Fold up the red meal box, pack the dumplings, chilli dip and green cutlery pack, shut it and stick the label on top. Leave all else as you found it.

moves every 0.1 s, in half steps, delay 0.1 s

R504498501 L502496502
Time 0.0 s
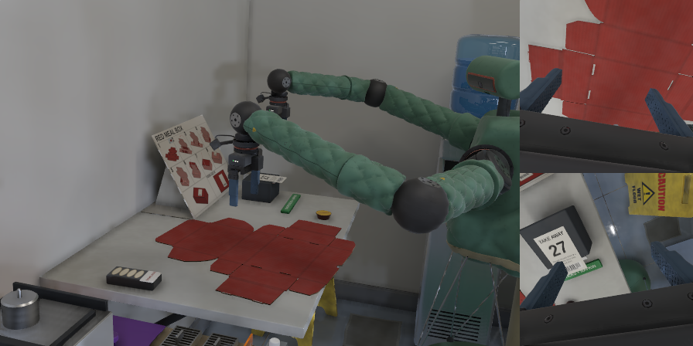C516 R519619779500600500544500590110e626580847 L493624613500600500544500590110e589596534

R502496502 B498503501
B495510505
B489520510
B484529515
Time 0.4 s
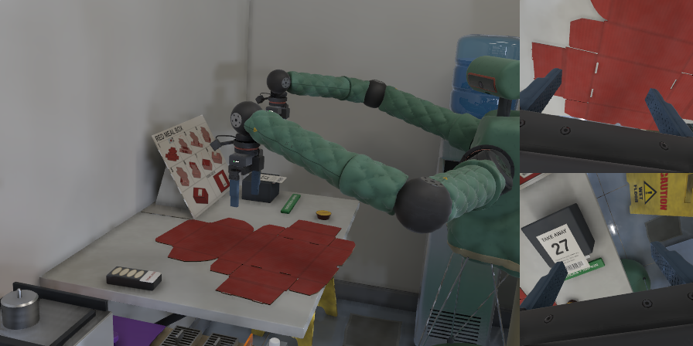C516 R519620775500600500543500590110e625580845 L494624609500600500543500590110e590595531

B478538520
B475544524
B473547525
L503494506 B472549526
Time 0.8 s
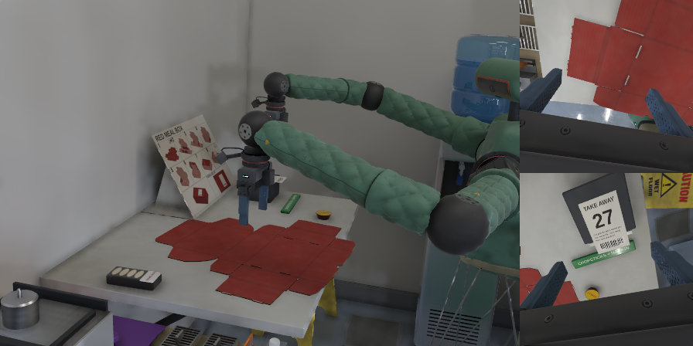C516 R515619744500600500537500593110e617580823 L501624576500600500537500593110e600596508

B472548526
B474545525
B477540522
B481533518
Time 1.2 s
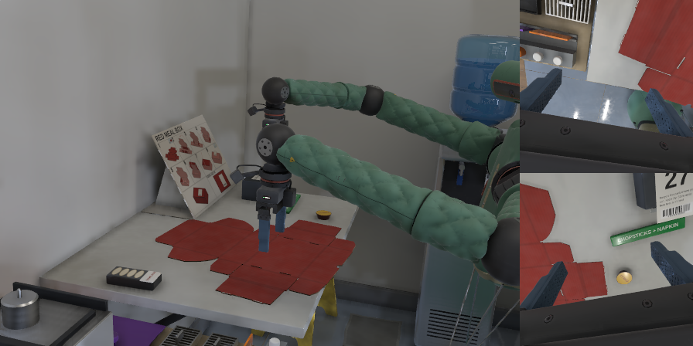C516 R514619712500600500532500595110e610580794 L510624544500600500532500595110e615596478

B486524514
B492514508
hold
hold
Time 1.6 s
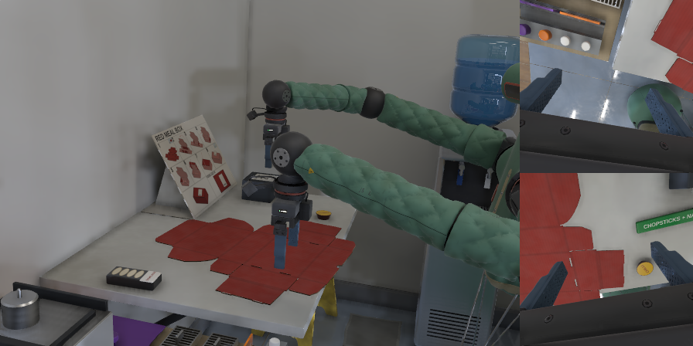C516 R514619692500600500528500596110e607580778 L517624524500600500528500596110e624595463

hold
hold
R505494493
hold
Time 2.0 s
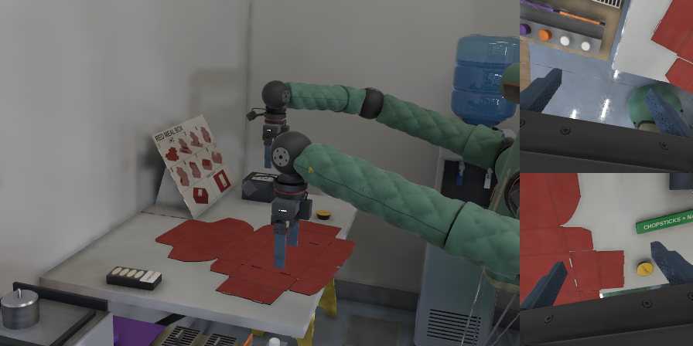C516 R514620692500600500528500596110e607580778 L517624524500600500528500596110e625595463

hold
hold
R536518484500502500500 L510520537500504500490
R571536463500506500476 L520546570500508500460
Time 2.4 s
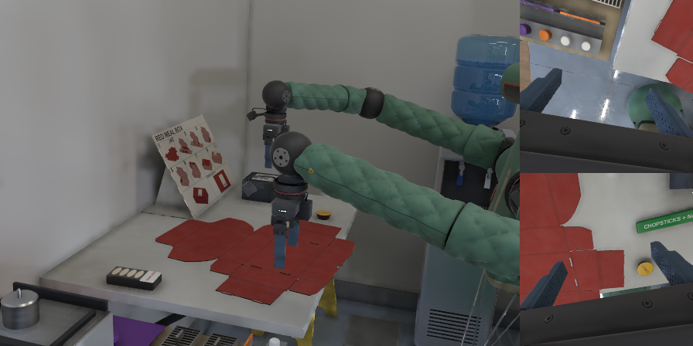C516 R515620692500600500528500596110e607580778 L517624524500600500528500596110e625595463

R587546454500506500500e504522513 L525560587500510500460
R589548454500508500460e504522513 L524560589500510500460
R587548454500508500460e502522510 L523560585500510500460
R587548454498506500460e499522506 L523560587500510500460
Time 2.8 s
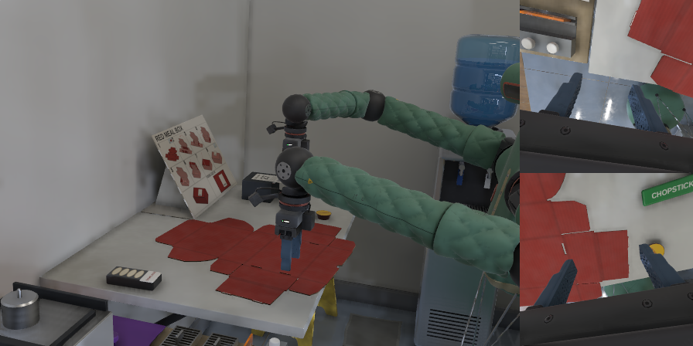C516 R532630683500600501533499594072e609583782 L521637542500600500534500594052e622595464

R585548455498506500472e496524503 L523560585500510502473
R587548454500506498471e494524499 L521562586502510502500
R586548457500506498500e491522495 L519568572502506500500e458482528
R587550454500506498500e491524493 L516576556500506500500e460484525
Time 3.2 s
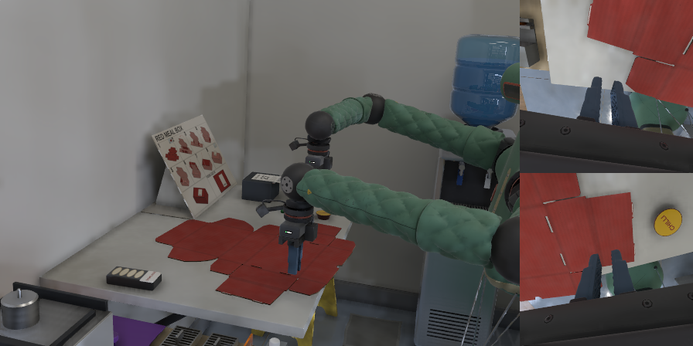C516 R549640674500600500537500593014e610587784 L525650559500600500541500591014e615591468

R585550455498506500500e488524492 L509550531
R585550455498506500500 L506518511
R573558463500506500500
R556568472500504500500
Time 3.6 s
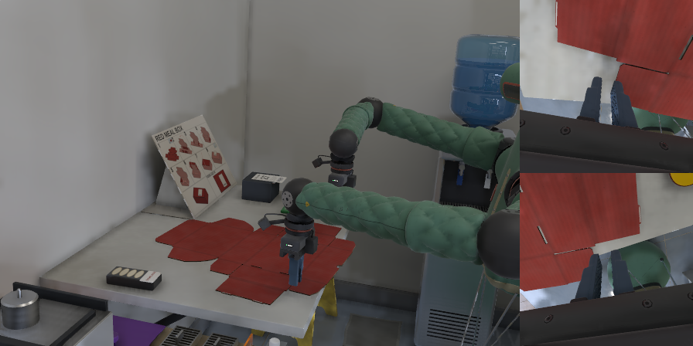C516 R566651664499600500541500591014e609590784 L526660564500600499542501591014e611590471

R532550484
hold
R502498502
hold
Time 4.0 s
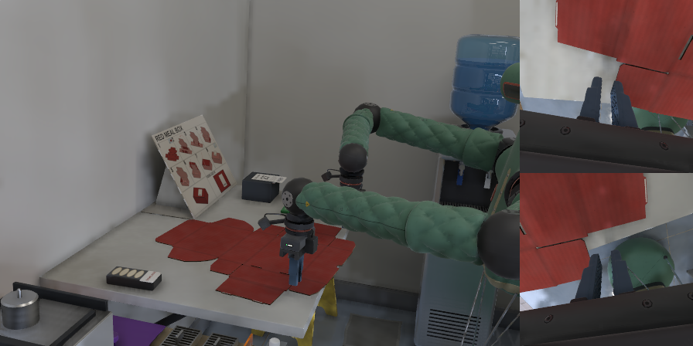C516 R572660662500600500542500591014e607595782 L526659564500600500543501591014e611590471

hold
hold
R502496502
R502494502 L504494499
hold
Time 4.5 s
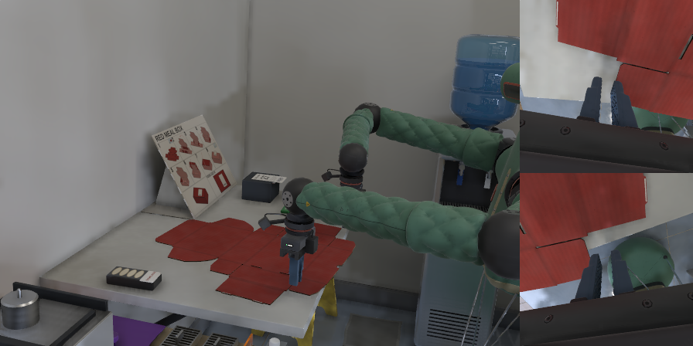C516 R572659662500600500542500591014e607595782 L526659564500600500542501591014e611590471

hold
L502494502
hold
R504504499 L502502500
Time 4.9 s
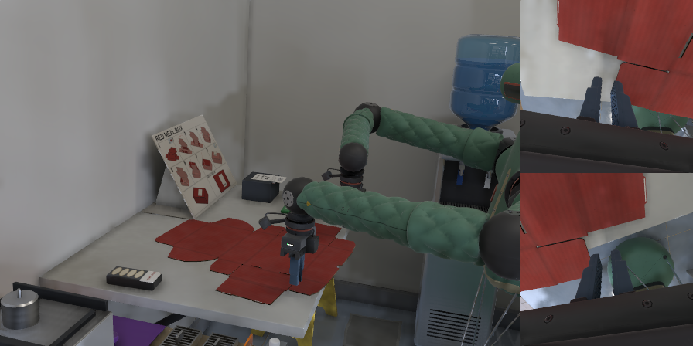C516 R572659662500600500542500591014e607595782 L527659564500600500542500591014e611590471

R505520491500502498500 L503520495502500500500e494516501
R506536487 L505536491e494532499
R502542489 L505544493e490536502
R501534494 L504536499e489524504
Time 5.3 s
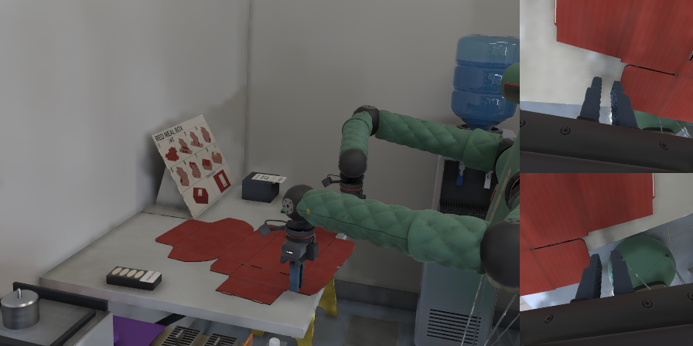C516 R572665660501600500543500590014e606598781 L527664563500600500542500591014e612593470

R499518492 L506518509500500500500e487512506
R498502490 L508500513
R499498492
R501494496 L503492506
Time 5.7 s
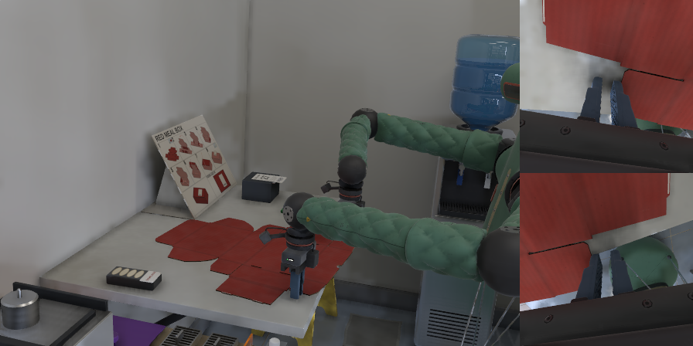C516 R572668658501600500543500590013e604600779 L527668564500600500542500591013e611597470

R501488496 L503484506
R499476494e497486494 L505474507
R498458490e494480487 L508458511
R495446483e491476485 L513448518
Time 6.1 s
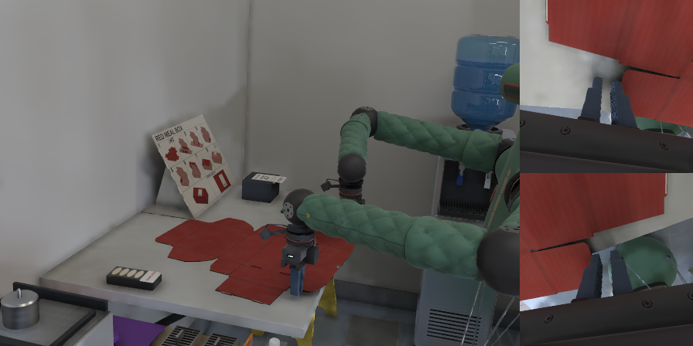C516 R572665658501600501543499590013e604598779 L527665564500600500542500591013e611597470

R489442473 L517442529
R490458477 L515460526
R503502506 L500502498
R515540530 L487542472
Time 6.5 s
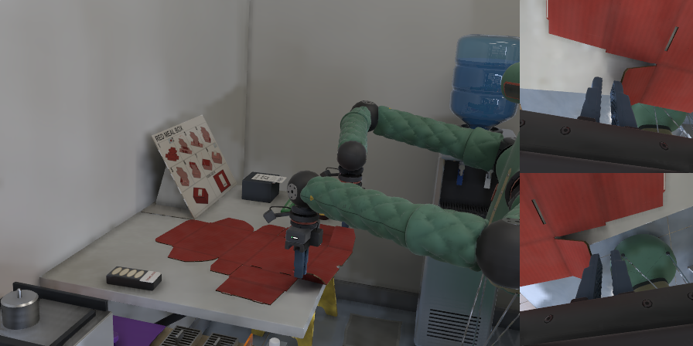C516 R570656654501600501543499590013e603593776 L529656568500600500542500591013e610594471

R515560530 L489558473
R511552516 L496550487
R505528503 L502526498
hold
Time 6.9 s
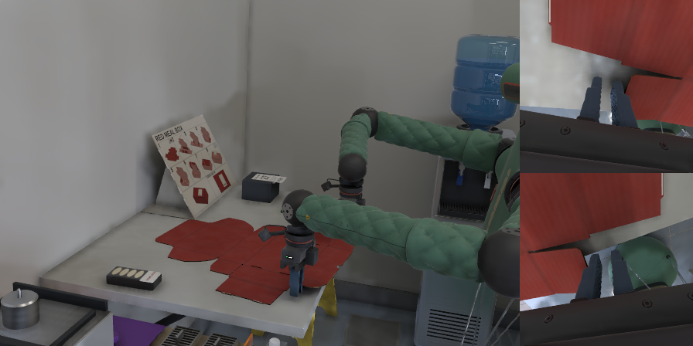C516 R572667659501600500543500590014e605599780 L527666563500600500542499591014e611597470

hold
hold
hold
R499498496500500502500 L503498506
R496494490 L506496511498500500500
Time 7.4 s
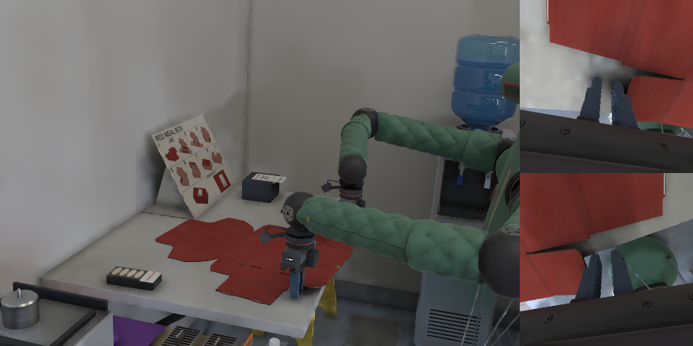C516 R572668659501600500543500590014e605600780 L527667563500600501542499591014e611598469

R493476485 L509478519
R493458481 L512460522e484480513
R489450473 L515450530e484476513
R486454466 L518454535e479478518
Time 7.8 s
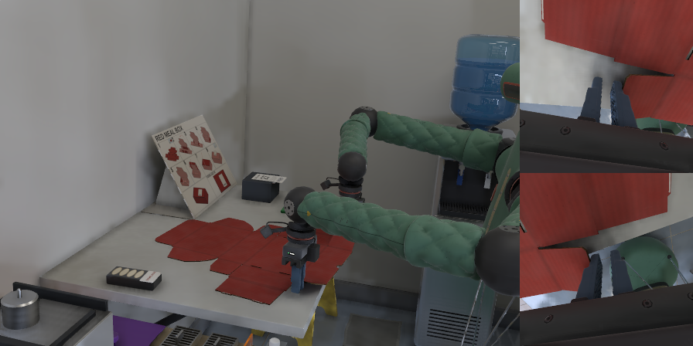C516 R571664656500600500543500590013e603597777 L528664566500600500542500591013e610596470

R483462458 L522462543e477480518
R480470455 L524470547
R477478451e471490448 L527478552
R477484451e470494444 L527484552
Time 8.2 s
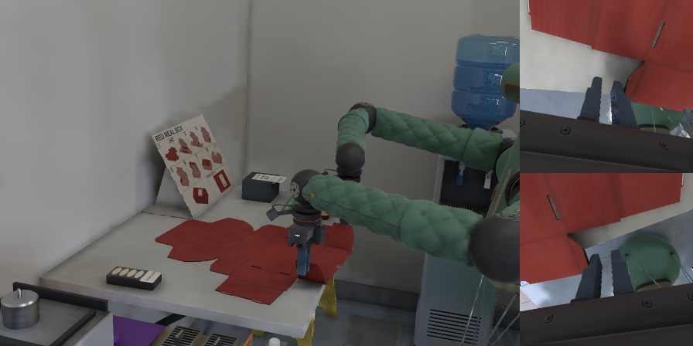C516 R568656650500600500543500590014e599593770 L531656572500600500543500590014e607592473

R476494445e467504441 L530494558
R476508441e467510441 L531508560
R477526447 L530524554
R483530462 L521530541
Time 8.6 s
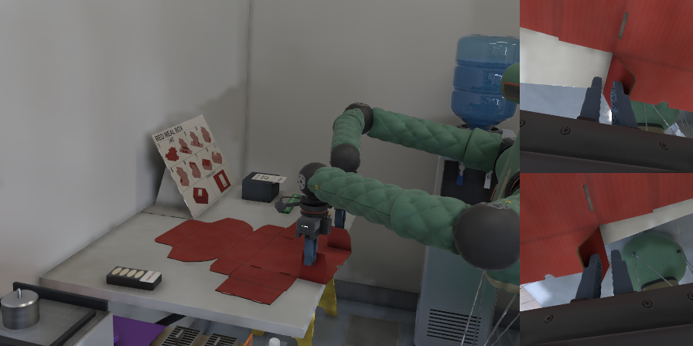C516 R563655639500600500543500590014e593592759 L536655583500600500542500591014e602588478

R503500504 L502500500
R525466548 L480466455e521506482
R541460584 L464460421e539512467
R542480598 L452478413e534516472
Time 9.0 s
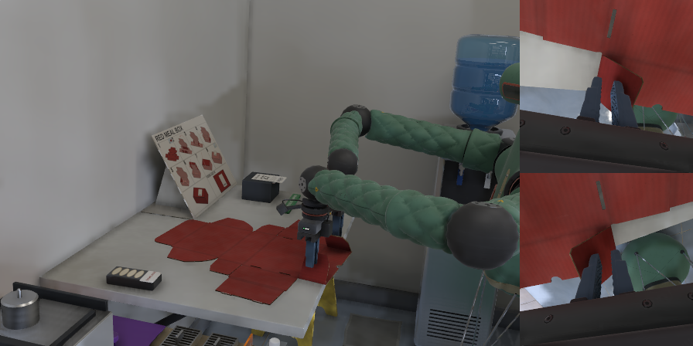C516 R561656637500600500543500590014e593592759 L537657585500600500542500591014e602589478

R512496605 L426494426
R477502601 L405500456
R440506586 L396506498
R417510571e514516522 L395508526e422470566
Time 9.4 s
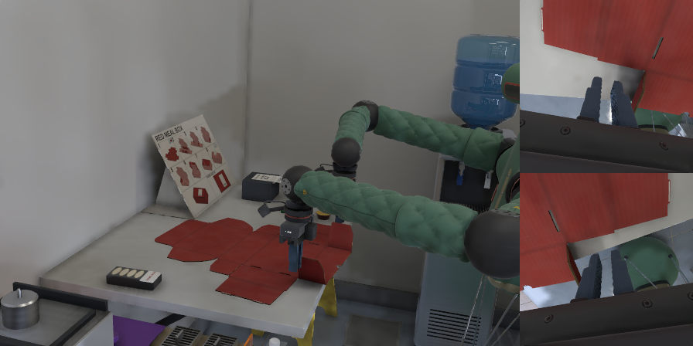C516 R564654657499600500543500590014e604593777 L523654571500600500543500591014e605591475

R409508559e503514506 L397508540e418468575
R408506557e498516500 L397506540e419472581
R407508559e495520497 L397508540e417484585
R407510559e493518493 L398508542e420490589
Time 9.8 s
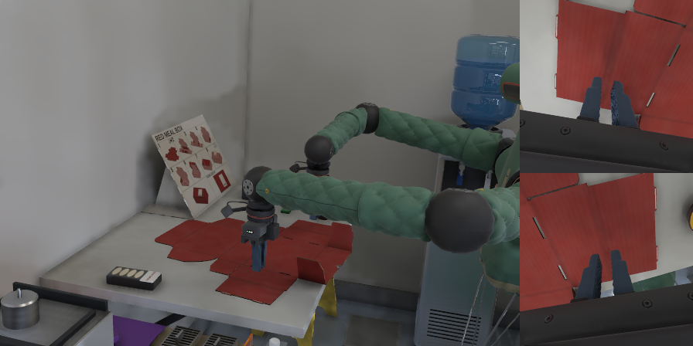C516 R545657670500600500543500590014e606595781 L501657577501600500542500591014e590585488

R407510559e490518488 L398510544e421496593
R412508554e485520484 L402508542e427502592
R445502536e487518486 L438502527
R482498513e490510488 L478498512
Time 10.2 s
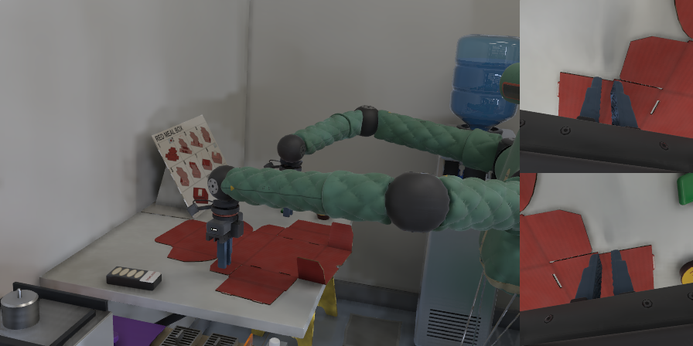C516 R525659682500600500543500590014e605598780 L480659584501600500542500591014e576583504

hold
hold
hold
hold
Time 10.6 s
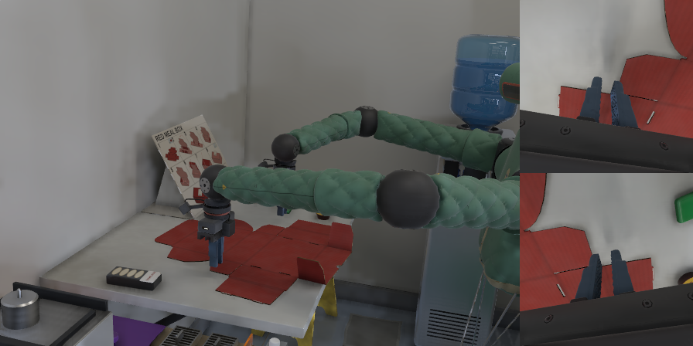C516 R523659683500600500543500590014e605598780 L477659585500600500542500591014e575583506

R500500502 L501500504
R500498500
hold
L502496502
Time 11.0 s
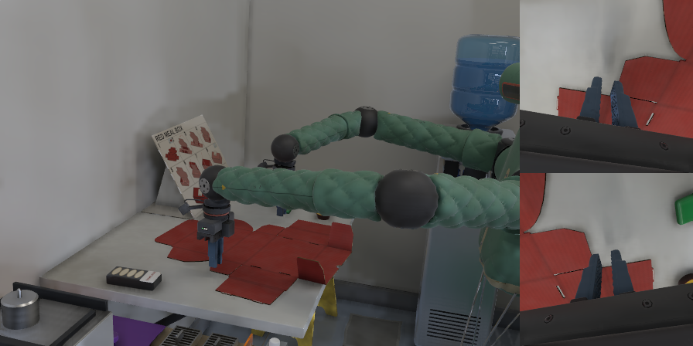C516 R522660683500600500543500590014e605598780 L477660586500600500543500591014e574583507

hold
hold
R500516500 L504514501
R500534500500498500500 L504532501
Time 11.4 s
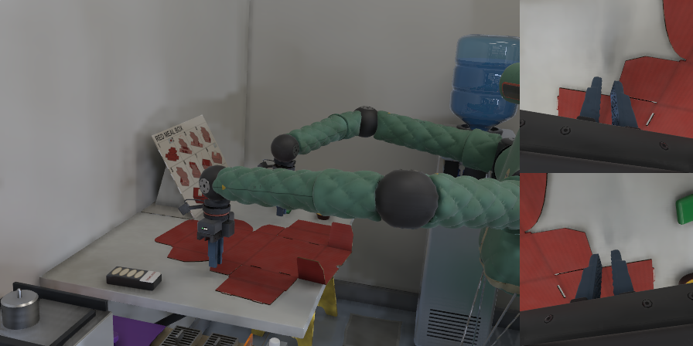C516 R522660683500600500543500590014e605598780 L477660586500600500542500591014e574583507

R500544498 L504540501
R500536498 L502532502
R499520494 L505518507e487510517
R499502492 L508504511e487502519
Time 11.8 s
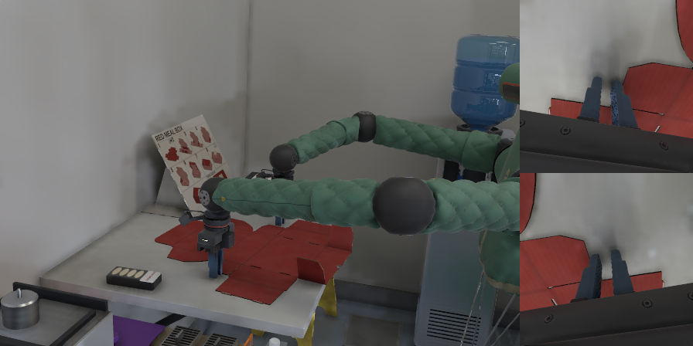C516 R522668683500600500542500591014e604602779 L477668586500600500542500591014e573586507

R499498492 L506498511
R499496496 L505494505
R499488496 L505488505
R499478496 L505478507
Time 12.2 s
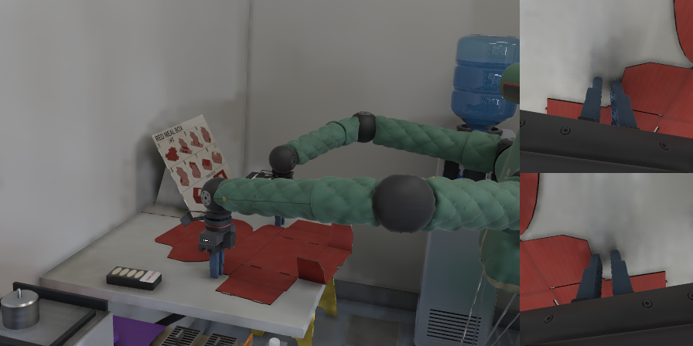C516 R521668682500600501542499591013e603603778 L477668587500600499542501591013e573585507

R499462492e491486485 L506460513
R497448484 L509446519
R492440475 L515440528
R489452471 L515450530e489486520
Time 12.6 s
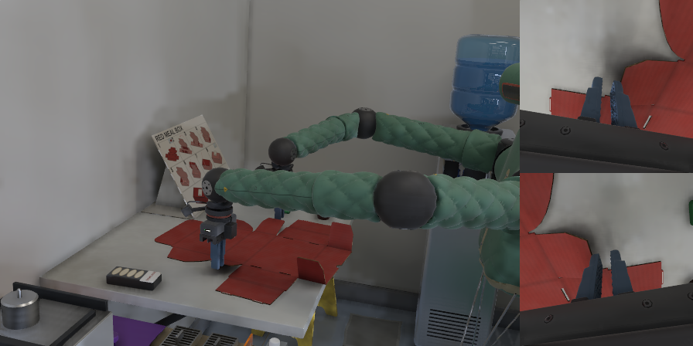C516 R521662681500600501542499591013e603599777 L478662588500600499542501591013e574584507

R501492496 L503490506e490500514
R515534526 L490534475e491520506
R516562534 L487560470e489536504
R509556519 L493556485502500500500e487530508
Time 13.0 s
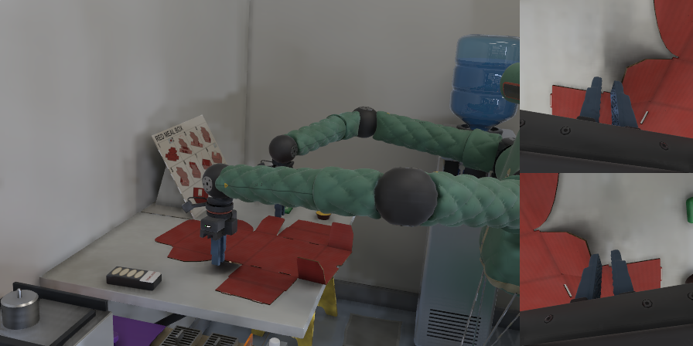C516 R521660680500600501542499591014e603598777 L478659589500600499543501591014e574582508

R507532505 L501530496
hold
hold
R502496502
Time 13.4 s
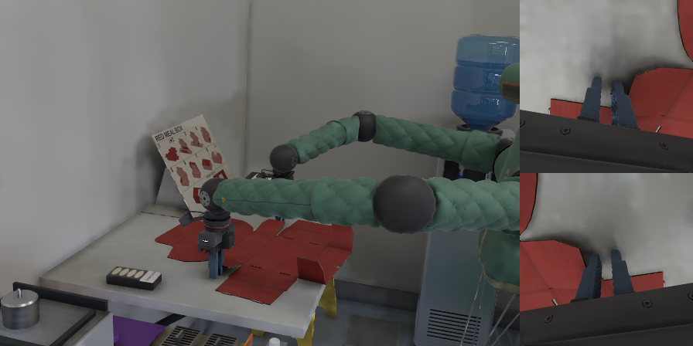C516 R522668682500600500542500591014e604602779 L477668586500600500542500591014e574585507

hold
L500498502
R500496498 L503498506
R498494490500502500500 L506496511
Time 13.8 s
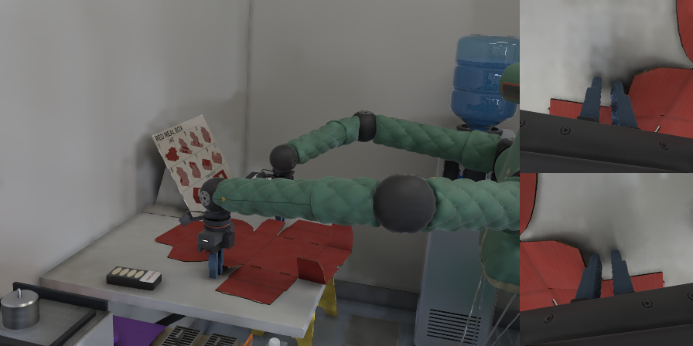C516 R522668683500600500542500591014e604602779 L477668586500600500542500591014e573585507

R495484485 L509484519498500500500
R493468481 L512466520
R490456475498500500500 L515454528
R486454468 L518454533
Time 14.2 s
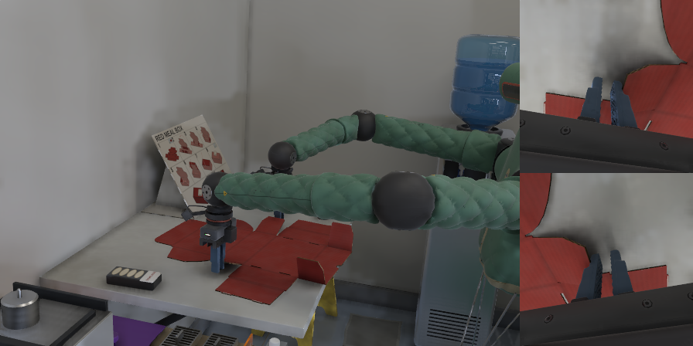C516 R520664680500600500543500590013e602601777 L478664589500600499542501591013e573584508

R483460460e472488454 L521460541
R480470455e471488450 L524468545
R479478451 L525478550e485488529
R480482453 L525482550e483490531
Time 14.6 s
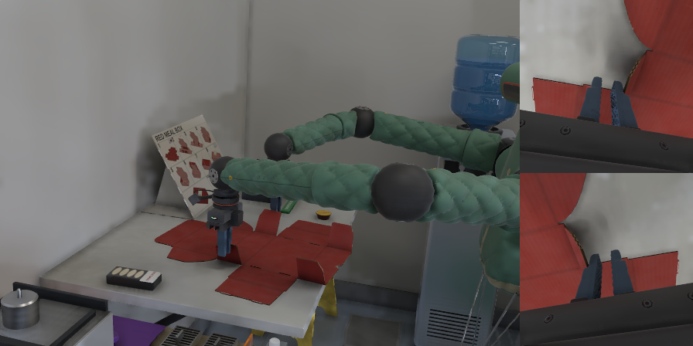C516 R517657673500600500542500591014e599597770 L482657596500600499542501591014e572581510

R477488451 L528486554e480494534
R477500447 L532500553e479502532
R476516445 L530514556e476506537
R479532449 L527530552e474514537
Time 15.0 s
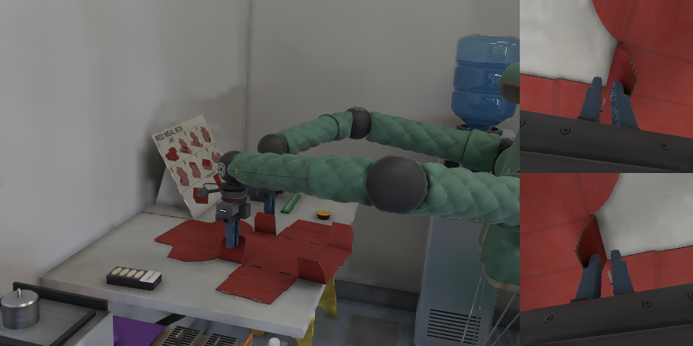C516 R512656661500600500543500590014e593596760 L487656608500600499542501591014e571578514

R492518479 L512518524e483514521
R513480526 L490482477e498506500
R536458567 L473458436e511506480
R550468589 L464466413e514512473
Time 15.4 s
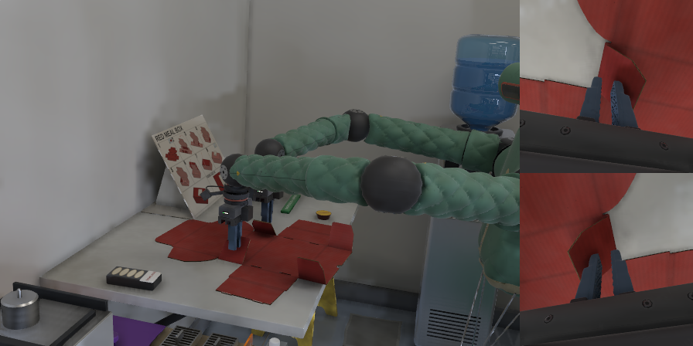C516 R511657660500600500543500590014e592597756 L487657609500600499542501591014e569578516

R564488586500500500506 L476486399500500500507e520518462
R583500571 L500498392502500500500e531522446
R601506543498500500534 L528506394504500499529e543526432
R612510525494500501500 L549510398506500497500
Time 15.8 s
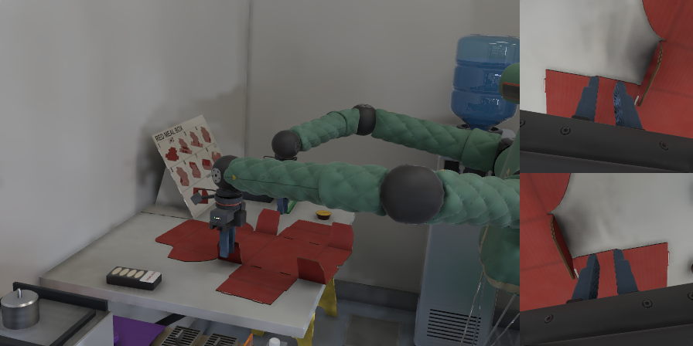C516 R525655676500600499543501590030e601595774 L484655588500600501543499591031e576580505

R614514515492500501535 L561514406506500497534
R612518511490500504500 L561516410506500497500
R587514509 L547512431506500497500
R548508506 L526506463
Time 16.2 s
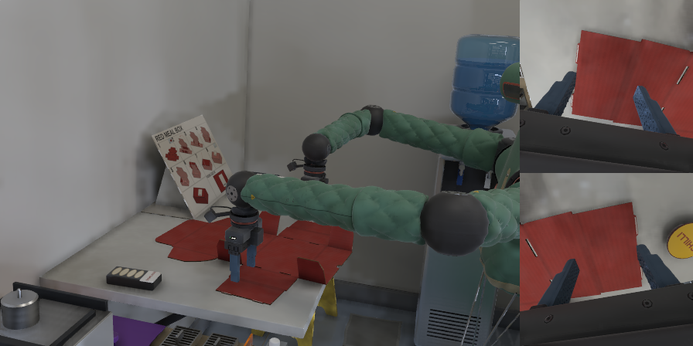C516 R548658679497600494543507590076e613598790 L496658569502600505543495590076e590587487

hold
hold
hold
hold
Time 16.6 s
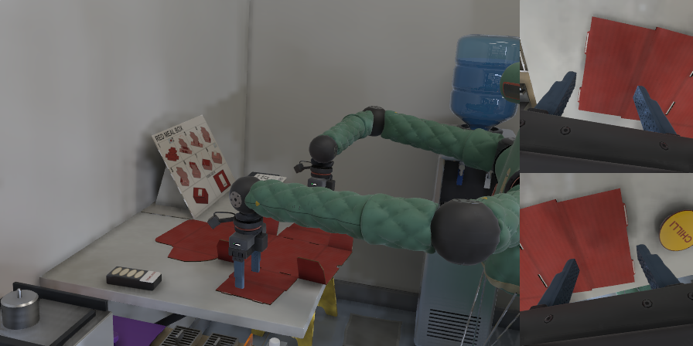C516 R551659680497600494543507590076e615600793 L497659566503600506542493590076e594590483

R504494499
R504494499 L504492499
R504494499e495498495 L506492497
Le492492510
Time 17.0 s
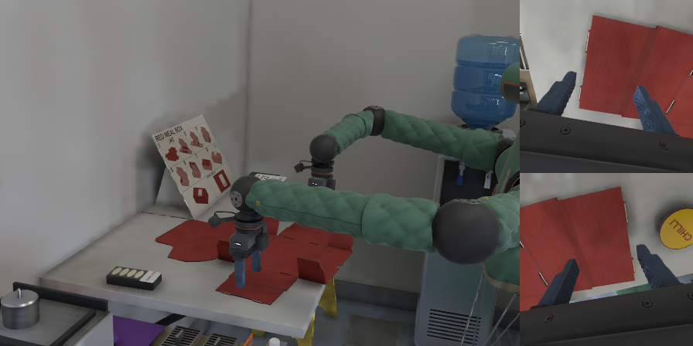C516 R551658679497600494543507590076e615599793 L498659566503600506542493590076e594590483

hold
hold
hold
R502516502498500500500 L503516504
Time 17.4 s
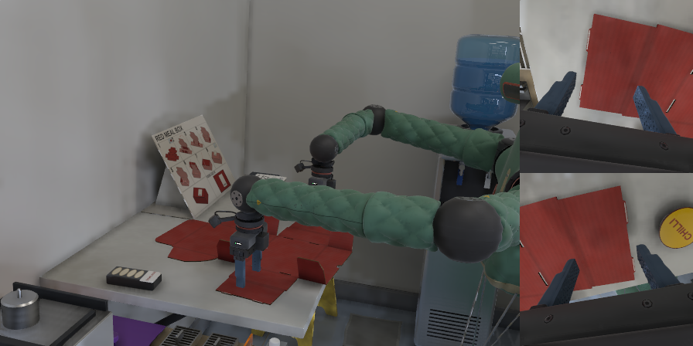C516 R551658679497600494543507590076e615598792 L498658566503600506542493590076e595588483

R502536502 L503534506
R502546502 L503544506
R500538498 L503536506
R499520494 L508522509
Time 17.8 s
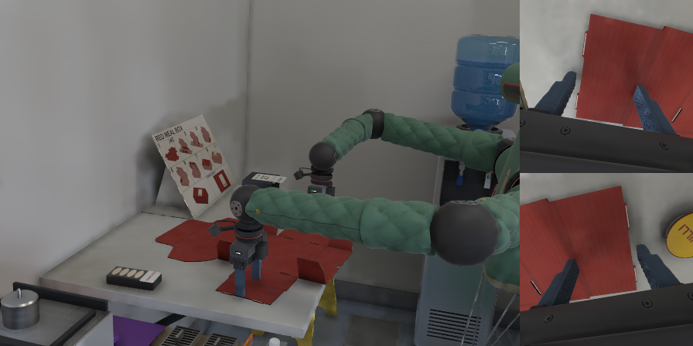C516 R551666679497600493543507590076e615602793 L498666567503600506542493590076e594590483

R498506490 L508504513
R498500490 L508498513
R499496496 L505494507
R500488498 L505486505502500498500
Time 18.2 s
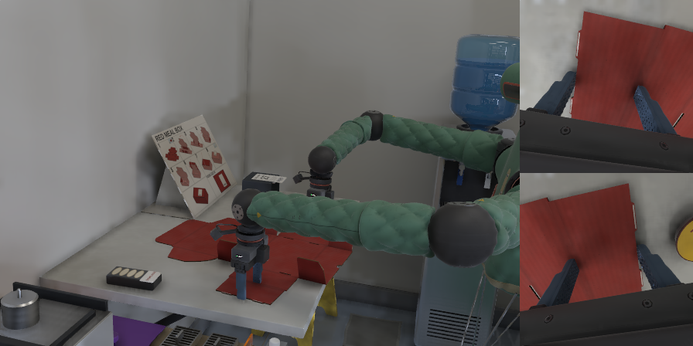C516 R550667678498600494543507590077e614604791 L499667568502600505542494590077e593591484

R499476496e495490493 L505476507
R498458488 L509456515e490484512
R493442481 L512440522e492478512
R486436468 L518434535e487478517
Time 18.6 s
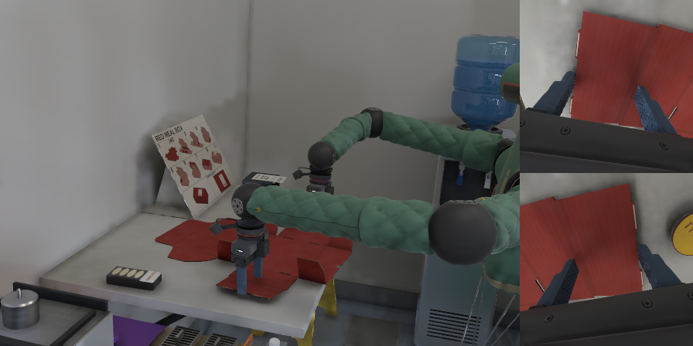C516 R550662677498600494543506590078e613601791 L499662569503600505542494591078e594590484

R483442458 L524444547e485480519
R476450445 L528452558
R475466448 L526466556
R495498497 L502498510
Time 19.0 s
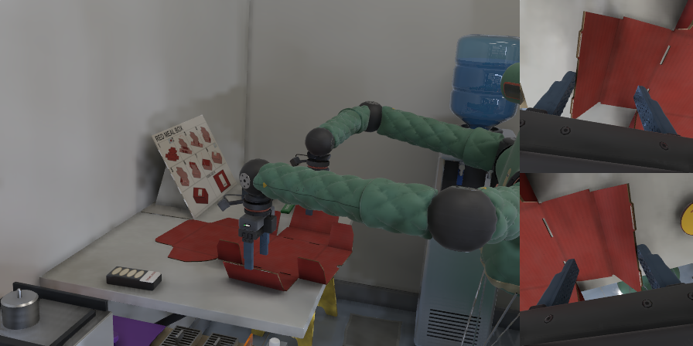C516 R546650669498600495543506590077e609594784 L503650577502600504542495591077e593585486

R518530554 L470530456
R523564575 L459562440e495530497
R517576560 L466574457e489526504
R509550531 L484550476e487514508
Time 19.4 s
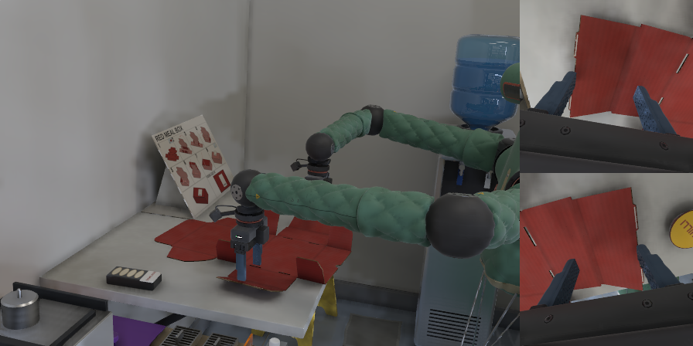C516 R548657676498600494543507590076e612598789 L499657571504600505542494590076e592587486

R506518513 L496518489e489508508
hold
hold
hold
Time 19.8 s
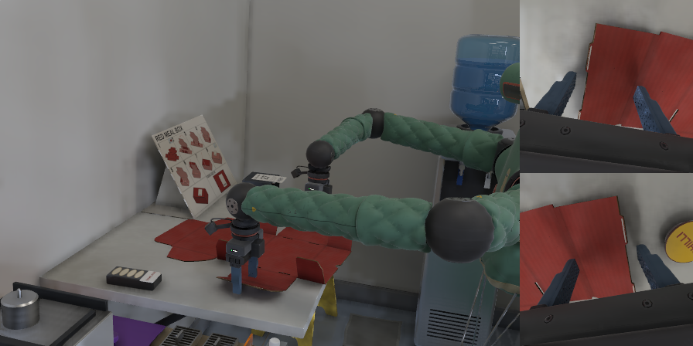C516 R549663680497600493542507590076e615602793 L496663567504600506542493590076e592589485

hold
R500498502 L501498504
R498500502 L499500504
hold
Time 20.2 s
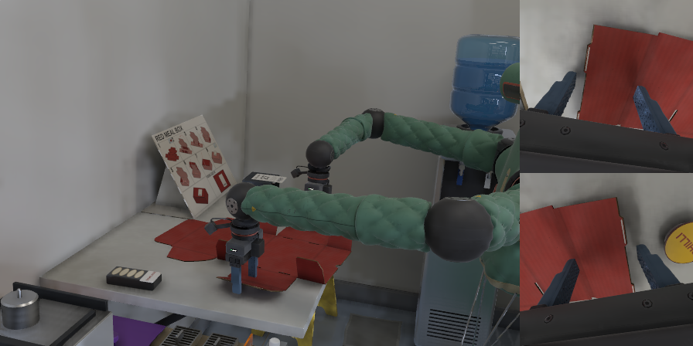C516 R549663681497600493543507590076e615602793 L496664568504600506542493590076e592589485

hold
hold
R505498485 L517498505
R507496470502498502500 L528498511500500502500
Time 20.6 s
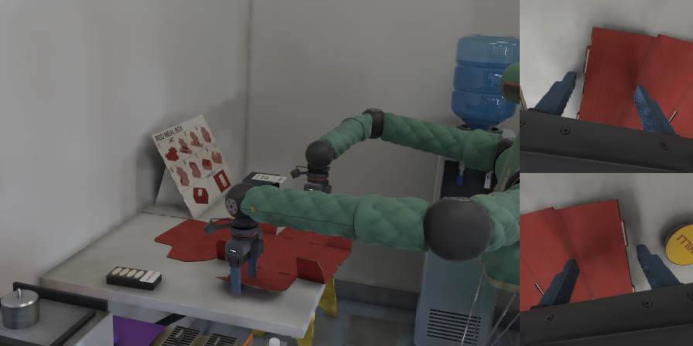C516 R548664680497600493543507590076e615602793 L496664568504600506542493590076e592589486

R502484467 L527484518
R496470474e479484475 L518468521
R492464477 L515460530
R489466471 L518462533
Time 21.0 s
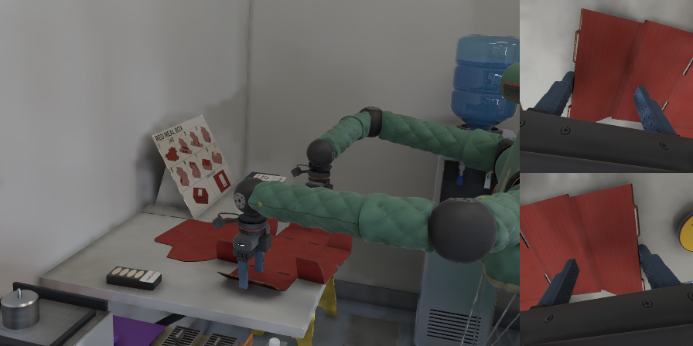C516 R548660674497600494542506591076e612600789 L500660572502600506542493590076e593589484

R486468468 L519466537
R486472466498500500488 L518472535502500500488e483484519
R492480479494500503500 L512480524506500497500
R499488494489500506460 L505486507509500494460
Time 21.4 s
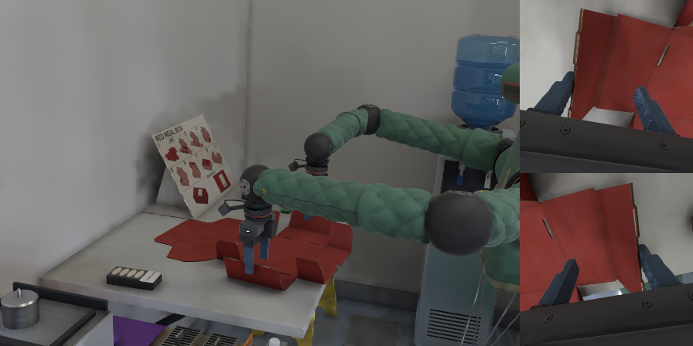C516 R545655669497600494542507591076e608596783 L503655578503600506542493590076e592587486

R506498509485500507500 L501498496513500494500
R506504511487500506460 L499502492513500494460
R506506513492500503500 L496504490508500497464
R508504509496500501460 L497504492
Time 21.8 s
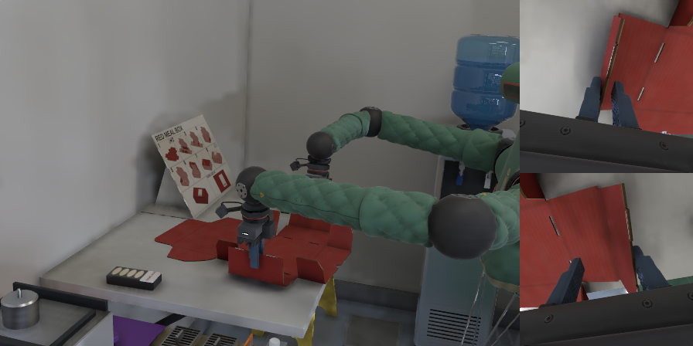C516 R546655669493599485541516590051e611599787 L503654577507599515542484589006e593588485

R505502507498500500460 L499502496
hold
R502498500
L503498506502500500500
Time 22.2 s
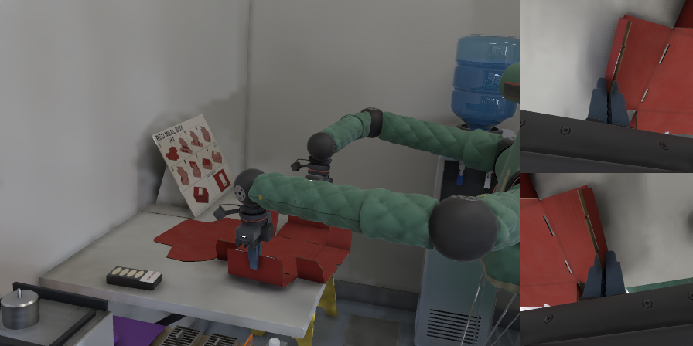C516 R546655671493599485541517589002e612601789 L502655576507599514541484590002e593588484

hold
R499496496 L505496505
R498480490 L508480511
R495460483 L511458518
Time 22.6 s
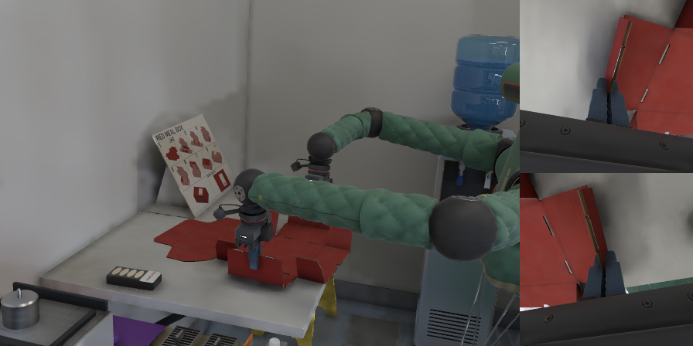C516 R546655671493599485541516590002e612600789 L502655576507599515541484590002e593588484

R489446471 L516444532
R483446462e476478466 L521442541e485480519
R480450453 L525450552e483478521
R474460446 L529460560e483480521
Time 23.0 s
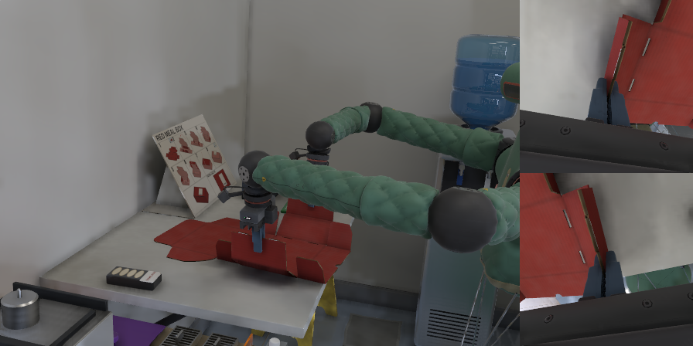C516 R544644666494599486541515590002e609595785 L504644580506599513541486590002e593585485

R471472440 L532474566
R469484436 L534488569
R468498434 L534502569
R469510436 L534516567
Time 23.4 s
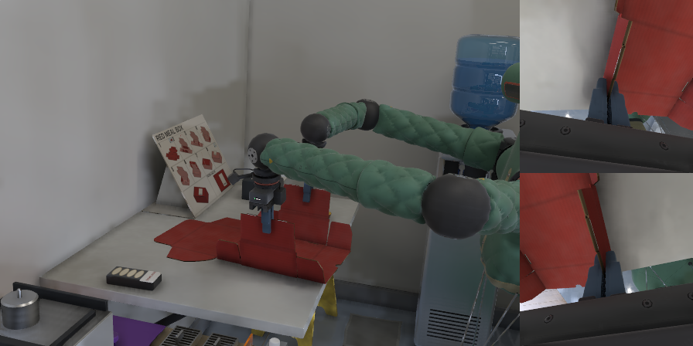C516 R539638654493599485541517590002e602591775 L510637592507599514541484590002e590580489

R471522440 L531530564e474498527
R474530446 L528540556e474500527
R481528463 L521536537e479500522
hold
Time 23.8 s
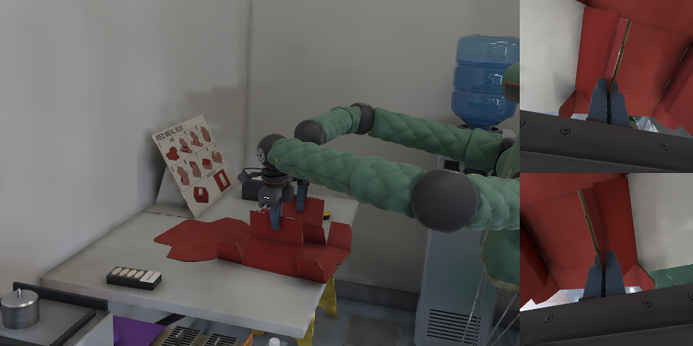C516 R533642642493598484541518589002e596593763 L516641605508598517541481589002e586579493

R509496519 L495500481
R525480548 L482484454
R534480567e532490553 L472484432
R537492573 L469496426
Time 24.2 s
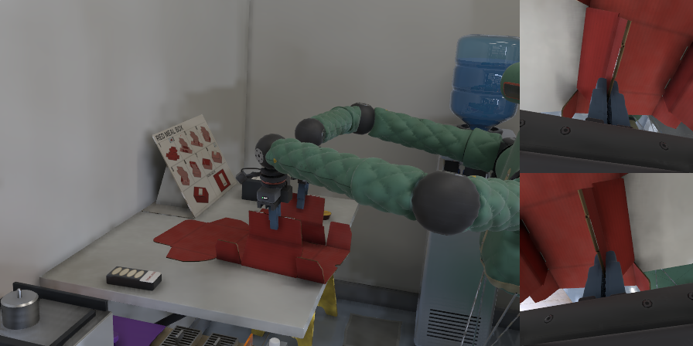C516 R535639646492598483541519589002e597593766 L514638601508598518541480589002e587580492

R534510569 L469514428
R532520566504502499538 L470528432496500503538e510516486
R522522545 L480530455
R511514518
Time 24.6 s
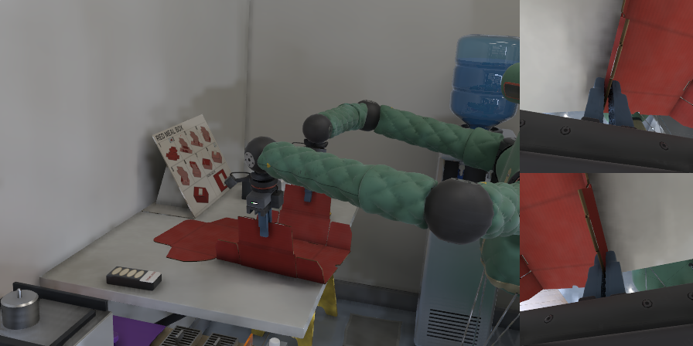C516 R541640659492598484541518589004e604592778 L507640587508598516541482589019e591582488

R505502505
L506490501
hold
R505494503500500500510 L502492500500500500510
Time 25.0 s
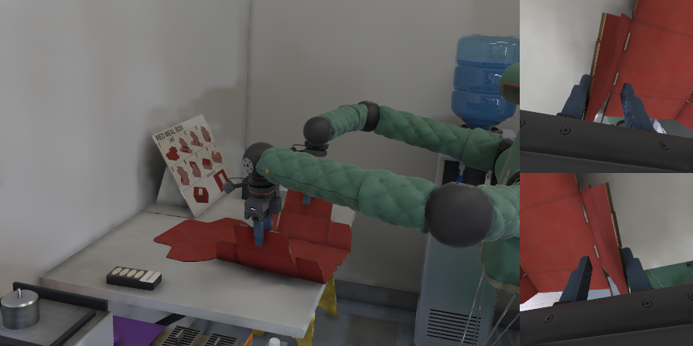C516 R542641661492599485542517589040e606593780 L507641586507598516541483589040e592583487

R509476517 L493474485
R516448532500498500500 L485448470500500500513
R521430515500490502500e509472505 L488430480498508502500
R519432482502478502508e490466477 L495428505498518502508
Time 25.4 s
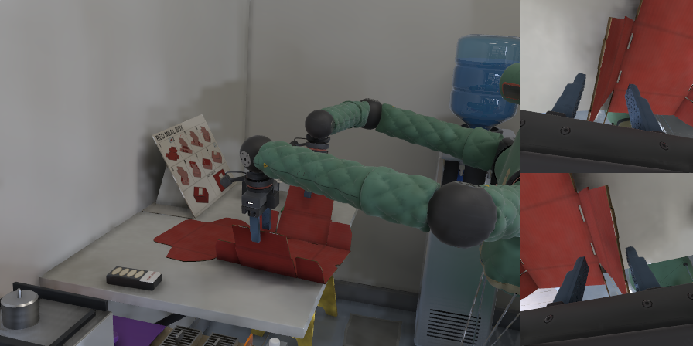C516 R543635665493599485541517590050e608591783 L505635582507598516542482589053e593582486

R520462438507460503500e462482444 L495456531499534504500
R523496411509446503505e446502424 L492492548497550507508
R526518394511436504500e437512407 L492512558497560507500
R528520392511432504506e441510405 L493514562497562507508
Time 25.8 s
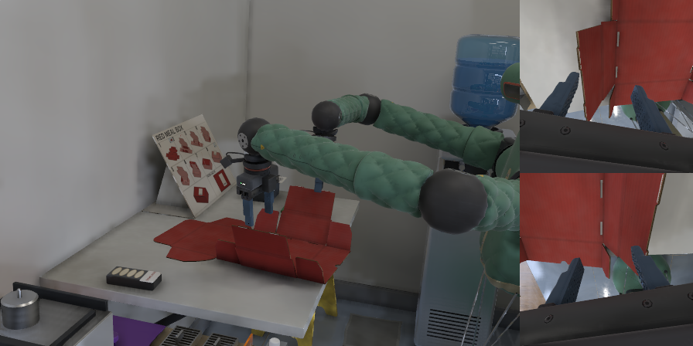C516 R547628654495599487517514598063e603586775 L503628587507599513561485578069e590578491

R528520394511432504500e444510402 L495510564497562507500
R525522396511434504503 L497510562497562509508
R513528400511436504500 L496512560497560509500e458498552
R503534402511432504500 L494514560497562509509e459496554
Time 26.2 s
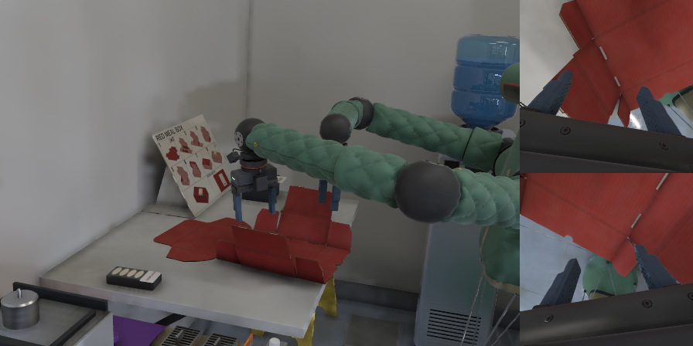C516 R552634629497600494464505593072e593586755 L501631601507599507592491539085e581577500

R490538410511434504500 L492520556497560507500e460504552
R485544411509432505504 L491526554497562509509e460510552
R479548414509436505500 L488536547497560509500e465516545
R480550418509436505500 L487542543497560509507e465518545
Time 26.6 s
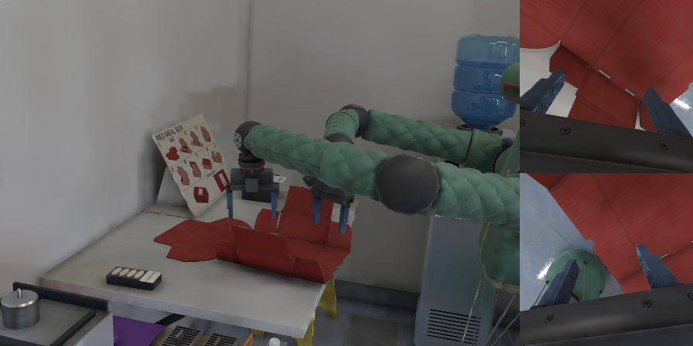C516 R550643610496600500425497566076e585589734 L499637612504600503600496497103e574576509

R484566432507452505500 L488554539499556506500
R486582454503476504500 L491562530499546506500
R494566475 L496578523499532504500
R497528492500498500500 L498590514e479538520
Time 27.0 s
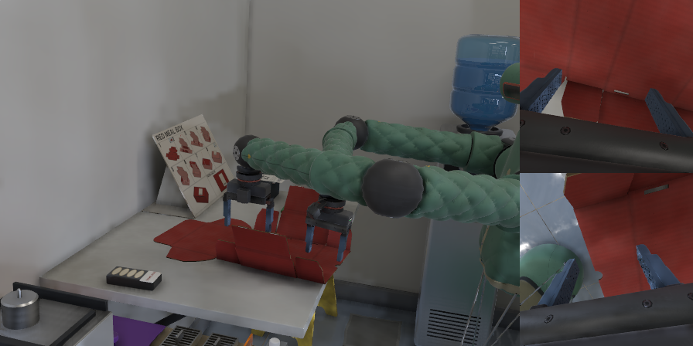C516 R546658597494600503410493542076e581596719 L496649619500600500592500460110e569580515

R502500500 L503566506e486528513
L504524501
hold
hold
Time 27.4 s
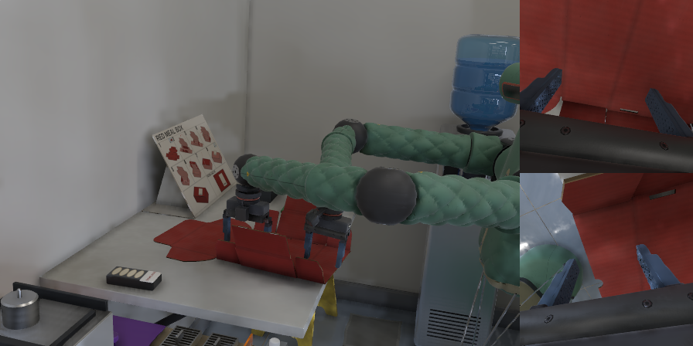C516 R546660596494600503409493542076e581599717 L496660620500600500591500458110e567584517

hold
hold
R498512502 L498520502
R497528505e496520490 L496540503
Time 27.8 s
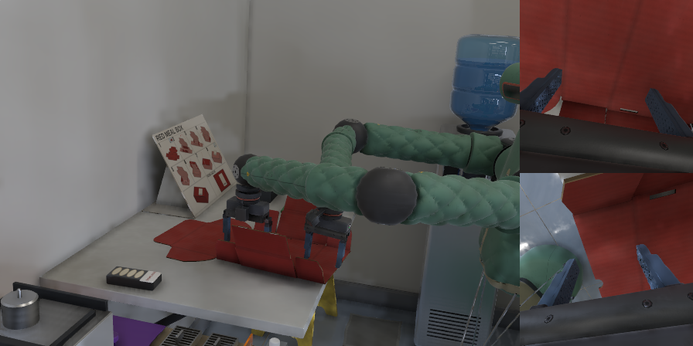C516 R546660596494600503409493542076e581599717 L496661620500600500591500458110e567585517

R495536505 L496548501
R496530503 L498536502
R495518505 L502520502
R489506506
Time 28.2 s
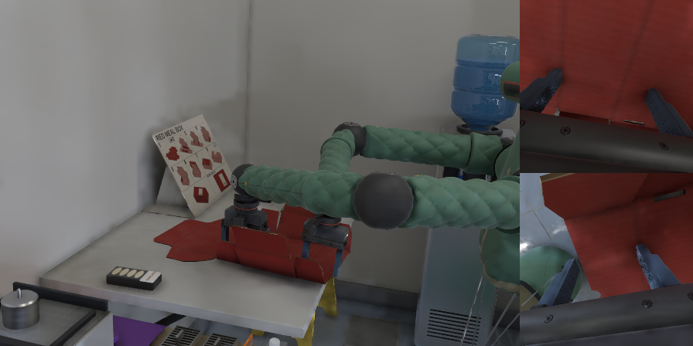C516 R545667597494600503409493542076e580602717 L495667620500600500591500458110e566587518

R489500506
R496494503 L504520501500500500500
R496486503500502502500
R495476505
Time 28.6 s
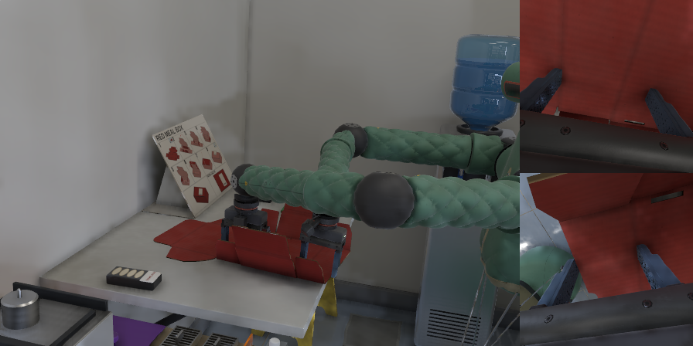C516 R544667597494600502409494542077e580603717 L495667620500600500591500458110e565588518

R489460506
R481446509
R468438516e504468499
R467446518e504470501
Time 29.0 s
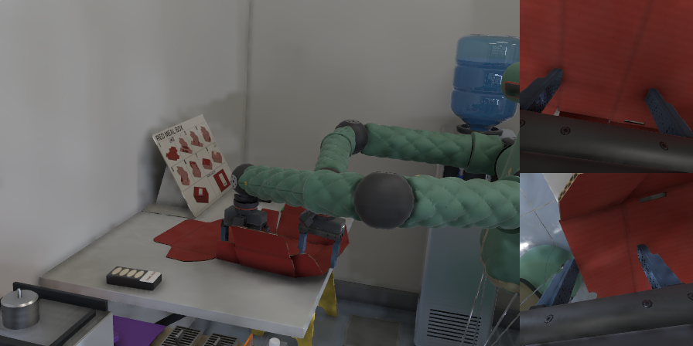C516 R542660598495600503409494542078e581600717 L494667620500600500591500458110e565588518

R493482507e499496494
R532520486e496516489
R540554483
R527562489
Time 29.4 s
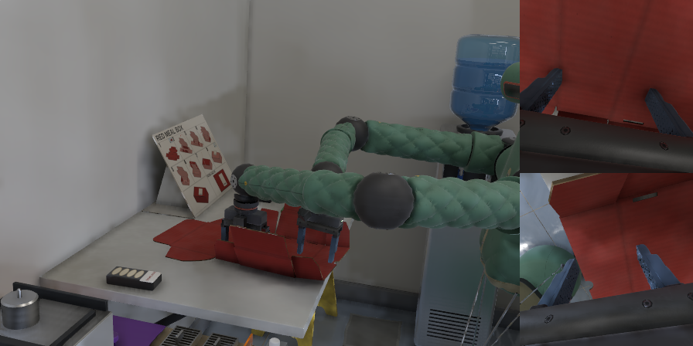C516 R543659598494600503410493542076e581597718 L494667620500600500591500458109e565588518

R512542498
R504514499
hold
hold
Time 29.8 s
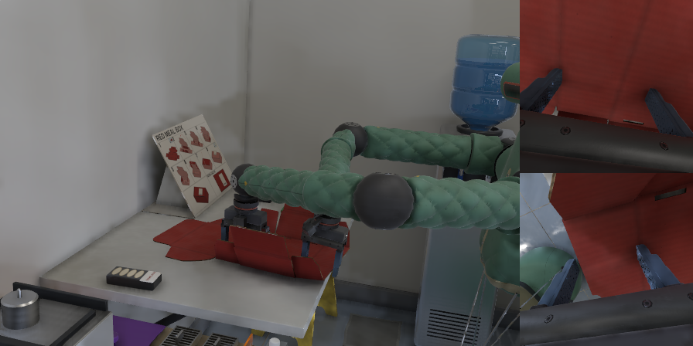C516 R545667597493600503410493542076e580602717 L494667620500600500591500458109e565588518

hold
hold
R502496502
hold
R502496500
R502496500
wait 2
R495496505
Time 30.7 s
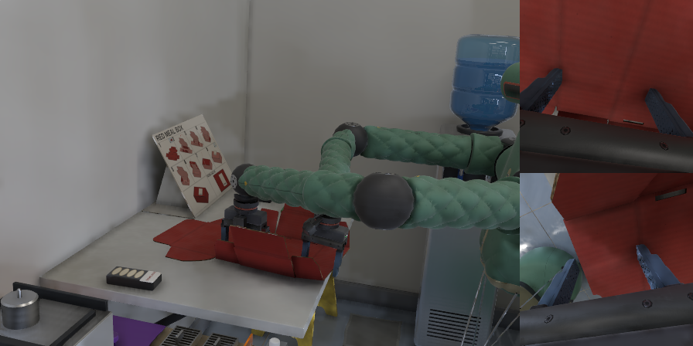C516 R545666597493600503410493542076e580602717 L494667620500600500591500458109e565588518

R488492510498500500500
R484476511489500506500
R482458511478498512500
R471448517470500515500e511506565
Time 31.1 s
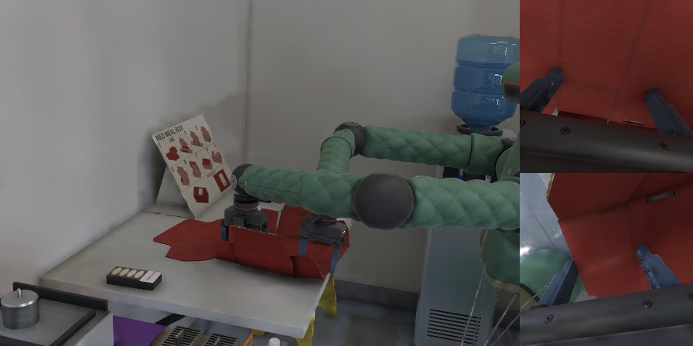C516 R543664598491600498410493542077e581602719 L494667620500600500591500458109e565588518

R461450523468500516500
R450458529469500518500
R448470529471498517486
R463488521470498513500
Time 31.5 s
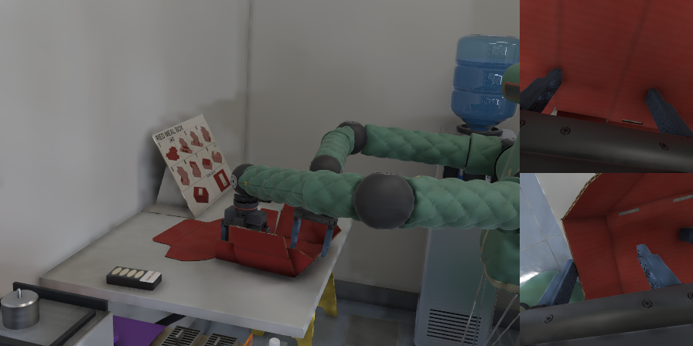C516 R535654601482595475410494543077e583604733 L494667620500600500591500458110e565588518

R484504511471498509465
R504510501471498507500
R513508496470498505460
R517504493480500503463
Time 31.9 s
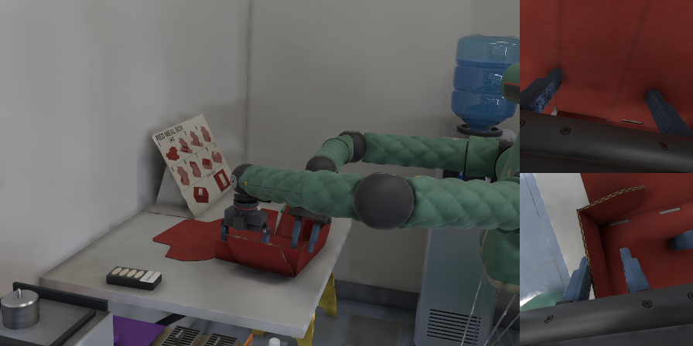C516 R533655603477587456409498542027e586614744 L494667620500600500591500458110e565588518

R515502495
hold
hold
hold
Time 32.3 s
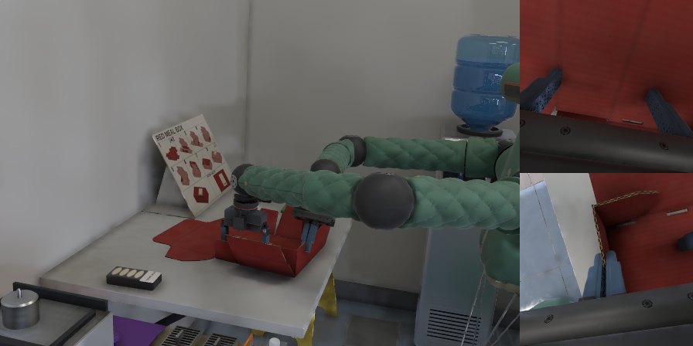C516 R534655602476584451410499543003e587619747 L494667620500600500591500458110e565588518

R506508501
R506514501e499510496 L504516499500500500494
R506516501e499512496 L498498498
L489478494500500498488
L470460479497500494500e493488517
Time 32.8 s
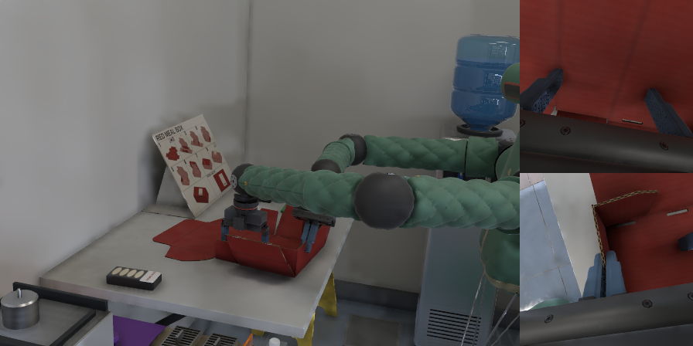C516 R535655602475584451410498543003e587618748 L494667620500600500591500458103e565588518

L457452461494500491494
L457462440494500489500
L470478434494500489500
L486488454497500492500
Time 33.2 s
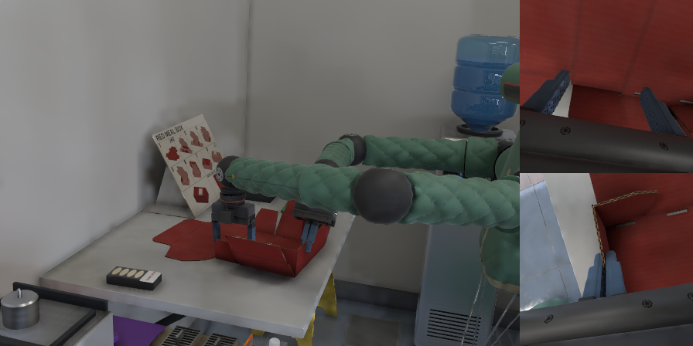C516 R535655602475584451410498543003e587618748 L486660612506600497590493458092e566586519

L497492482
hold
hold
L508500499498500502500
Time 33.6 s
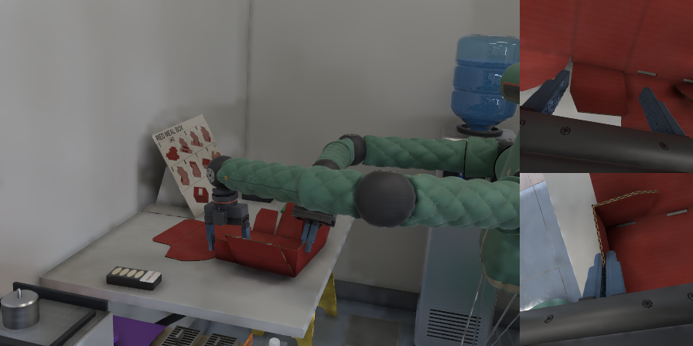C516 R535655602475584451410498543003e588618748 L484659606510599496590490458092e566587518

L515500493499500504500e502498498
L521486490501500506500
L527468489
L536458484
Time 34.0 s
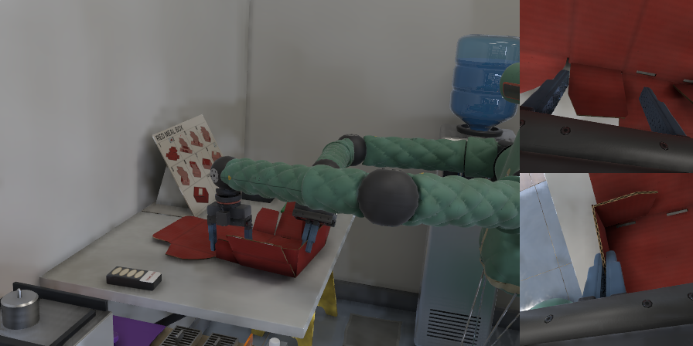C516 R535655602476584450409499542003e588618748 L486659605507600496590492458093e568585515

L544460482500500500500
L551468479
L557478480500498500500
L558490482500500500500e521502470
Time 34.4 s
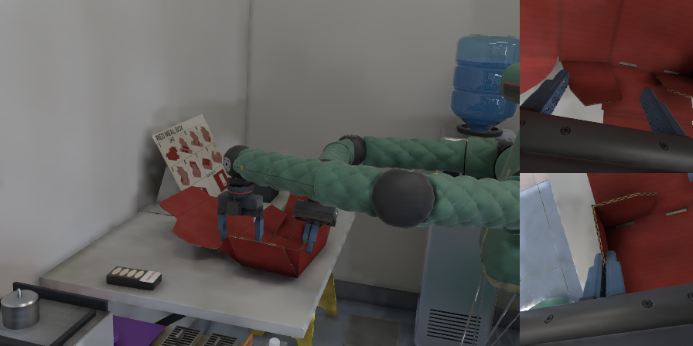C516 R536655602477583450409500541003e588619748 L493650602504600497591495458093e573583508

L558498486500500500500e521500472
L555508488502500500500
L549518489502500500500
L539526489502500500500
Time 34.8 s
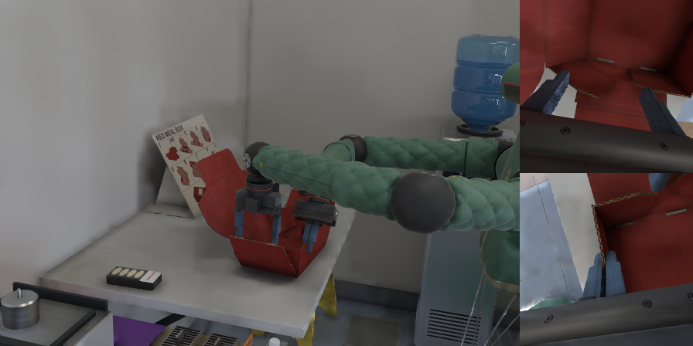C516 R536655602477583450409500541003e588619748 L503647600500600498591499458093e580583499

L530530489500500498500
L519528493
hold
L506524499
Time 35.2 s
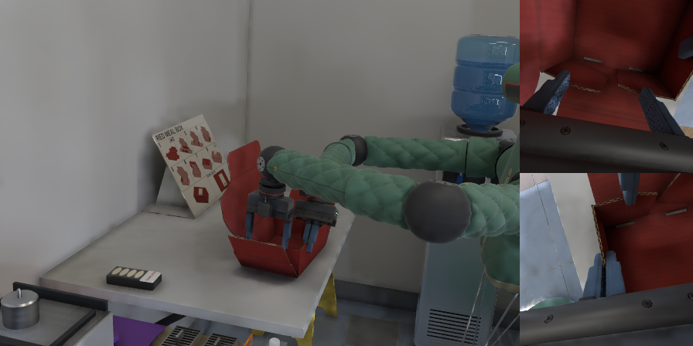C516 R536655602477583450409500541003e588619748 L509649598495600501591505458091e584585494

hold
L506524499499500492492
L510524498
L511524496497500492483
L510522496
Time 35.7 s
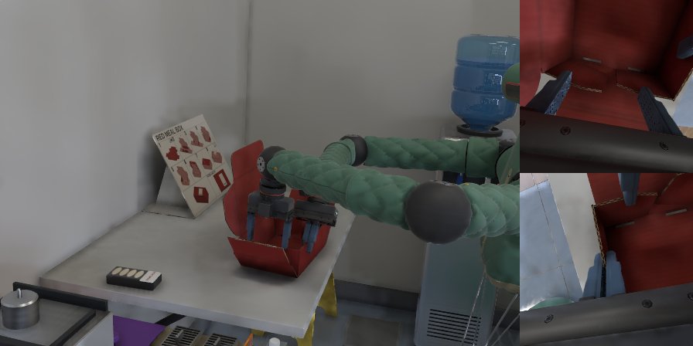C516 R535655602478583450409500541003e588619748 L510649597496600501591504458083e584585494

R500516500502504502513 L508518497499500496500
hold
hold
hold
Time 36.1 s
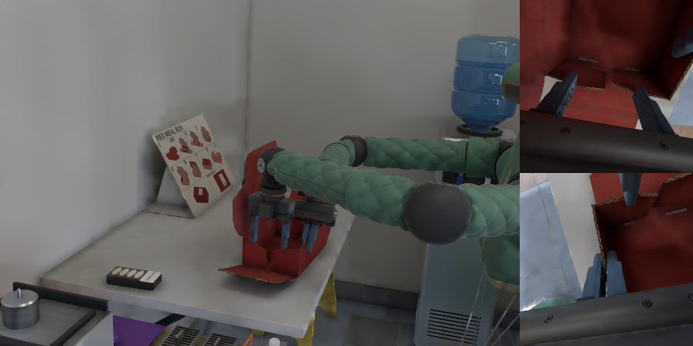C516 R535657602478584450409501542015e588620748 L510649597497600500591503458074e584585494

R505486505
R516456522
R526424542500502500505
R527418564500518500500
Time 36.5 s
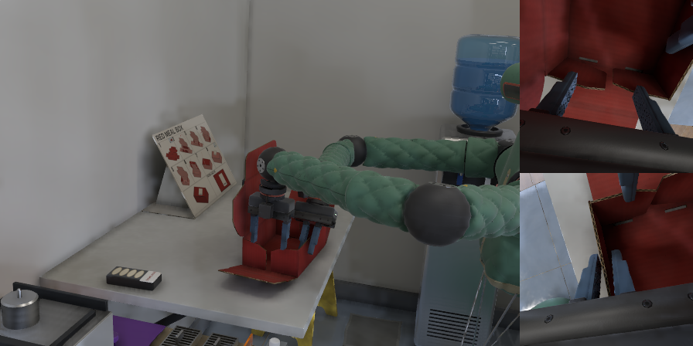C516 R536655603477584451410500543016e588618749 L510649597497600500591503458074e584585494

R528432576500536500508
R526446589502552498500e529454560
R523452597502560498507e533450563
R522456602502564498500e535450559
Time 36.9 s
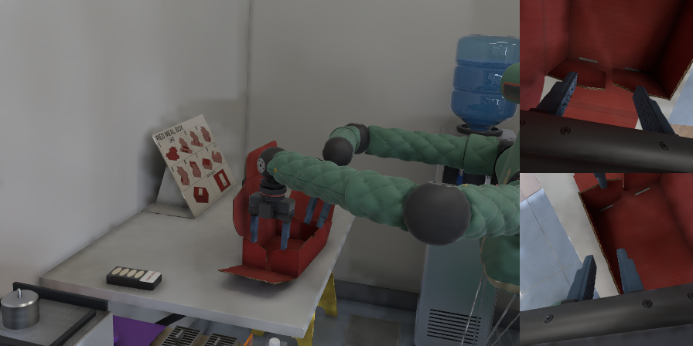C516 R541641618467584457421500562029e593609762 L510649597497600500591502458074e584585494

R522464602501564496507
R520466602501562496500
R518476604502560498507
R517488607502556498500e535482549
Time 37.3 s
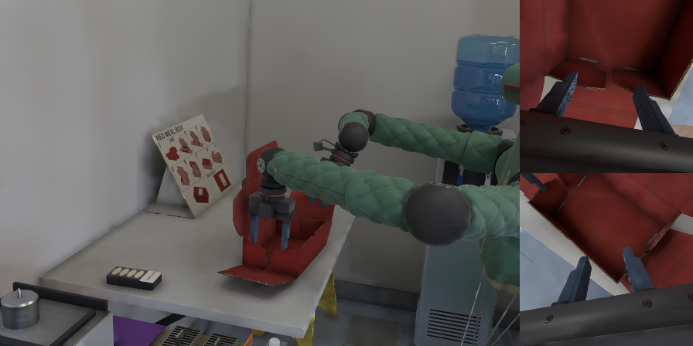C516 R545633639453585476456501590043e601599774 L510649597498600500591502458074e584586494

R515500607502552498507e538488552
R511506612502550498500e540496552
R511510610502550498506e539502550
R511508612502550498500
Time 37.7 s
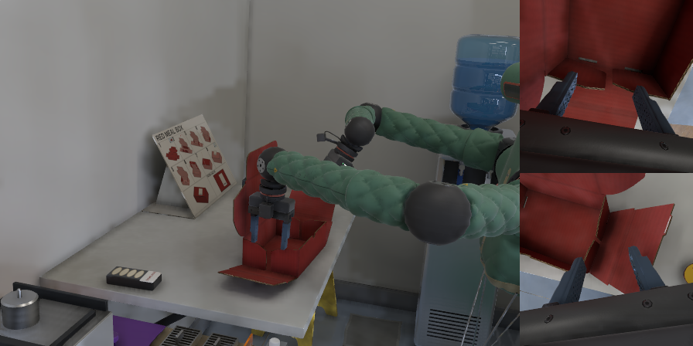C516 R547632661449586495493501600057e609595784 L510649597498600500591502458074e584585494

R513508609502548498507
R513508611502550498500
R512510605502548498500e537506538
R508504568502530498500
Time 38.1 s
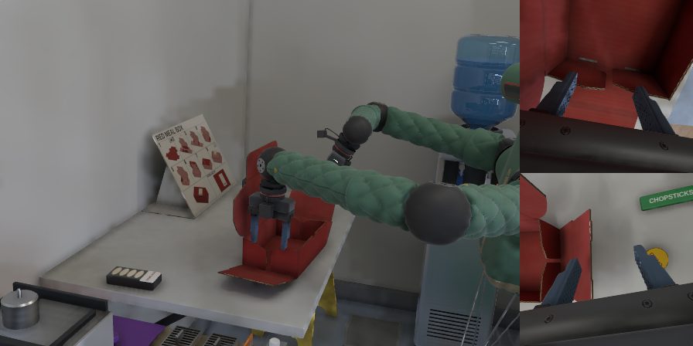C516 R549634684451586514528501596070e617596795 L510649597498600500591502458074e584586494

R504500524
hold
hold
hold
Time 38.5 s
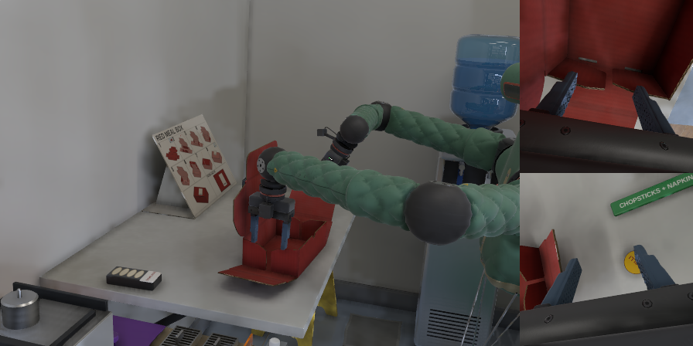C516 R550635693455587520540500592070e621596798 L510649597498600500591502458074e585586493

R499530492498500502500
R495552481
R487530462
R478480445e455486451
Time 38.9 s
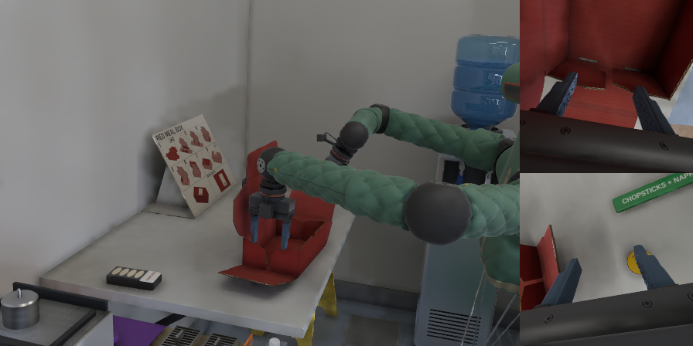C516 R549641691454586520540501591070e619599797 L510649597498600500591502458074e584586494

R478460441
R479466447
R477482449
R474492444500500500504
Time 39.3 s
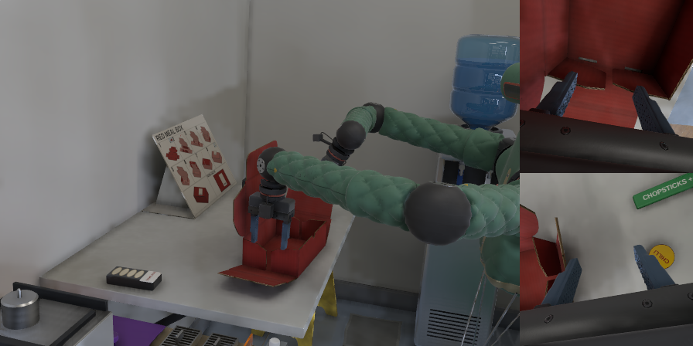C516 R545636680454586520540500591070e611595787 L510649597498600500591502458074e584585494

R470498430
R466504421500500500511e446502422
R466516421e450506425
R467526427500498500506e455514427
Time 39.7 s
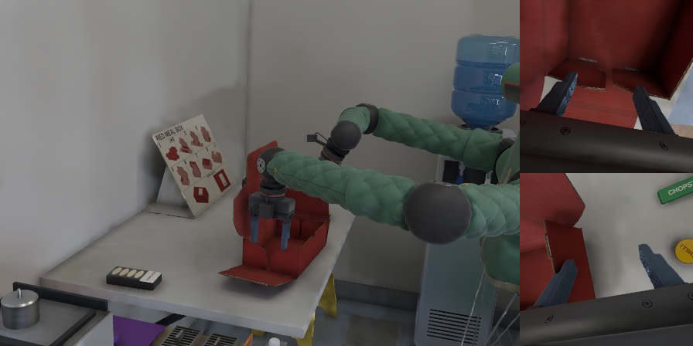C516 R538635666454587520541501591082e601595774 L510649597498600500591502458074e584585494

R473538440e463526439
R479544451500500502495e469530449
R486548466e477534463
R491552473498500500479e483536471
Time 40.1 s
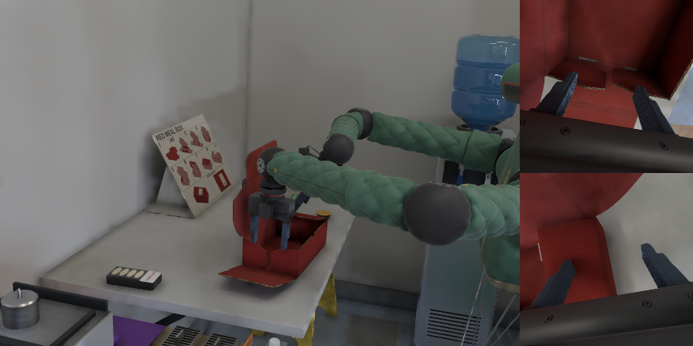C516 R532643653454586521541500591087e594598762 L510649597498600500591502458074e584585494

R495556481e489536482
R496550487500498500485e492532487
R499546494
R503542504500500500492
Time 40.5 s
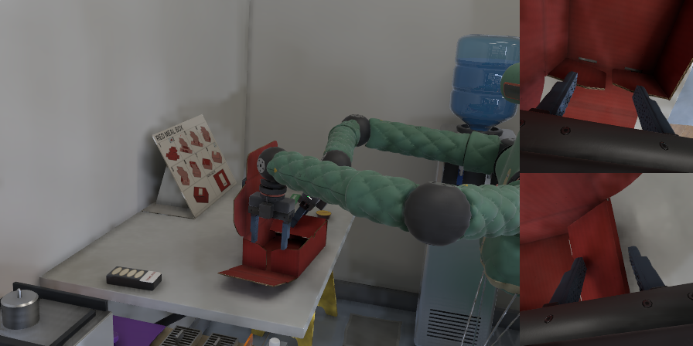C516 R530653648454586520541501591051e592603757 L510649597498600500591502458074e584585494

R506534513
R507528515500500500489
R509514517
R509502515500500500467
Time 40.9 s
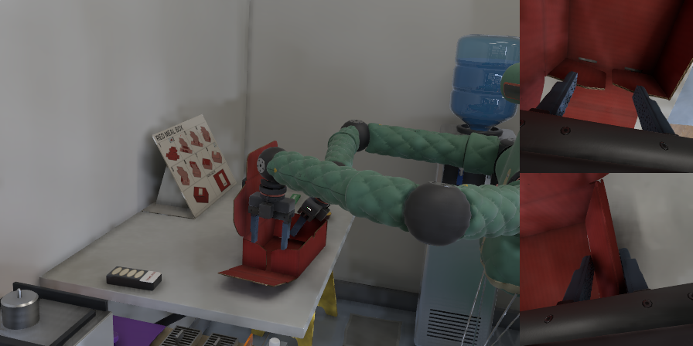C516 R531661649454586520541501591033e592608759 L510649597498600500591502458074e584585494

R506492511
R505490507
R502490502
R502490502
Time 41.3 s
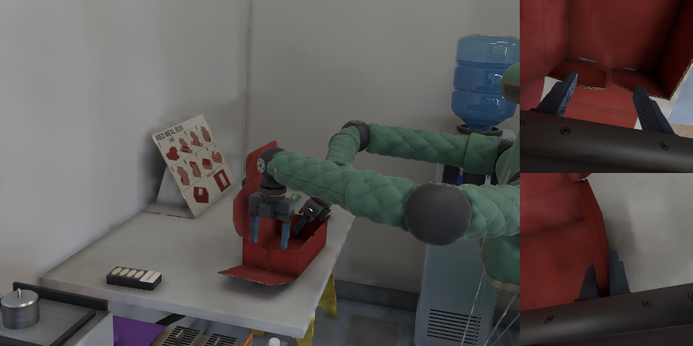C516 R532662651454586520540500591009e593608761 L510649597498600500591502458074e585585494

hold
hold
hold
hold
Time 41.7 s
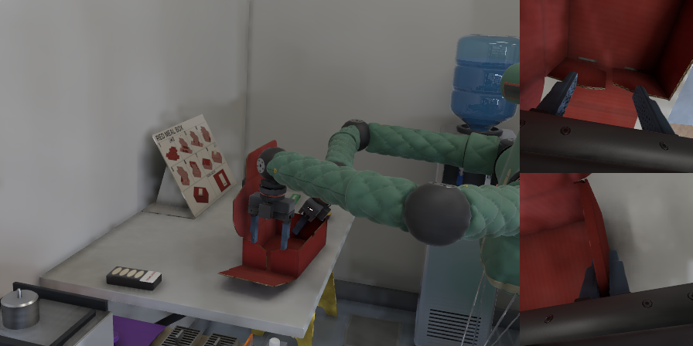C516 R532661651455586521540499591008e593607760 L510649597498600500591502458074e584585494

R502508502496500501508
R502522502
R502530502
R502536502500500500500e497520496
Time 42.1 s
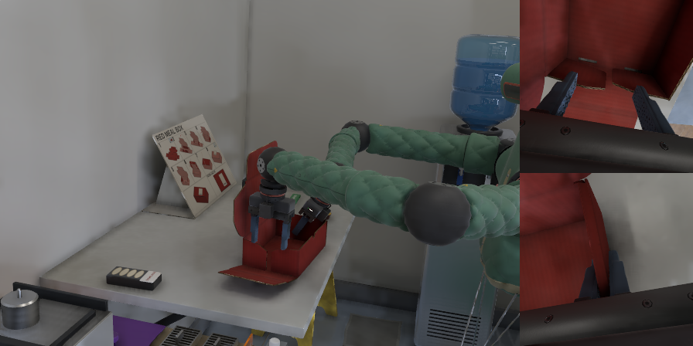C516 R532662651454586520540500591009e593609761 L511649597498600500591502458074e584585494

R503534504502500500508
R501534504506500499513
R501534508516500499500
R500534510524500498500
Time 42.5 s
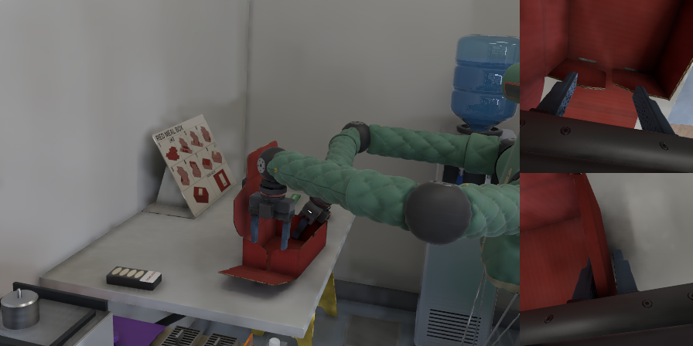C516 R533664651457588520540499591023e593610761 L511649597498600500591502458074e584585494

R499538508522500500500
R499540506
R499542508
hold
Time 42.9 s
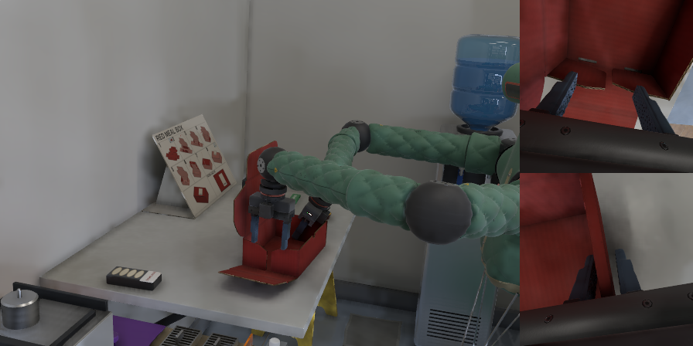C516 R533664652459588524538493592024e592608759 L511649597498600500591502458074e584585494

hold
R497522505502506510503 L503476491500498498500
R496508503491506516500 L501440482502494500500e513482492
R497506505495506515500 L497432472511474502500
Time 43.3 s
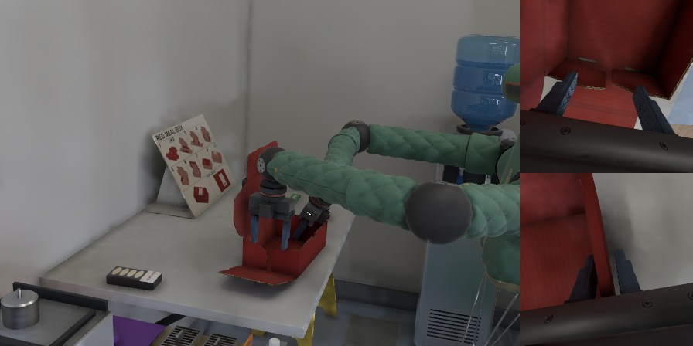C516 R533665651459589521538495592027e592609759 L511649596498600500591501458074e584585494

L498452466517452507497
L497476458521440506500
L492482455521438506500
L488488455521438506500e541522458
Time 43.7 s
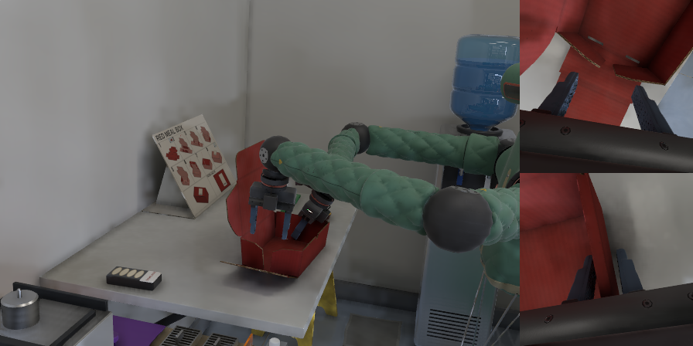C516 R532664651456588519540501592027e593610761 L509639589494599509599508486071e592586486

L486494454522440508500e540522463
L476504445522440508500e544528460
R499512504 L466516431522438508500e542536462
L456526424521440506500e539534467
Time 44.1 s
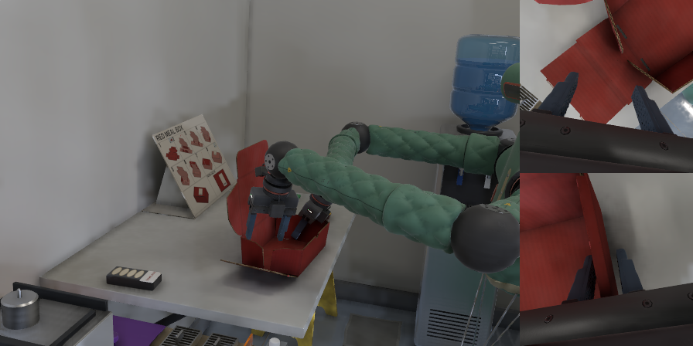C516 R532664651456588519540500591027e593610761 L506638579482596519594511531071e602591476

L452530425521440506500
L450530425522440508500
L448532424520440509500
L450532423520440509500
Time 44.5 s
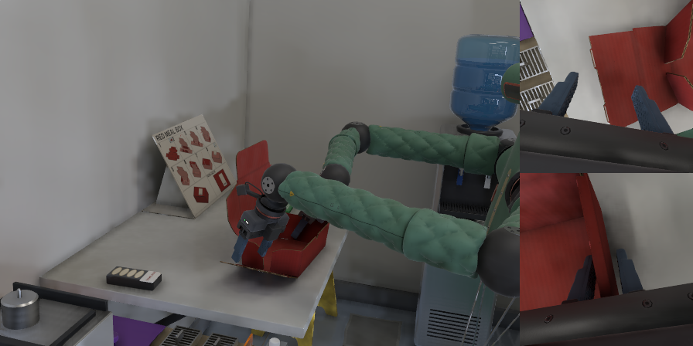C516 R532664651456588519540500591027e593610761 L497644565470593523575508565071e611598470

L453530429519444507500
L472518454513462506500
L491504485
hold
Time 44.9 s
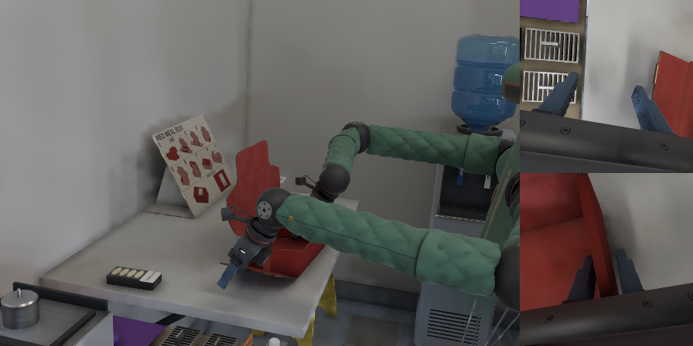C516 R532664651456588519541500591027e593610761 L487651549456588521543500590071e616603466

hold
L517468526491524497503e484482511
L533442547483546493508
L544438565478558492500
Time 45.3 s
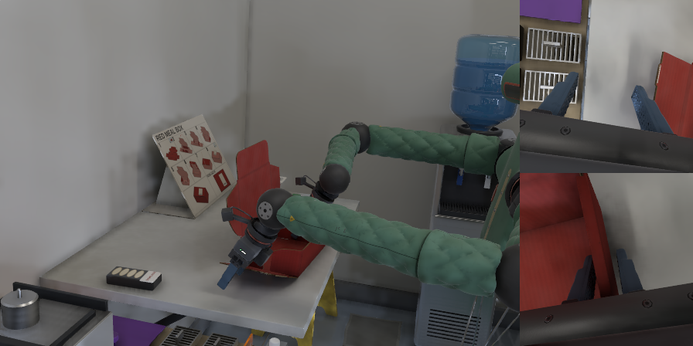C516 R532664651456588519541500591027e593610761 L487651549455587520541500591071e616602467

L549464571480558491505
L552476574480560491500
L552480574480560491506e457472532
L552482576478560492500e455468534
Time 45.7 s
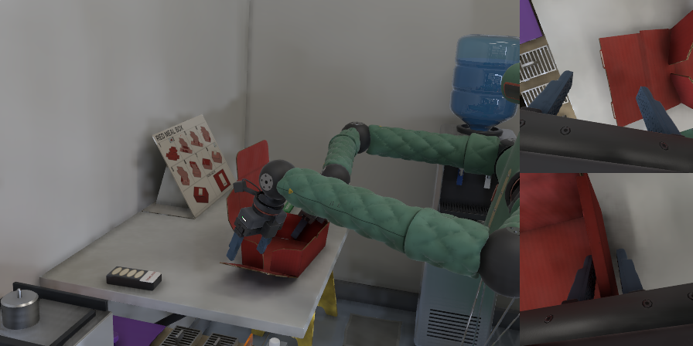C516 R532664651456588519541500591027e593610761 L495641562469592523574508567084e610597471

L550482575481558493504e450468541
L542490568481558493500e449474543
L533498561480558491505e445474548
L524506559478558492500e442474553
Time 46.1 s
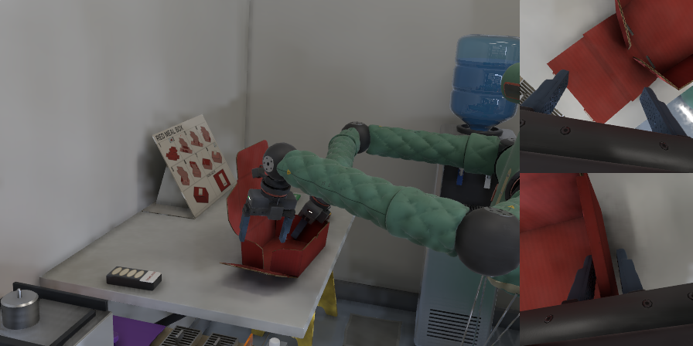C516 R532664651456588520541500591027e593610761 L506638578485597518597511524094e602590477

L518508554478558492504e443476555
L517512550480558491500e443482557
L514514546481554493500e447484556
L510524537485542496500e459492544
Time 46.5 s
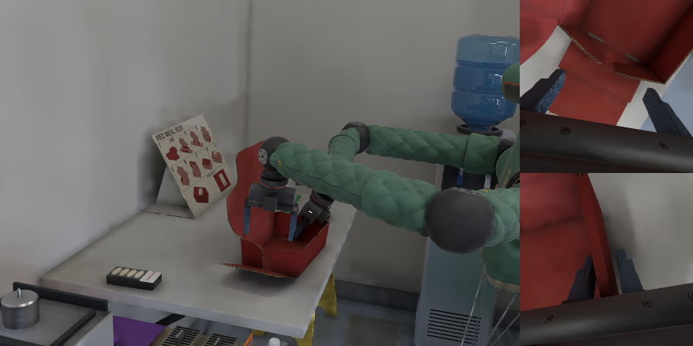C516 R532664651456588520541500591027e593610761 L510640590497600507598505480103e591585487

L508536525491526497500e469502532
L506546509496512499500
L503546504498504500497
L503530504500500500500
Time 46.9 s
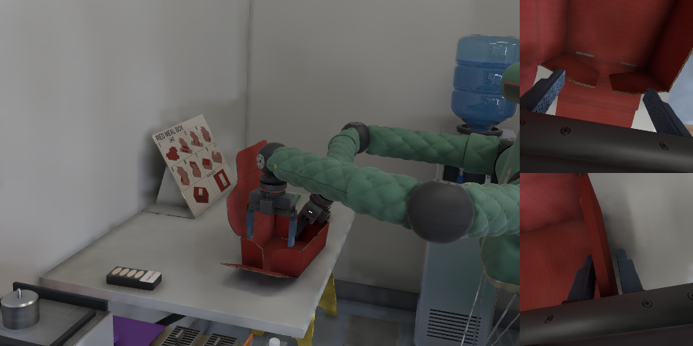C516 R532664651456588520541500591027e593610761 L511648595500600500591500459103e585584493

R501510504 L505522507500498500482
R501500504 L505522507
R501488504503500504480 L505518505
R501482504505500503500
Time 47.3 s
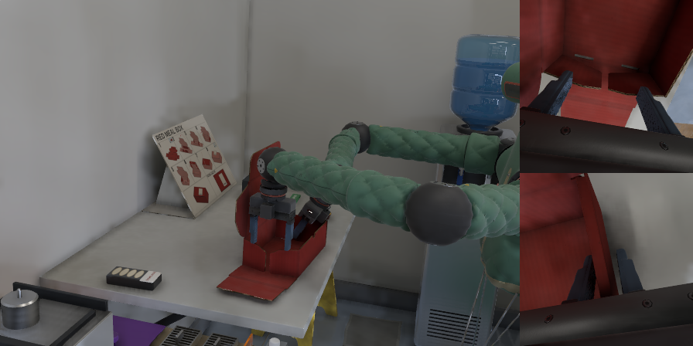C516 R532664651456588520541500591028e593610761 L511649596499600499591500459084e584585494

R503482504
R502488502504500501500
hold
L507516503
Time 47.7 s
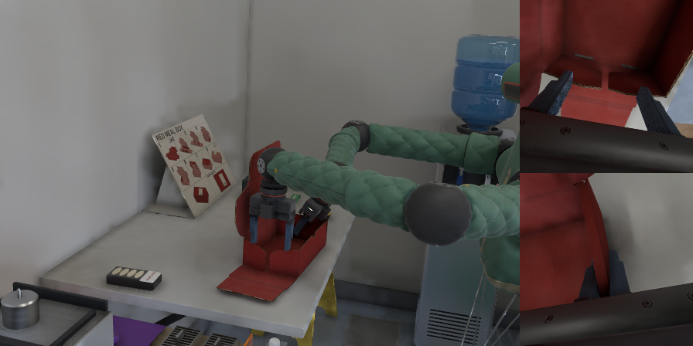C516 R532661652455587521541498591009e593608761 L511649596499600499591500459084e585585493

hold
hold
R498508502502498502500e497504494
R496522503e497508494
R498532502
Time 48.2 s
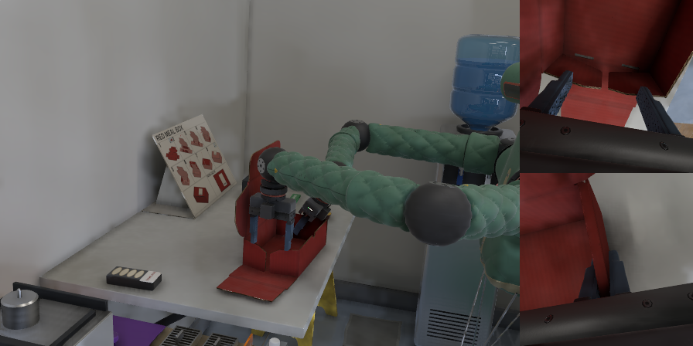C516 R532662652455587521540498592009e593608761 L511649596499600499591500459084e585585493

R498536502504500499500 L504516501502500498500
R498536502
hold
hold
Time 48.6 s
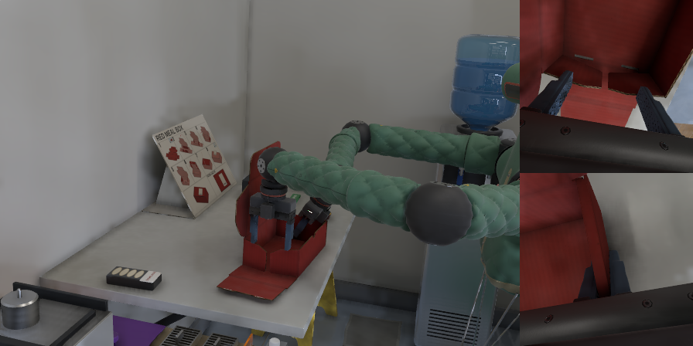C516 R532664652455587521540499592010e593609761 L512649596499600499591500459084e584586494

hold
R499532506514500498515 L504516501502500498503
R499538508521500494500
R499540506519500495500
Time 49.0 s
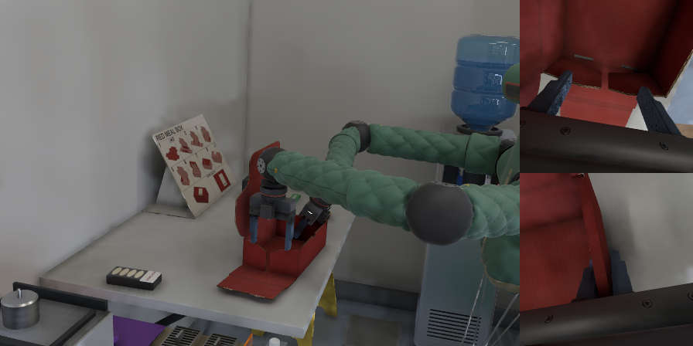C516 R532664652457587523539495592023e593609760 L512649596500600499591500459086e584586494

R496538503 L504518501
R494538503
hold
R492536503
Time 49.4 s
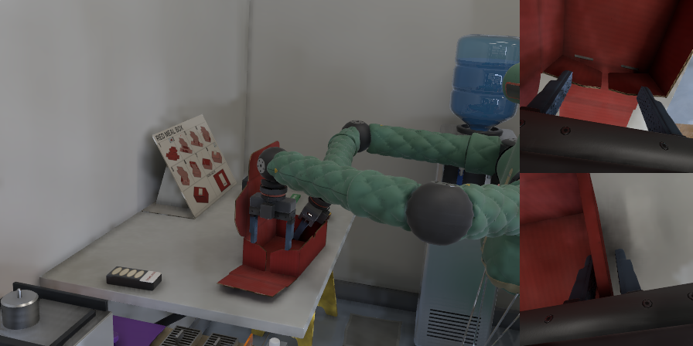C516 R533665652461589525538491592024e592608758 L512649596500600499591500459086e584586494

hold
R492532503 L504510501
R490520500498504514500 L499476496502498500500e502490500
R489506498489504520500 L496440489504492501496e511478494
R492504501491504518500 L494434477511474504500
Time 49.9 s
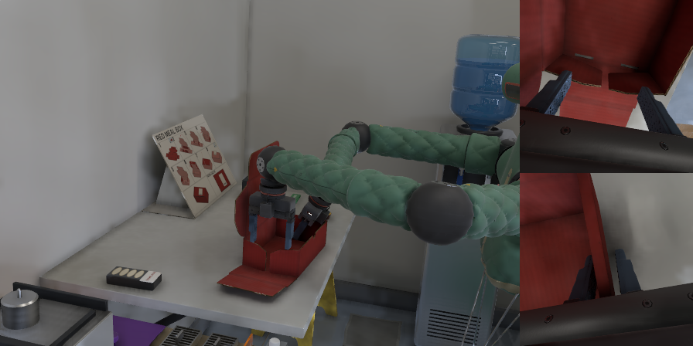C516 R533665652459589521538496592024e592609759 L511647595500600500592500460087e585585494

R497506505 L496454468517454505489
L497474458519440507500
L492482457522438508495
L490488455522438510500
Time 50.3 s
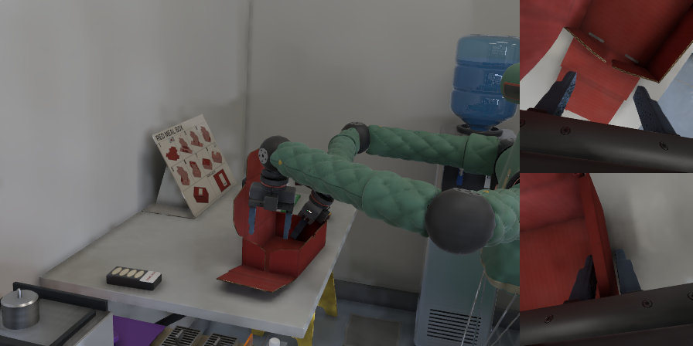C516 R532664651455587518539501592024e593610762 L509639588494599511600507493071e592586486

L486494456522440508500e542524460
L478502445520440509500e542522462
L466512433520440509500
L456524424522440508500
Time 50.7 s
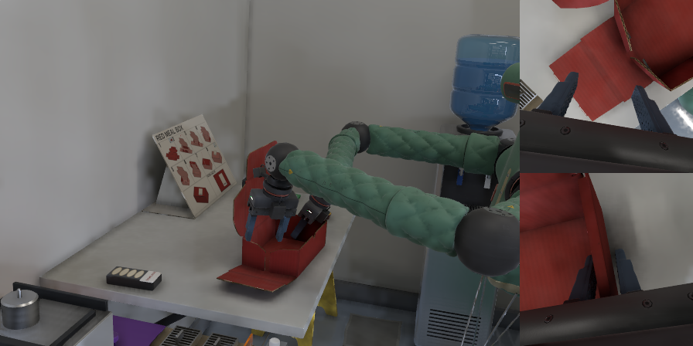C516 R532664651455587519539501592024e593610762 L506638579482596519594511532071e603591476

L452528421522440508500
L452528425522440508500
L452530425520440509500
L450530425520440509500
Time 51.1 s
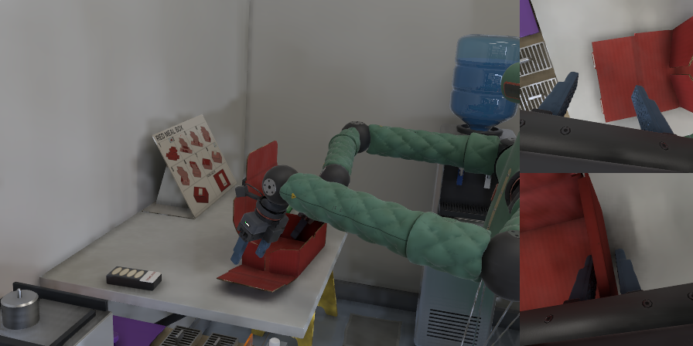C516 R532664651455587519540500592024e593610762 L495645561466591523567507574071e612598469

L453528429520442509500e518512489
L472514456513464506500
hold
L502498500
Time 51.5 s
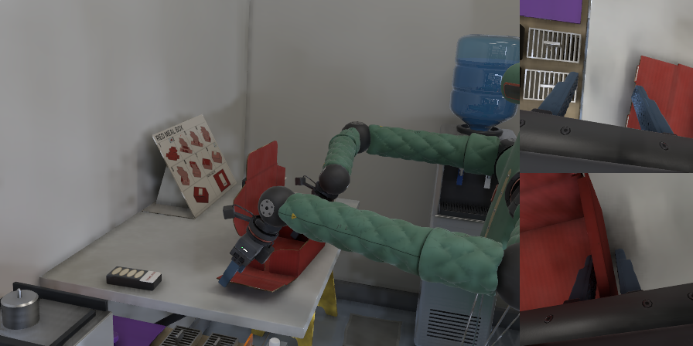C516 R532664651455587519540500592024e593610762 L487649549454587520540500592071e617602466

hold
hold
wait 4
L497530496
L493560493
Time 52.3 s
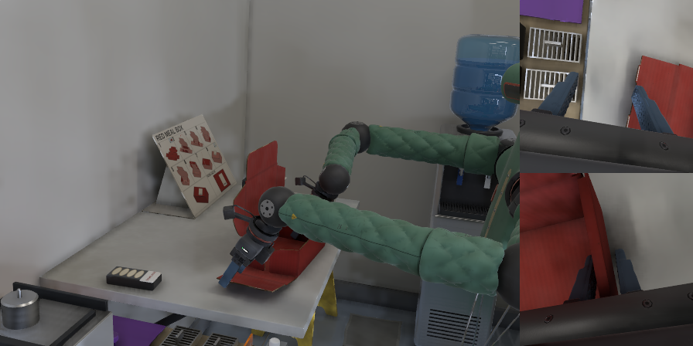C516 R532664651455587519540500592024e593610762 L487650549454587520540500592071e617602466

L495578495
L500568502
L509534515
L515486528
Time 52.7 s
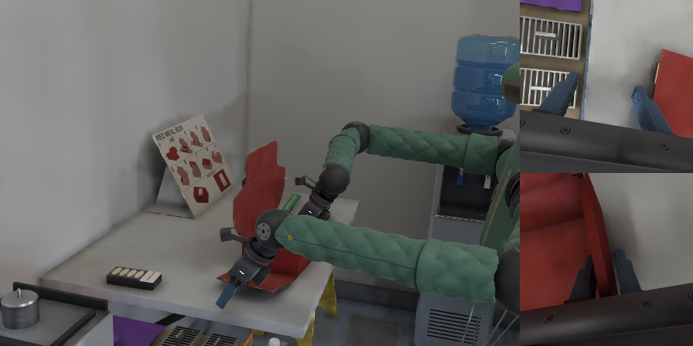C516 R532664651455587519540500592024e593610762 L486664548455587520540500592071e616604466

L518438535
L519410541e484480511
L523402553e484472511
L527406562e476470516
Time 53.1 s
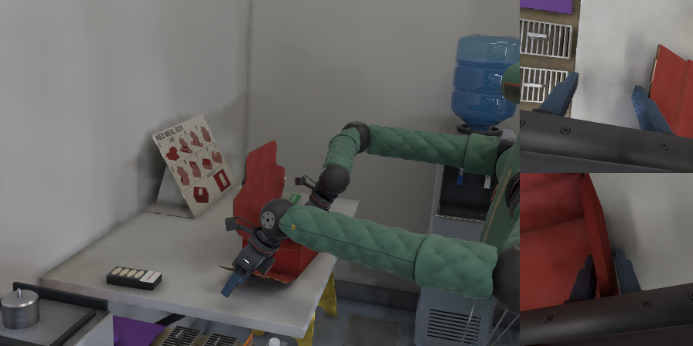C516 R532664652455587519540501592024e593610762 L489655554454587520540500592071e615603467

L533414571e473472519
L536428579e469472522
L538454581e468474524
L538476581500500500503
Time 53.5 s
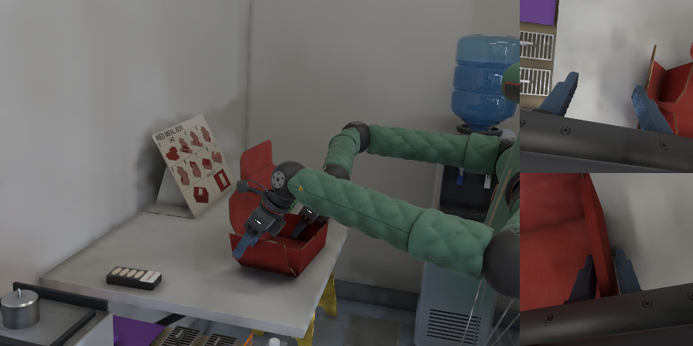C516 R532664652455587519540501592024e593610762 L495638567454587520540500592071e611597470

L538492581
L539500583500500500511
L539516583
L536528577500502500506e461486531
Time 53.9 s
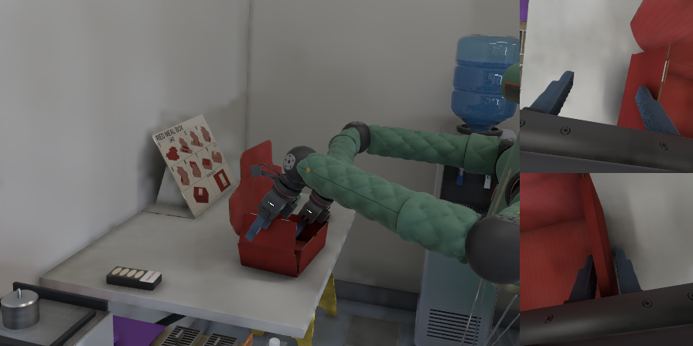C516 R532664652455587519540501592024e593610762 L502635584454587520539500592082e605593474

L529536564
L525542552500500500495
L519548537500500500500
L515552528500500500484
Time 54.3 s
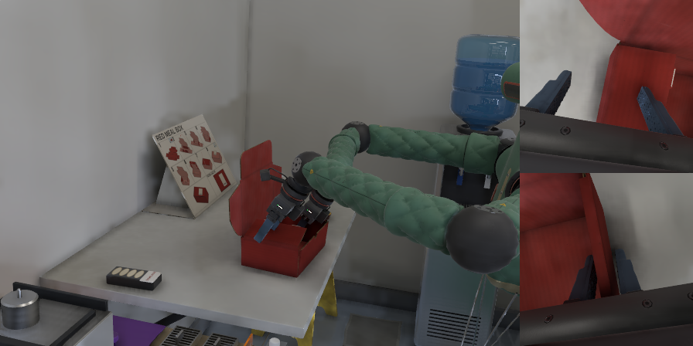C516 R532664652455587519539501592024e593610762 L508643597454587520539500592083e599591479

L512552520
L509552515500502500485e482506515
L505548507e488506510
L502540500500500500491
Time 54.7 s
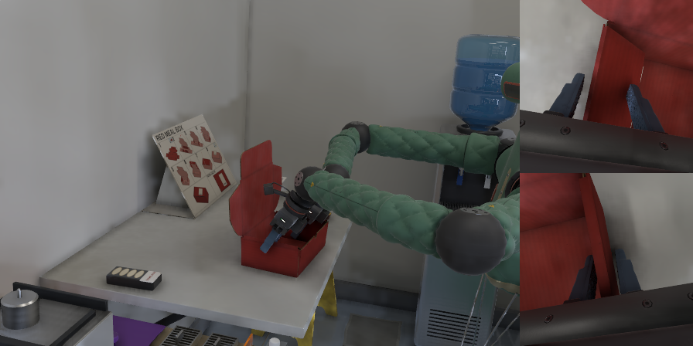C516 R532664652455587519539501592024e593610762 L510654602454587520540500592052e596593481

L499534492
L496526487498500500490
L493512485
L496500489500500500475
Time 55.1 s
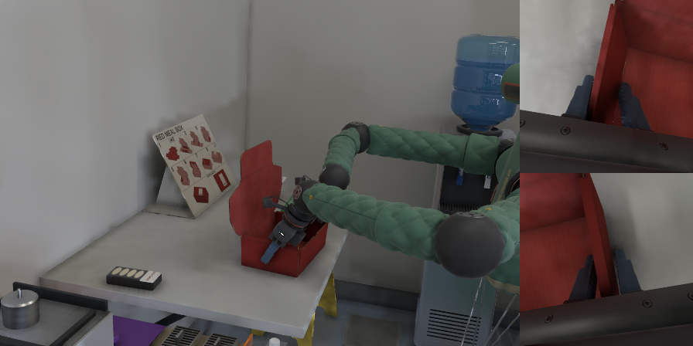C516 R532664652455587519540501592024e593610762 L510661601454587520540500592033e596595481

L496492490498500502500
L499490492494500503500
hold
hold
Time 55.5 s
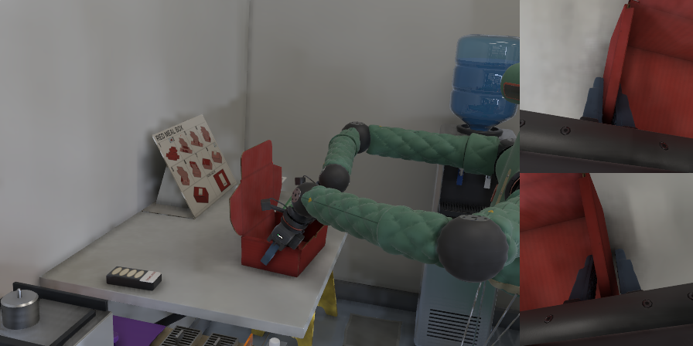C516 R532664652455587518539501592024e593610762 L509662598454587519540501592010e597596480

hold
hold
hold
hold
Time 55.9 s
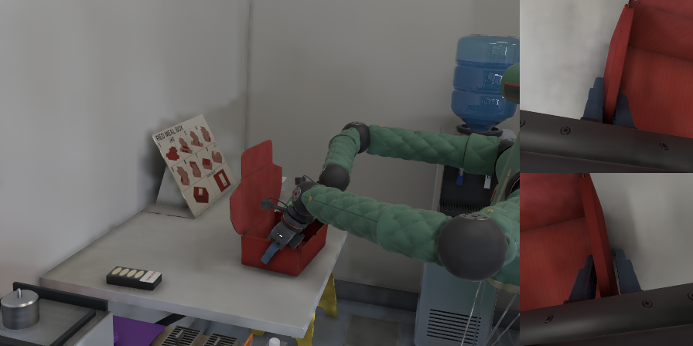C516 R532664652455587518539501592024e593610762 L509661598454587518540502592009e597596480

hold
hold
L500510502
L499524506498500502500
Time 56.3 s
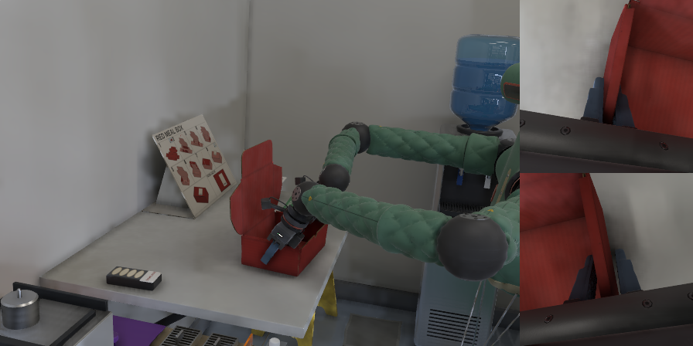C516 R532664652455587518539501592024e593610762 L509661598454587518540502592009e597595480

L499532506
L501536504
L501538504494500501500
L500536502492500503514
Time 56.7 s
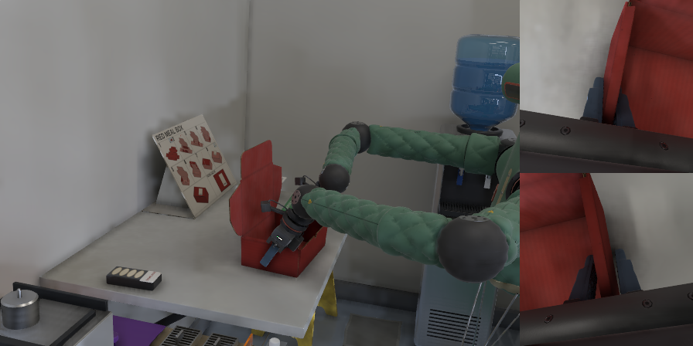C516 R532664652455587518539501592024e593610762 L508663598454587519540501591010e596596480

L498536502487500508500
L496538501482500511500
L496538503484498513500
L497538507
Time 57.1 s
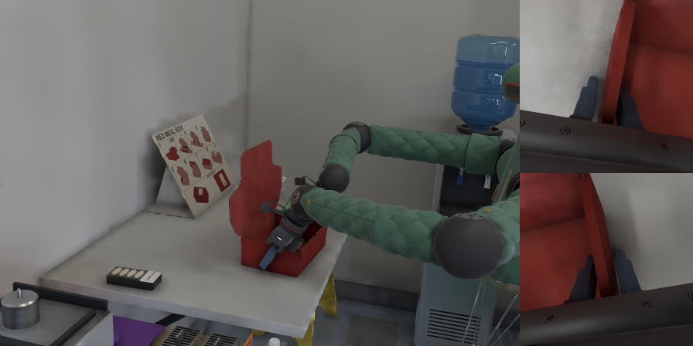C516 R532664652455587519539501592024e593610762 L508664598455588515542506591024e594596482

hold
hold
L498518511511494504500e500508498
L498502513520494501500e508510490
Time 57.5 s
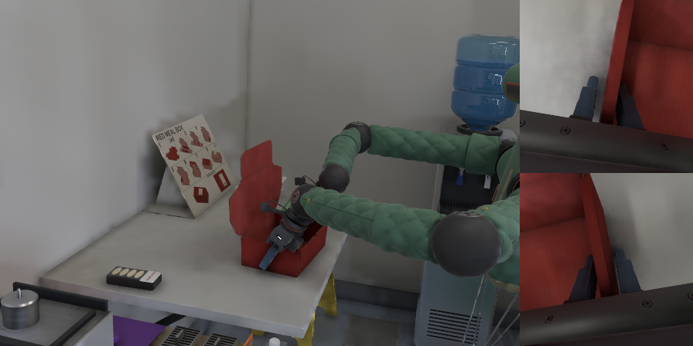C516 R532664652455587518539501592024e593610762 L509665597455588512543510590024e594595483

L498500511517494503500e507510493
L499502504507496507500e502508498
hold
hold
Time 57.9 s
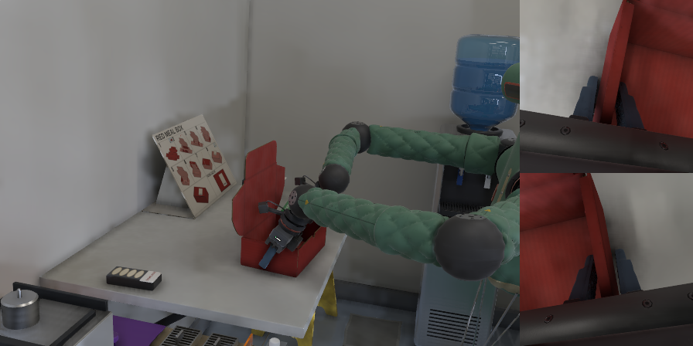C516 R532664652455587519540501592024e593610762 L508664599457588520541499591024e596596481

R500468502 L502462502
R501424504e499460496 L500418500
R507390507500500502500e505444503 L496390489500498502500
R517392515497500496514e510450510 L489398471500498500508e511474496
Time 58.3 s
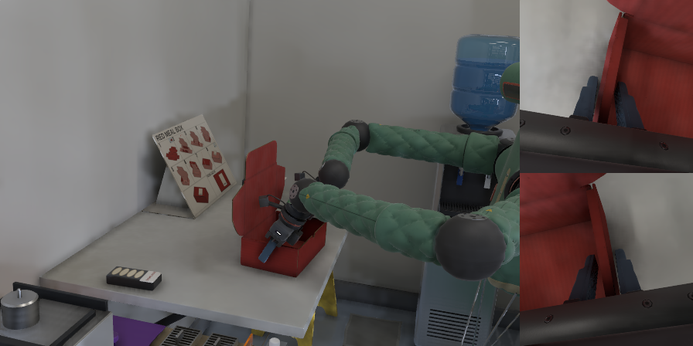C516 R531658652455587519540500592024e593606762 L508657599455587520541500591024e597595480

R530432545493500485500e523482541 L468434447499498496500
R542468576490502475528e539508570 L447466428497498492519
R552500599487502472500e552530588 L431494419496496489500
R554510598487500474514 L421498422496496489511
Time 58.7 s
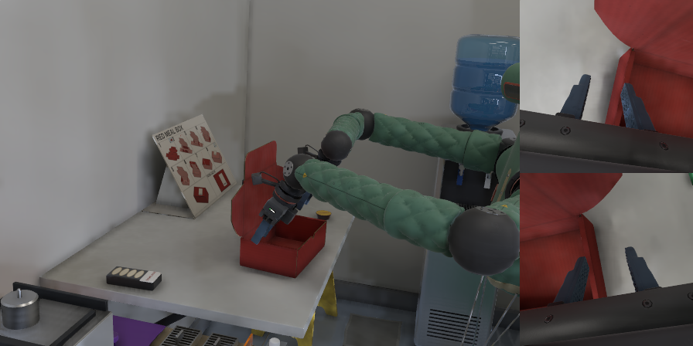C516 R537642660463591516540500592052e599599770 L502642589457589519540499592043e601591478

R554512598490500475500 L417500429496496487500
R555514596490502475504 L414502438496494487511
R555512594490502475500e564526574 L408506451494494487500
R555512596490500475500 L402508460493494485511e432482565
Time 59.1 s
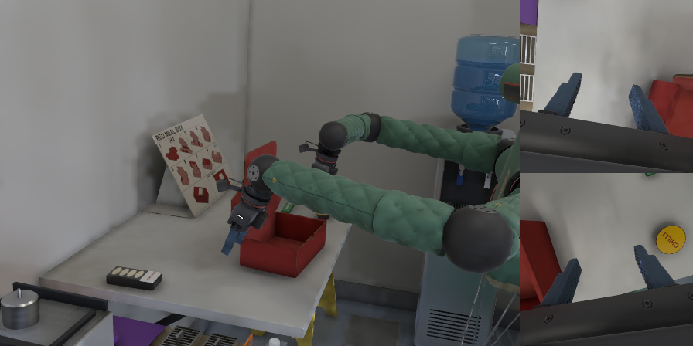C516 R547645680480598508540501592070e611605789 L484643574466593516537498593065e597591480

R554512598490500475500 L397508477493494483500e415476586
R550512591490500475500 L397506494493494481500
R534508557493502485500 L398506510491492481500
R514502522 L396506518491492481500
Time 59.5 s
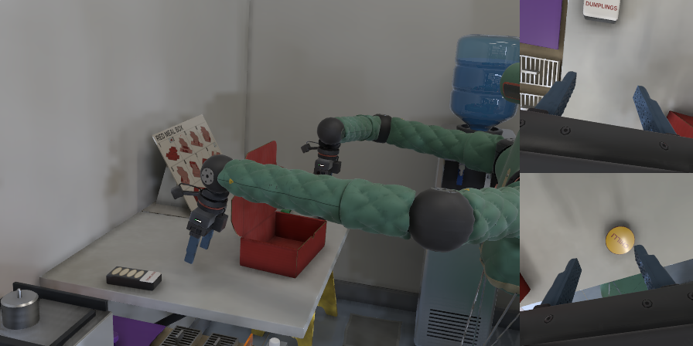C516 R557648699497600501541501591070e626609804 L463645568478597511533497594076e584587494

L396506522491492481500e397500652
L398508522491492481503e397510668
L412504521491494485500e413520663
L428502517492494487500e425532661
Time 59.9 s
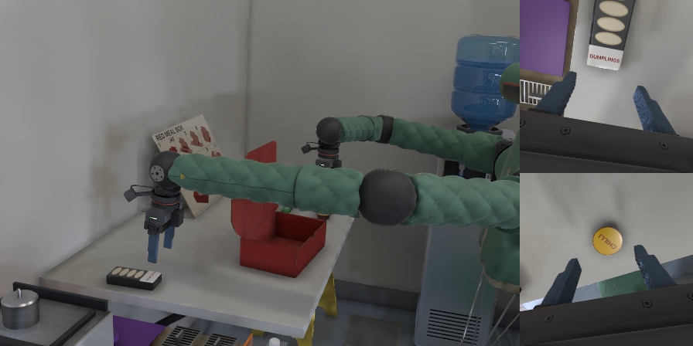C516 R558648702499600500541500591070e629610806 L441647571492600504527498596077e564586521

L439500511492494489500e435540664
L461500509
L489500504498500498500
hold
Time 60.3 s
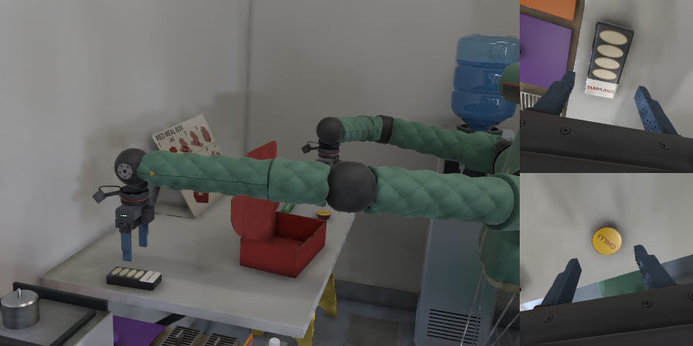C516 R558648702499600500541500591070e629610806 L428648573500600500524500597079e553590546

R504496499
hold
L503496506
R501500504
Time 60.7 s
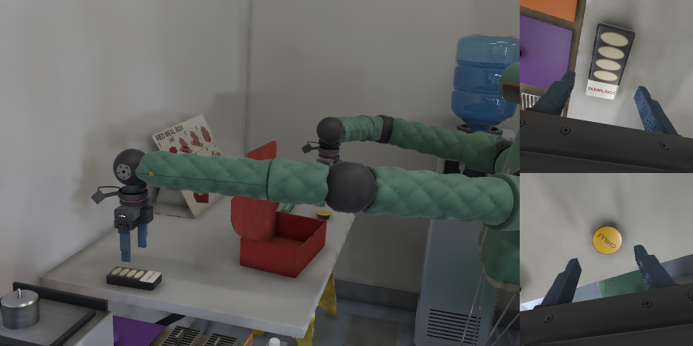C516 R559648702499600500541500591070e629610806 L428648573500600500524500597079e553590546

R501500504
R502500502
hold
hold
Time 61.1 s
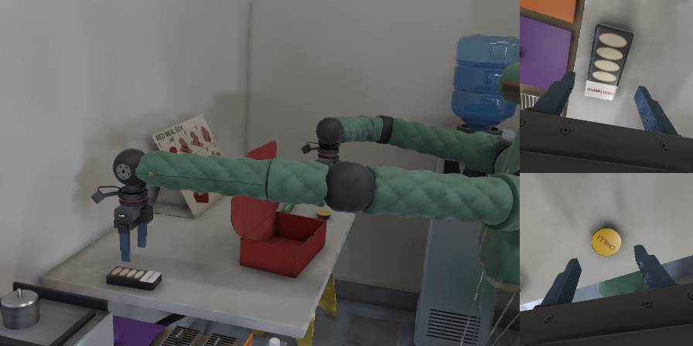C516 R559649703499600500541500591070e629610806 L428648573500600500524500597079e553590546

hold
L504532501
L502568502500498500497
L502584500
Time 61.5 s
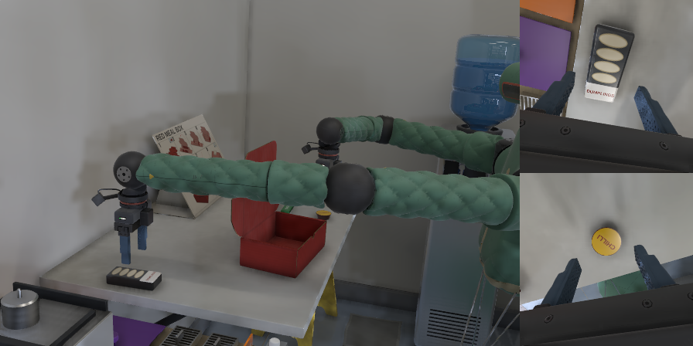C516 R559649703499600500541500591070e629610806 L428650573500600500524500597079e553591546

L502570502e489548532
L506546501500500502497
L506520501
L504504499500500500497
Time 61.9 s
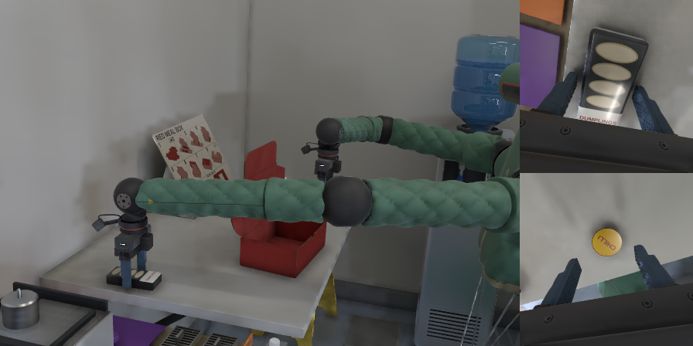C516 R558649702499600500541500591070e629610806 L428666573500600500523500597073e552598546

hold
L504498501
L504496501498500500497
hold
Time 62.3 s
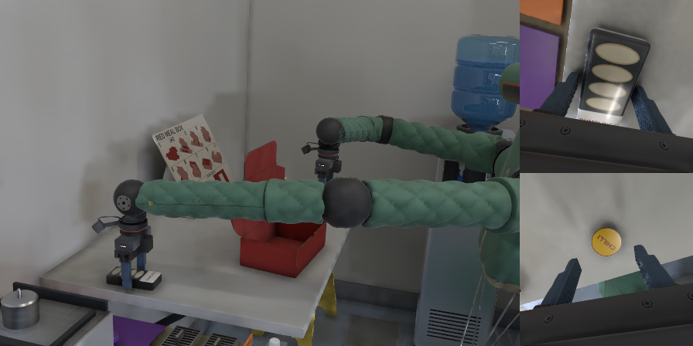C516 R559649703499600500541500591070e629610806 L427667573500600500523500597070e552599546

L504494501500500502497
hold
L504496499500500500497
hold
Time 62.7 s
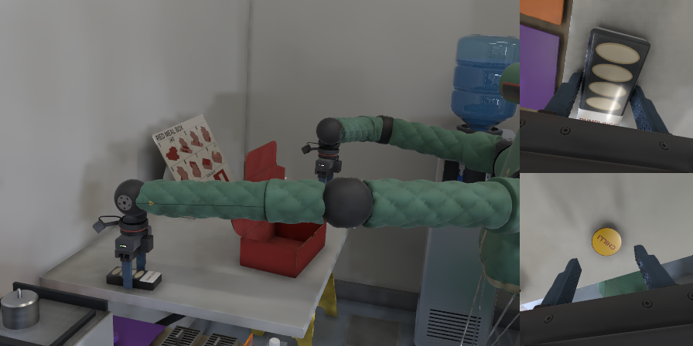C516 R559649702499600500541500591070e629610806 L427667573500600500523500597060e552599545

L504496501500500500497
hold
L506496501500498500497
hold
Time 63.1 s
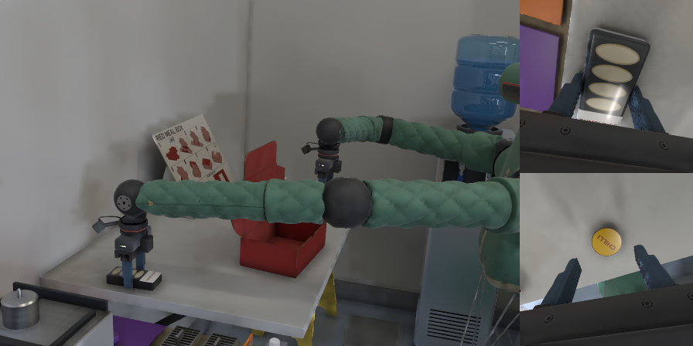C516 R559649702499600500541500591070e629610806 L427667573500600500523500597058e552599546

hold
hold
L517462495500504500500
L537430491500510500500
L568422482500518502500e528458428
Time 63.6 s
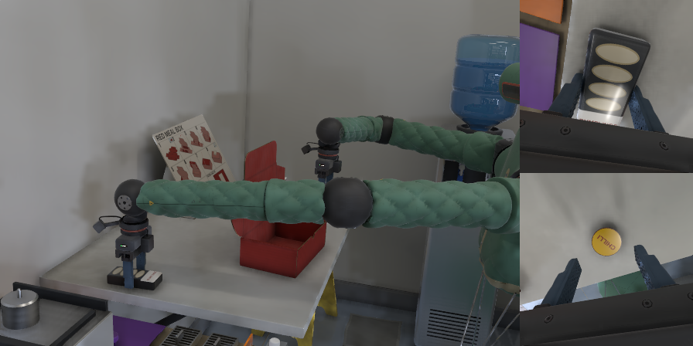C516 R558649702499600500541500591070e629610806 L429666573500600500524500597058e553598544

L592440480500524500500e545464407
L605458476500528500500e548474402
L608468479500530500500e549484408
L609474483500530498500e552492416
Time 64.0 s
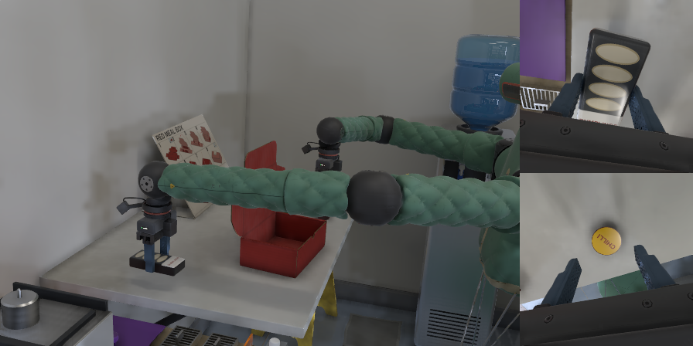C516 R559648702499600500541500591070e629610806 L445653569499600500538501592058e564588521

L611474487500532498500e551498422
L611474495502534498500e551500430
L613474498502536498500e548504437
L613476507500536498500e547506443
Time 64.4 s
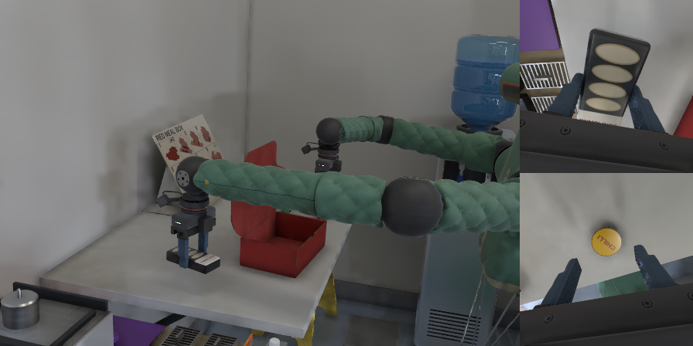C516 R559649703499600500541500591070e629610806 L467649566499600500558501581058e577586502

L611478517500538500500e542504452
L608478528500542500500
L606478538500544498500
L600480552500544498500
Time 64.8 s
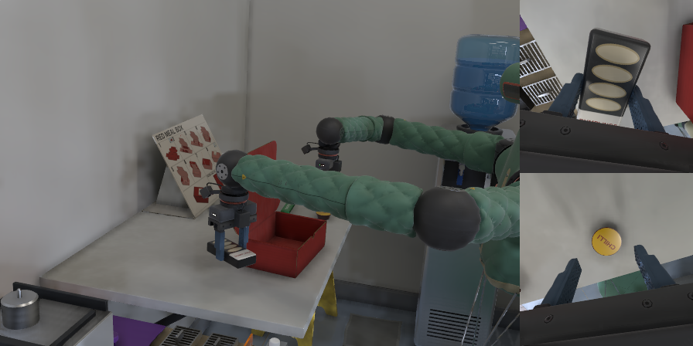C516 R559649702499600500541500591070e629610806 L490645569499600500578501562058e589586489

L595482565500546498500
L586486576500548498500e490492512
L578488586502548498500e480484524
L565488592502546498500e468482536
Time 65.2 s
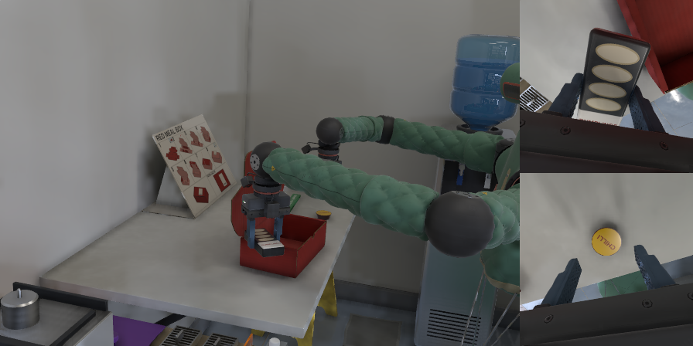C516 R559649702499600500541500591070e629610806 L507642580499600499592501538058e592587486

L556492600500546500500e457484546
L549494605500546500500e449482558
L541496607500544500500e445484567
L533498610500544498500e440484575
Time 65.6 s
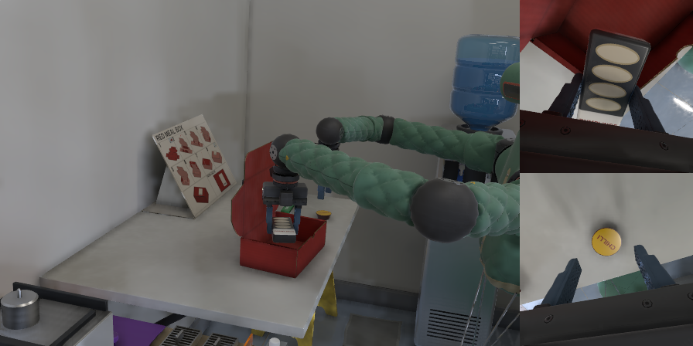C516 R559649702499600500541500591070e629610806 L520641601499600500600501502058e586583493

L525500609500544500500e439486582
L520502612502546500500e438488588
L514504603502542500500e444492585
L509502565500526500500
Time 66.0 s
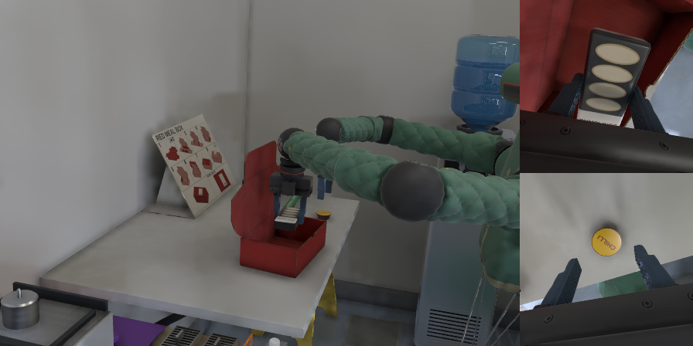C516 R558649702499600500541500591070e629610806 L525642621499600500597500474058e575579508

hold
L502494502
L502494498502500500500
hold
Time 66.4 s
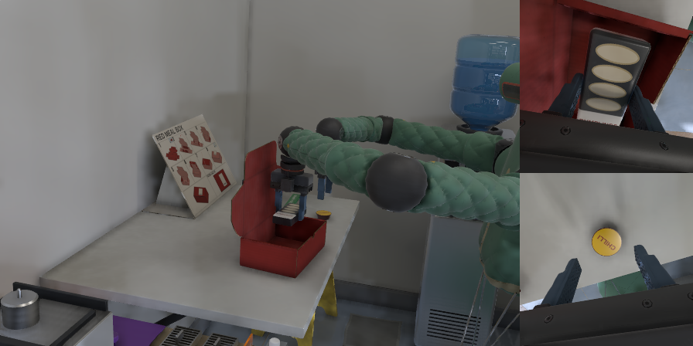C516 R559649702499600500541500591070e629610806 L526643632500600500591500459058e570578514

hold
L500538502
L498578502498500500500e481532518
L498604500e479542518
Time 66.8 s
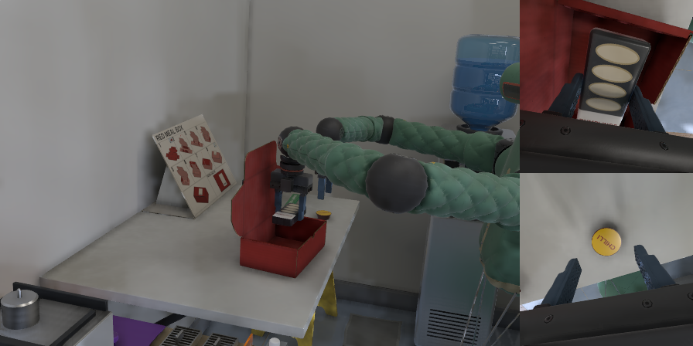C516 R559649703499600500541500591070e629610806 L525645633500600501591500459058e570579514

L500592502e480540516
L504566499e486534511
L504534501
L504512501
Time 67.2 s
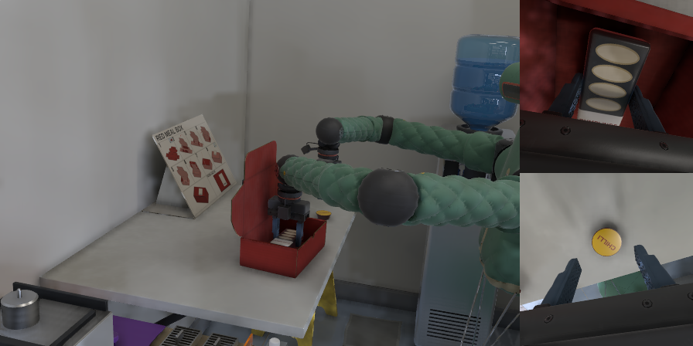C516 R558649703499600500541500591070e629610806 L525663633500600500591500459058e567586516

L502500502500500502511
hold
hold
hold
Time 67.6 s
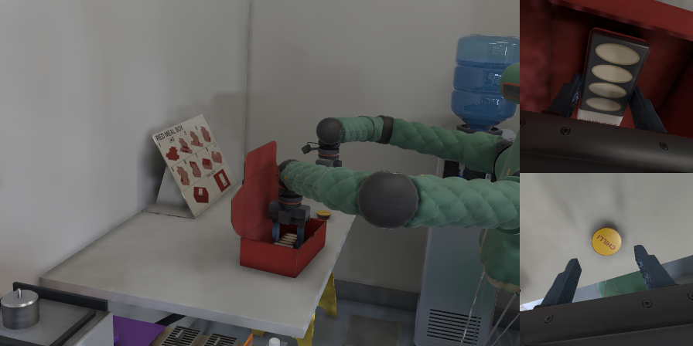C516 R559649702499600500541500591070e629610806 L525666633499600500591500459069e567587516

hold
hold
L502454500
L505412495e506472501
L514394477e521466478
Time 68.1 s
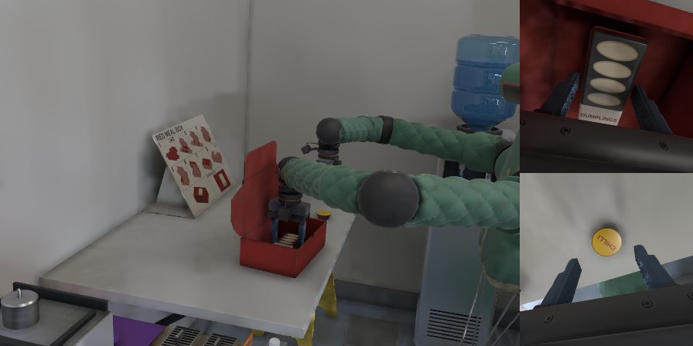C516 R558649702499600500541500591070e629610806 L525661632499600500591501459069e568586515

L523406457502500498497e530476462
L522418437e538488449
L514422431504500497500e541494446
L500422429504500497497e538494453
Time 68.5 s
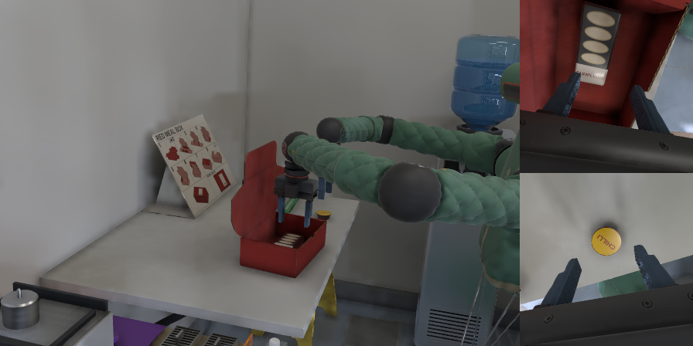C516 R559649702499600500541500591070e629610806 L529643623500600501591500459066e575580507

L483420438505500495500
L466416447507500495497
L453418451509500494500
L442422457509500494497e500494502
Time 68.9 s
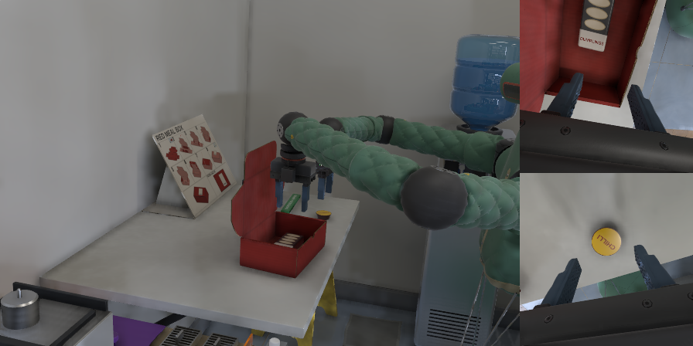C516 R559649703499600500541500591070e629610806 L524626610503600506591499459060e583579497

L437428462507500495500e494488511
L433430465507500495497e489486518
L429434464509500494500e484490523
L417446466511498494497e475494531
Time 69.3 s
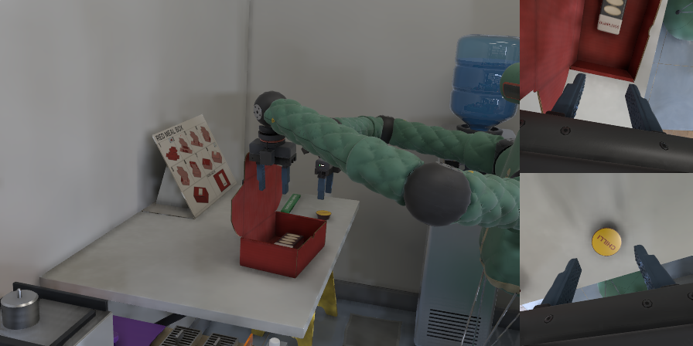C516 R559649702499600500541500591070e629610806 L510612601508599513591498459054e584577496

L411464469509498494500e468498538
L407488478509500494500e460504548
L410506487509500494500e455508555
L442508496506500497500
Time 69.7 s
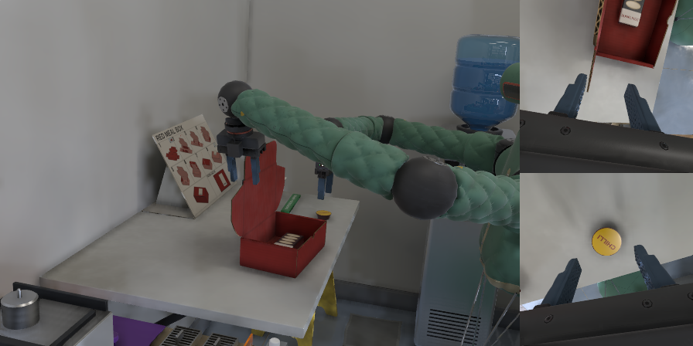C516 R559649702499600500541500591070e629610806 L491607595513597520591497459051e580576502

L480502501
L502496500500500502497
hold
hold
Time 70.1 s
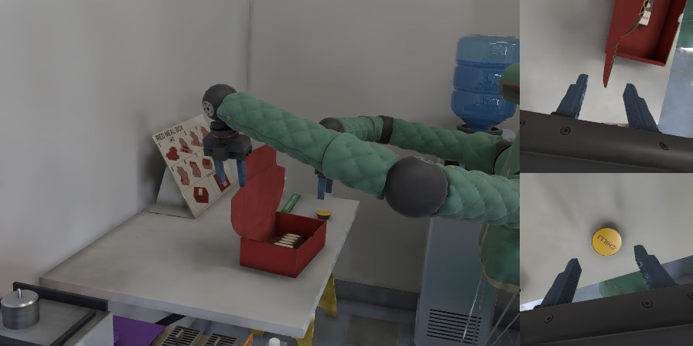C516 R559649702499600500541500591070e629610806 L486608594514597522591496459047e577577505

hold
hold
hold
hold
hold
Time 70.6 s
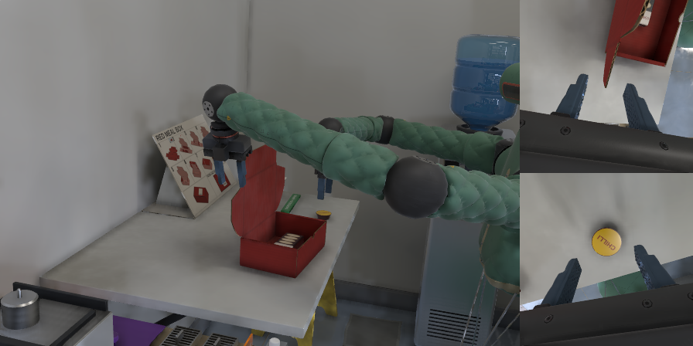C516 R559649702499600500541500591070e629610806 L486608594514597522591497459048e577577505

hold
hold
L502496502
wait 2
R504532499500498498500
R506566499500498498497
R506582499 L502496502
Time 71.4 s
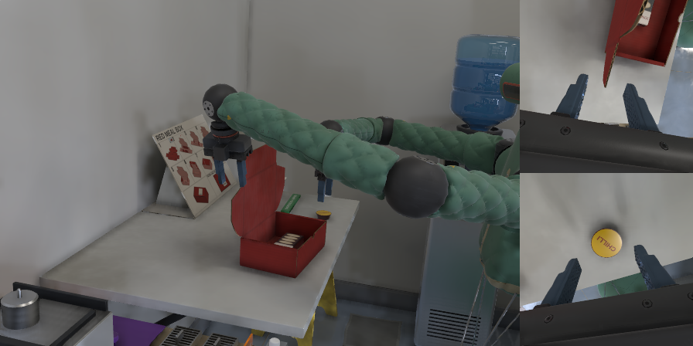C516 R559653702500600500541500591070e629611806 L486608594514597522591497459048e577577505

R502570502
R502548502500500500497
R502528502
R502510500500500500497
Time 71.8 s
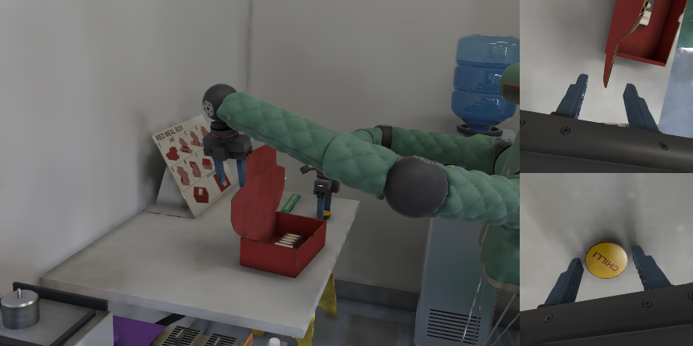C516 R559666702501600500541500591064e629620806 L486608594514597522591497459048e577577505

hold
R502496502
R502496502500500500497
hold
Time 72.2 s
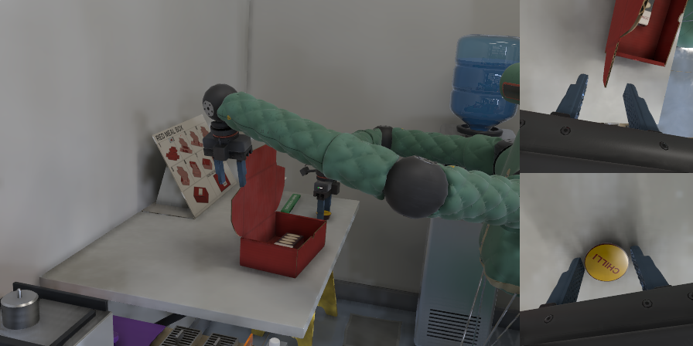C516 R559667702501600500541500591058e629620806 L486608594514597522591497459048e577577505

R502498502500500500497
hold
R502498502500500500497
hold
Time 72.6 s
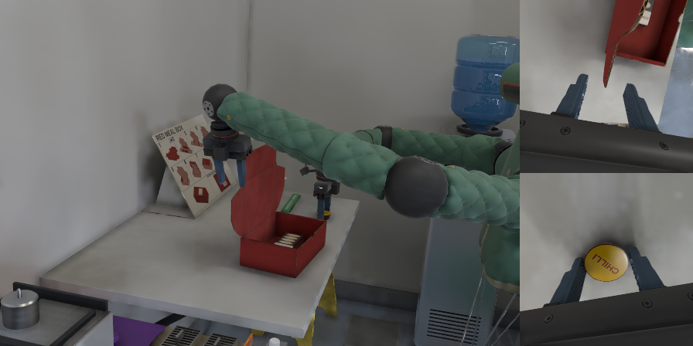C516 R559667702501600500541500591055e629620806 L486608594514597522591497459048e577577505

R502496500500500502497
hold
hold
R502498502500500500497
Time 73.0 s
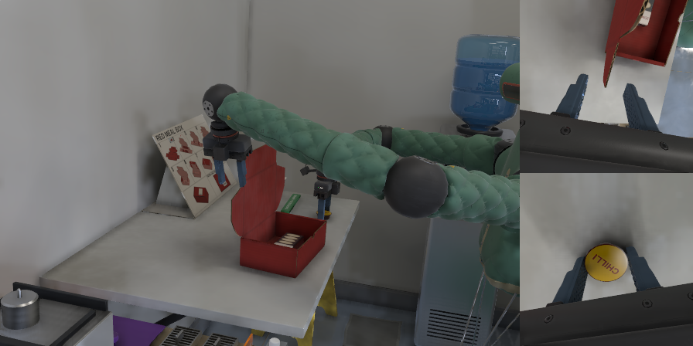C516 R559667702500600500541500591050e629620806 L486608594514597522591497459048e577577505

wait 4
R504496499
R504494499
hold
hold
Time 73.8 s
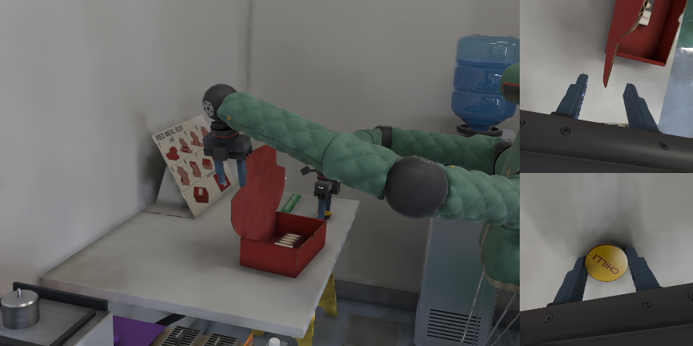C516 R559667702500600500540500591050e629620806 L486608594514597522591497459048e577577505

hold
R496460490e484480489
R492426477
R479416449
R470438424
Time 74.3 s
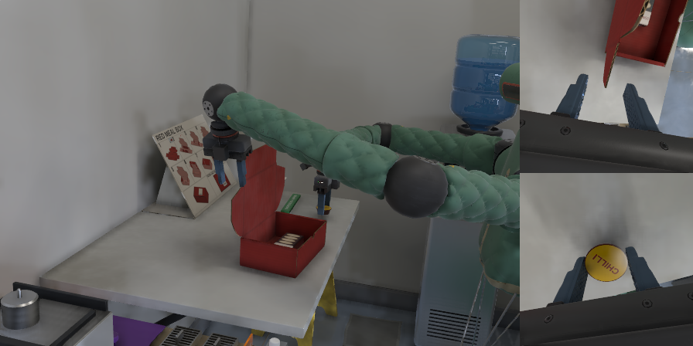C516 R558660700500600500541500591050e627616805 L486608595514597522591497459048e577577505

R462450409
R460460408e423482420
R459464406e426478415
R457464404
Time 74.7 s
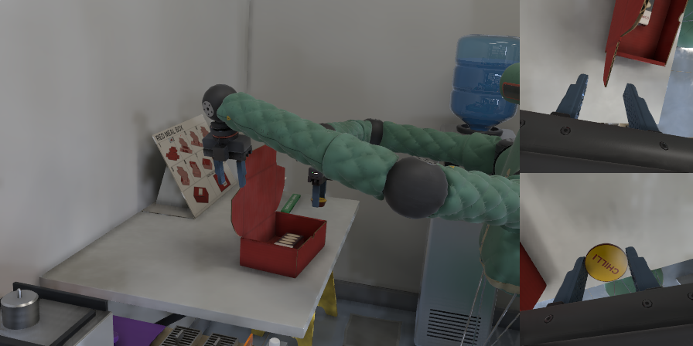C516 R551649683501600500540499591050e613611791 L486608594514597522591497459048e577577505

R457472404
R453472405
R453478405
R451482405e444488398
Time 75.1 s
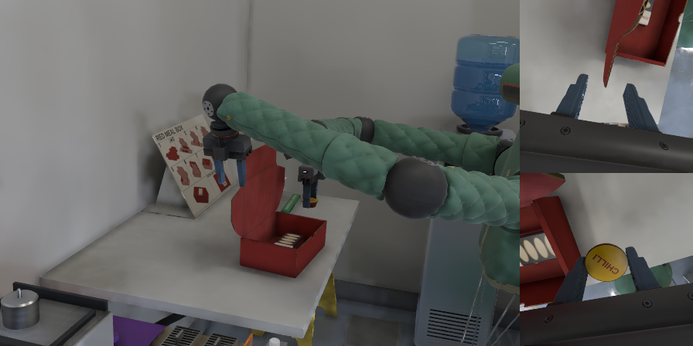C516 R541643662501600501541499591050e599606772 L486608594514597522591497459048e577577505

R449486403
R447490406
R445494406
R443496406e460500387
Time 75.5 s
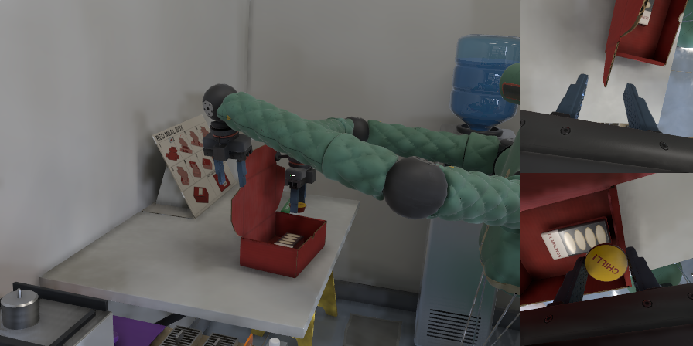C516 R530641642501600501541499591050e589603752 L486608594514597522591497459048e577577505

R444500410e467500390
R441502409e469500382
R440504411e475506381
R445506416e479504380
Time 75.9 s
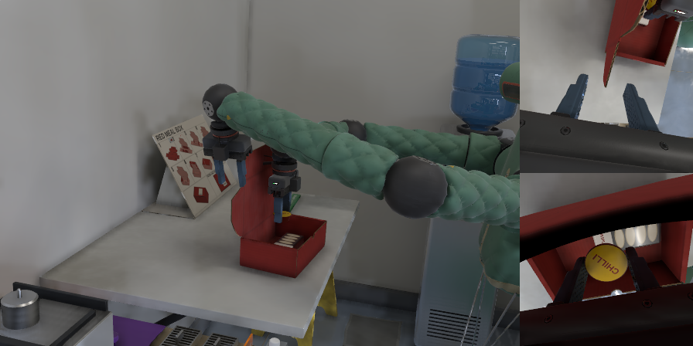C516 R518641622501600501541499591050e582602730 L486608594514597522591497459048e577576505

R464504445
hold
R499496504498502502500
hold
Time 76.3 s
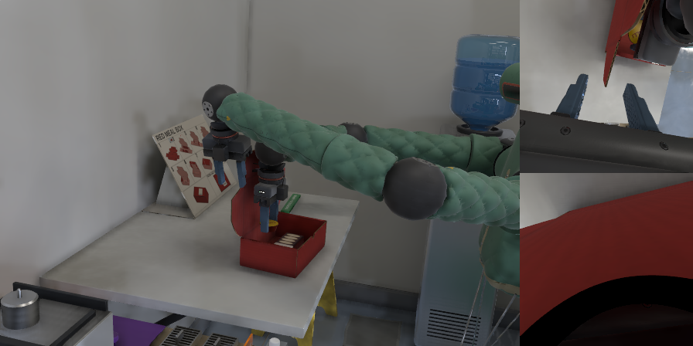C516 R510643610501600501541499591050e580601715 L486608594514597522591497459048e577576506

hold
R502538500
R502580502
R503604504
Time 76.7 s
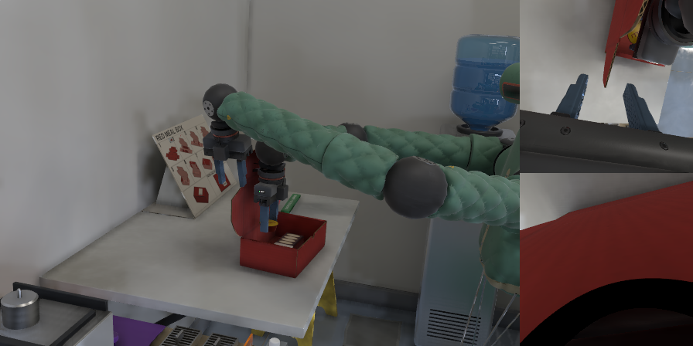C516 R510645610500600500541500591050e580603715 L486608594514597522591497459048e577576505

R503596504e499560492
R504566501e501540492
R504534499
R504510499
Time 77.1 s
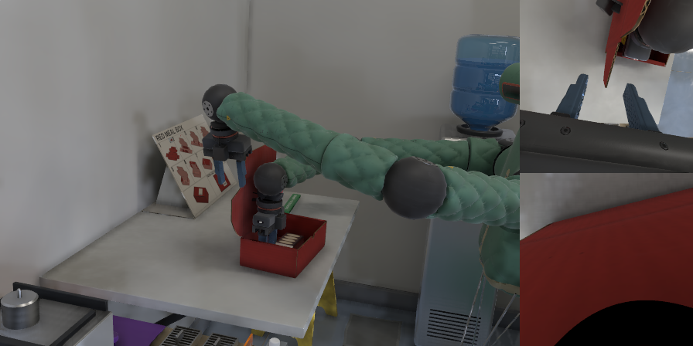C516 R510665611500600500541500591050e580613717 L486608594514597522591497459048e577576505

R502502500500500500508
hold
hold
hold
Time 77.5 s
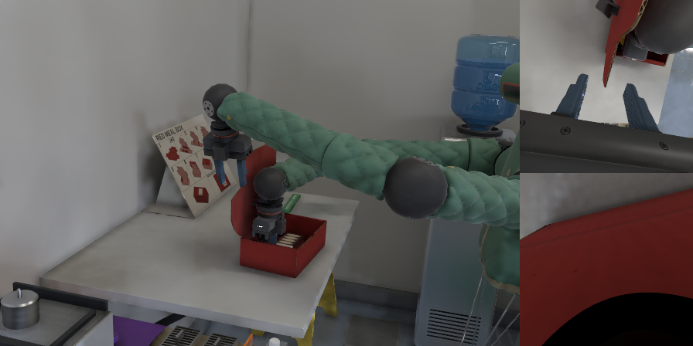C516 R510666610500600500541500591058e580614716 L486608594514597522591497459048e577576505

hold
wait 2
R505454503
R512412510498498500500
R531404529498492500500e505460528 Le488506512
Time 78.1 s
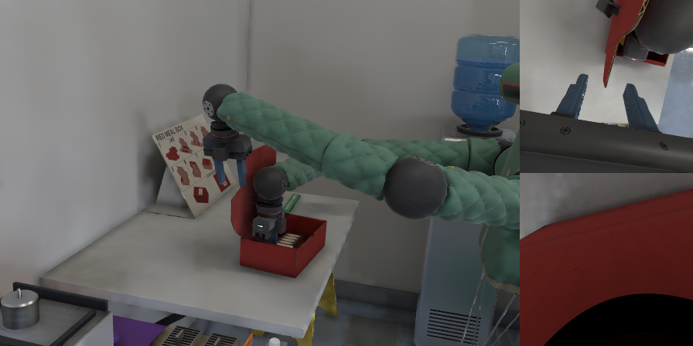C516 R510664611500600500541500591058e580613717 L486608594514597522591497459048e577576505

R552426552500486500500
R563448572500480500500
R569462579500478500500
R567474584500476498500
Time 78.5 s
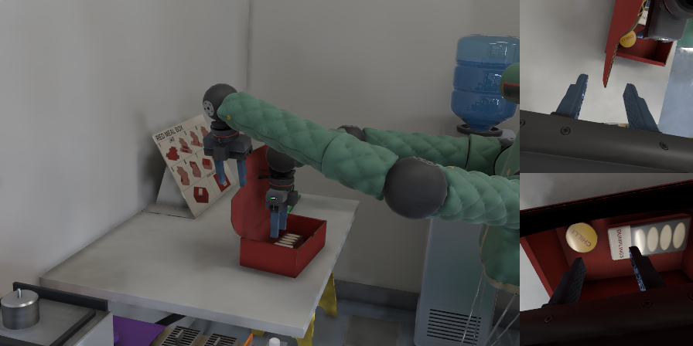C516 R519648620500600500533500594058e582605730 L486608594514597522591497459048e577576505

R566478588502474498500e528500589
R563480593500470498500e532498592
R557482596500468500500e536506591
R550488601500464500500e540512590
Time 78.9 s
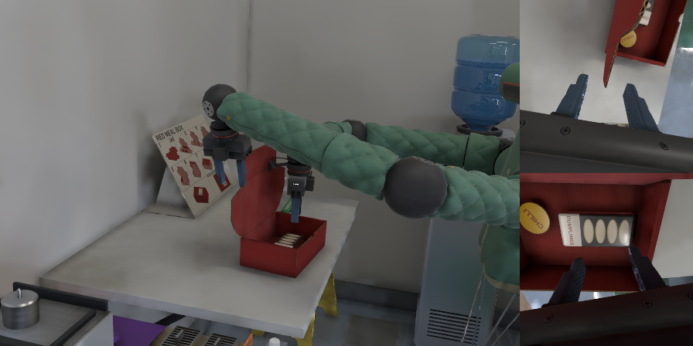C516 R532644637500600500515500599058e588604750 L486608594514597522591497459048e577576505

R543492604502462498497
R535496608502458498500
R526500605500456498500
R515502609500452500500
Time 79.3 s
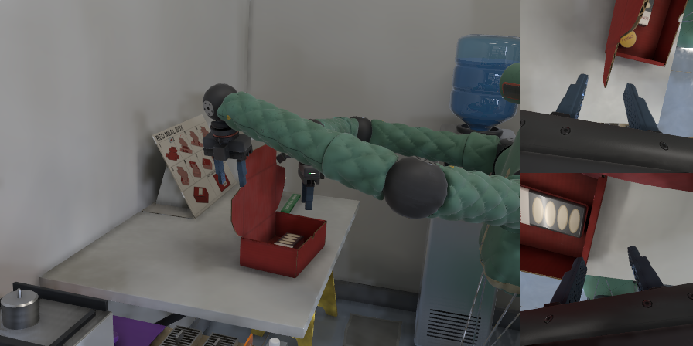C516 R540642658500600500488500599055e598605769 L486608594514597522591497459048e577577505

R505504611500448500500e549512569
R495506611500444500500
R488508608500442500500
R480510607502438500500
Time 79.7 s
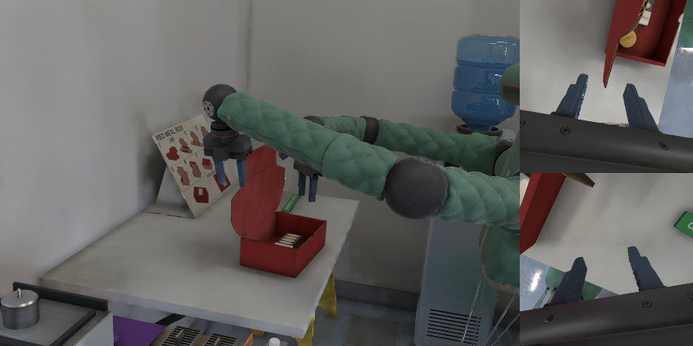C516 R541644681500600499453501588055e609608786 L486608594514597522591497459048e577577505

R477512603502438500500
R474512606500438500500e535512539
R474512606500438500500e537508538
R474510608500438500500
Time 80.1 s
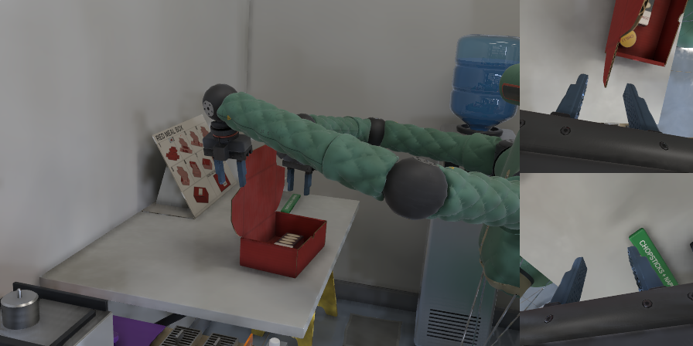C516 R536646702501600500420501560055e618611796 L486608594514597522591497459048e577577505

R479510601500442500500
R489502563500464502500
R497500527
hold
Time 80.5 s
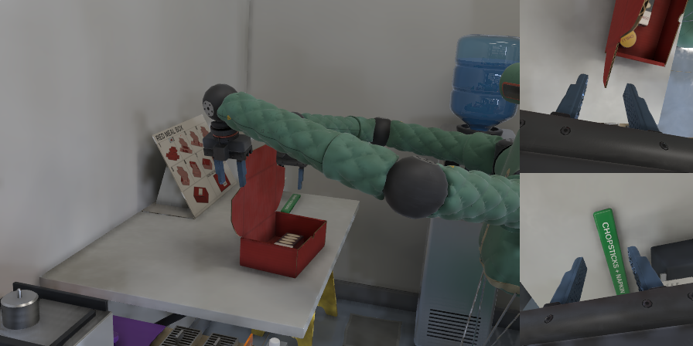C516 R531648720501600499404501529055e625612803 L486608594514597522591497459048e577577505

hold
hold
R502496502500500500500
R503516504
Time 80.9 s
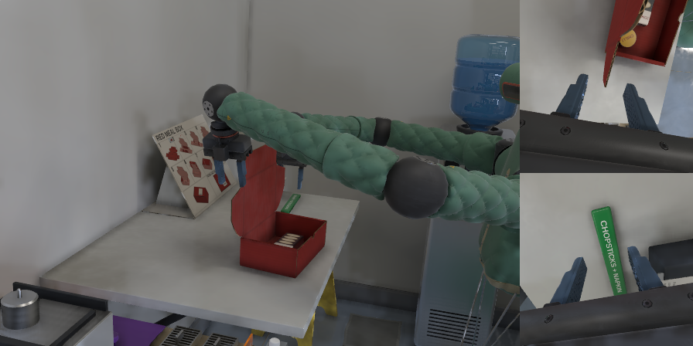C516 R531649721500600500403500526055e625612803 L486608594514597522591497459048e577577505

R503552508
R504576510500500500497
R501576506e502538500
R502560502500500500497
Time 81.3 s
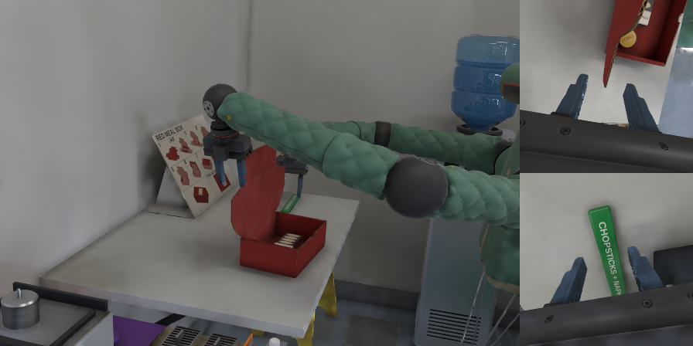C516 R531658723500600500403500526052e627617804 L486608594514597522591497459048e577577505

R502540500
R502516500500500502497
hold
R502498502500500500497
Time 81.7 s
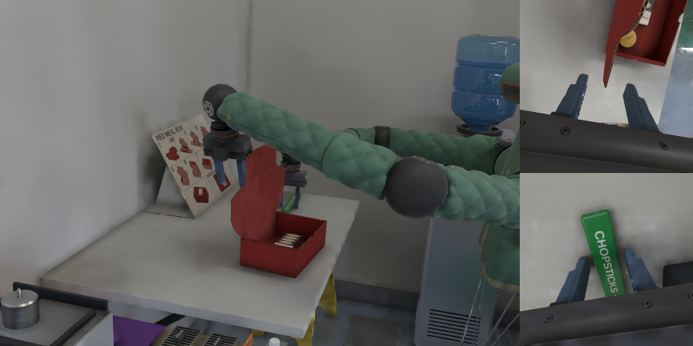C516 R531667723500600500403500526046e627620804 L486608594514597522591497459048e577577505

hold
R502498502500500500497
hold
R502496502500500500497
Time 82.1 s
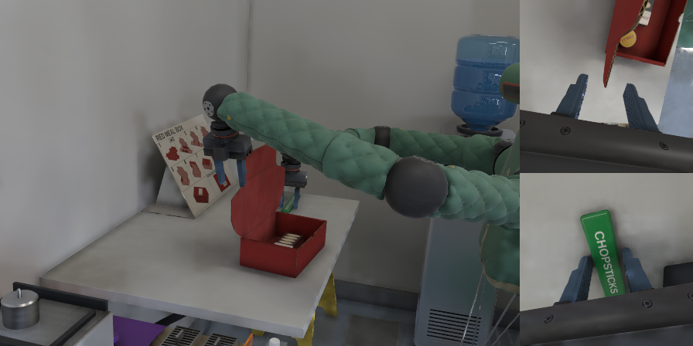C516 R531667723500600500403500526040e627620804 L486608594514597522591497459048e577577505

R502496500
R502496500500500500497
hold
R502498502500500500497
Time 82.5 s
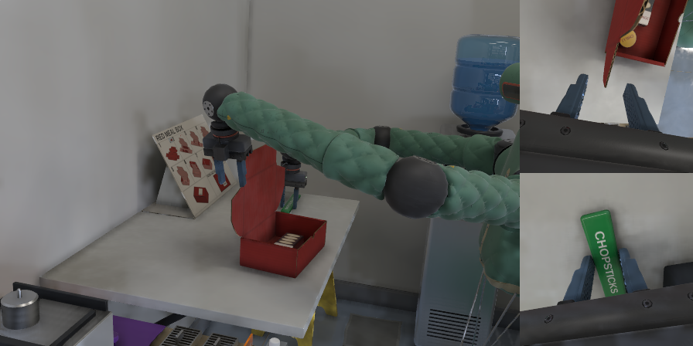C516 R531667723500600501403500526034e627620804 L486608594514597522591497459048e577577505

hold
R502498502498500500497
hold
hold
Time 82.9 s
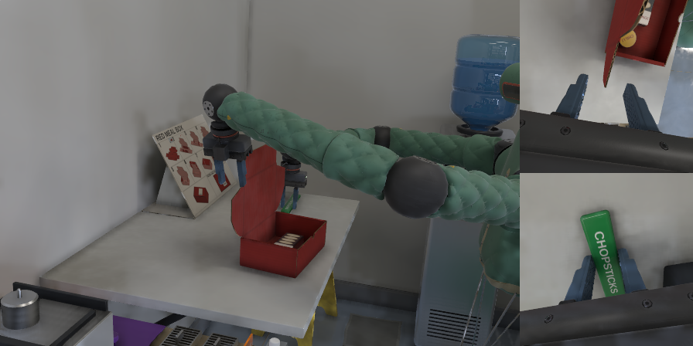C516 R531667723500600500403500526031e627620804 L486608594514597522591497459048e577577505

hold
R508460488
R518426475500502502500
R531420446
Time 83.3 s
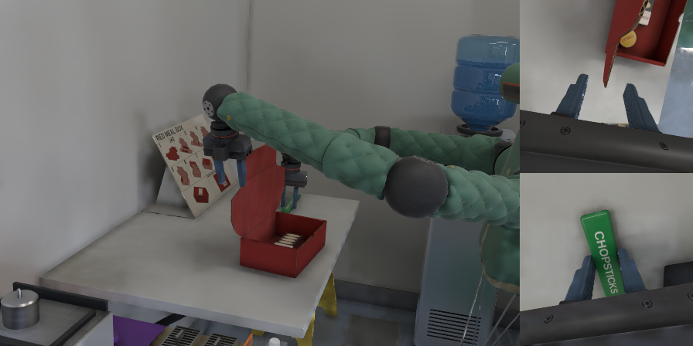C516 R531665722501600500403501526031e627620804 L486608594514597522591497459048e577577505

R545442421500504500500e472476477
R546460405500504498500
R543464399500504500500
R539468396500504500500
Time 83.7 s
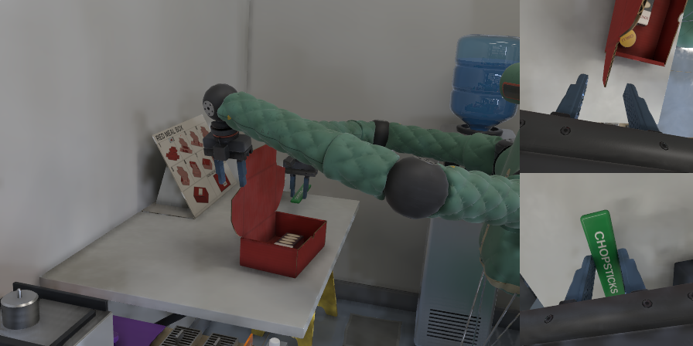C516 R539652707500600500404500528031e622613801 L486608594514597522591497459048e577577505

R532468395500504500500
R522470393500504500500e440490437
R515474390500504500500e436488426
R507476389498504498500e435488420 Le488502514
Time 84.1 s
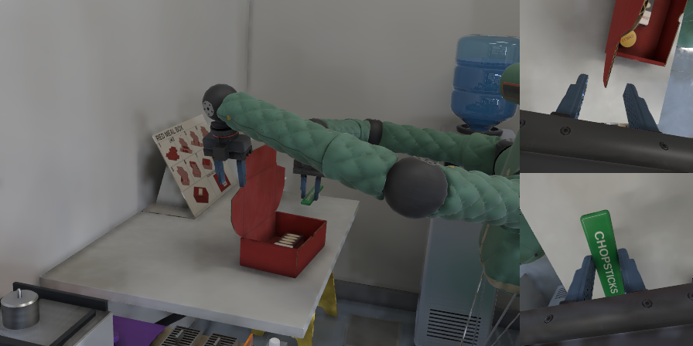C516 R545647688500600501405499531031e612611790 L486608594514597522591497459048e577577505

R499480391498504498500
R489482388500504500500
R482486387500504502500
R475490391500504500500
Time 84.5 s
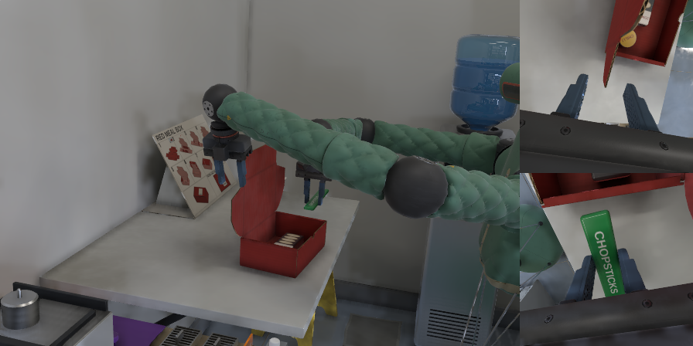C516 R545643662500600501406500534031e600607773 L486608594514597522591497459048e577577505

R469492392498504500500e448496397
R463494395498504500500e451496393
R461496395498504502500e457494394
R461498393500504502500
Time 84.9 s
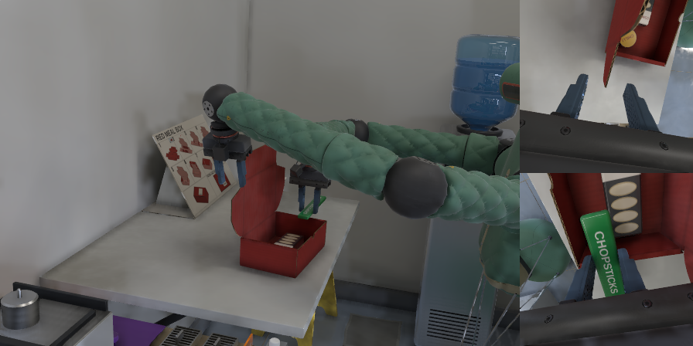C516 R539642639501600500407501537031e589605753 L486608594514597522591497459048e577576505

R461502395500504502500
R463500395498504502500
R469504402498506502500
R481502436
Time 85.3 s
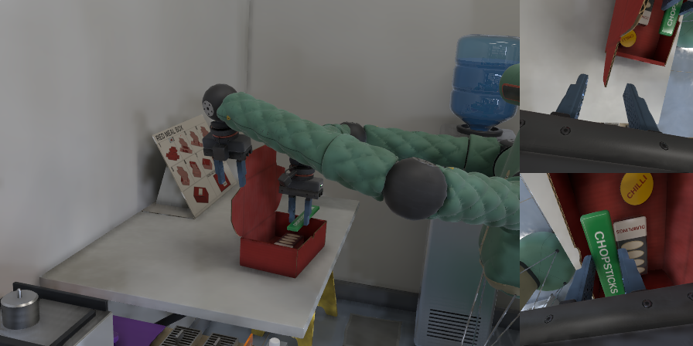C516 R530642617500600501408500540031e583604731 L486608594514597522591497459048e577577506

R494500477
R501496504
hold
R502496502
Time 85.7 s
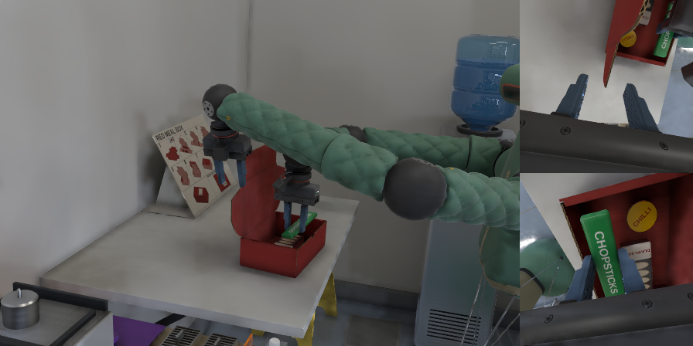C516 R528643608500600500409500541031e581604722 L486608595514597522591497459048e577577506

hold
hold
R502496500
hold
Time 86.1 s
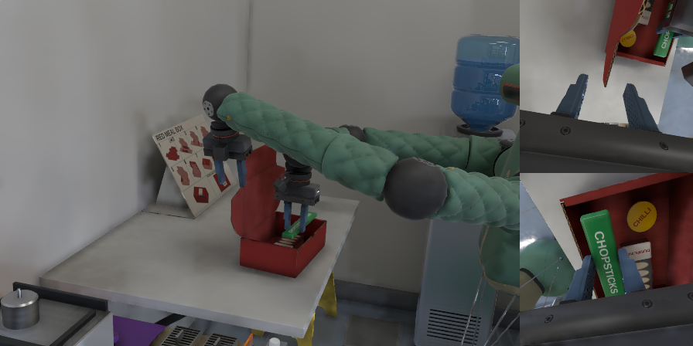C516 R528643608500600500409500541031e581604722 L486608594514597522591497459048e577577505

hold
hold
hold
R505538503e497524492
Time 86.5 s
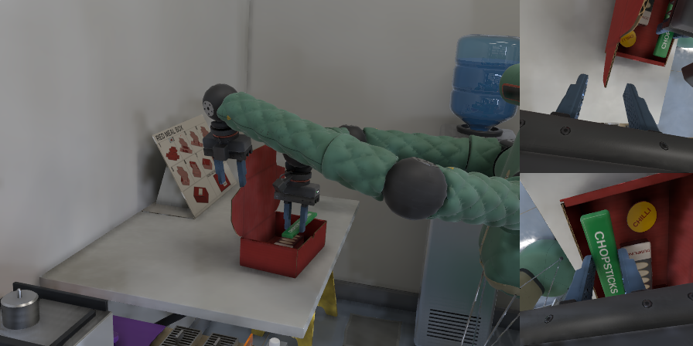C516 R528643608500600500409500541031e581604722 L486608594514597522591497459048e577577506

R505580505e498550500
R503604506500498498500e497562496
R503598504
R502568502
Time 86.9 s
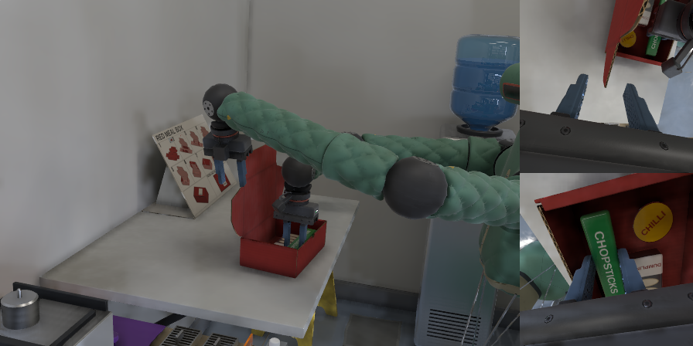C516 R528659609501600500409500541031e581611723 L486608594514597522591497459048e577577506

R502532502
R504510501
R502502502500502500508
hold
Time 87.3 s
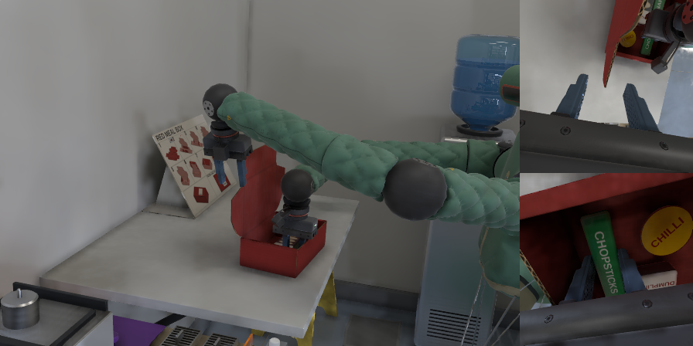C516 R528667609501600500409500541031e581617724 L486608594514597522591497459048e577577506

R500498500500500500500
hold
R504496501
hold
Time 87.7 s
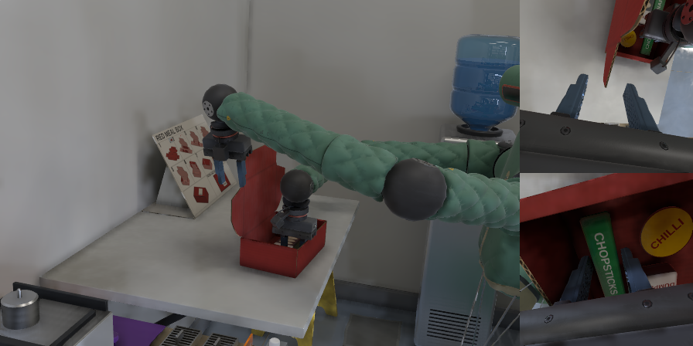C516 R528667609501600500409501541039e581617723 L486608594514597522591497459048e577577506

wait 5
R502496502
hold
hold
R503454504e499480492 Le491498508
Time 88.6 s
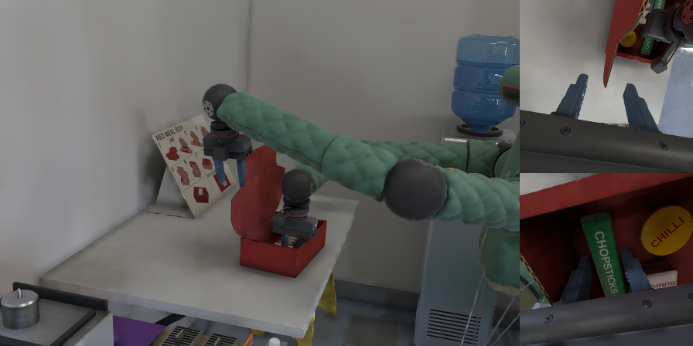C516 R528667609501600500409501541039e581617723 L486608594514597522591497459048e577577506

R503414506e499458496
R503392520496500503500e502452512
R509406537496500503500
R508408556492500503500
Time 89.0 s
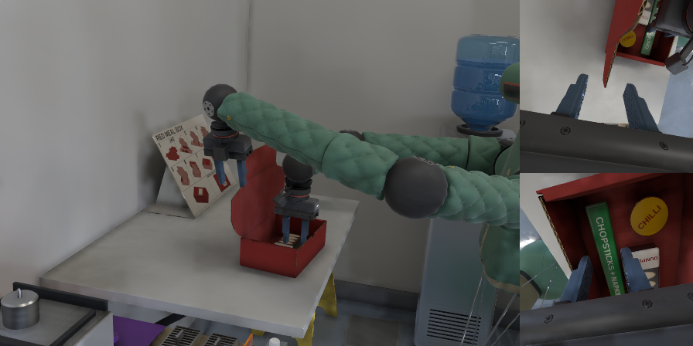C516 R528651612500600499409500541039e581609725 L486608594514597522591497459048e577576505

R513416565492500501504
R514416571490500502500
R516420568492500501506e518480558
R516422568492500501500e520478555
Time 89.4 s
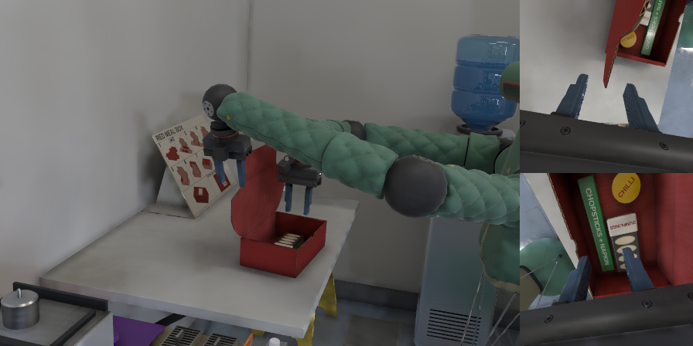C516 R530634625498600493409501541045e585603739 L486608595514597522591497459048e577576505

R512418571492500503500e522480557
R509420574490500504500e524486559
R503424575490500502503e523486553
R496430580490500502500e526492554
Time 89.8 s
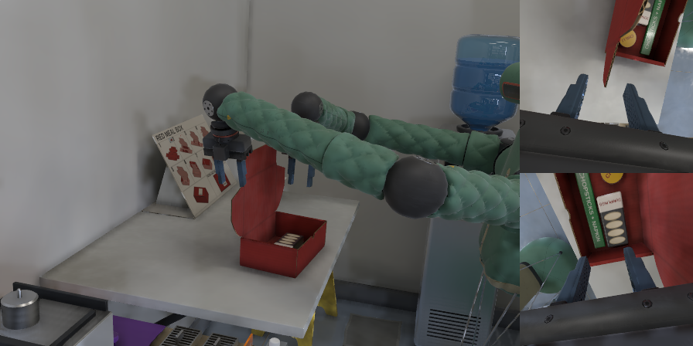C516 R532618639496599487409502541048e590598752 L486608594514597522591497459048e577576505

R488436583490500502500e525494550
R478452585490500502500
R467468591490500504500
R457490593490500504500
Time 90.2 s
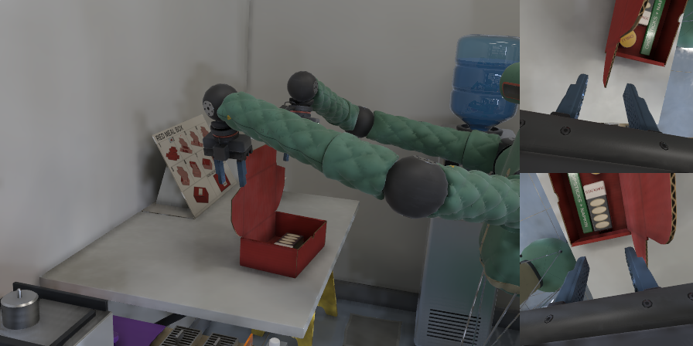C516 R528607656495598480409503541048e596595765 L486608594514597522591497459048e577576505

R458506584492502503500
R473508553
R491502520498500500500
hold
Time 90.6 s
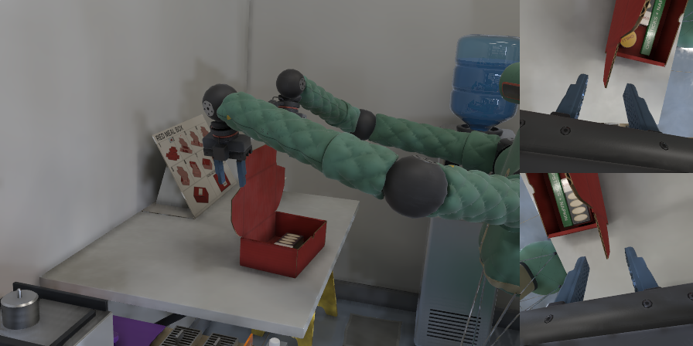C516 R520608670493597475409504541048e601600774 L486608595514597522591497459048e577576505

hold
hold
hold
R501528492500502502482 L510528512500500500483
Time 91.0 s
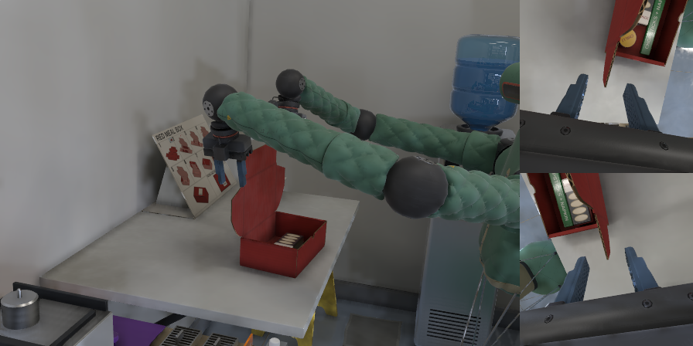C516 R520608670493597475409504541048e601600774 L486608594514597522591497459048e577576505

R499558482501502504468e490534490 L515560518500500500468
R499566480e492536491 L513566516
R498542488 L508542511e489520508
R504522497 L507520507
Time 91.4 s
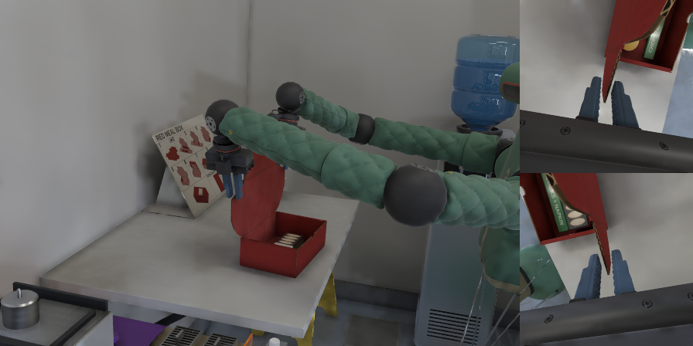C516 R520618667491597476409502541016e600604773 L487619597514597522591497459016e577580504

hold
hold
R502496500500500500484 L502496502500500500485
hold
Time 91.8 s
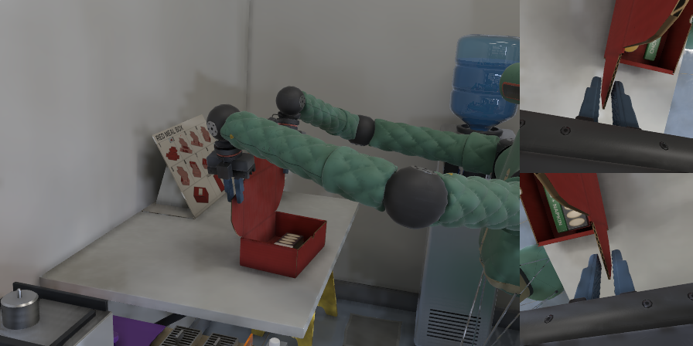C516 R520620667491597476409502541016e600605774 L488620597514597522591497459016e577581503

hold
hold
hold
hold
R511496496500526500500 L512496498498474500500
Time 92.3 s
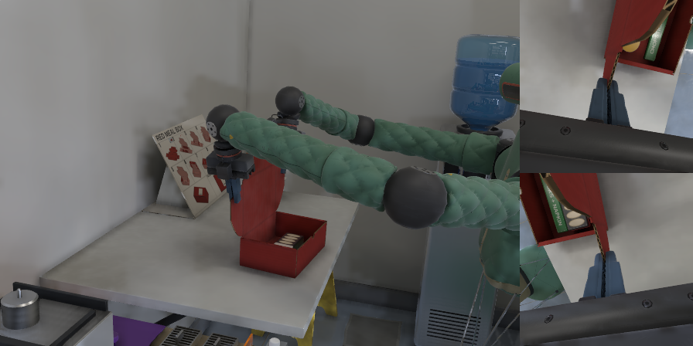C516 R520620666492597476409503541002e600605773 L488620597514597522591497459002e577581504

R519496491500552500500 L521496494498448500500
R524496484502570502500 L530496495498430502500e523498472
R523496480502578500500 L532496498496422501500e526490473
R521496478502582500500 L533496504496418501500e519492480
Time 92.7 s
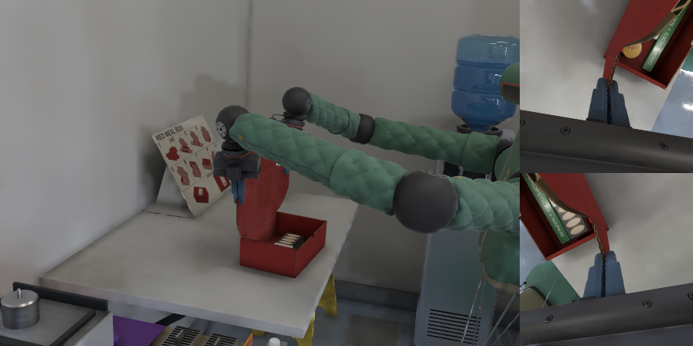C516 R522620665485597480426502567002e601603774 L491620596506597525599497488002e582581498

R514496477502582498500 L532496509496418499500e516492485
R511496472502584500500 L533496513496416499500e511488492
R507496470502582500500 L531496515498418500500e504484501
R503496471502580500500 L528496520498420500500e498480511
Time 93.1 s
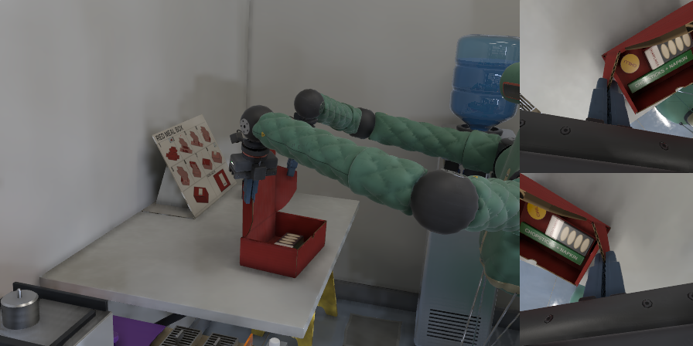C516 R525620660478597491468502595002e599597770 L496620597493597523592498539002e587579492

R499496472502578498500 L524496522498422498500
R496496476502570498500e474476442 L518496523498432498500
R499498480502560502500e486450454 L516498522500442502500
R511504482507536515500e495452470 L524502508506464513500
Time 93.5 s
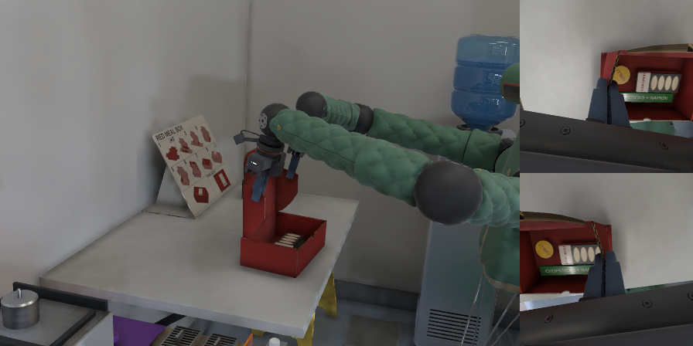C516 R525620654478597507531500595002e594591760 L501620601481597512552500585002e588574494

R527510483513516528500e499468484 L533510494513484526500
R541520479519504541500e500478490 L544520482519496539500
R547530478525500550500e500474486 L547530480525498548500
R549538479528500556500 L547540480528500554500
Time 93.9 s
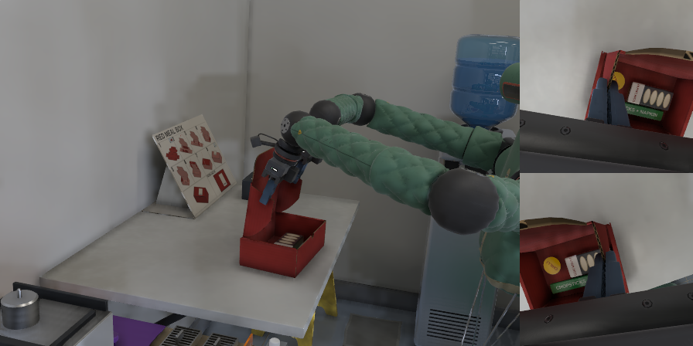C516 R529622650463591518546501589002e595582757 L507622601461591516537499593002e596579485

R546544482528500558500 L546546482526500556500
R536544486525500552500 L538546485523500551500
R529546489523500551500e482480442 L530548489522500547500
R525544492522500547500e485454427 L523546492520502543500
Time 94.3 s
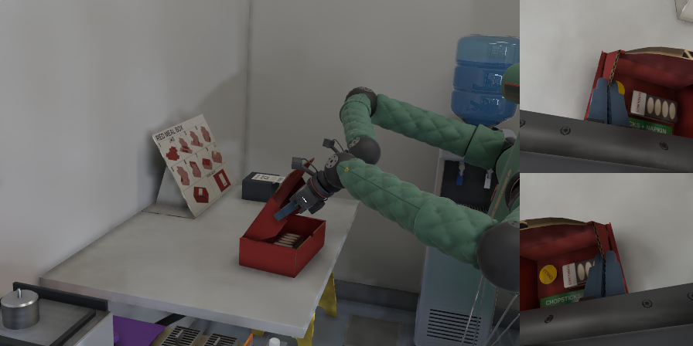C516 R538631646432565533545503589002e593577751 L516631597430564530537497593002e612597469

R519538493519500541500e491436412 L519542493517502538500
R515534495516500536500e492440408 L515536495516500532500
R510520498510500523500e495464434 L510522498509500519500
L504510501
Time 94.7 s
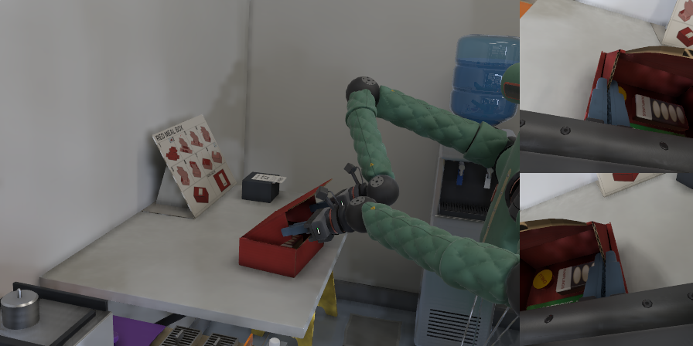C516 R542640644416537540544504590002e592565736 L520640595414535538538495592002e623607463

hold
R501496504500500502500 L503500504498500498500
hold
hold
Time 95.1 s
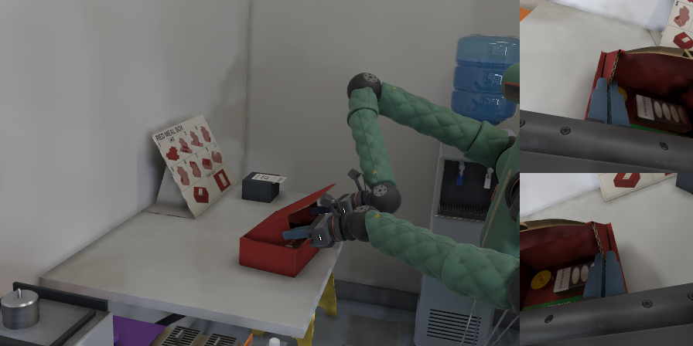C516 R542642644415533540544504590002e592563733 L520641595413532538539495592002e623608462

hold
hold
R502496500 L502498502500500498518
hold
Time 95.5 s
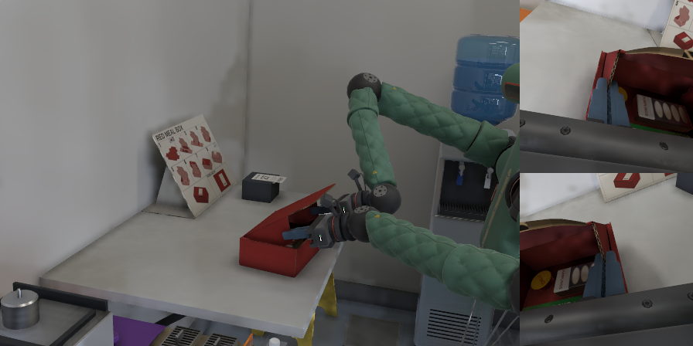C516 R542641644415533540544504590002e592563733 L520641595413532538539495592002e623608462

hold
hold
L515490491
L541482477
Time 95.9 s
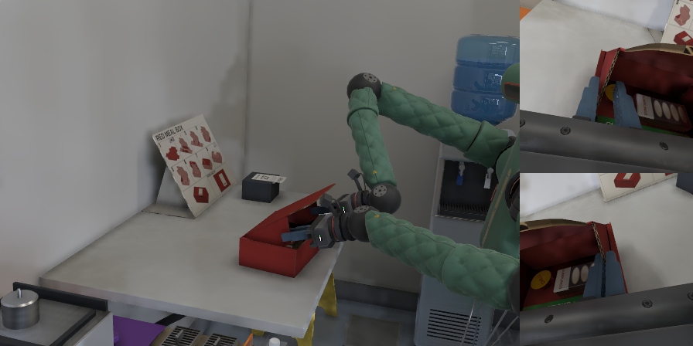C516 R542641644415533540544504590002e592563733 L520641595414533538539495592020e623608462

L541476456494506499500
L516476438481516497500
L484478434473524495500
L465484449468530493500
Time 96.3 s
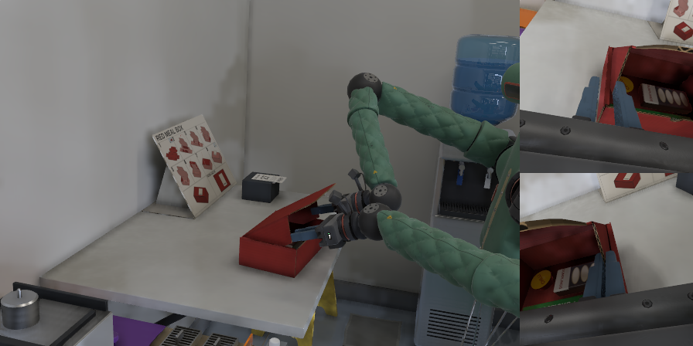C516 R543641644415533540544504590002e592563732 L525638585417537541545502589020e636612457

L453488464466532494500
L448492481462536494500
L445496497458540493497
L443500508454544492500
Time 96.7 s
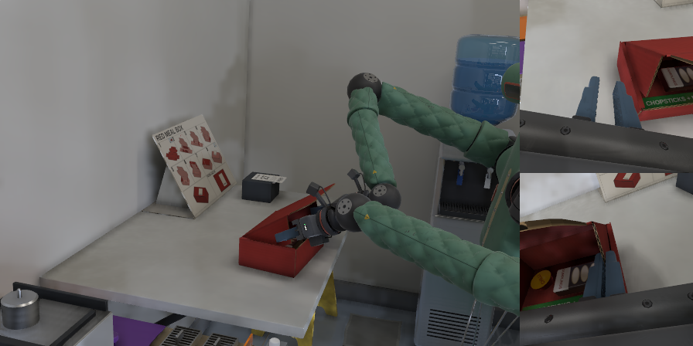C516 R542641644415533540544504590002e592563733 L515636578430553549566520573020e638612456

L441500512454544492500
L442502516454544492500e403450549
L445502520454544492497e399440558
L448500525452544492500e398442565
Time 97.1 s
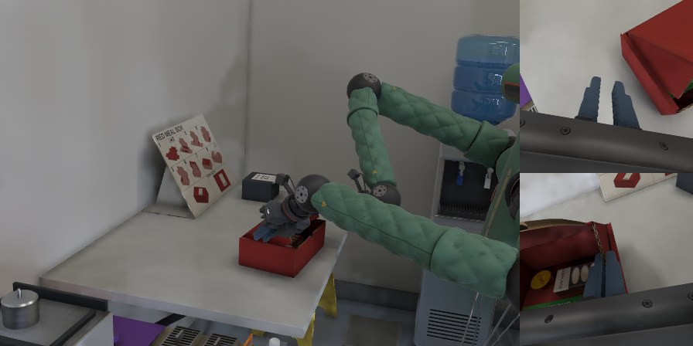C516 R542641644415533540544504590002e592563733 L502638580450572547585533540014e621604464

L451502531452544492500e395450573
L451506547456540491500e393450584
L449508568460536493500e387446599
L452510587464532494500e387448611
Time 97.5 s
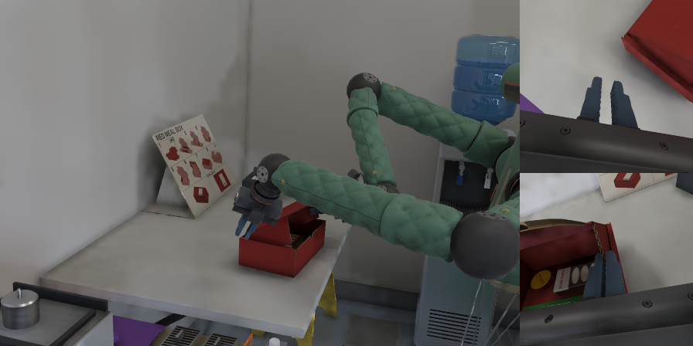C516 R542641644415533540544504590002e592563733 L491639588468588534594534501014e601593477

L462512596467530496500e396458614
L477514601469528495500e405462616
L494514603471526497500e416472612
L518516600477522498500e434478597
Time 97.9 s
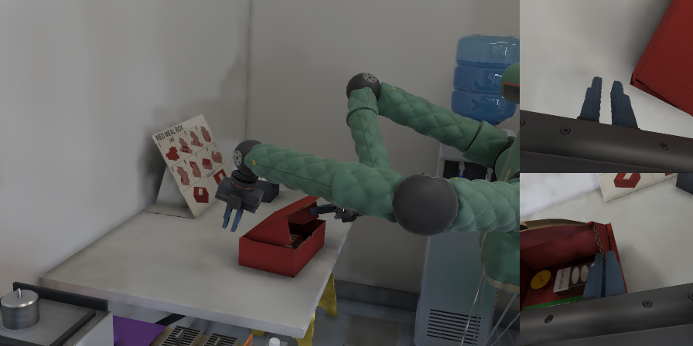C516 R542641644415533540544504590002e592563732 L484643608478596519593527474014e581582499

L539516597486514498500e451486578
L557518592490508500500e461490566
R504496499500500502518 L564518586492506499500e466494559
L557532571494506499500e470506548
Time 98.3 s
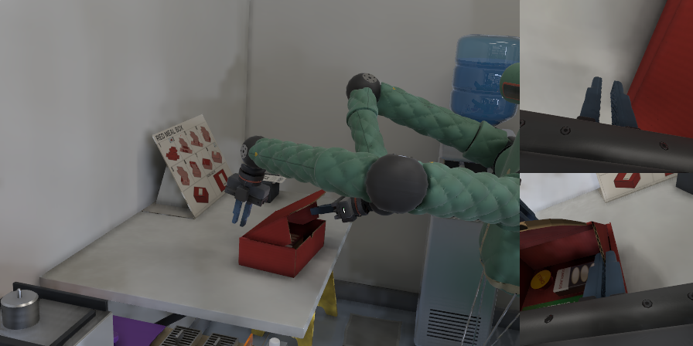C516 R542641644415533540544504590002e592563732 L491647627480597510590522463014e571578514

L538552544e476518535
R519492493e502484479 L522556519
R545480480500502500513e513442449 L509536505
R563464463497500494500e528406426 L506514501500502500500
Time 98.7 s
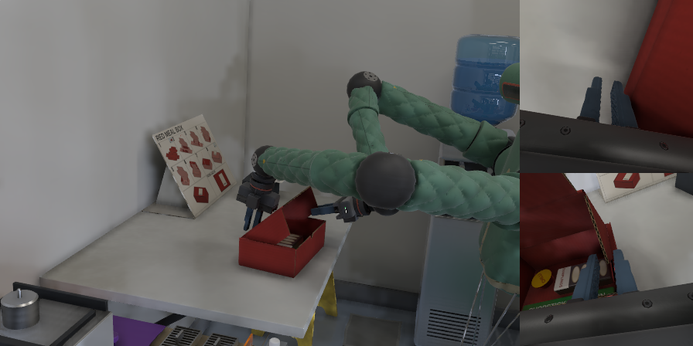C516 R543641643415533540544504590020e592561730 L498656635481598508589521460014e567578521

R564456448496500487522e528418440 L504502499
R554444436490498475500e521452470
R542442426486498466511e508488497 L500500502
R518432426486498464500e499502506
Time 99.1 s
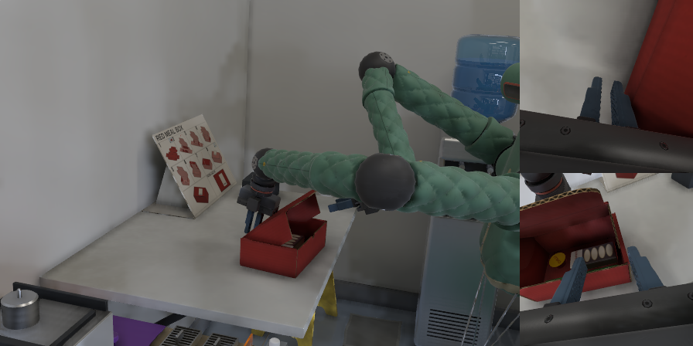C516 R557631631419544538544503590064e598544719 L498657635482598508589520459014e566579521

R495426426488496466505e496508499
R472424430489496470500e493510493
R454424435489496471500e490514488
R460444456491498481500e490514488
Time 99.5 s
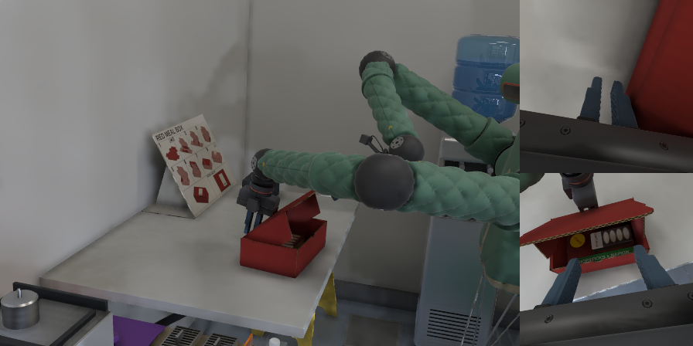C516 R554617616432566532542500591070e599543718 L498658635482598508589520459014e566579521

R480472481
hold
R502496502500500500500
hold
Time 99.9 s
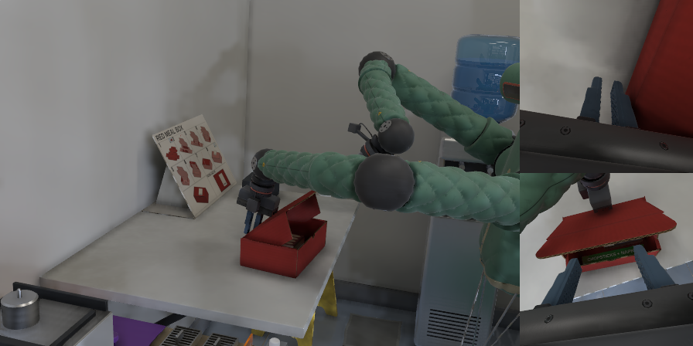C516 R550612611436571530542500591070e598544717 L498658635482598508589520459014e566579521

hold
R489494506 L504496499
R468490514500498500500 L506496497
R464494514 L505496495
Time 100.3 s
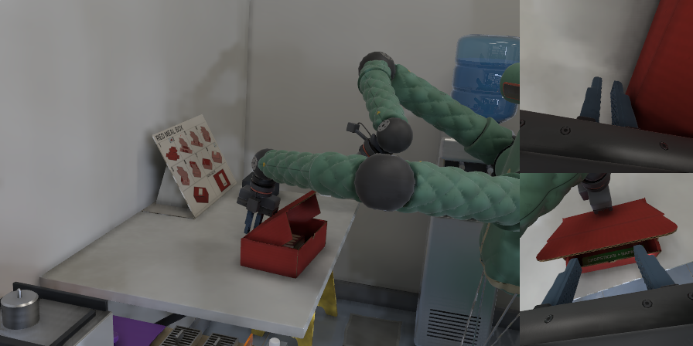C516 R549612612436571530542500591070e598544717 L498658635482598508589520459014e566579521

R479504510 L504498497
R498514502
R504524501
R506530501
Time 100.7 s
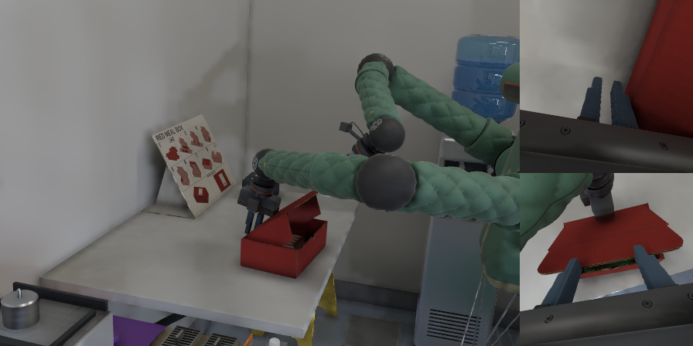C516 R545612613436571529541500591070e597545719 L499658634482598508589520459013e566579520

R506534501e488520492
R510550498e483526487
R519574495e477540482
R516582497e475546482
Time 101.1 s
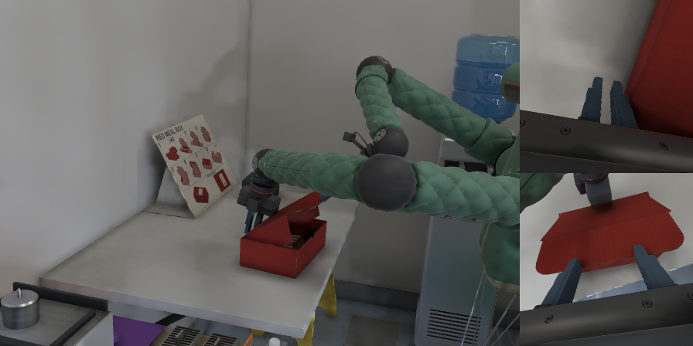C516 R548620611436571529541500591069e596547717 L498658635481598508589520459013e566579520

R503564504e480540489
R491546508e485530496
R488538510
R484532511
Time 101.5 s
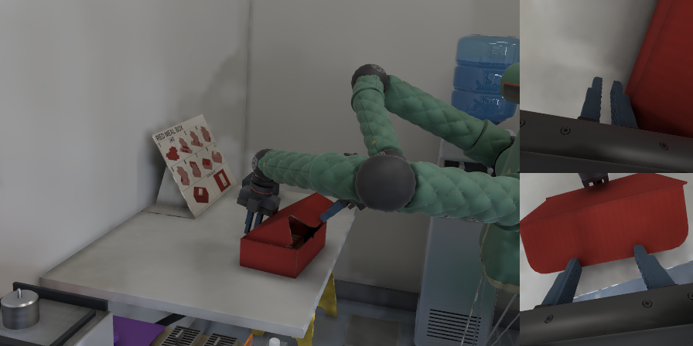C516 R548633611436571529541500591070e593554715 L498658635482598508589520459013e566579520

R480530514
R478526514
R476516514
R474510515
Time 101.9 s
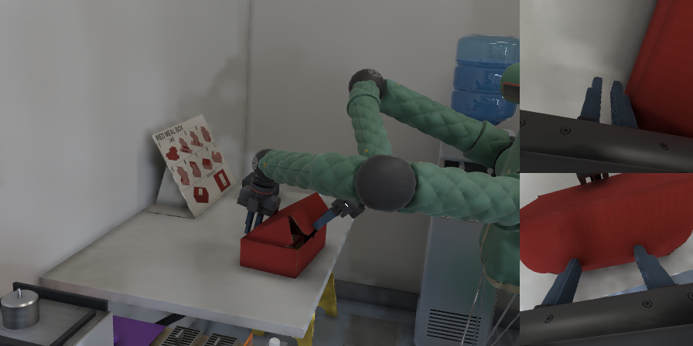C516 R544639613436571529541500591070e591558716 L498658635482598508589520460013e566579520

R473506517
R482512513 L502498502503500506500
R495520505e491518495 L499500504506500513500
R506522499 L495500505509500519500
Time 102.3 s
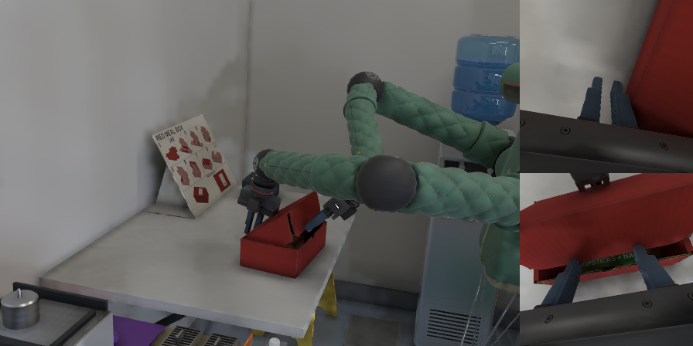C516 R539642616436571529541499591070e590560718 L498658635479597510589523460013e567579520

R510518496 L493502505510500521500
L493506505510500525500
R502502502 L489506506513500526500
R512492498 L489504506513500526500
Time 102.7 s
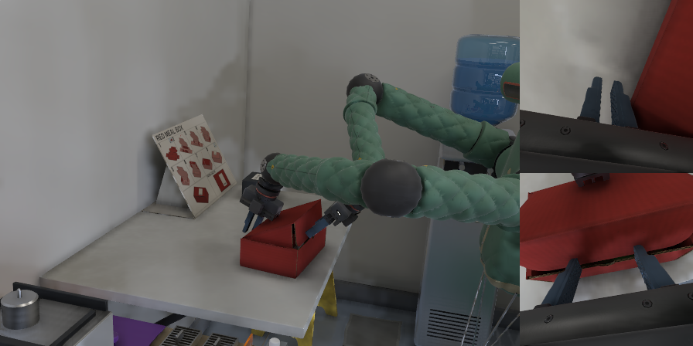C516 R540645615436571529541499591070e589561716 L497657636466593516584537462013e568581516

R529482489 L491504506510500523500
R544468482 L493504505509500519500
R555456476e506478479 L493504505507500517500e501514496
R547462480 L494504503506500513500
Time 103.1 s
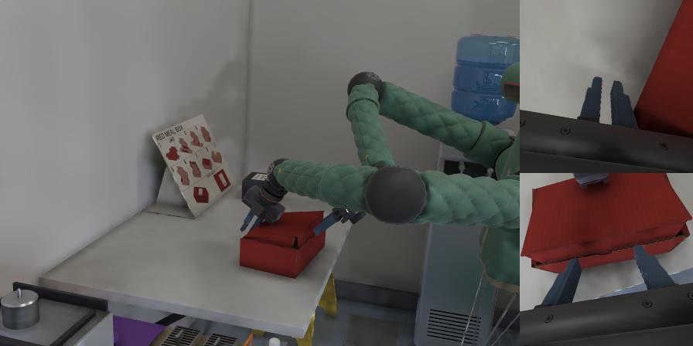C516 R546641613436571529541500591070e590560715 L495657636455587521579550464014e570583513

R527480489
hold
hold
R500496502
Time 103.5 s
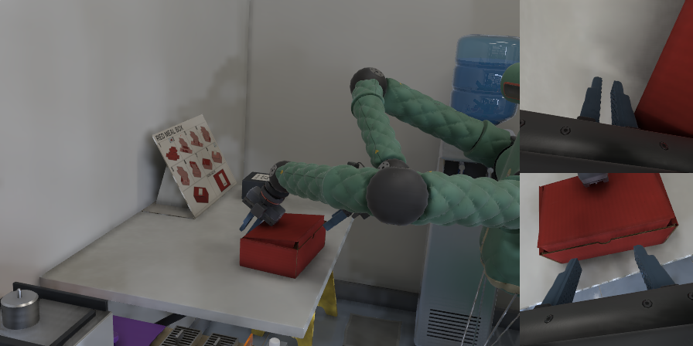C516 R551638610436571529541499591070e591556713 L494657637452585522577553465014e570583512

hold
R503496528506494499500 L509482494495498493500
R506498570517484495500 L523446482487498474513
R508496602527478491500e523476571 L534416476480498457500
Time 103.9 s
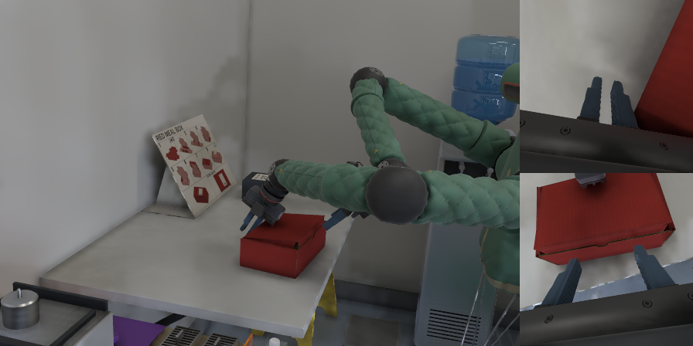C516 R551638612436571529540498592070e592556714 L495657636454586521579550464014e570582512

R507494608529476491495e527474572 L538410473477500449514
R500496608529476491500e529476572 L549428467478502455500
R494500607530476489492e529482574 L565452456484502468500
R492498603530478489500e531484572 L578474448490500479500e524496465
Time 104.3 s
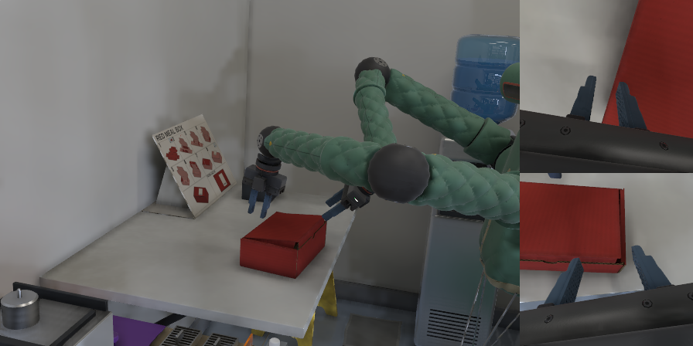C516 R551637636434568532521475595060e598549731 L504640629486599506590516459028e571573516

R490498605530478489497e533486573 L587482442493498485500e532502452
R488498608529478489500e535486573 L592488443494500487500e534506449
R487498610529478489496e537486571 L592490445494500489500e534510449
R486500608529480489500e538490564 L576516456496500490500e523520459
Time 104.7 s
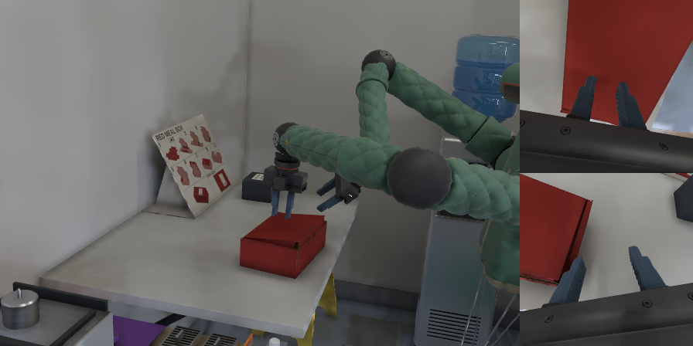C516 R548638658434566536503454589053e606544746 L521637618496600502591505459028e578572506

R484500604529480489496e537490561 L550552471497500492500e510530476
R484502604529478489500e539492558 L528566485e497532492
R482502607529478489496e540492556 L513548494e490522502
R484500606528480487500e540494552 L506524499
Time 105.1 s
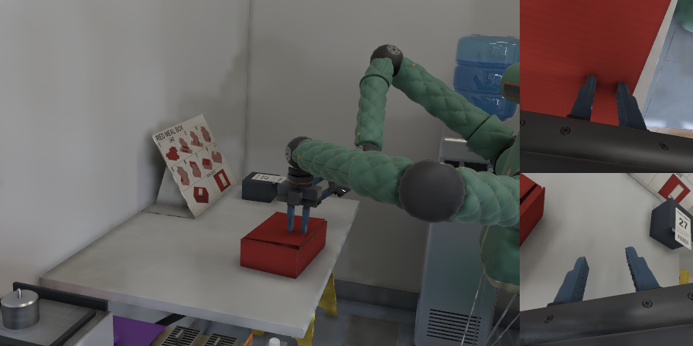C516 R544638677433564539488439578050e615540760 L530646613500600500591500459028e582576499

R486500606530480487500e539494550
R486500606530480487500e538494546 L502478500
R486502604528480487500e538506552 L498442498
R484500606528480487500e534544579 L474430492
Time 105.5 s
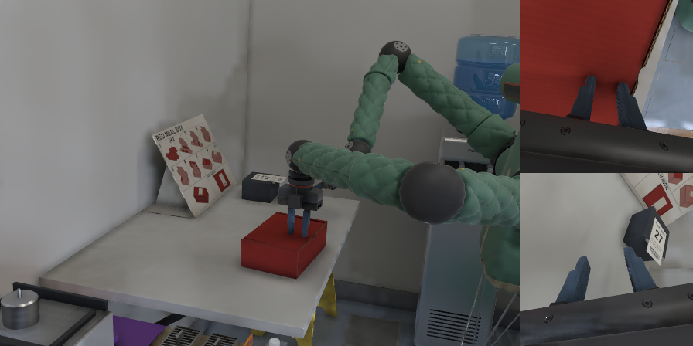C516 R540639701433561542469425559046e625538771 L530646612500600500591500459028e583577498

R484502608530480487500e531574598 L444450481
R482506609530482487500e531584596 L421474475
R482504605528482487500e537572583 L414484472
R484502604528482487500e542568576 L415484468
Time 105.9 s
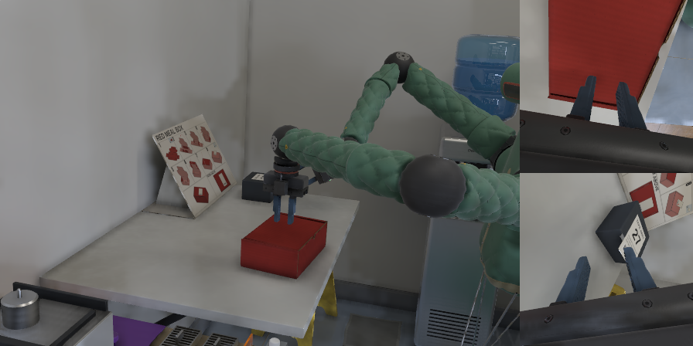C516 R536640723433559545454419537046e633548790 L518637608500600500591500459028e583574499

R485498602530482487500e544570576 L417484468
R491500579523486490500e530562556 L437488476
R497498541511492496500e510536525 L470494491
hold
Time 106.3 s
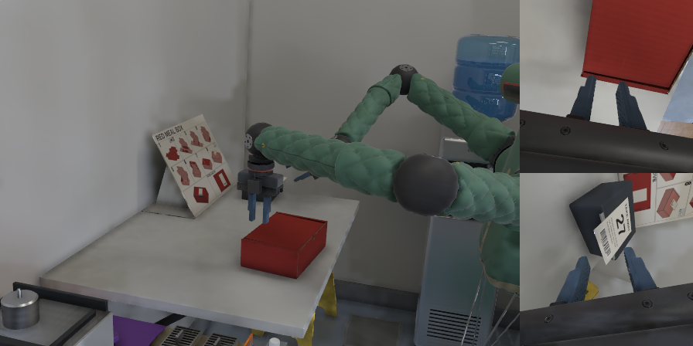C516 R532641741432556547445419517046e643561805 L503635603500600500591500459028e580575502

hold
hold
hold
hold
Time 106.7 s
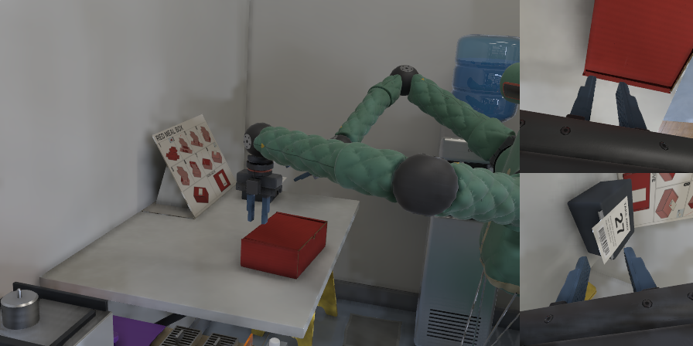C516 R533641741432555548445418516046e644561806 L503636602500600500591500459028e580575502

R500500502 L501498504
hold
hold
hold
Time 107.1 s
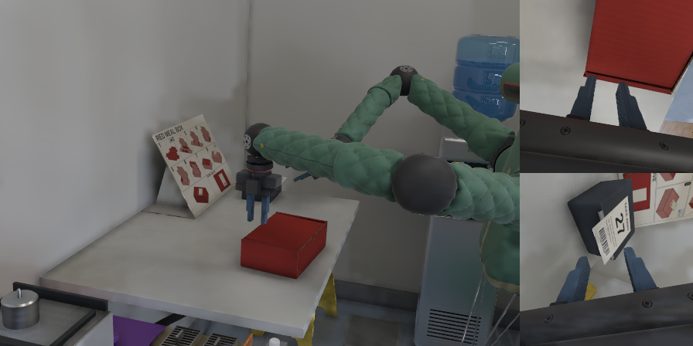C516 R532641741432556548445418516046e644562806 L502636603500600500591500459028e580575502

R481514520500502500500
R461528535498502500493
R459532535
R474522523
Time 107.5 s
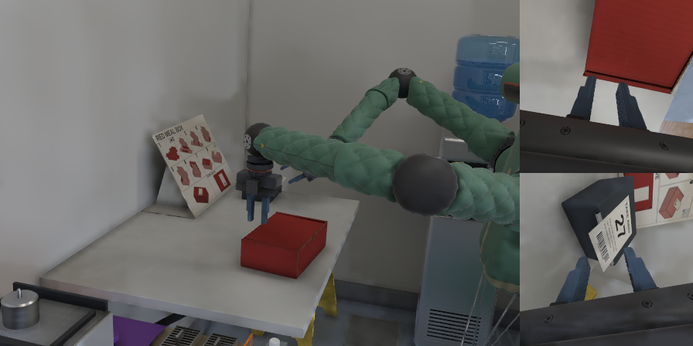C516 R527645745432556548445418517046e642564806 L502636603500600500591500459028e580575502

R490508510 L504494501
hold
hold
R502498502500500502461
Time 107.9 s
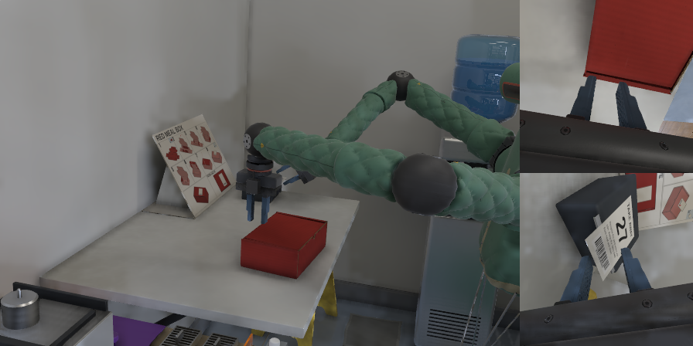C516 R524647747432556548445418517039e641567806 L502635603500600500591500459028e580575502

hold
hold
hold
hold
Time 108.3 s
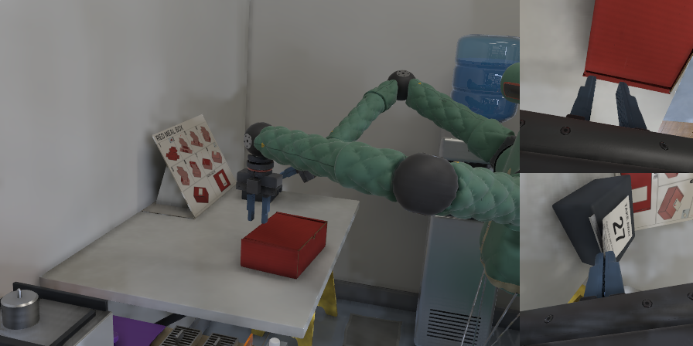C516 R524646747431554548447417517000e641566806 L503635603500600500591500459028e580575502

hold
hold
R496484503499500494500e492488489
R493454505e500474488
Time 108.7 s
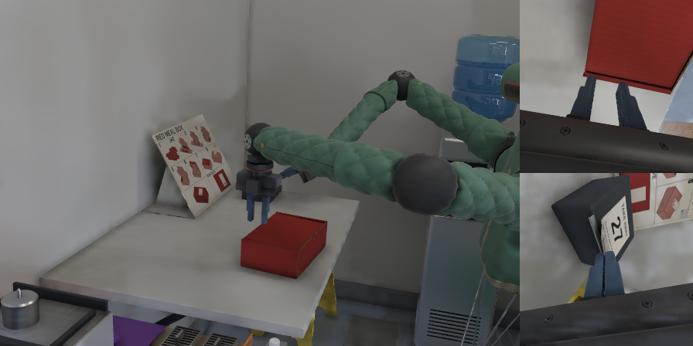C516 R524646747431553548447417516000e641567806 L502636603500600500591500459028e580575503

R489416506e510462490
R492400499e510462488
R500412467e492462475
R504438432500502500500e464468458
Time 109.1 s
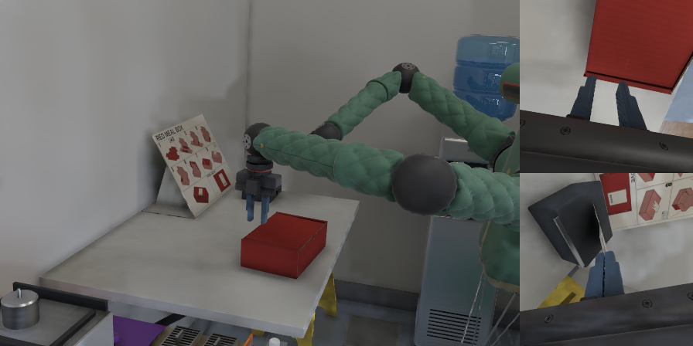C516 R522630747432555548445418517000e645559805 L502636603500600500591500459028e580575502

R506468406500504500500e439474442
R506488393e427482433
R507496389500504500500e422488426
R509496391e426492426
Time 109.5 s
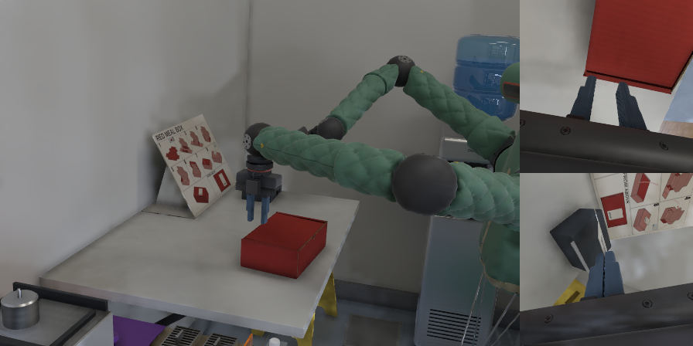C516 R523624730433555549445418518000e636552795 L502636603500600500591500459028e580575502

R509494389500504500500e427492421
R508496393e429494419
R507496389498504500500e430496415
R507496389e432498412
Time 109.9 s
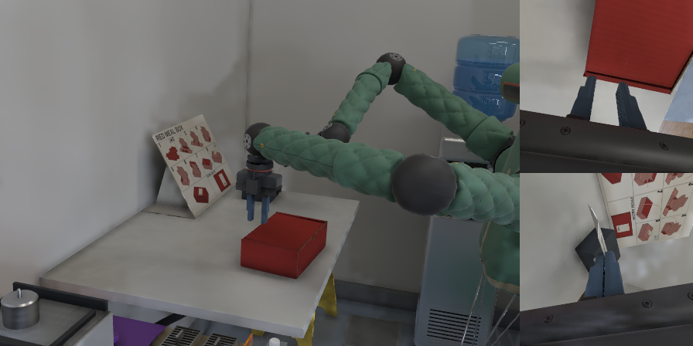C516 R524624704434555551446418519000e624548780 L502635603500600500591500459028e580575503

R507496391500502500500e436502412
R508496393500502500500e439504409
R509498391500502500500e441508405
R508500393500504500500e445508404
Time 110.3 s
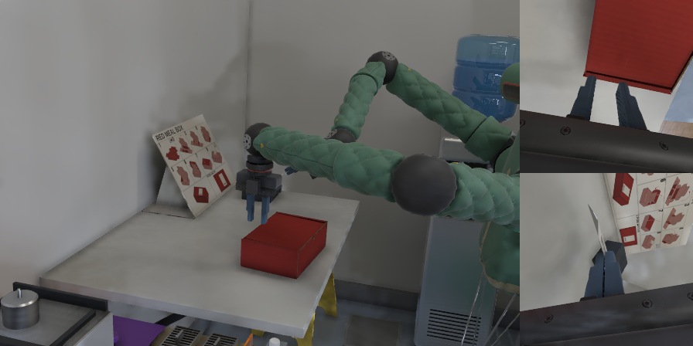C516 R526624681436556552446418521000e612546762 L502636603500600500591500459028e580574503

R507500389e446512398
R507500389500504500500e450514399
R509498391e454518400
R507498391498502502500e458518398
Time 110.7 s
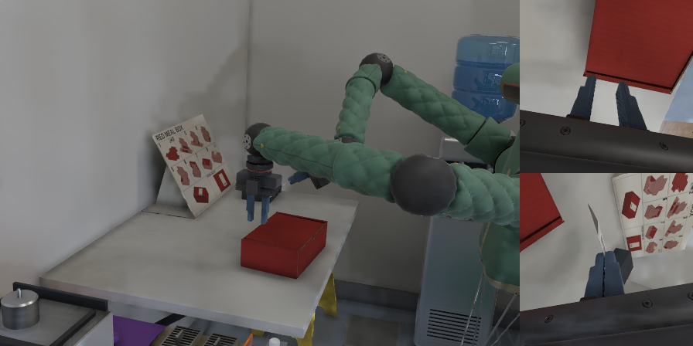C516 R527624658437556554447418522000e603547742 L502636603500600500591500459028e580575503

R508500393498502502500e462520397
R507500391500504500500e465522392
R508510397e467530394
R507518403500502500500e471534402
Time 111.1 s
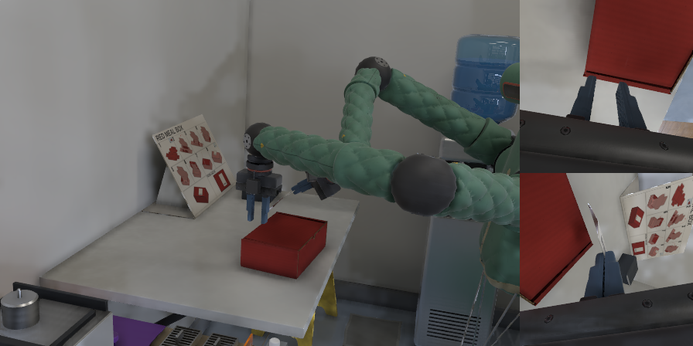C516 R528625636438556556447418523000e596548721 L502636603500600500591500459028e580574503

R506514440
hold
hold
R503496506
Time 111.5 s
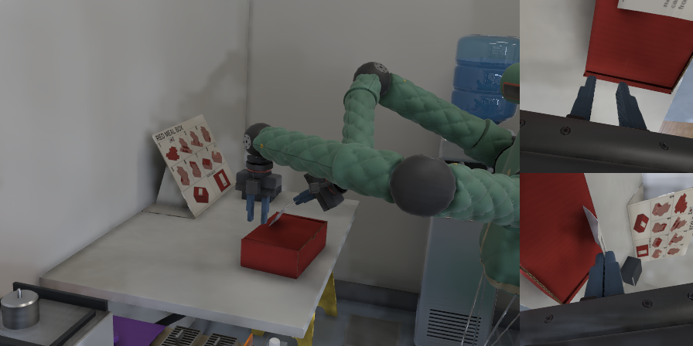C516 R529627625439556556448418524000e593551709 L502636603500600500591500459028e580574503

hold
hold
R502498498 L502498500
hold
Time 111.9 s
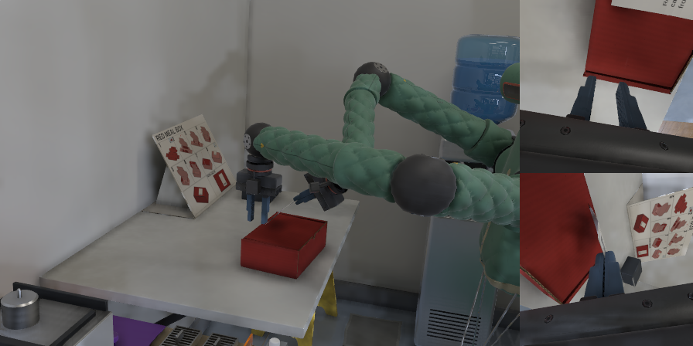C516 R529627625439556556448418524000e593551709 L502636603500600500591500459028e580574503

hold
hold
R505506503
R507518505500502502500
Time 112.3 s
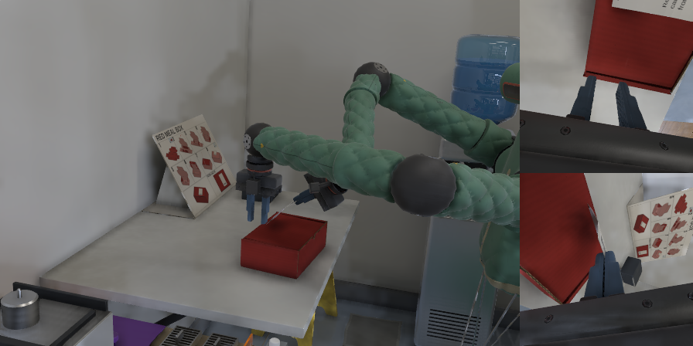C516 R529628625439556556448418524000e593552709 L502636603500600500591500459028e580574503

R509526503
R514526498 L505496505
R517526493 L522494533
R519526493 L539492562
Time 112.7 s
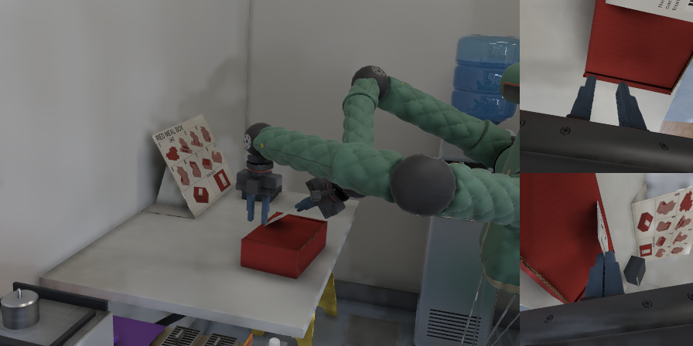C516 R531633625439555557448418524000e592554708 L503636604500600500591500459028e580574503

R517528495 L546492577e475486541
R518530497 L548494579e473484545
R515530495 L548502577e473488545
R511526496 L547516571
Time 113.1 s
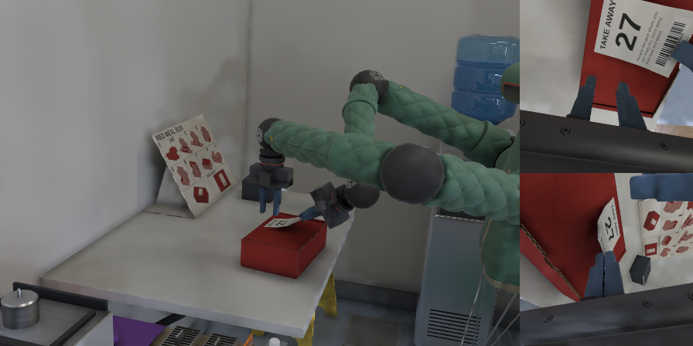C516 R534640624439555557448418524000e590557706 L512635619500600500591500459028e576571509

R508520497 L538540556
R506514497 L530560544
R506506499 L518558521e481524518
L510544508e488518510
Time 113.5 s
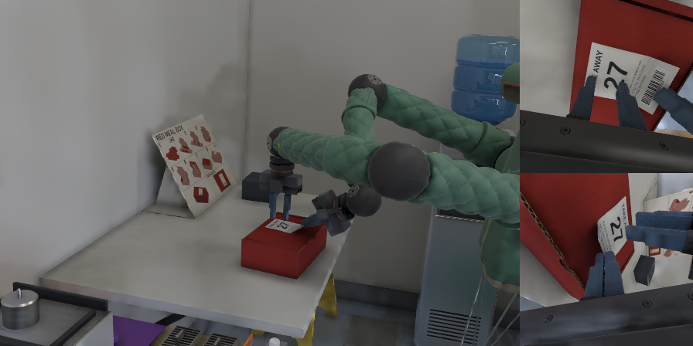C516 R535644623439555557449418524000e589560705 L518645630500600500591500459028e571572516

L504520501
L502506502
L502506502
hold
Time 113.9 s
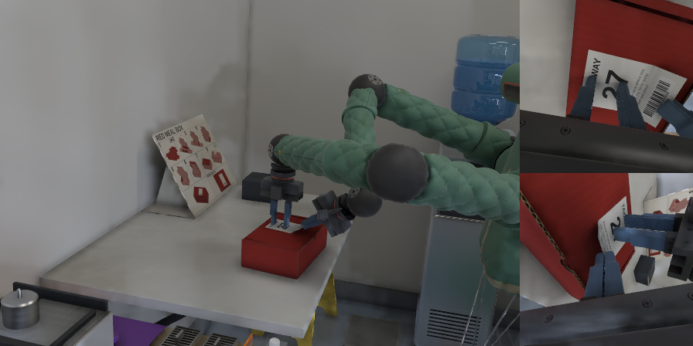C516 R535644623438555557449417524000e589561704 L519648630499600500591501459028e571573517

R502498502500500498514
R504494501
R508490499500500498522e499500494
R521486492e500496490
R542482483e501496484
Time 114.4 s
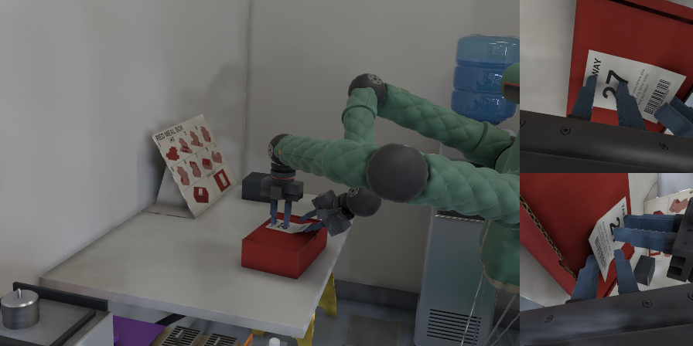C516 R535644623439555557448418524021e589560705 L519648630499600500591501459027e571573517

R567472476500500500500e515468469
R576464483e527442467 L502504500
R576458517e541418489 L506494499
R567460557e545416525 L511486496
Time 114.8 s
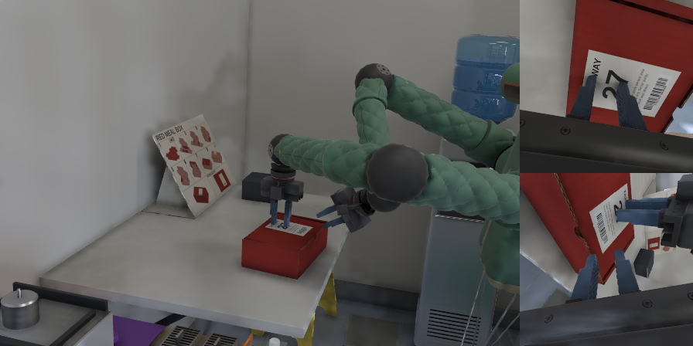C516 R548638619438555556448418524022e593552700 L519648630499600500591501459028e571573517

R563458582e540432556 L519484495
R563456584e546432555 L525488492
R563458582e555426549 L521504492
R558460575e549440548 L513516494
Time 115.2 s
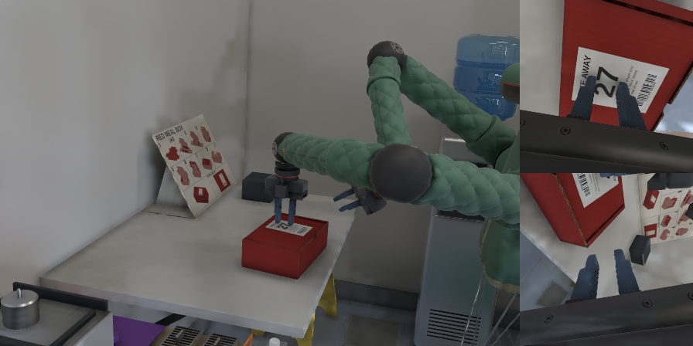C516 R561631634438555556448418524022e603535709 L522646629500600500591500459028e572572515

R537474550e525474538 L506514497
L502502500
R501500504 L506490497
L515478493500500498486
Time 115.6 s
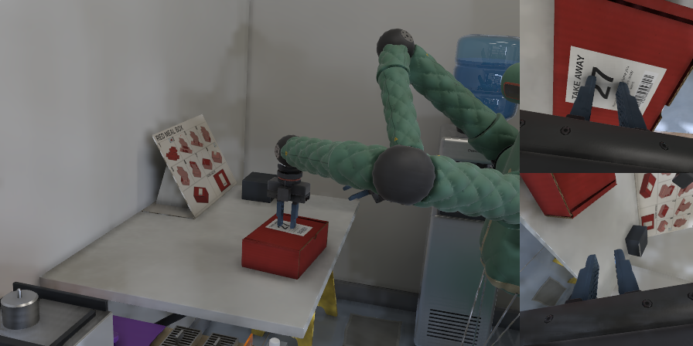C516 R567627643438555556448418524022e610526716 L523648628500600500591501459028e572573513

L544478482
L567488474e522504466
L553508479
L527522489
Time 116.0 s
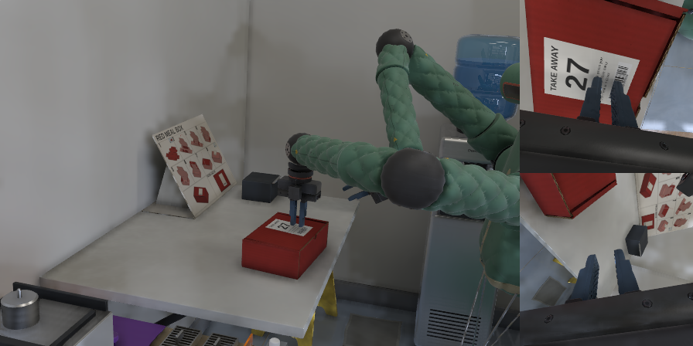C516 R567627643439555556448418524022e611526716 L532646624500600500591500459014e576573508

R500498502 L506520499
hold
hold
hold
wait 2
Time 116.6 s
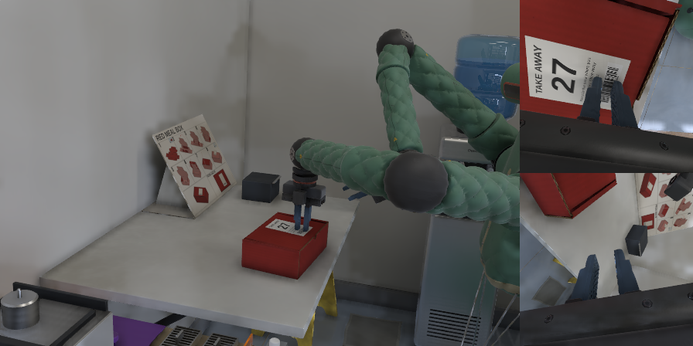C516 R567627643439555556448418524022e610526716 L534648623500600500591500459014e577574507

R503496504
hold
hold
hold
L499466494500500500515
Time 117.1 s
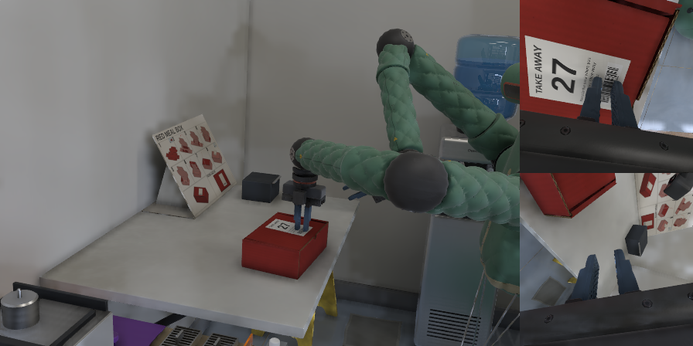C516 R567626643439555556448418524022e611526716 L534648623500600500591500459014e577574507

L497430484498500500520
L493418463e524484475
L492434443500500500503e534494460
L487448425e540508448
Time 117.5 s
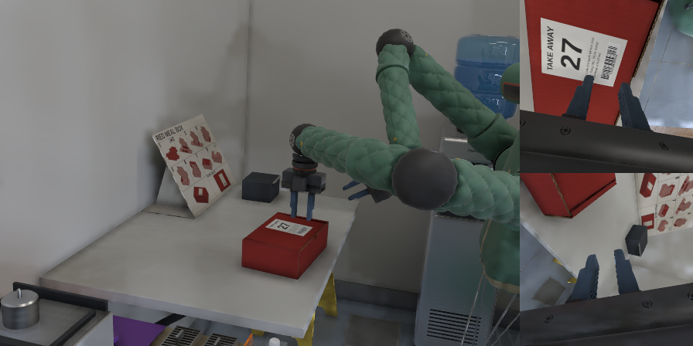C516 R567626643439555556448418524022e611526716 L533637618500600500591500459037e580572504

L486454417500500500504e540516448
L486458417e538518453
L486458419498500500503e537518455
L486458417e537518457
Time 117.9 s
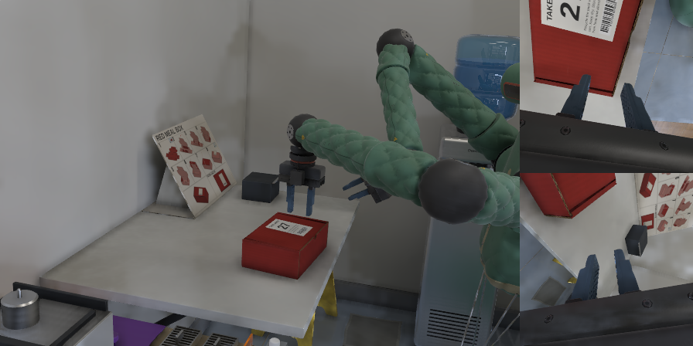C516 R567626643439555556448418524022e611526716 L530629603500600500591500459041e590574492

L487460425e532516464
L492474453
hold
hold
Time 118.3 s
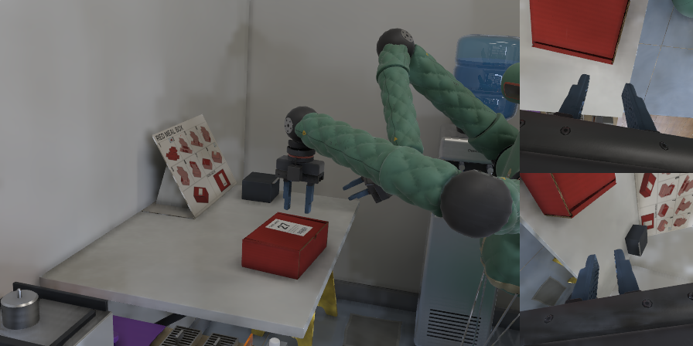C516 R567626643439555557448418524022e611526717 L527622588500600500591500459044e597576484

L503496504
hold
L504496499
L504498497
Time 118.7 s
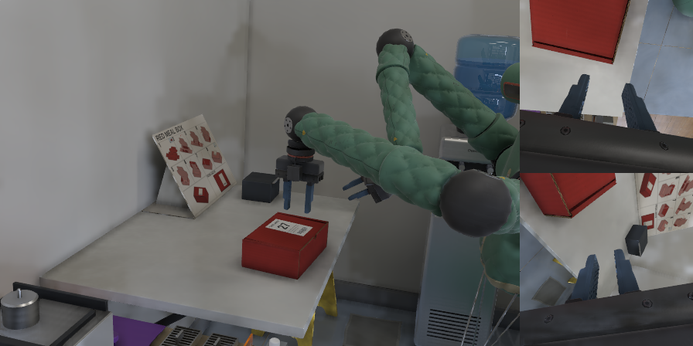C516 R567626643439555556448418524022e611526717 L527622588500600500591500459044e597576484

hold
L502496500
hold
R502498502
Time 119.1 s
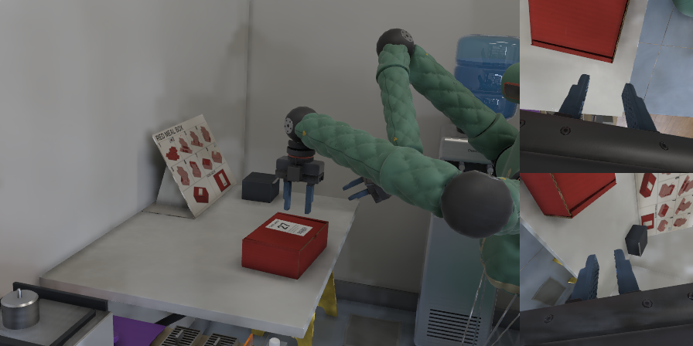C516 R567626643439555556448418524022e611526716 L527622587500600500591500459044e597577484

hold
hold
hold
hold
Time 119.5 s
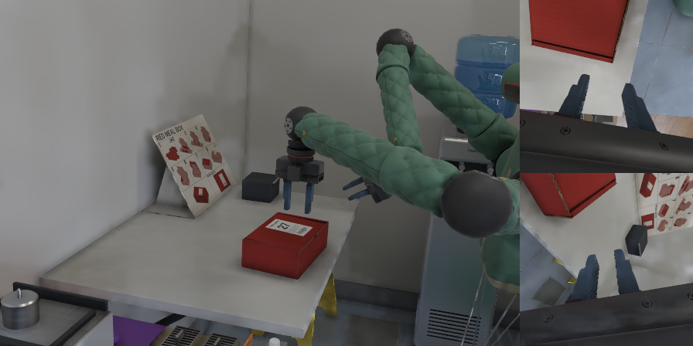C516 R567627643439555556448418524022e611526716 L527622587500600500591500459044e597577484

hold
hold
hold
hold
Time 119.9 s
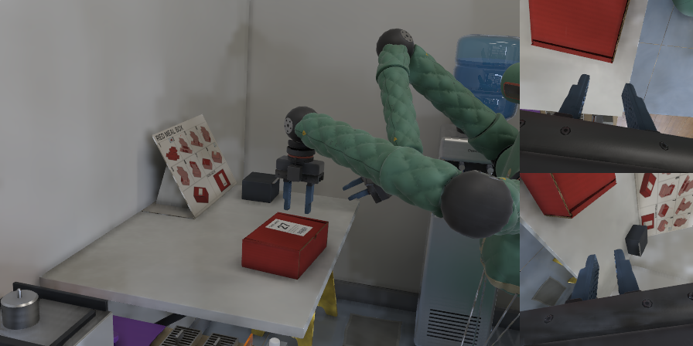C516 R567627643439555556448418524022e611526716 L527622587500600500591500459044e597577484

done
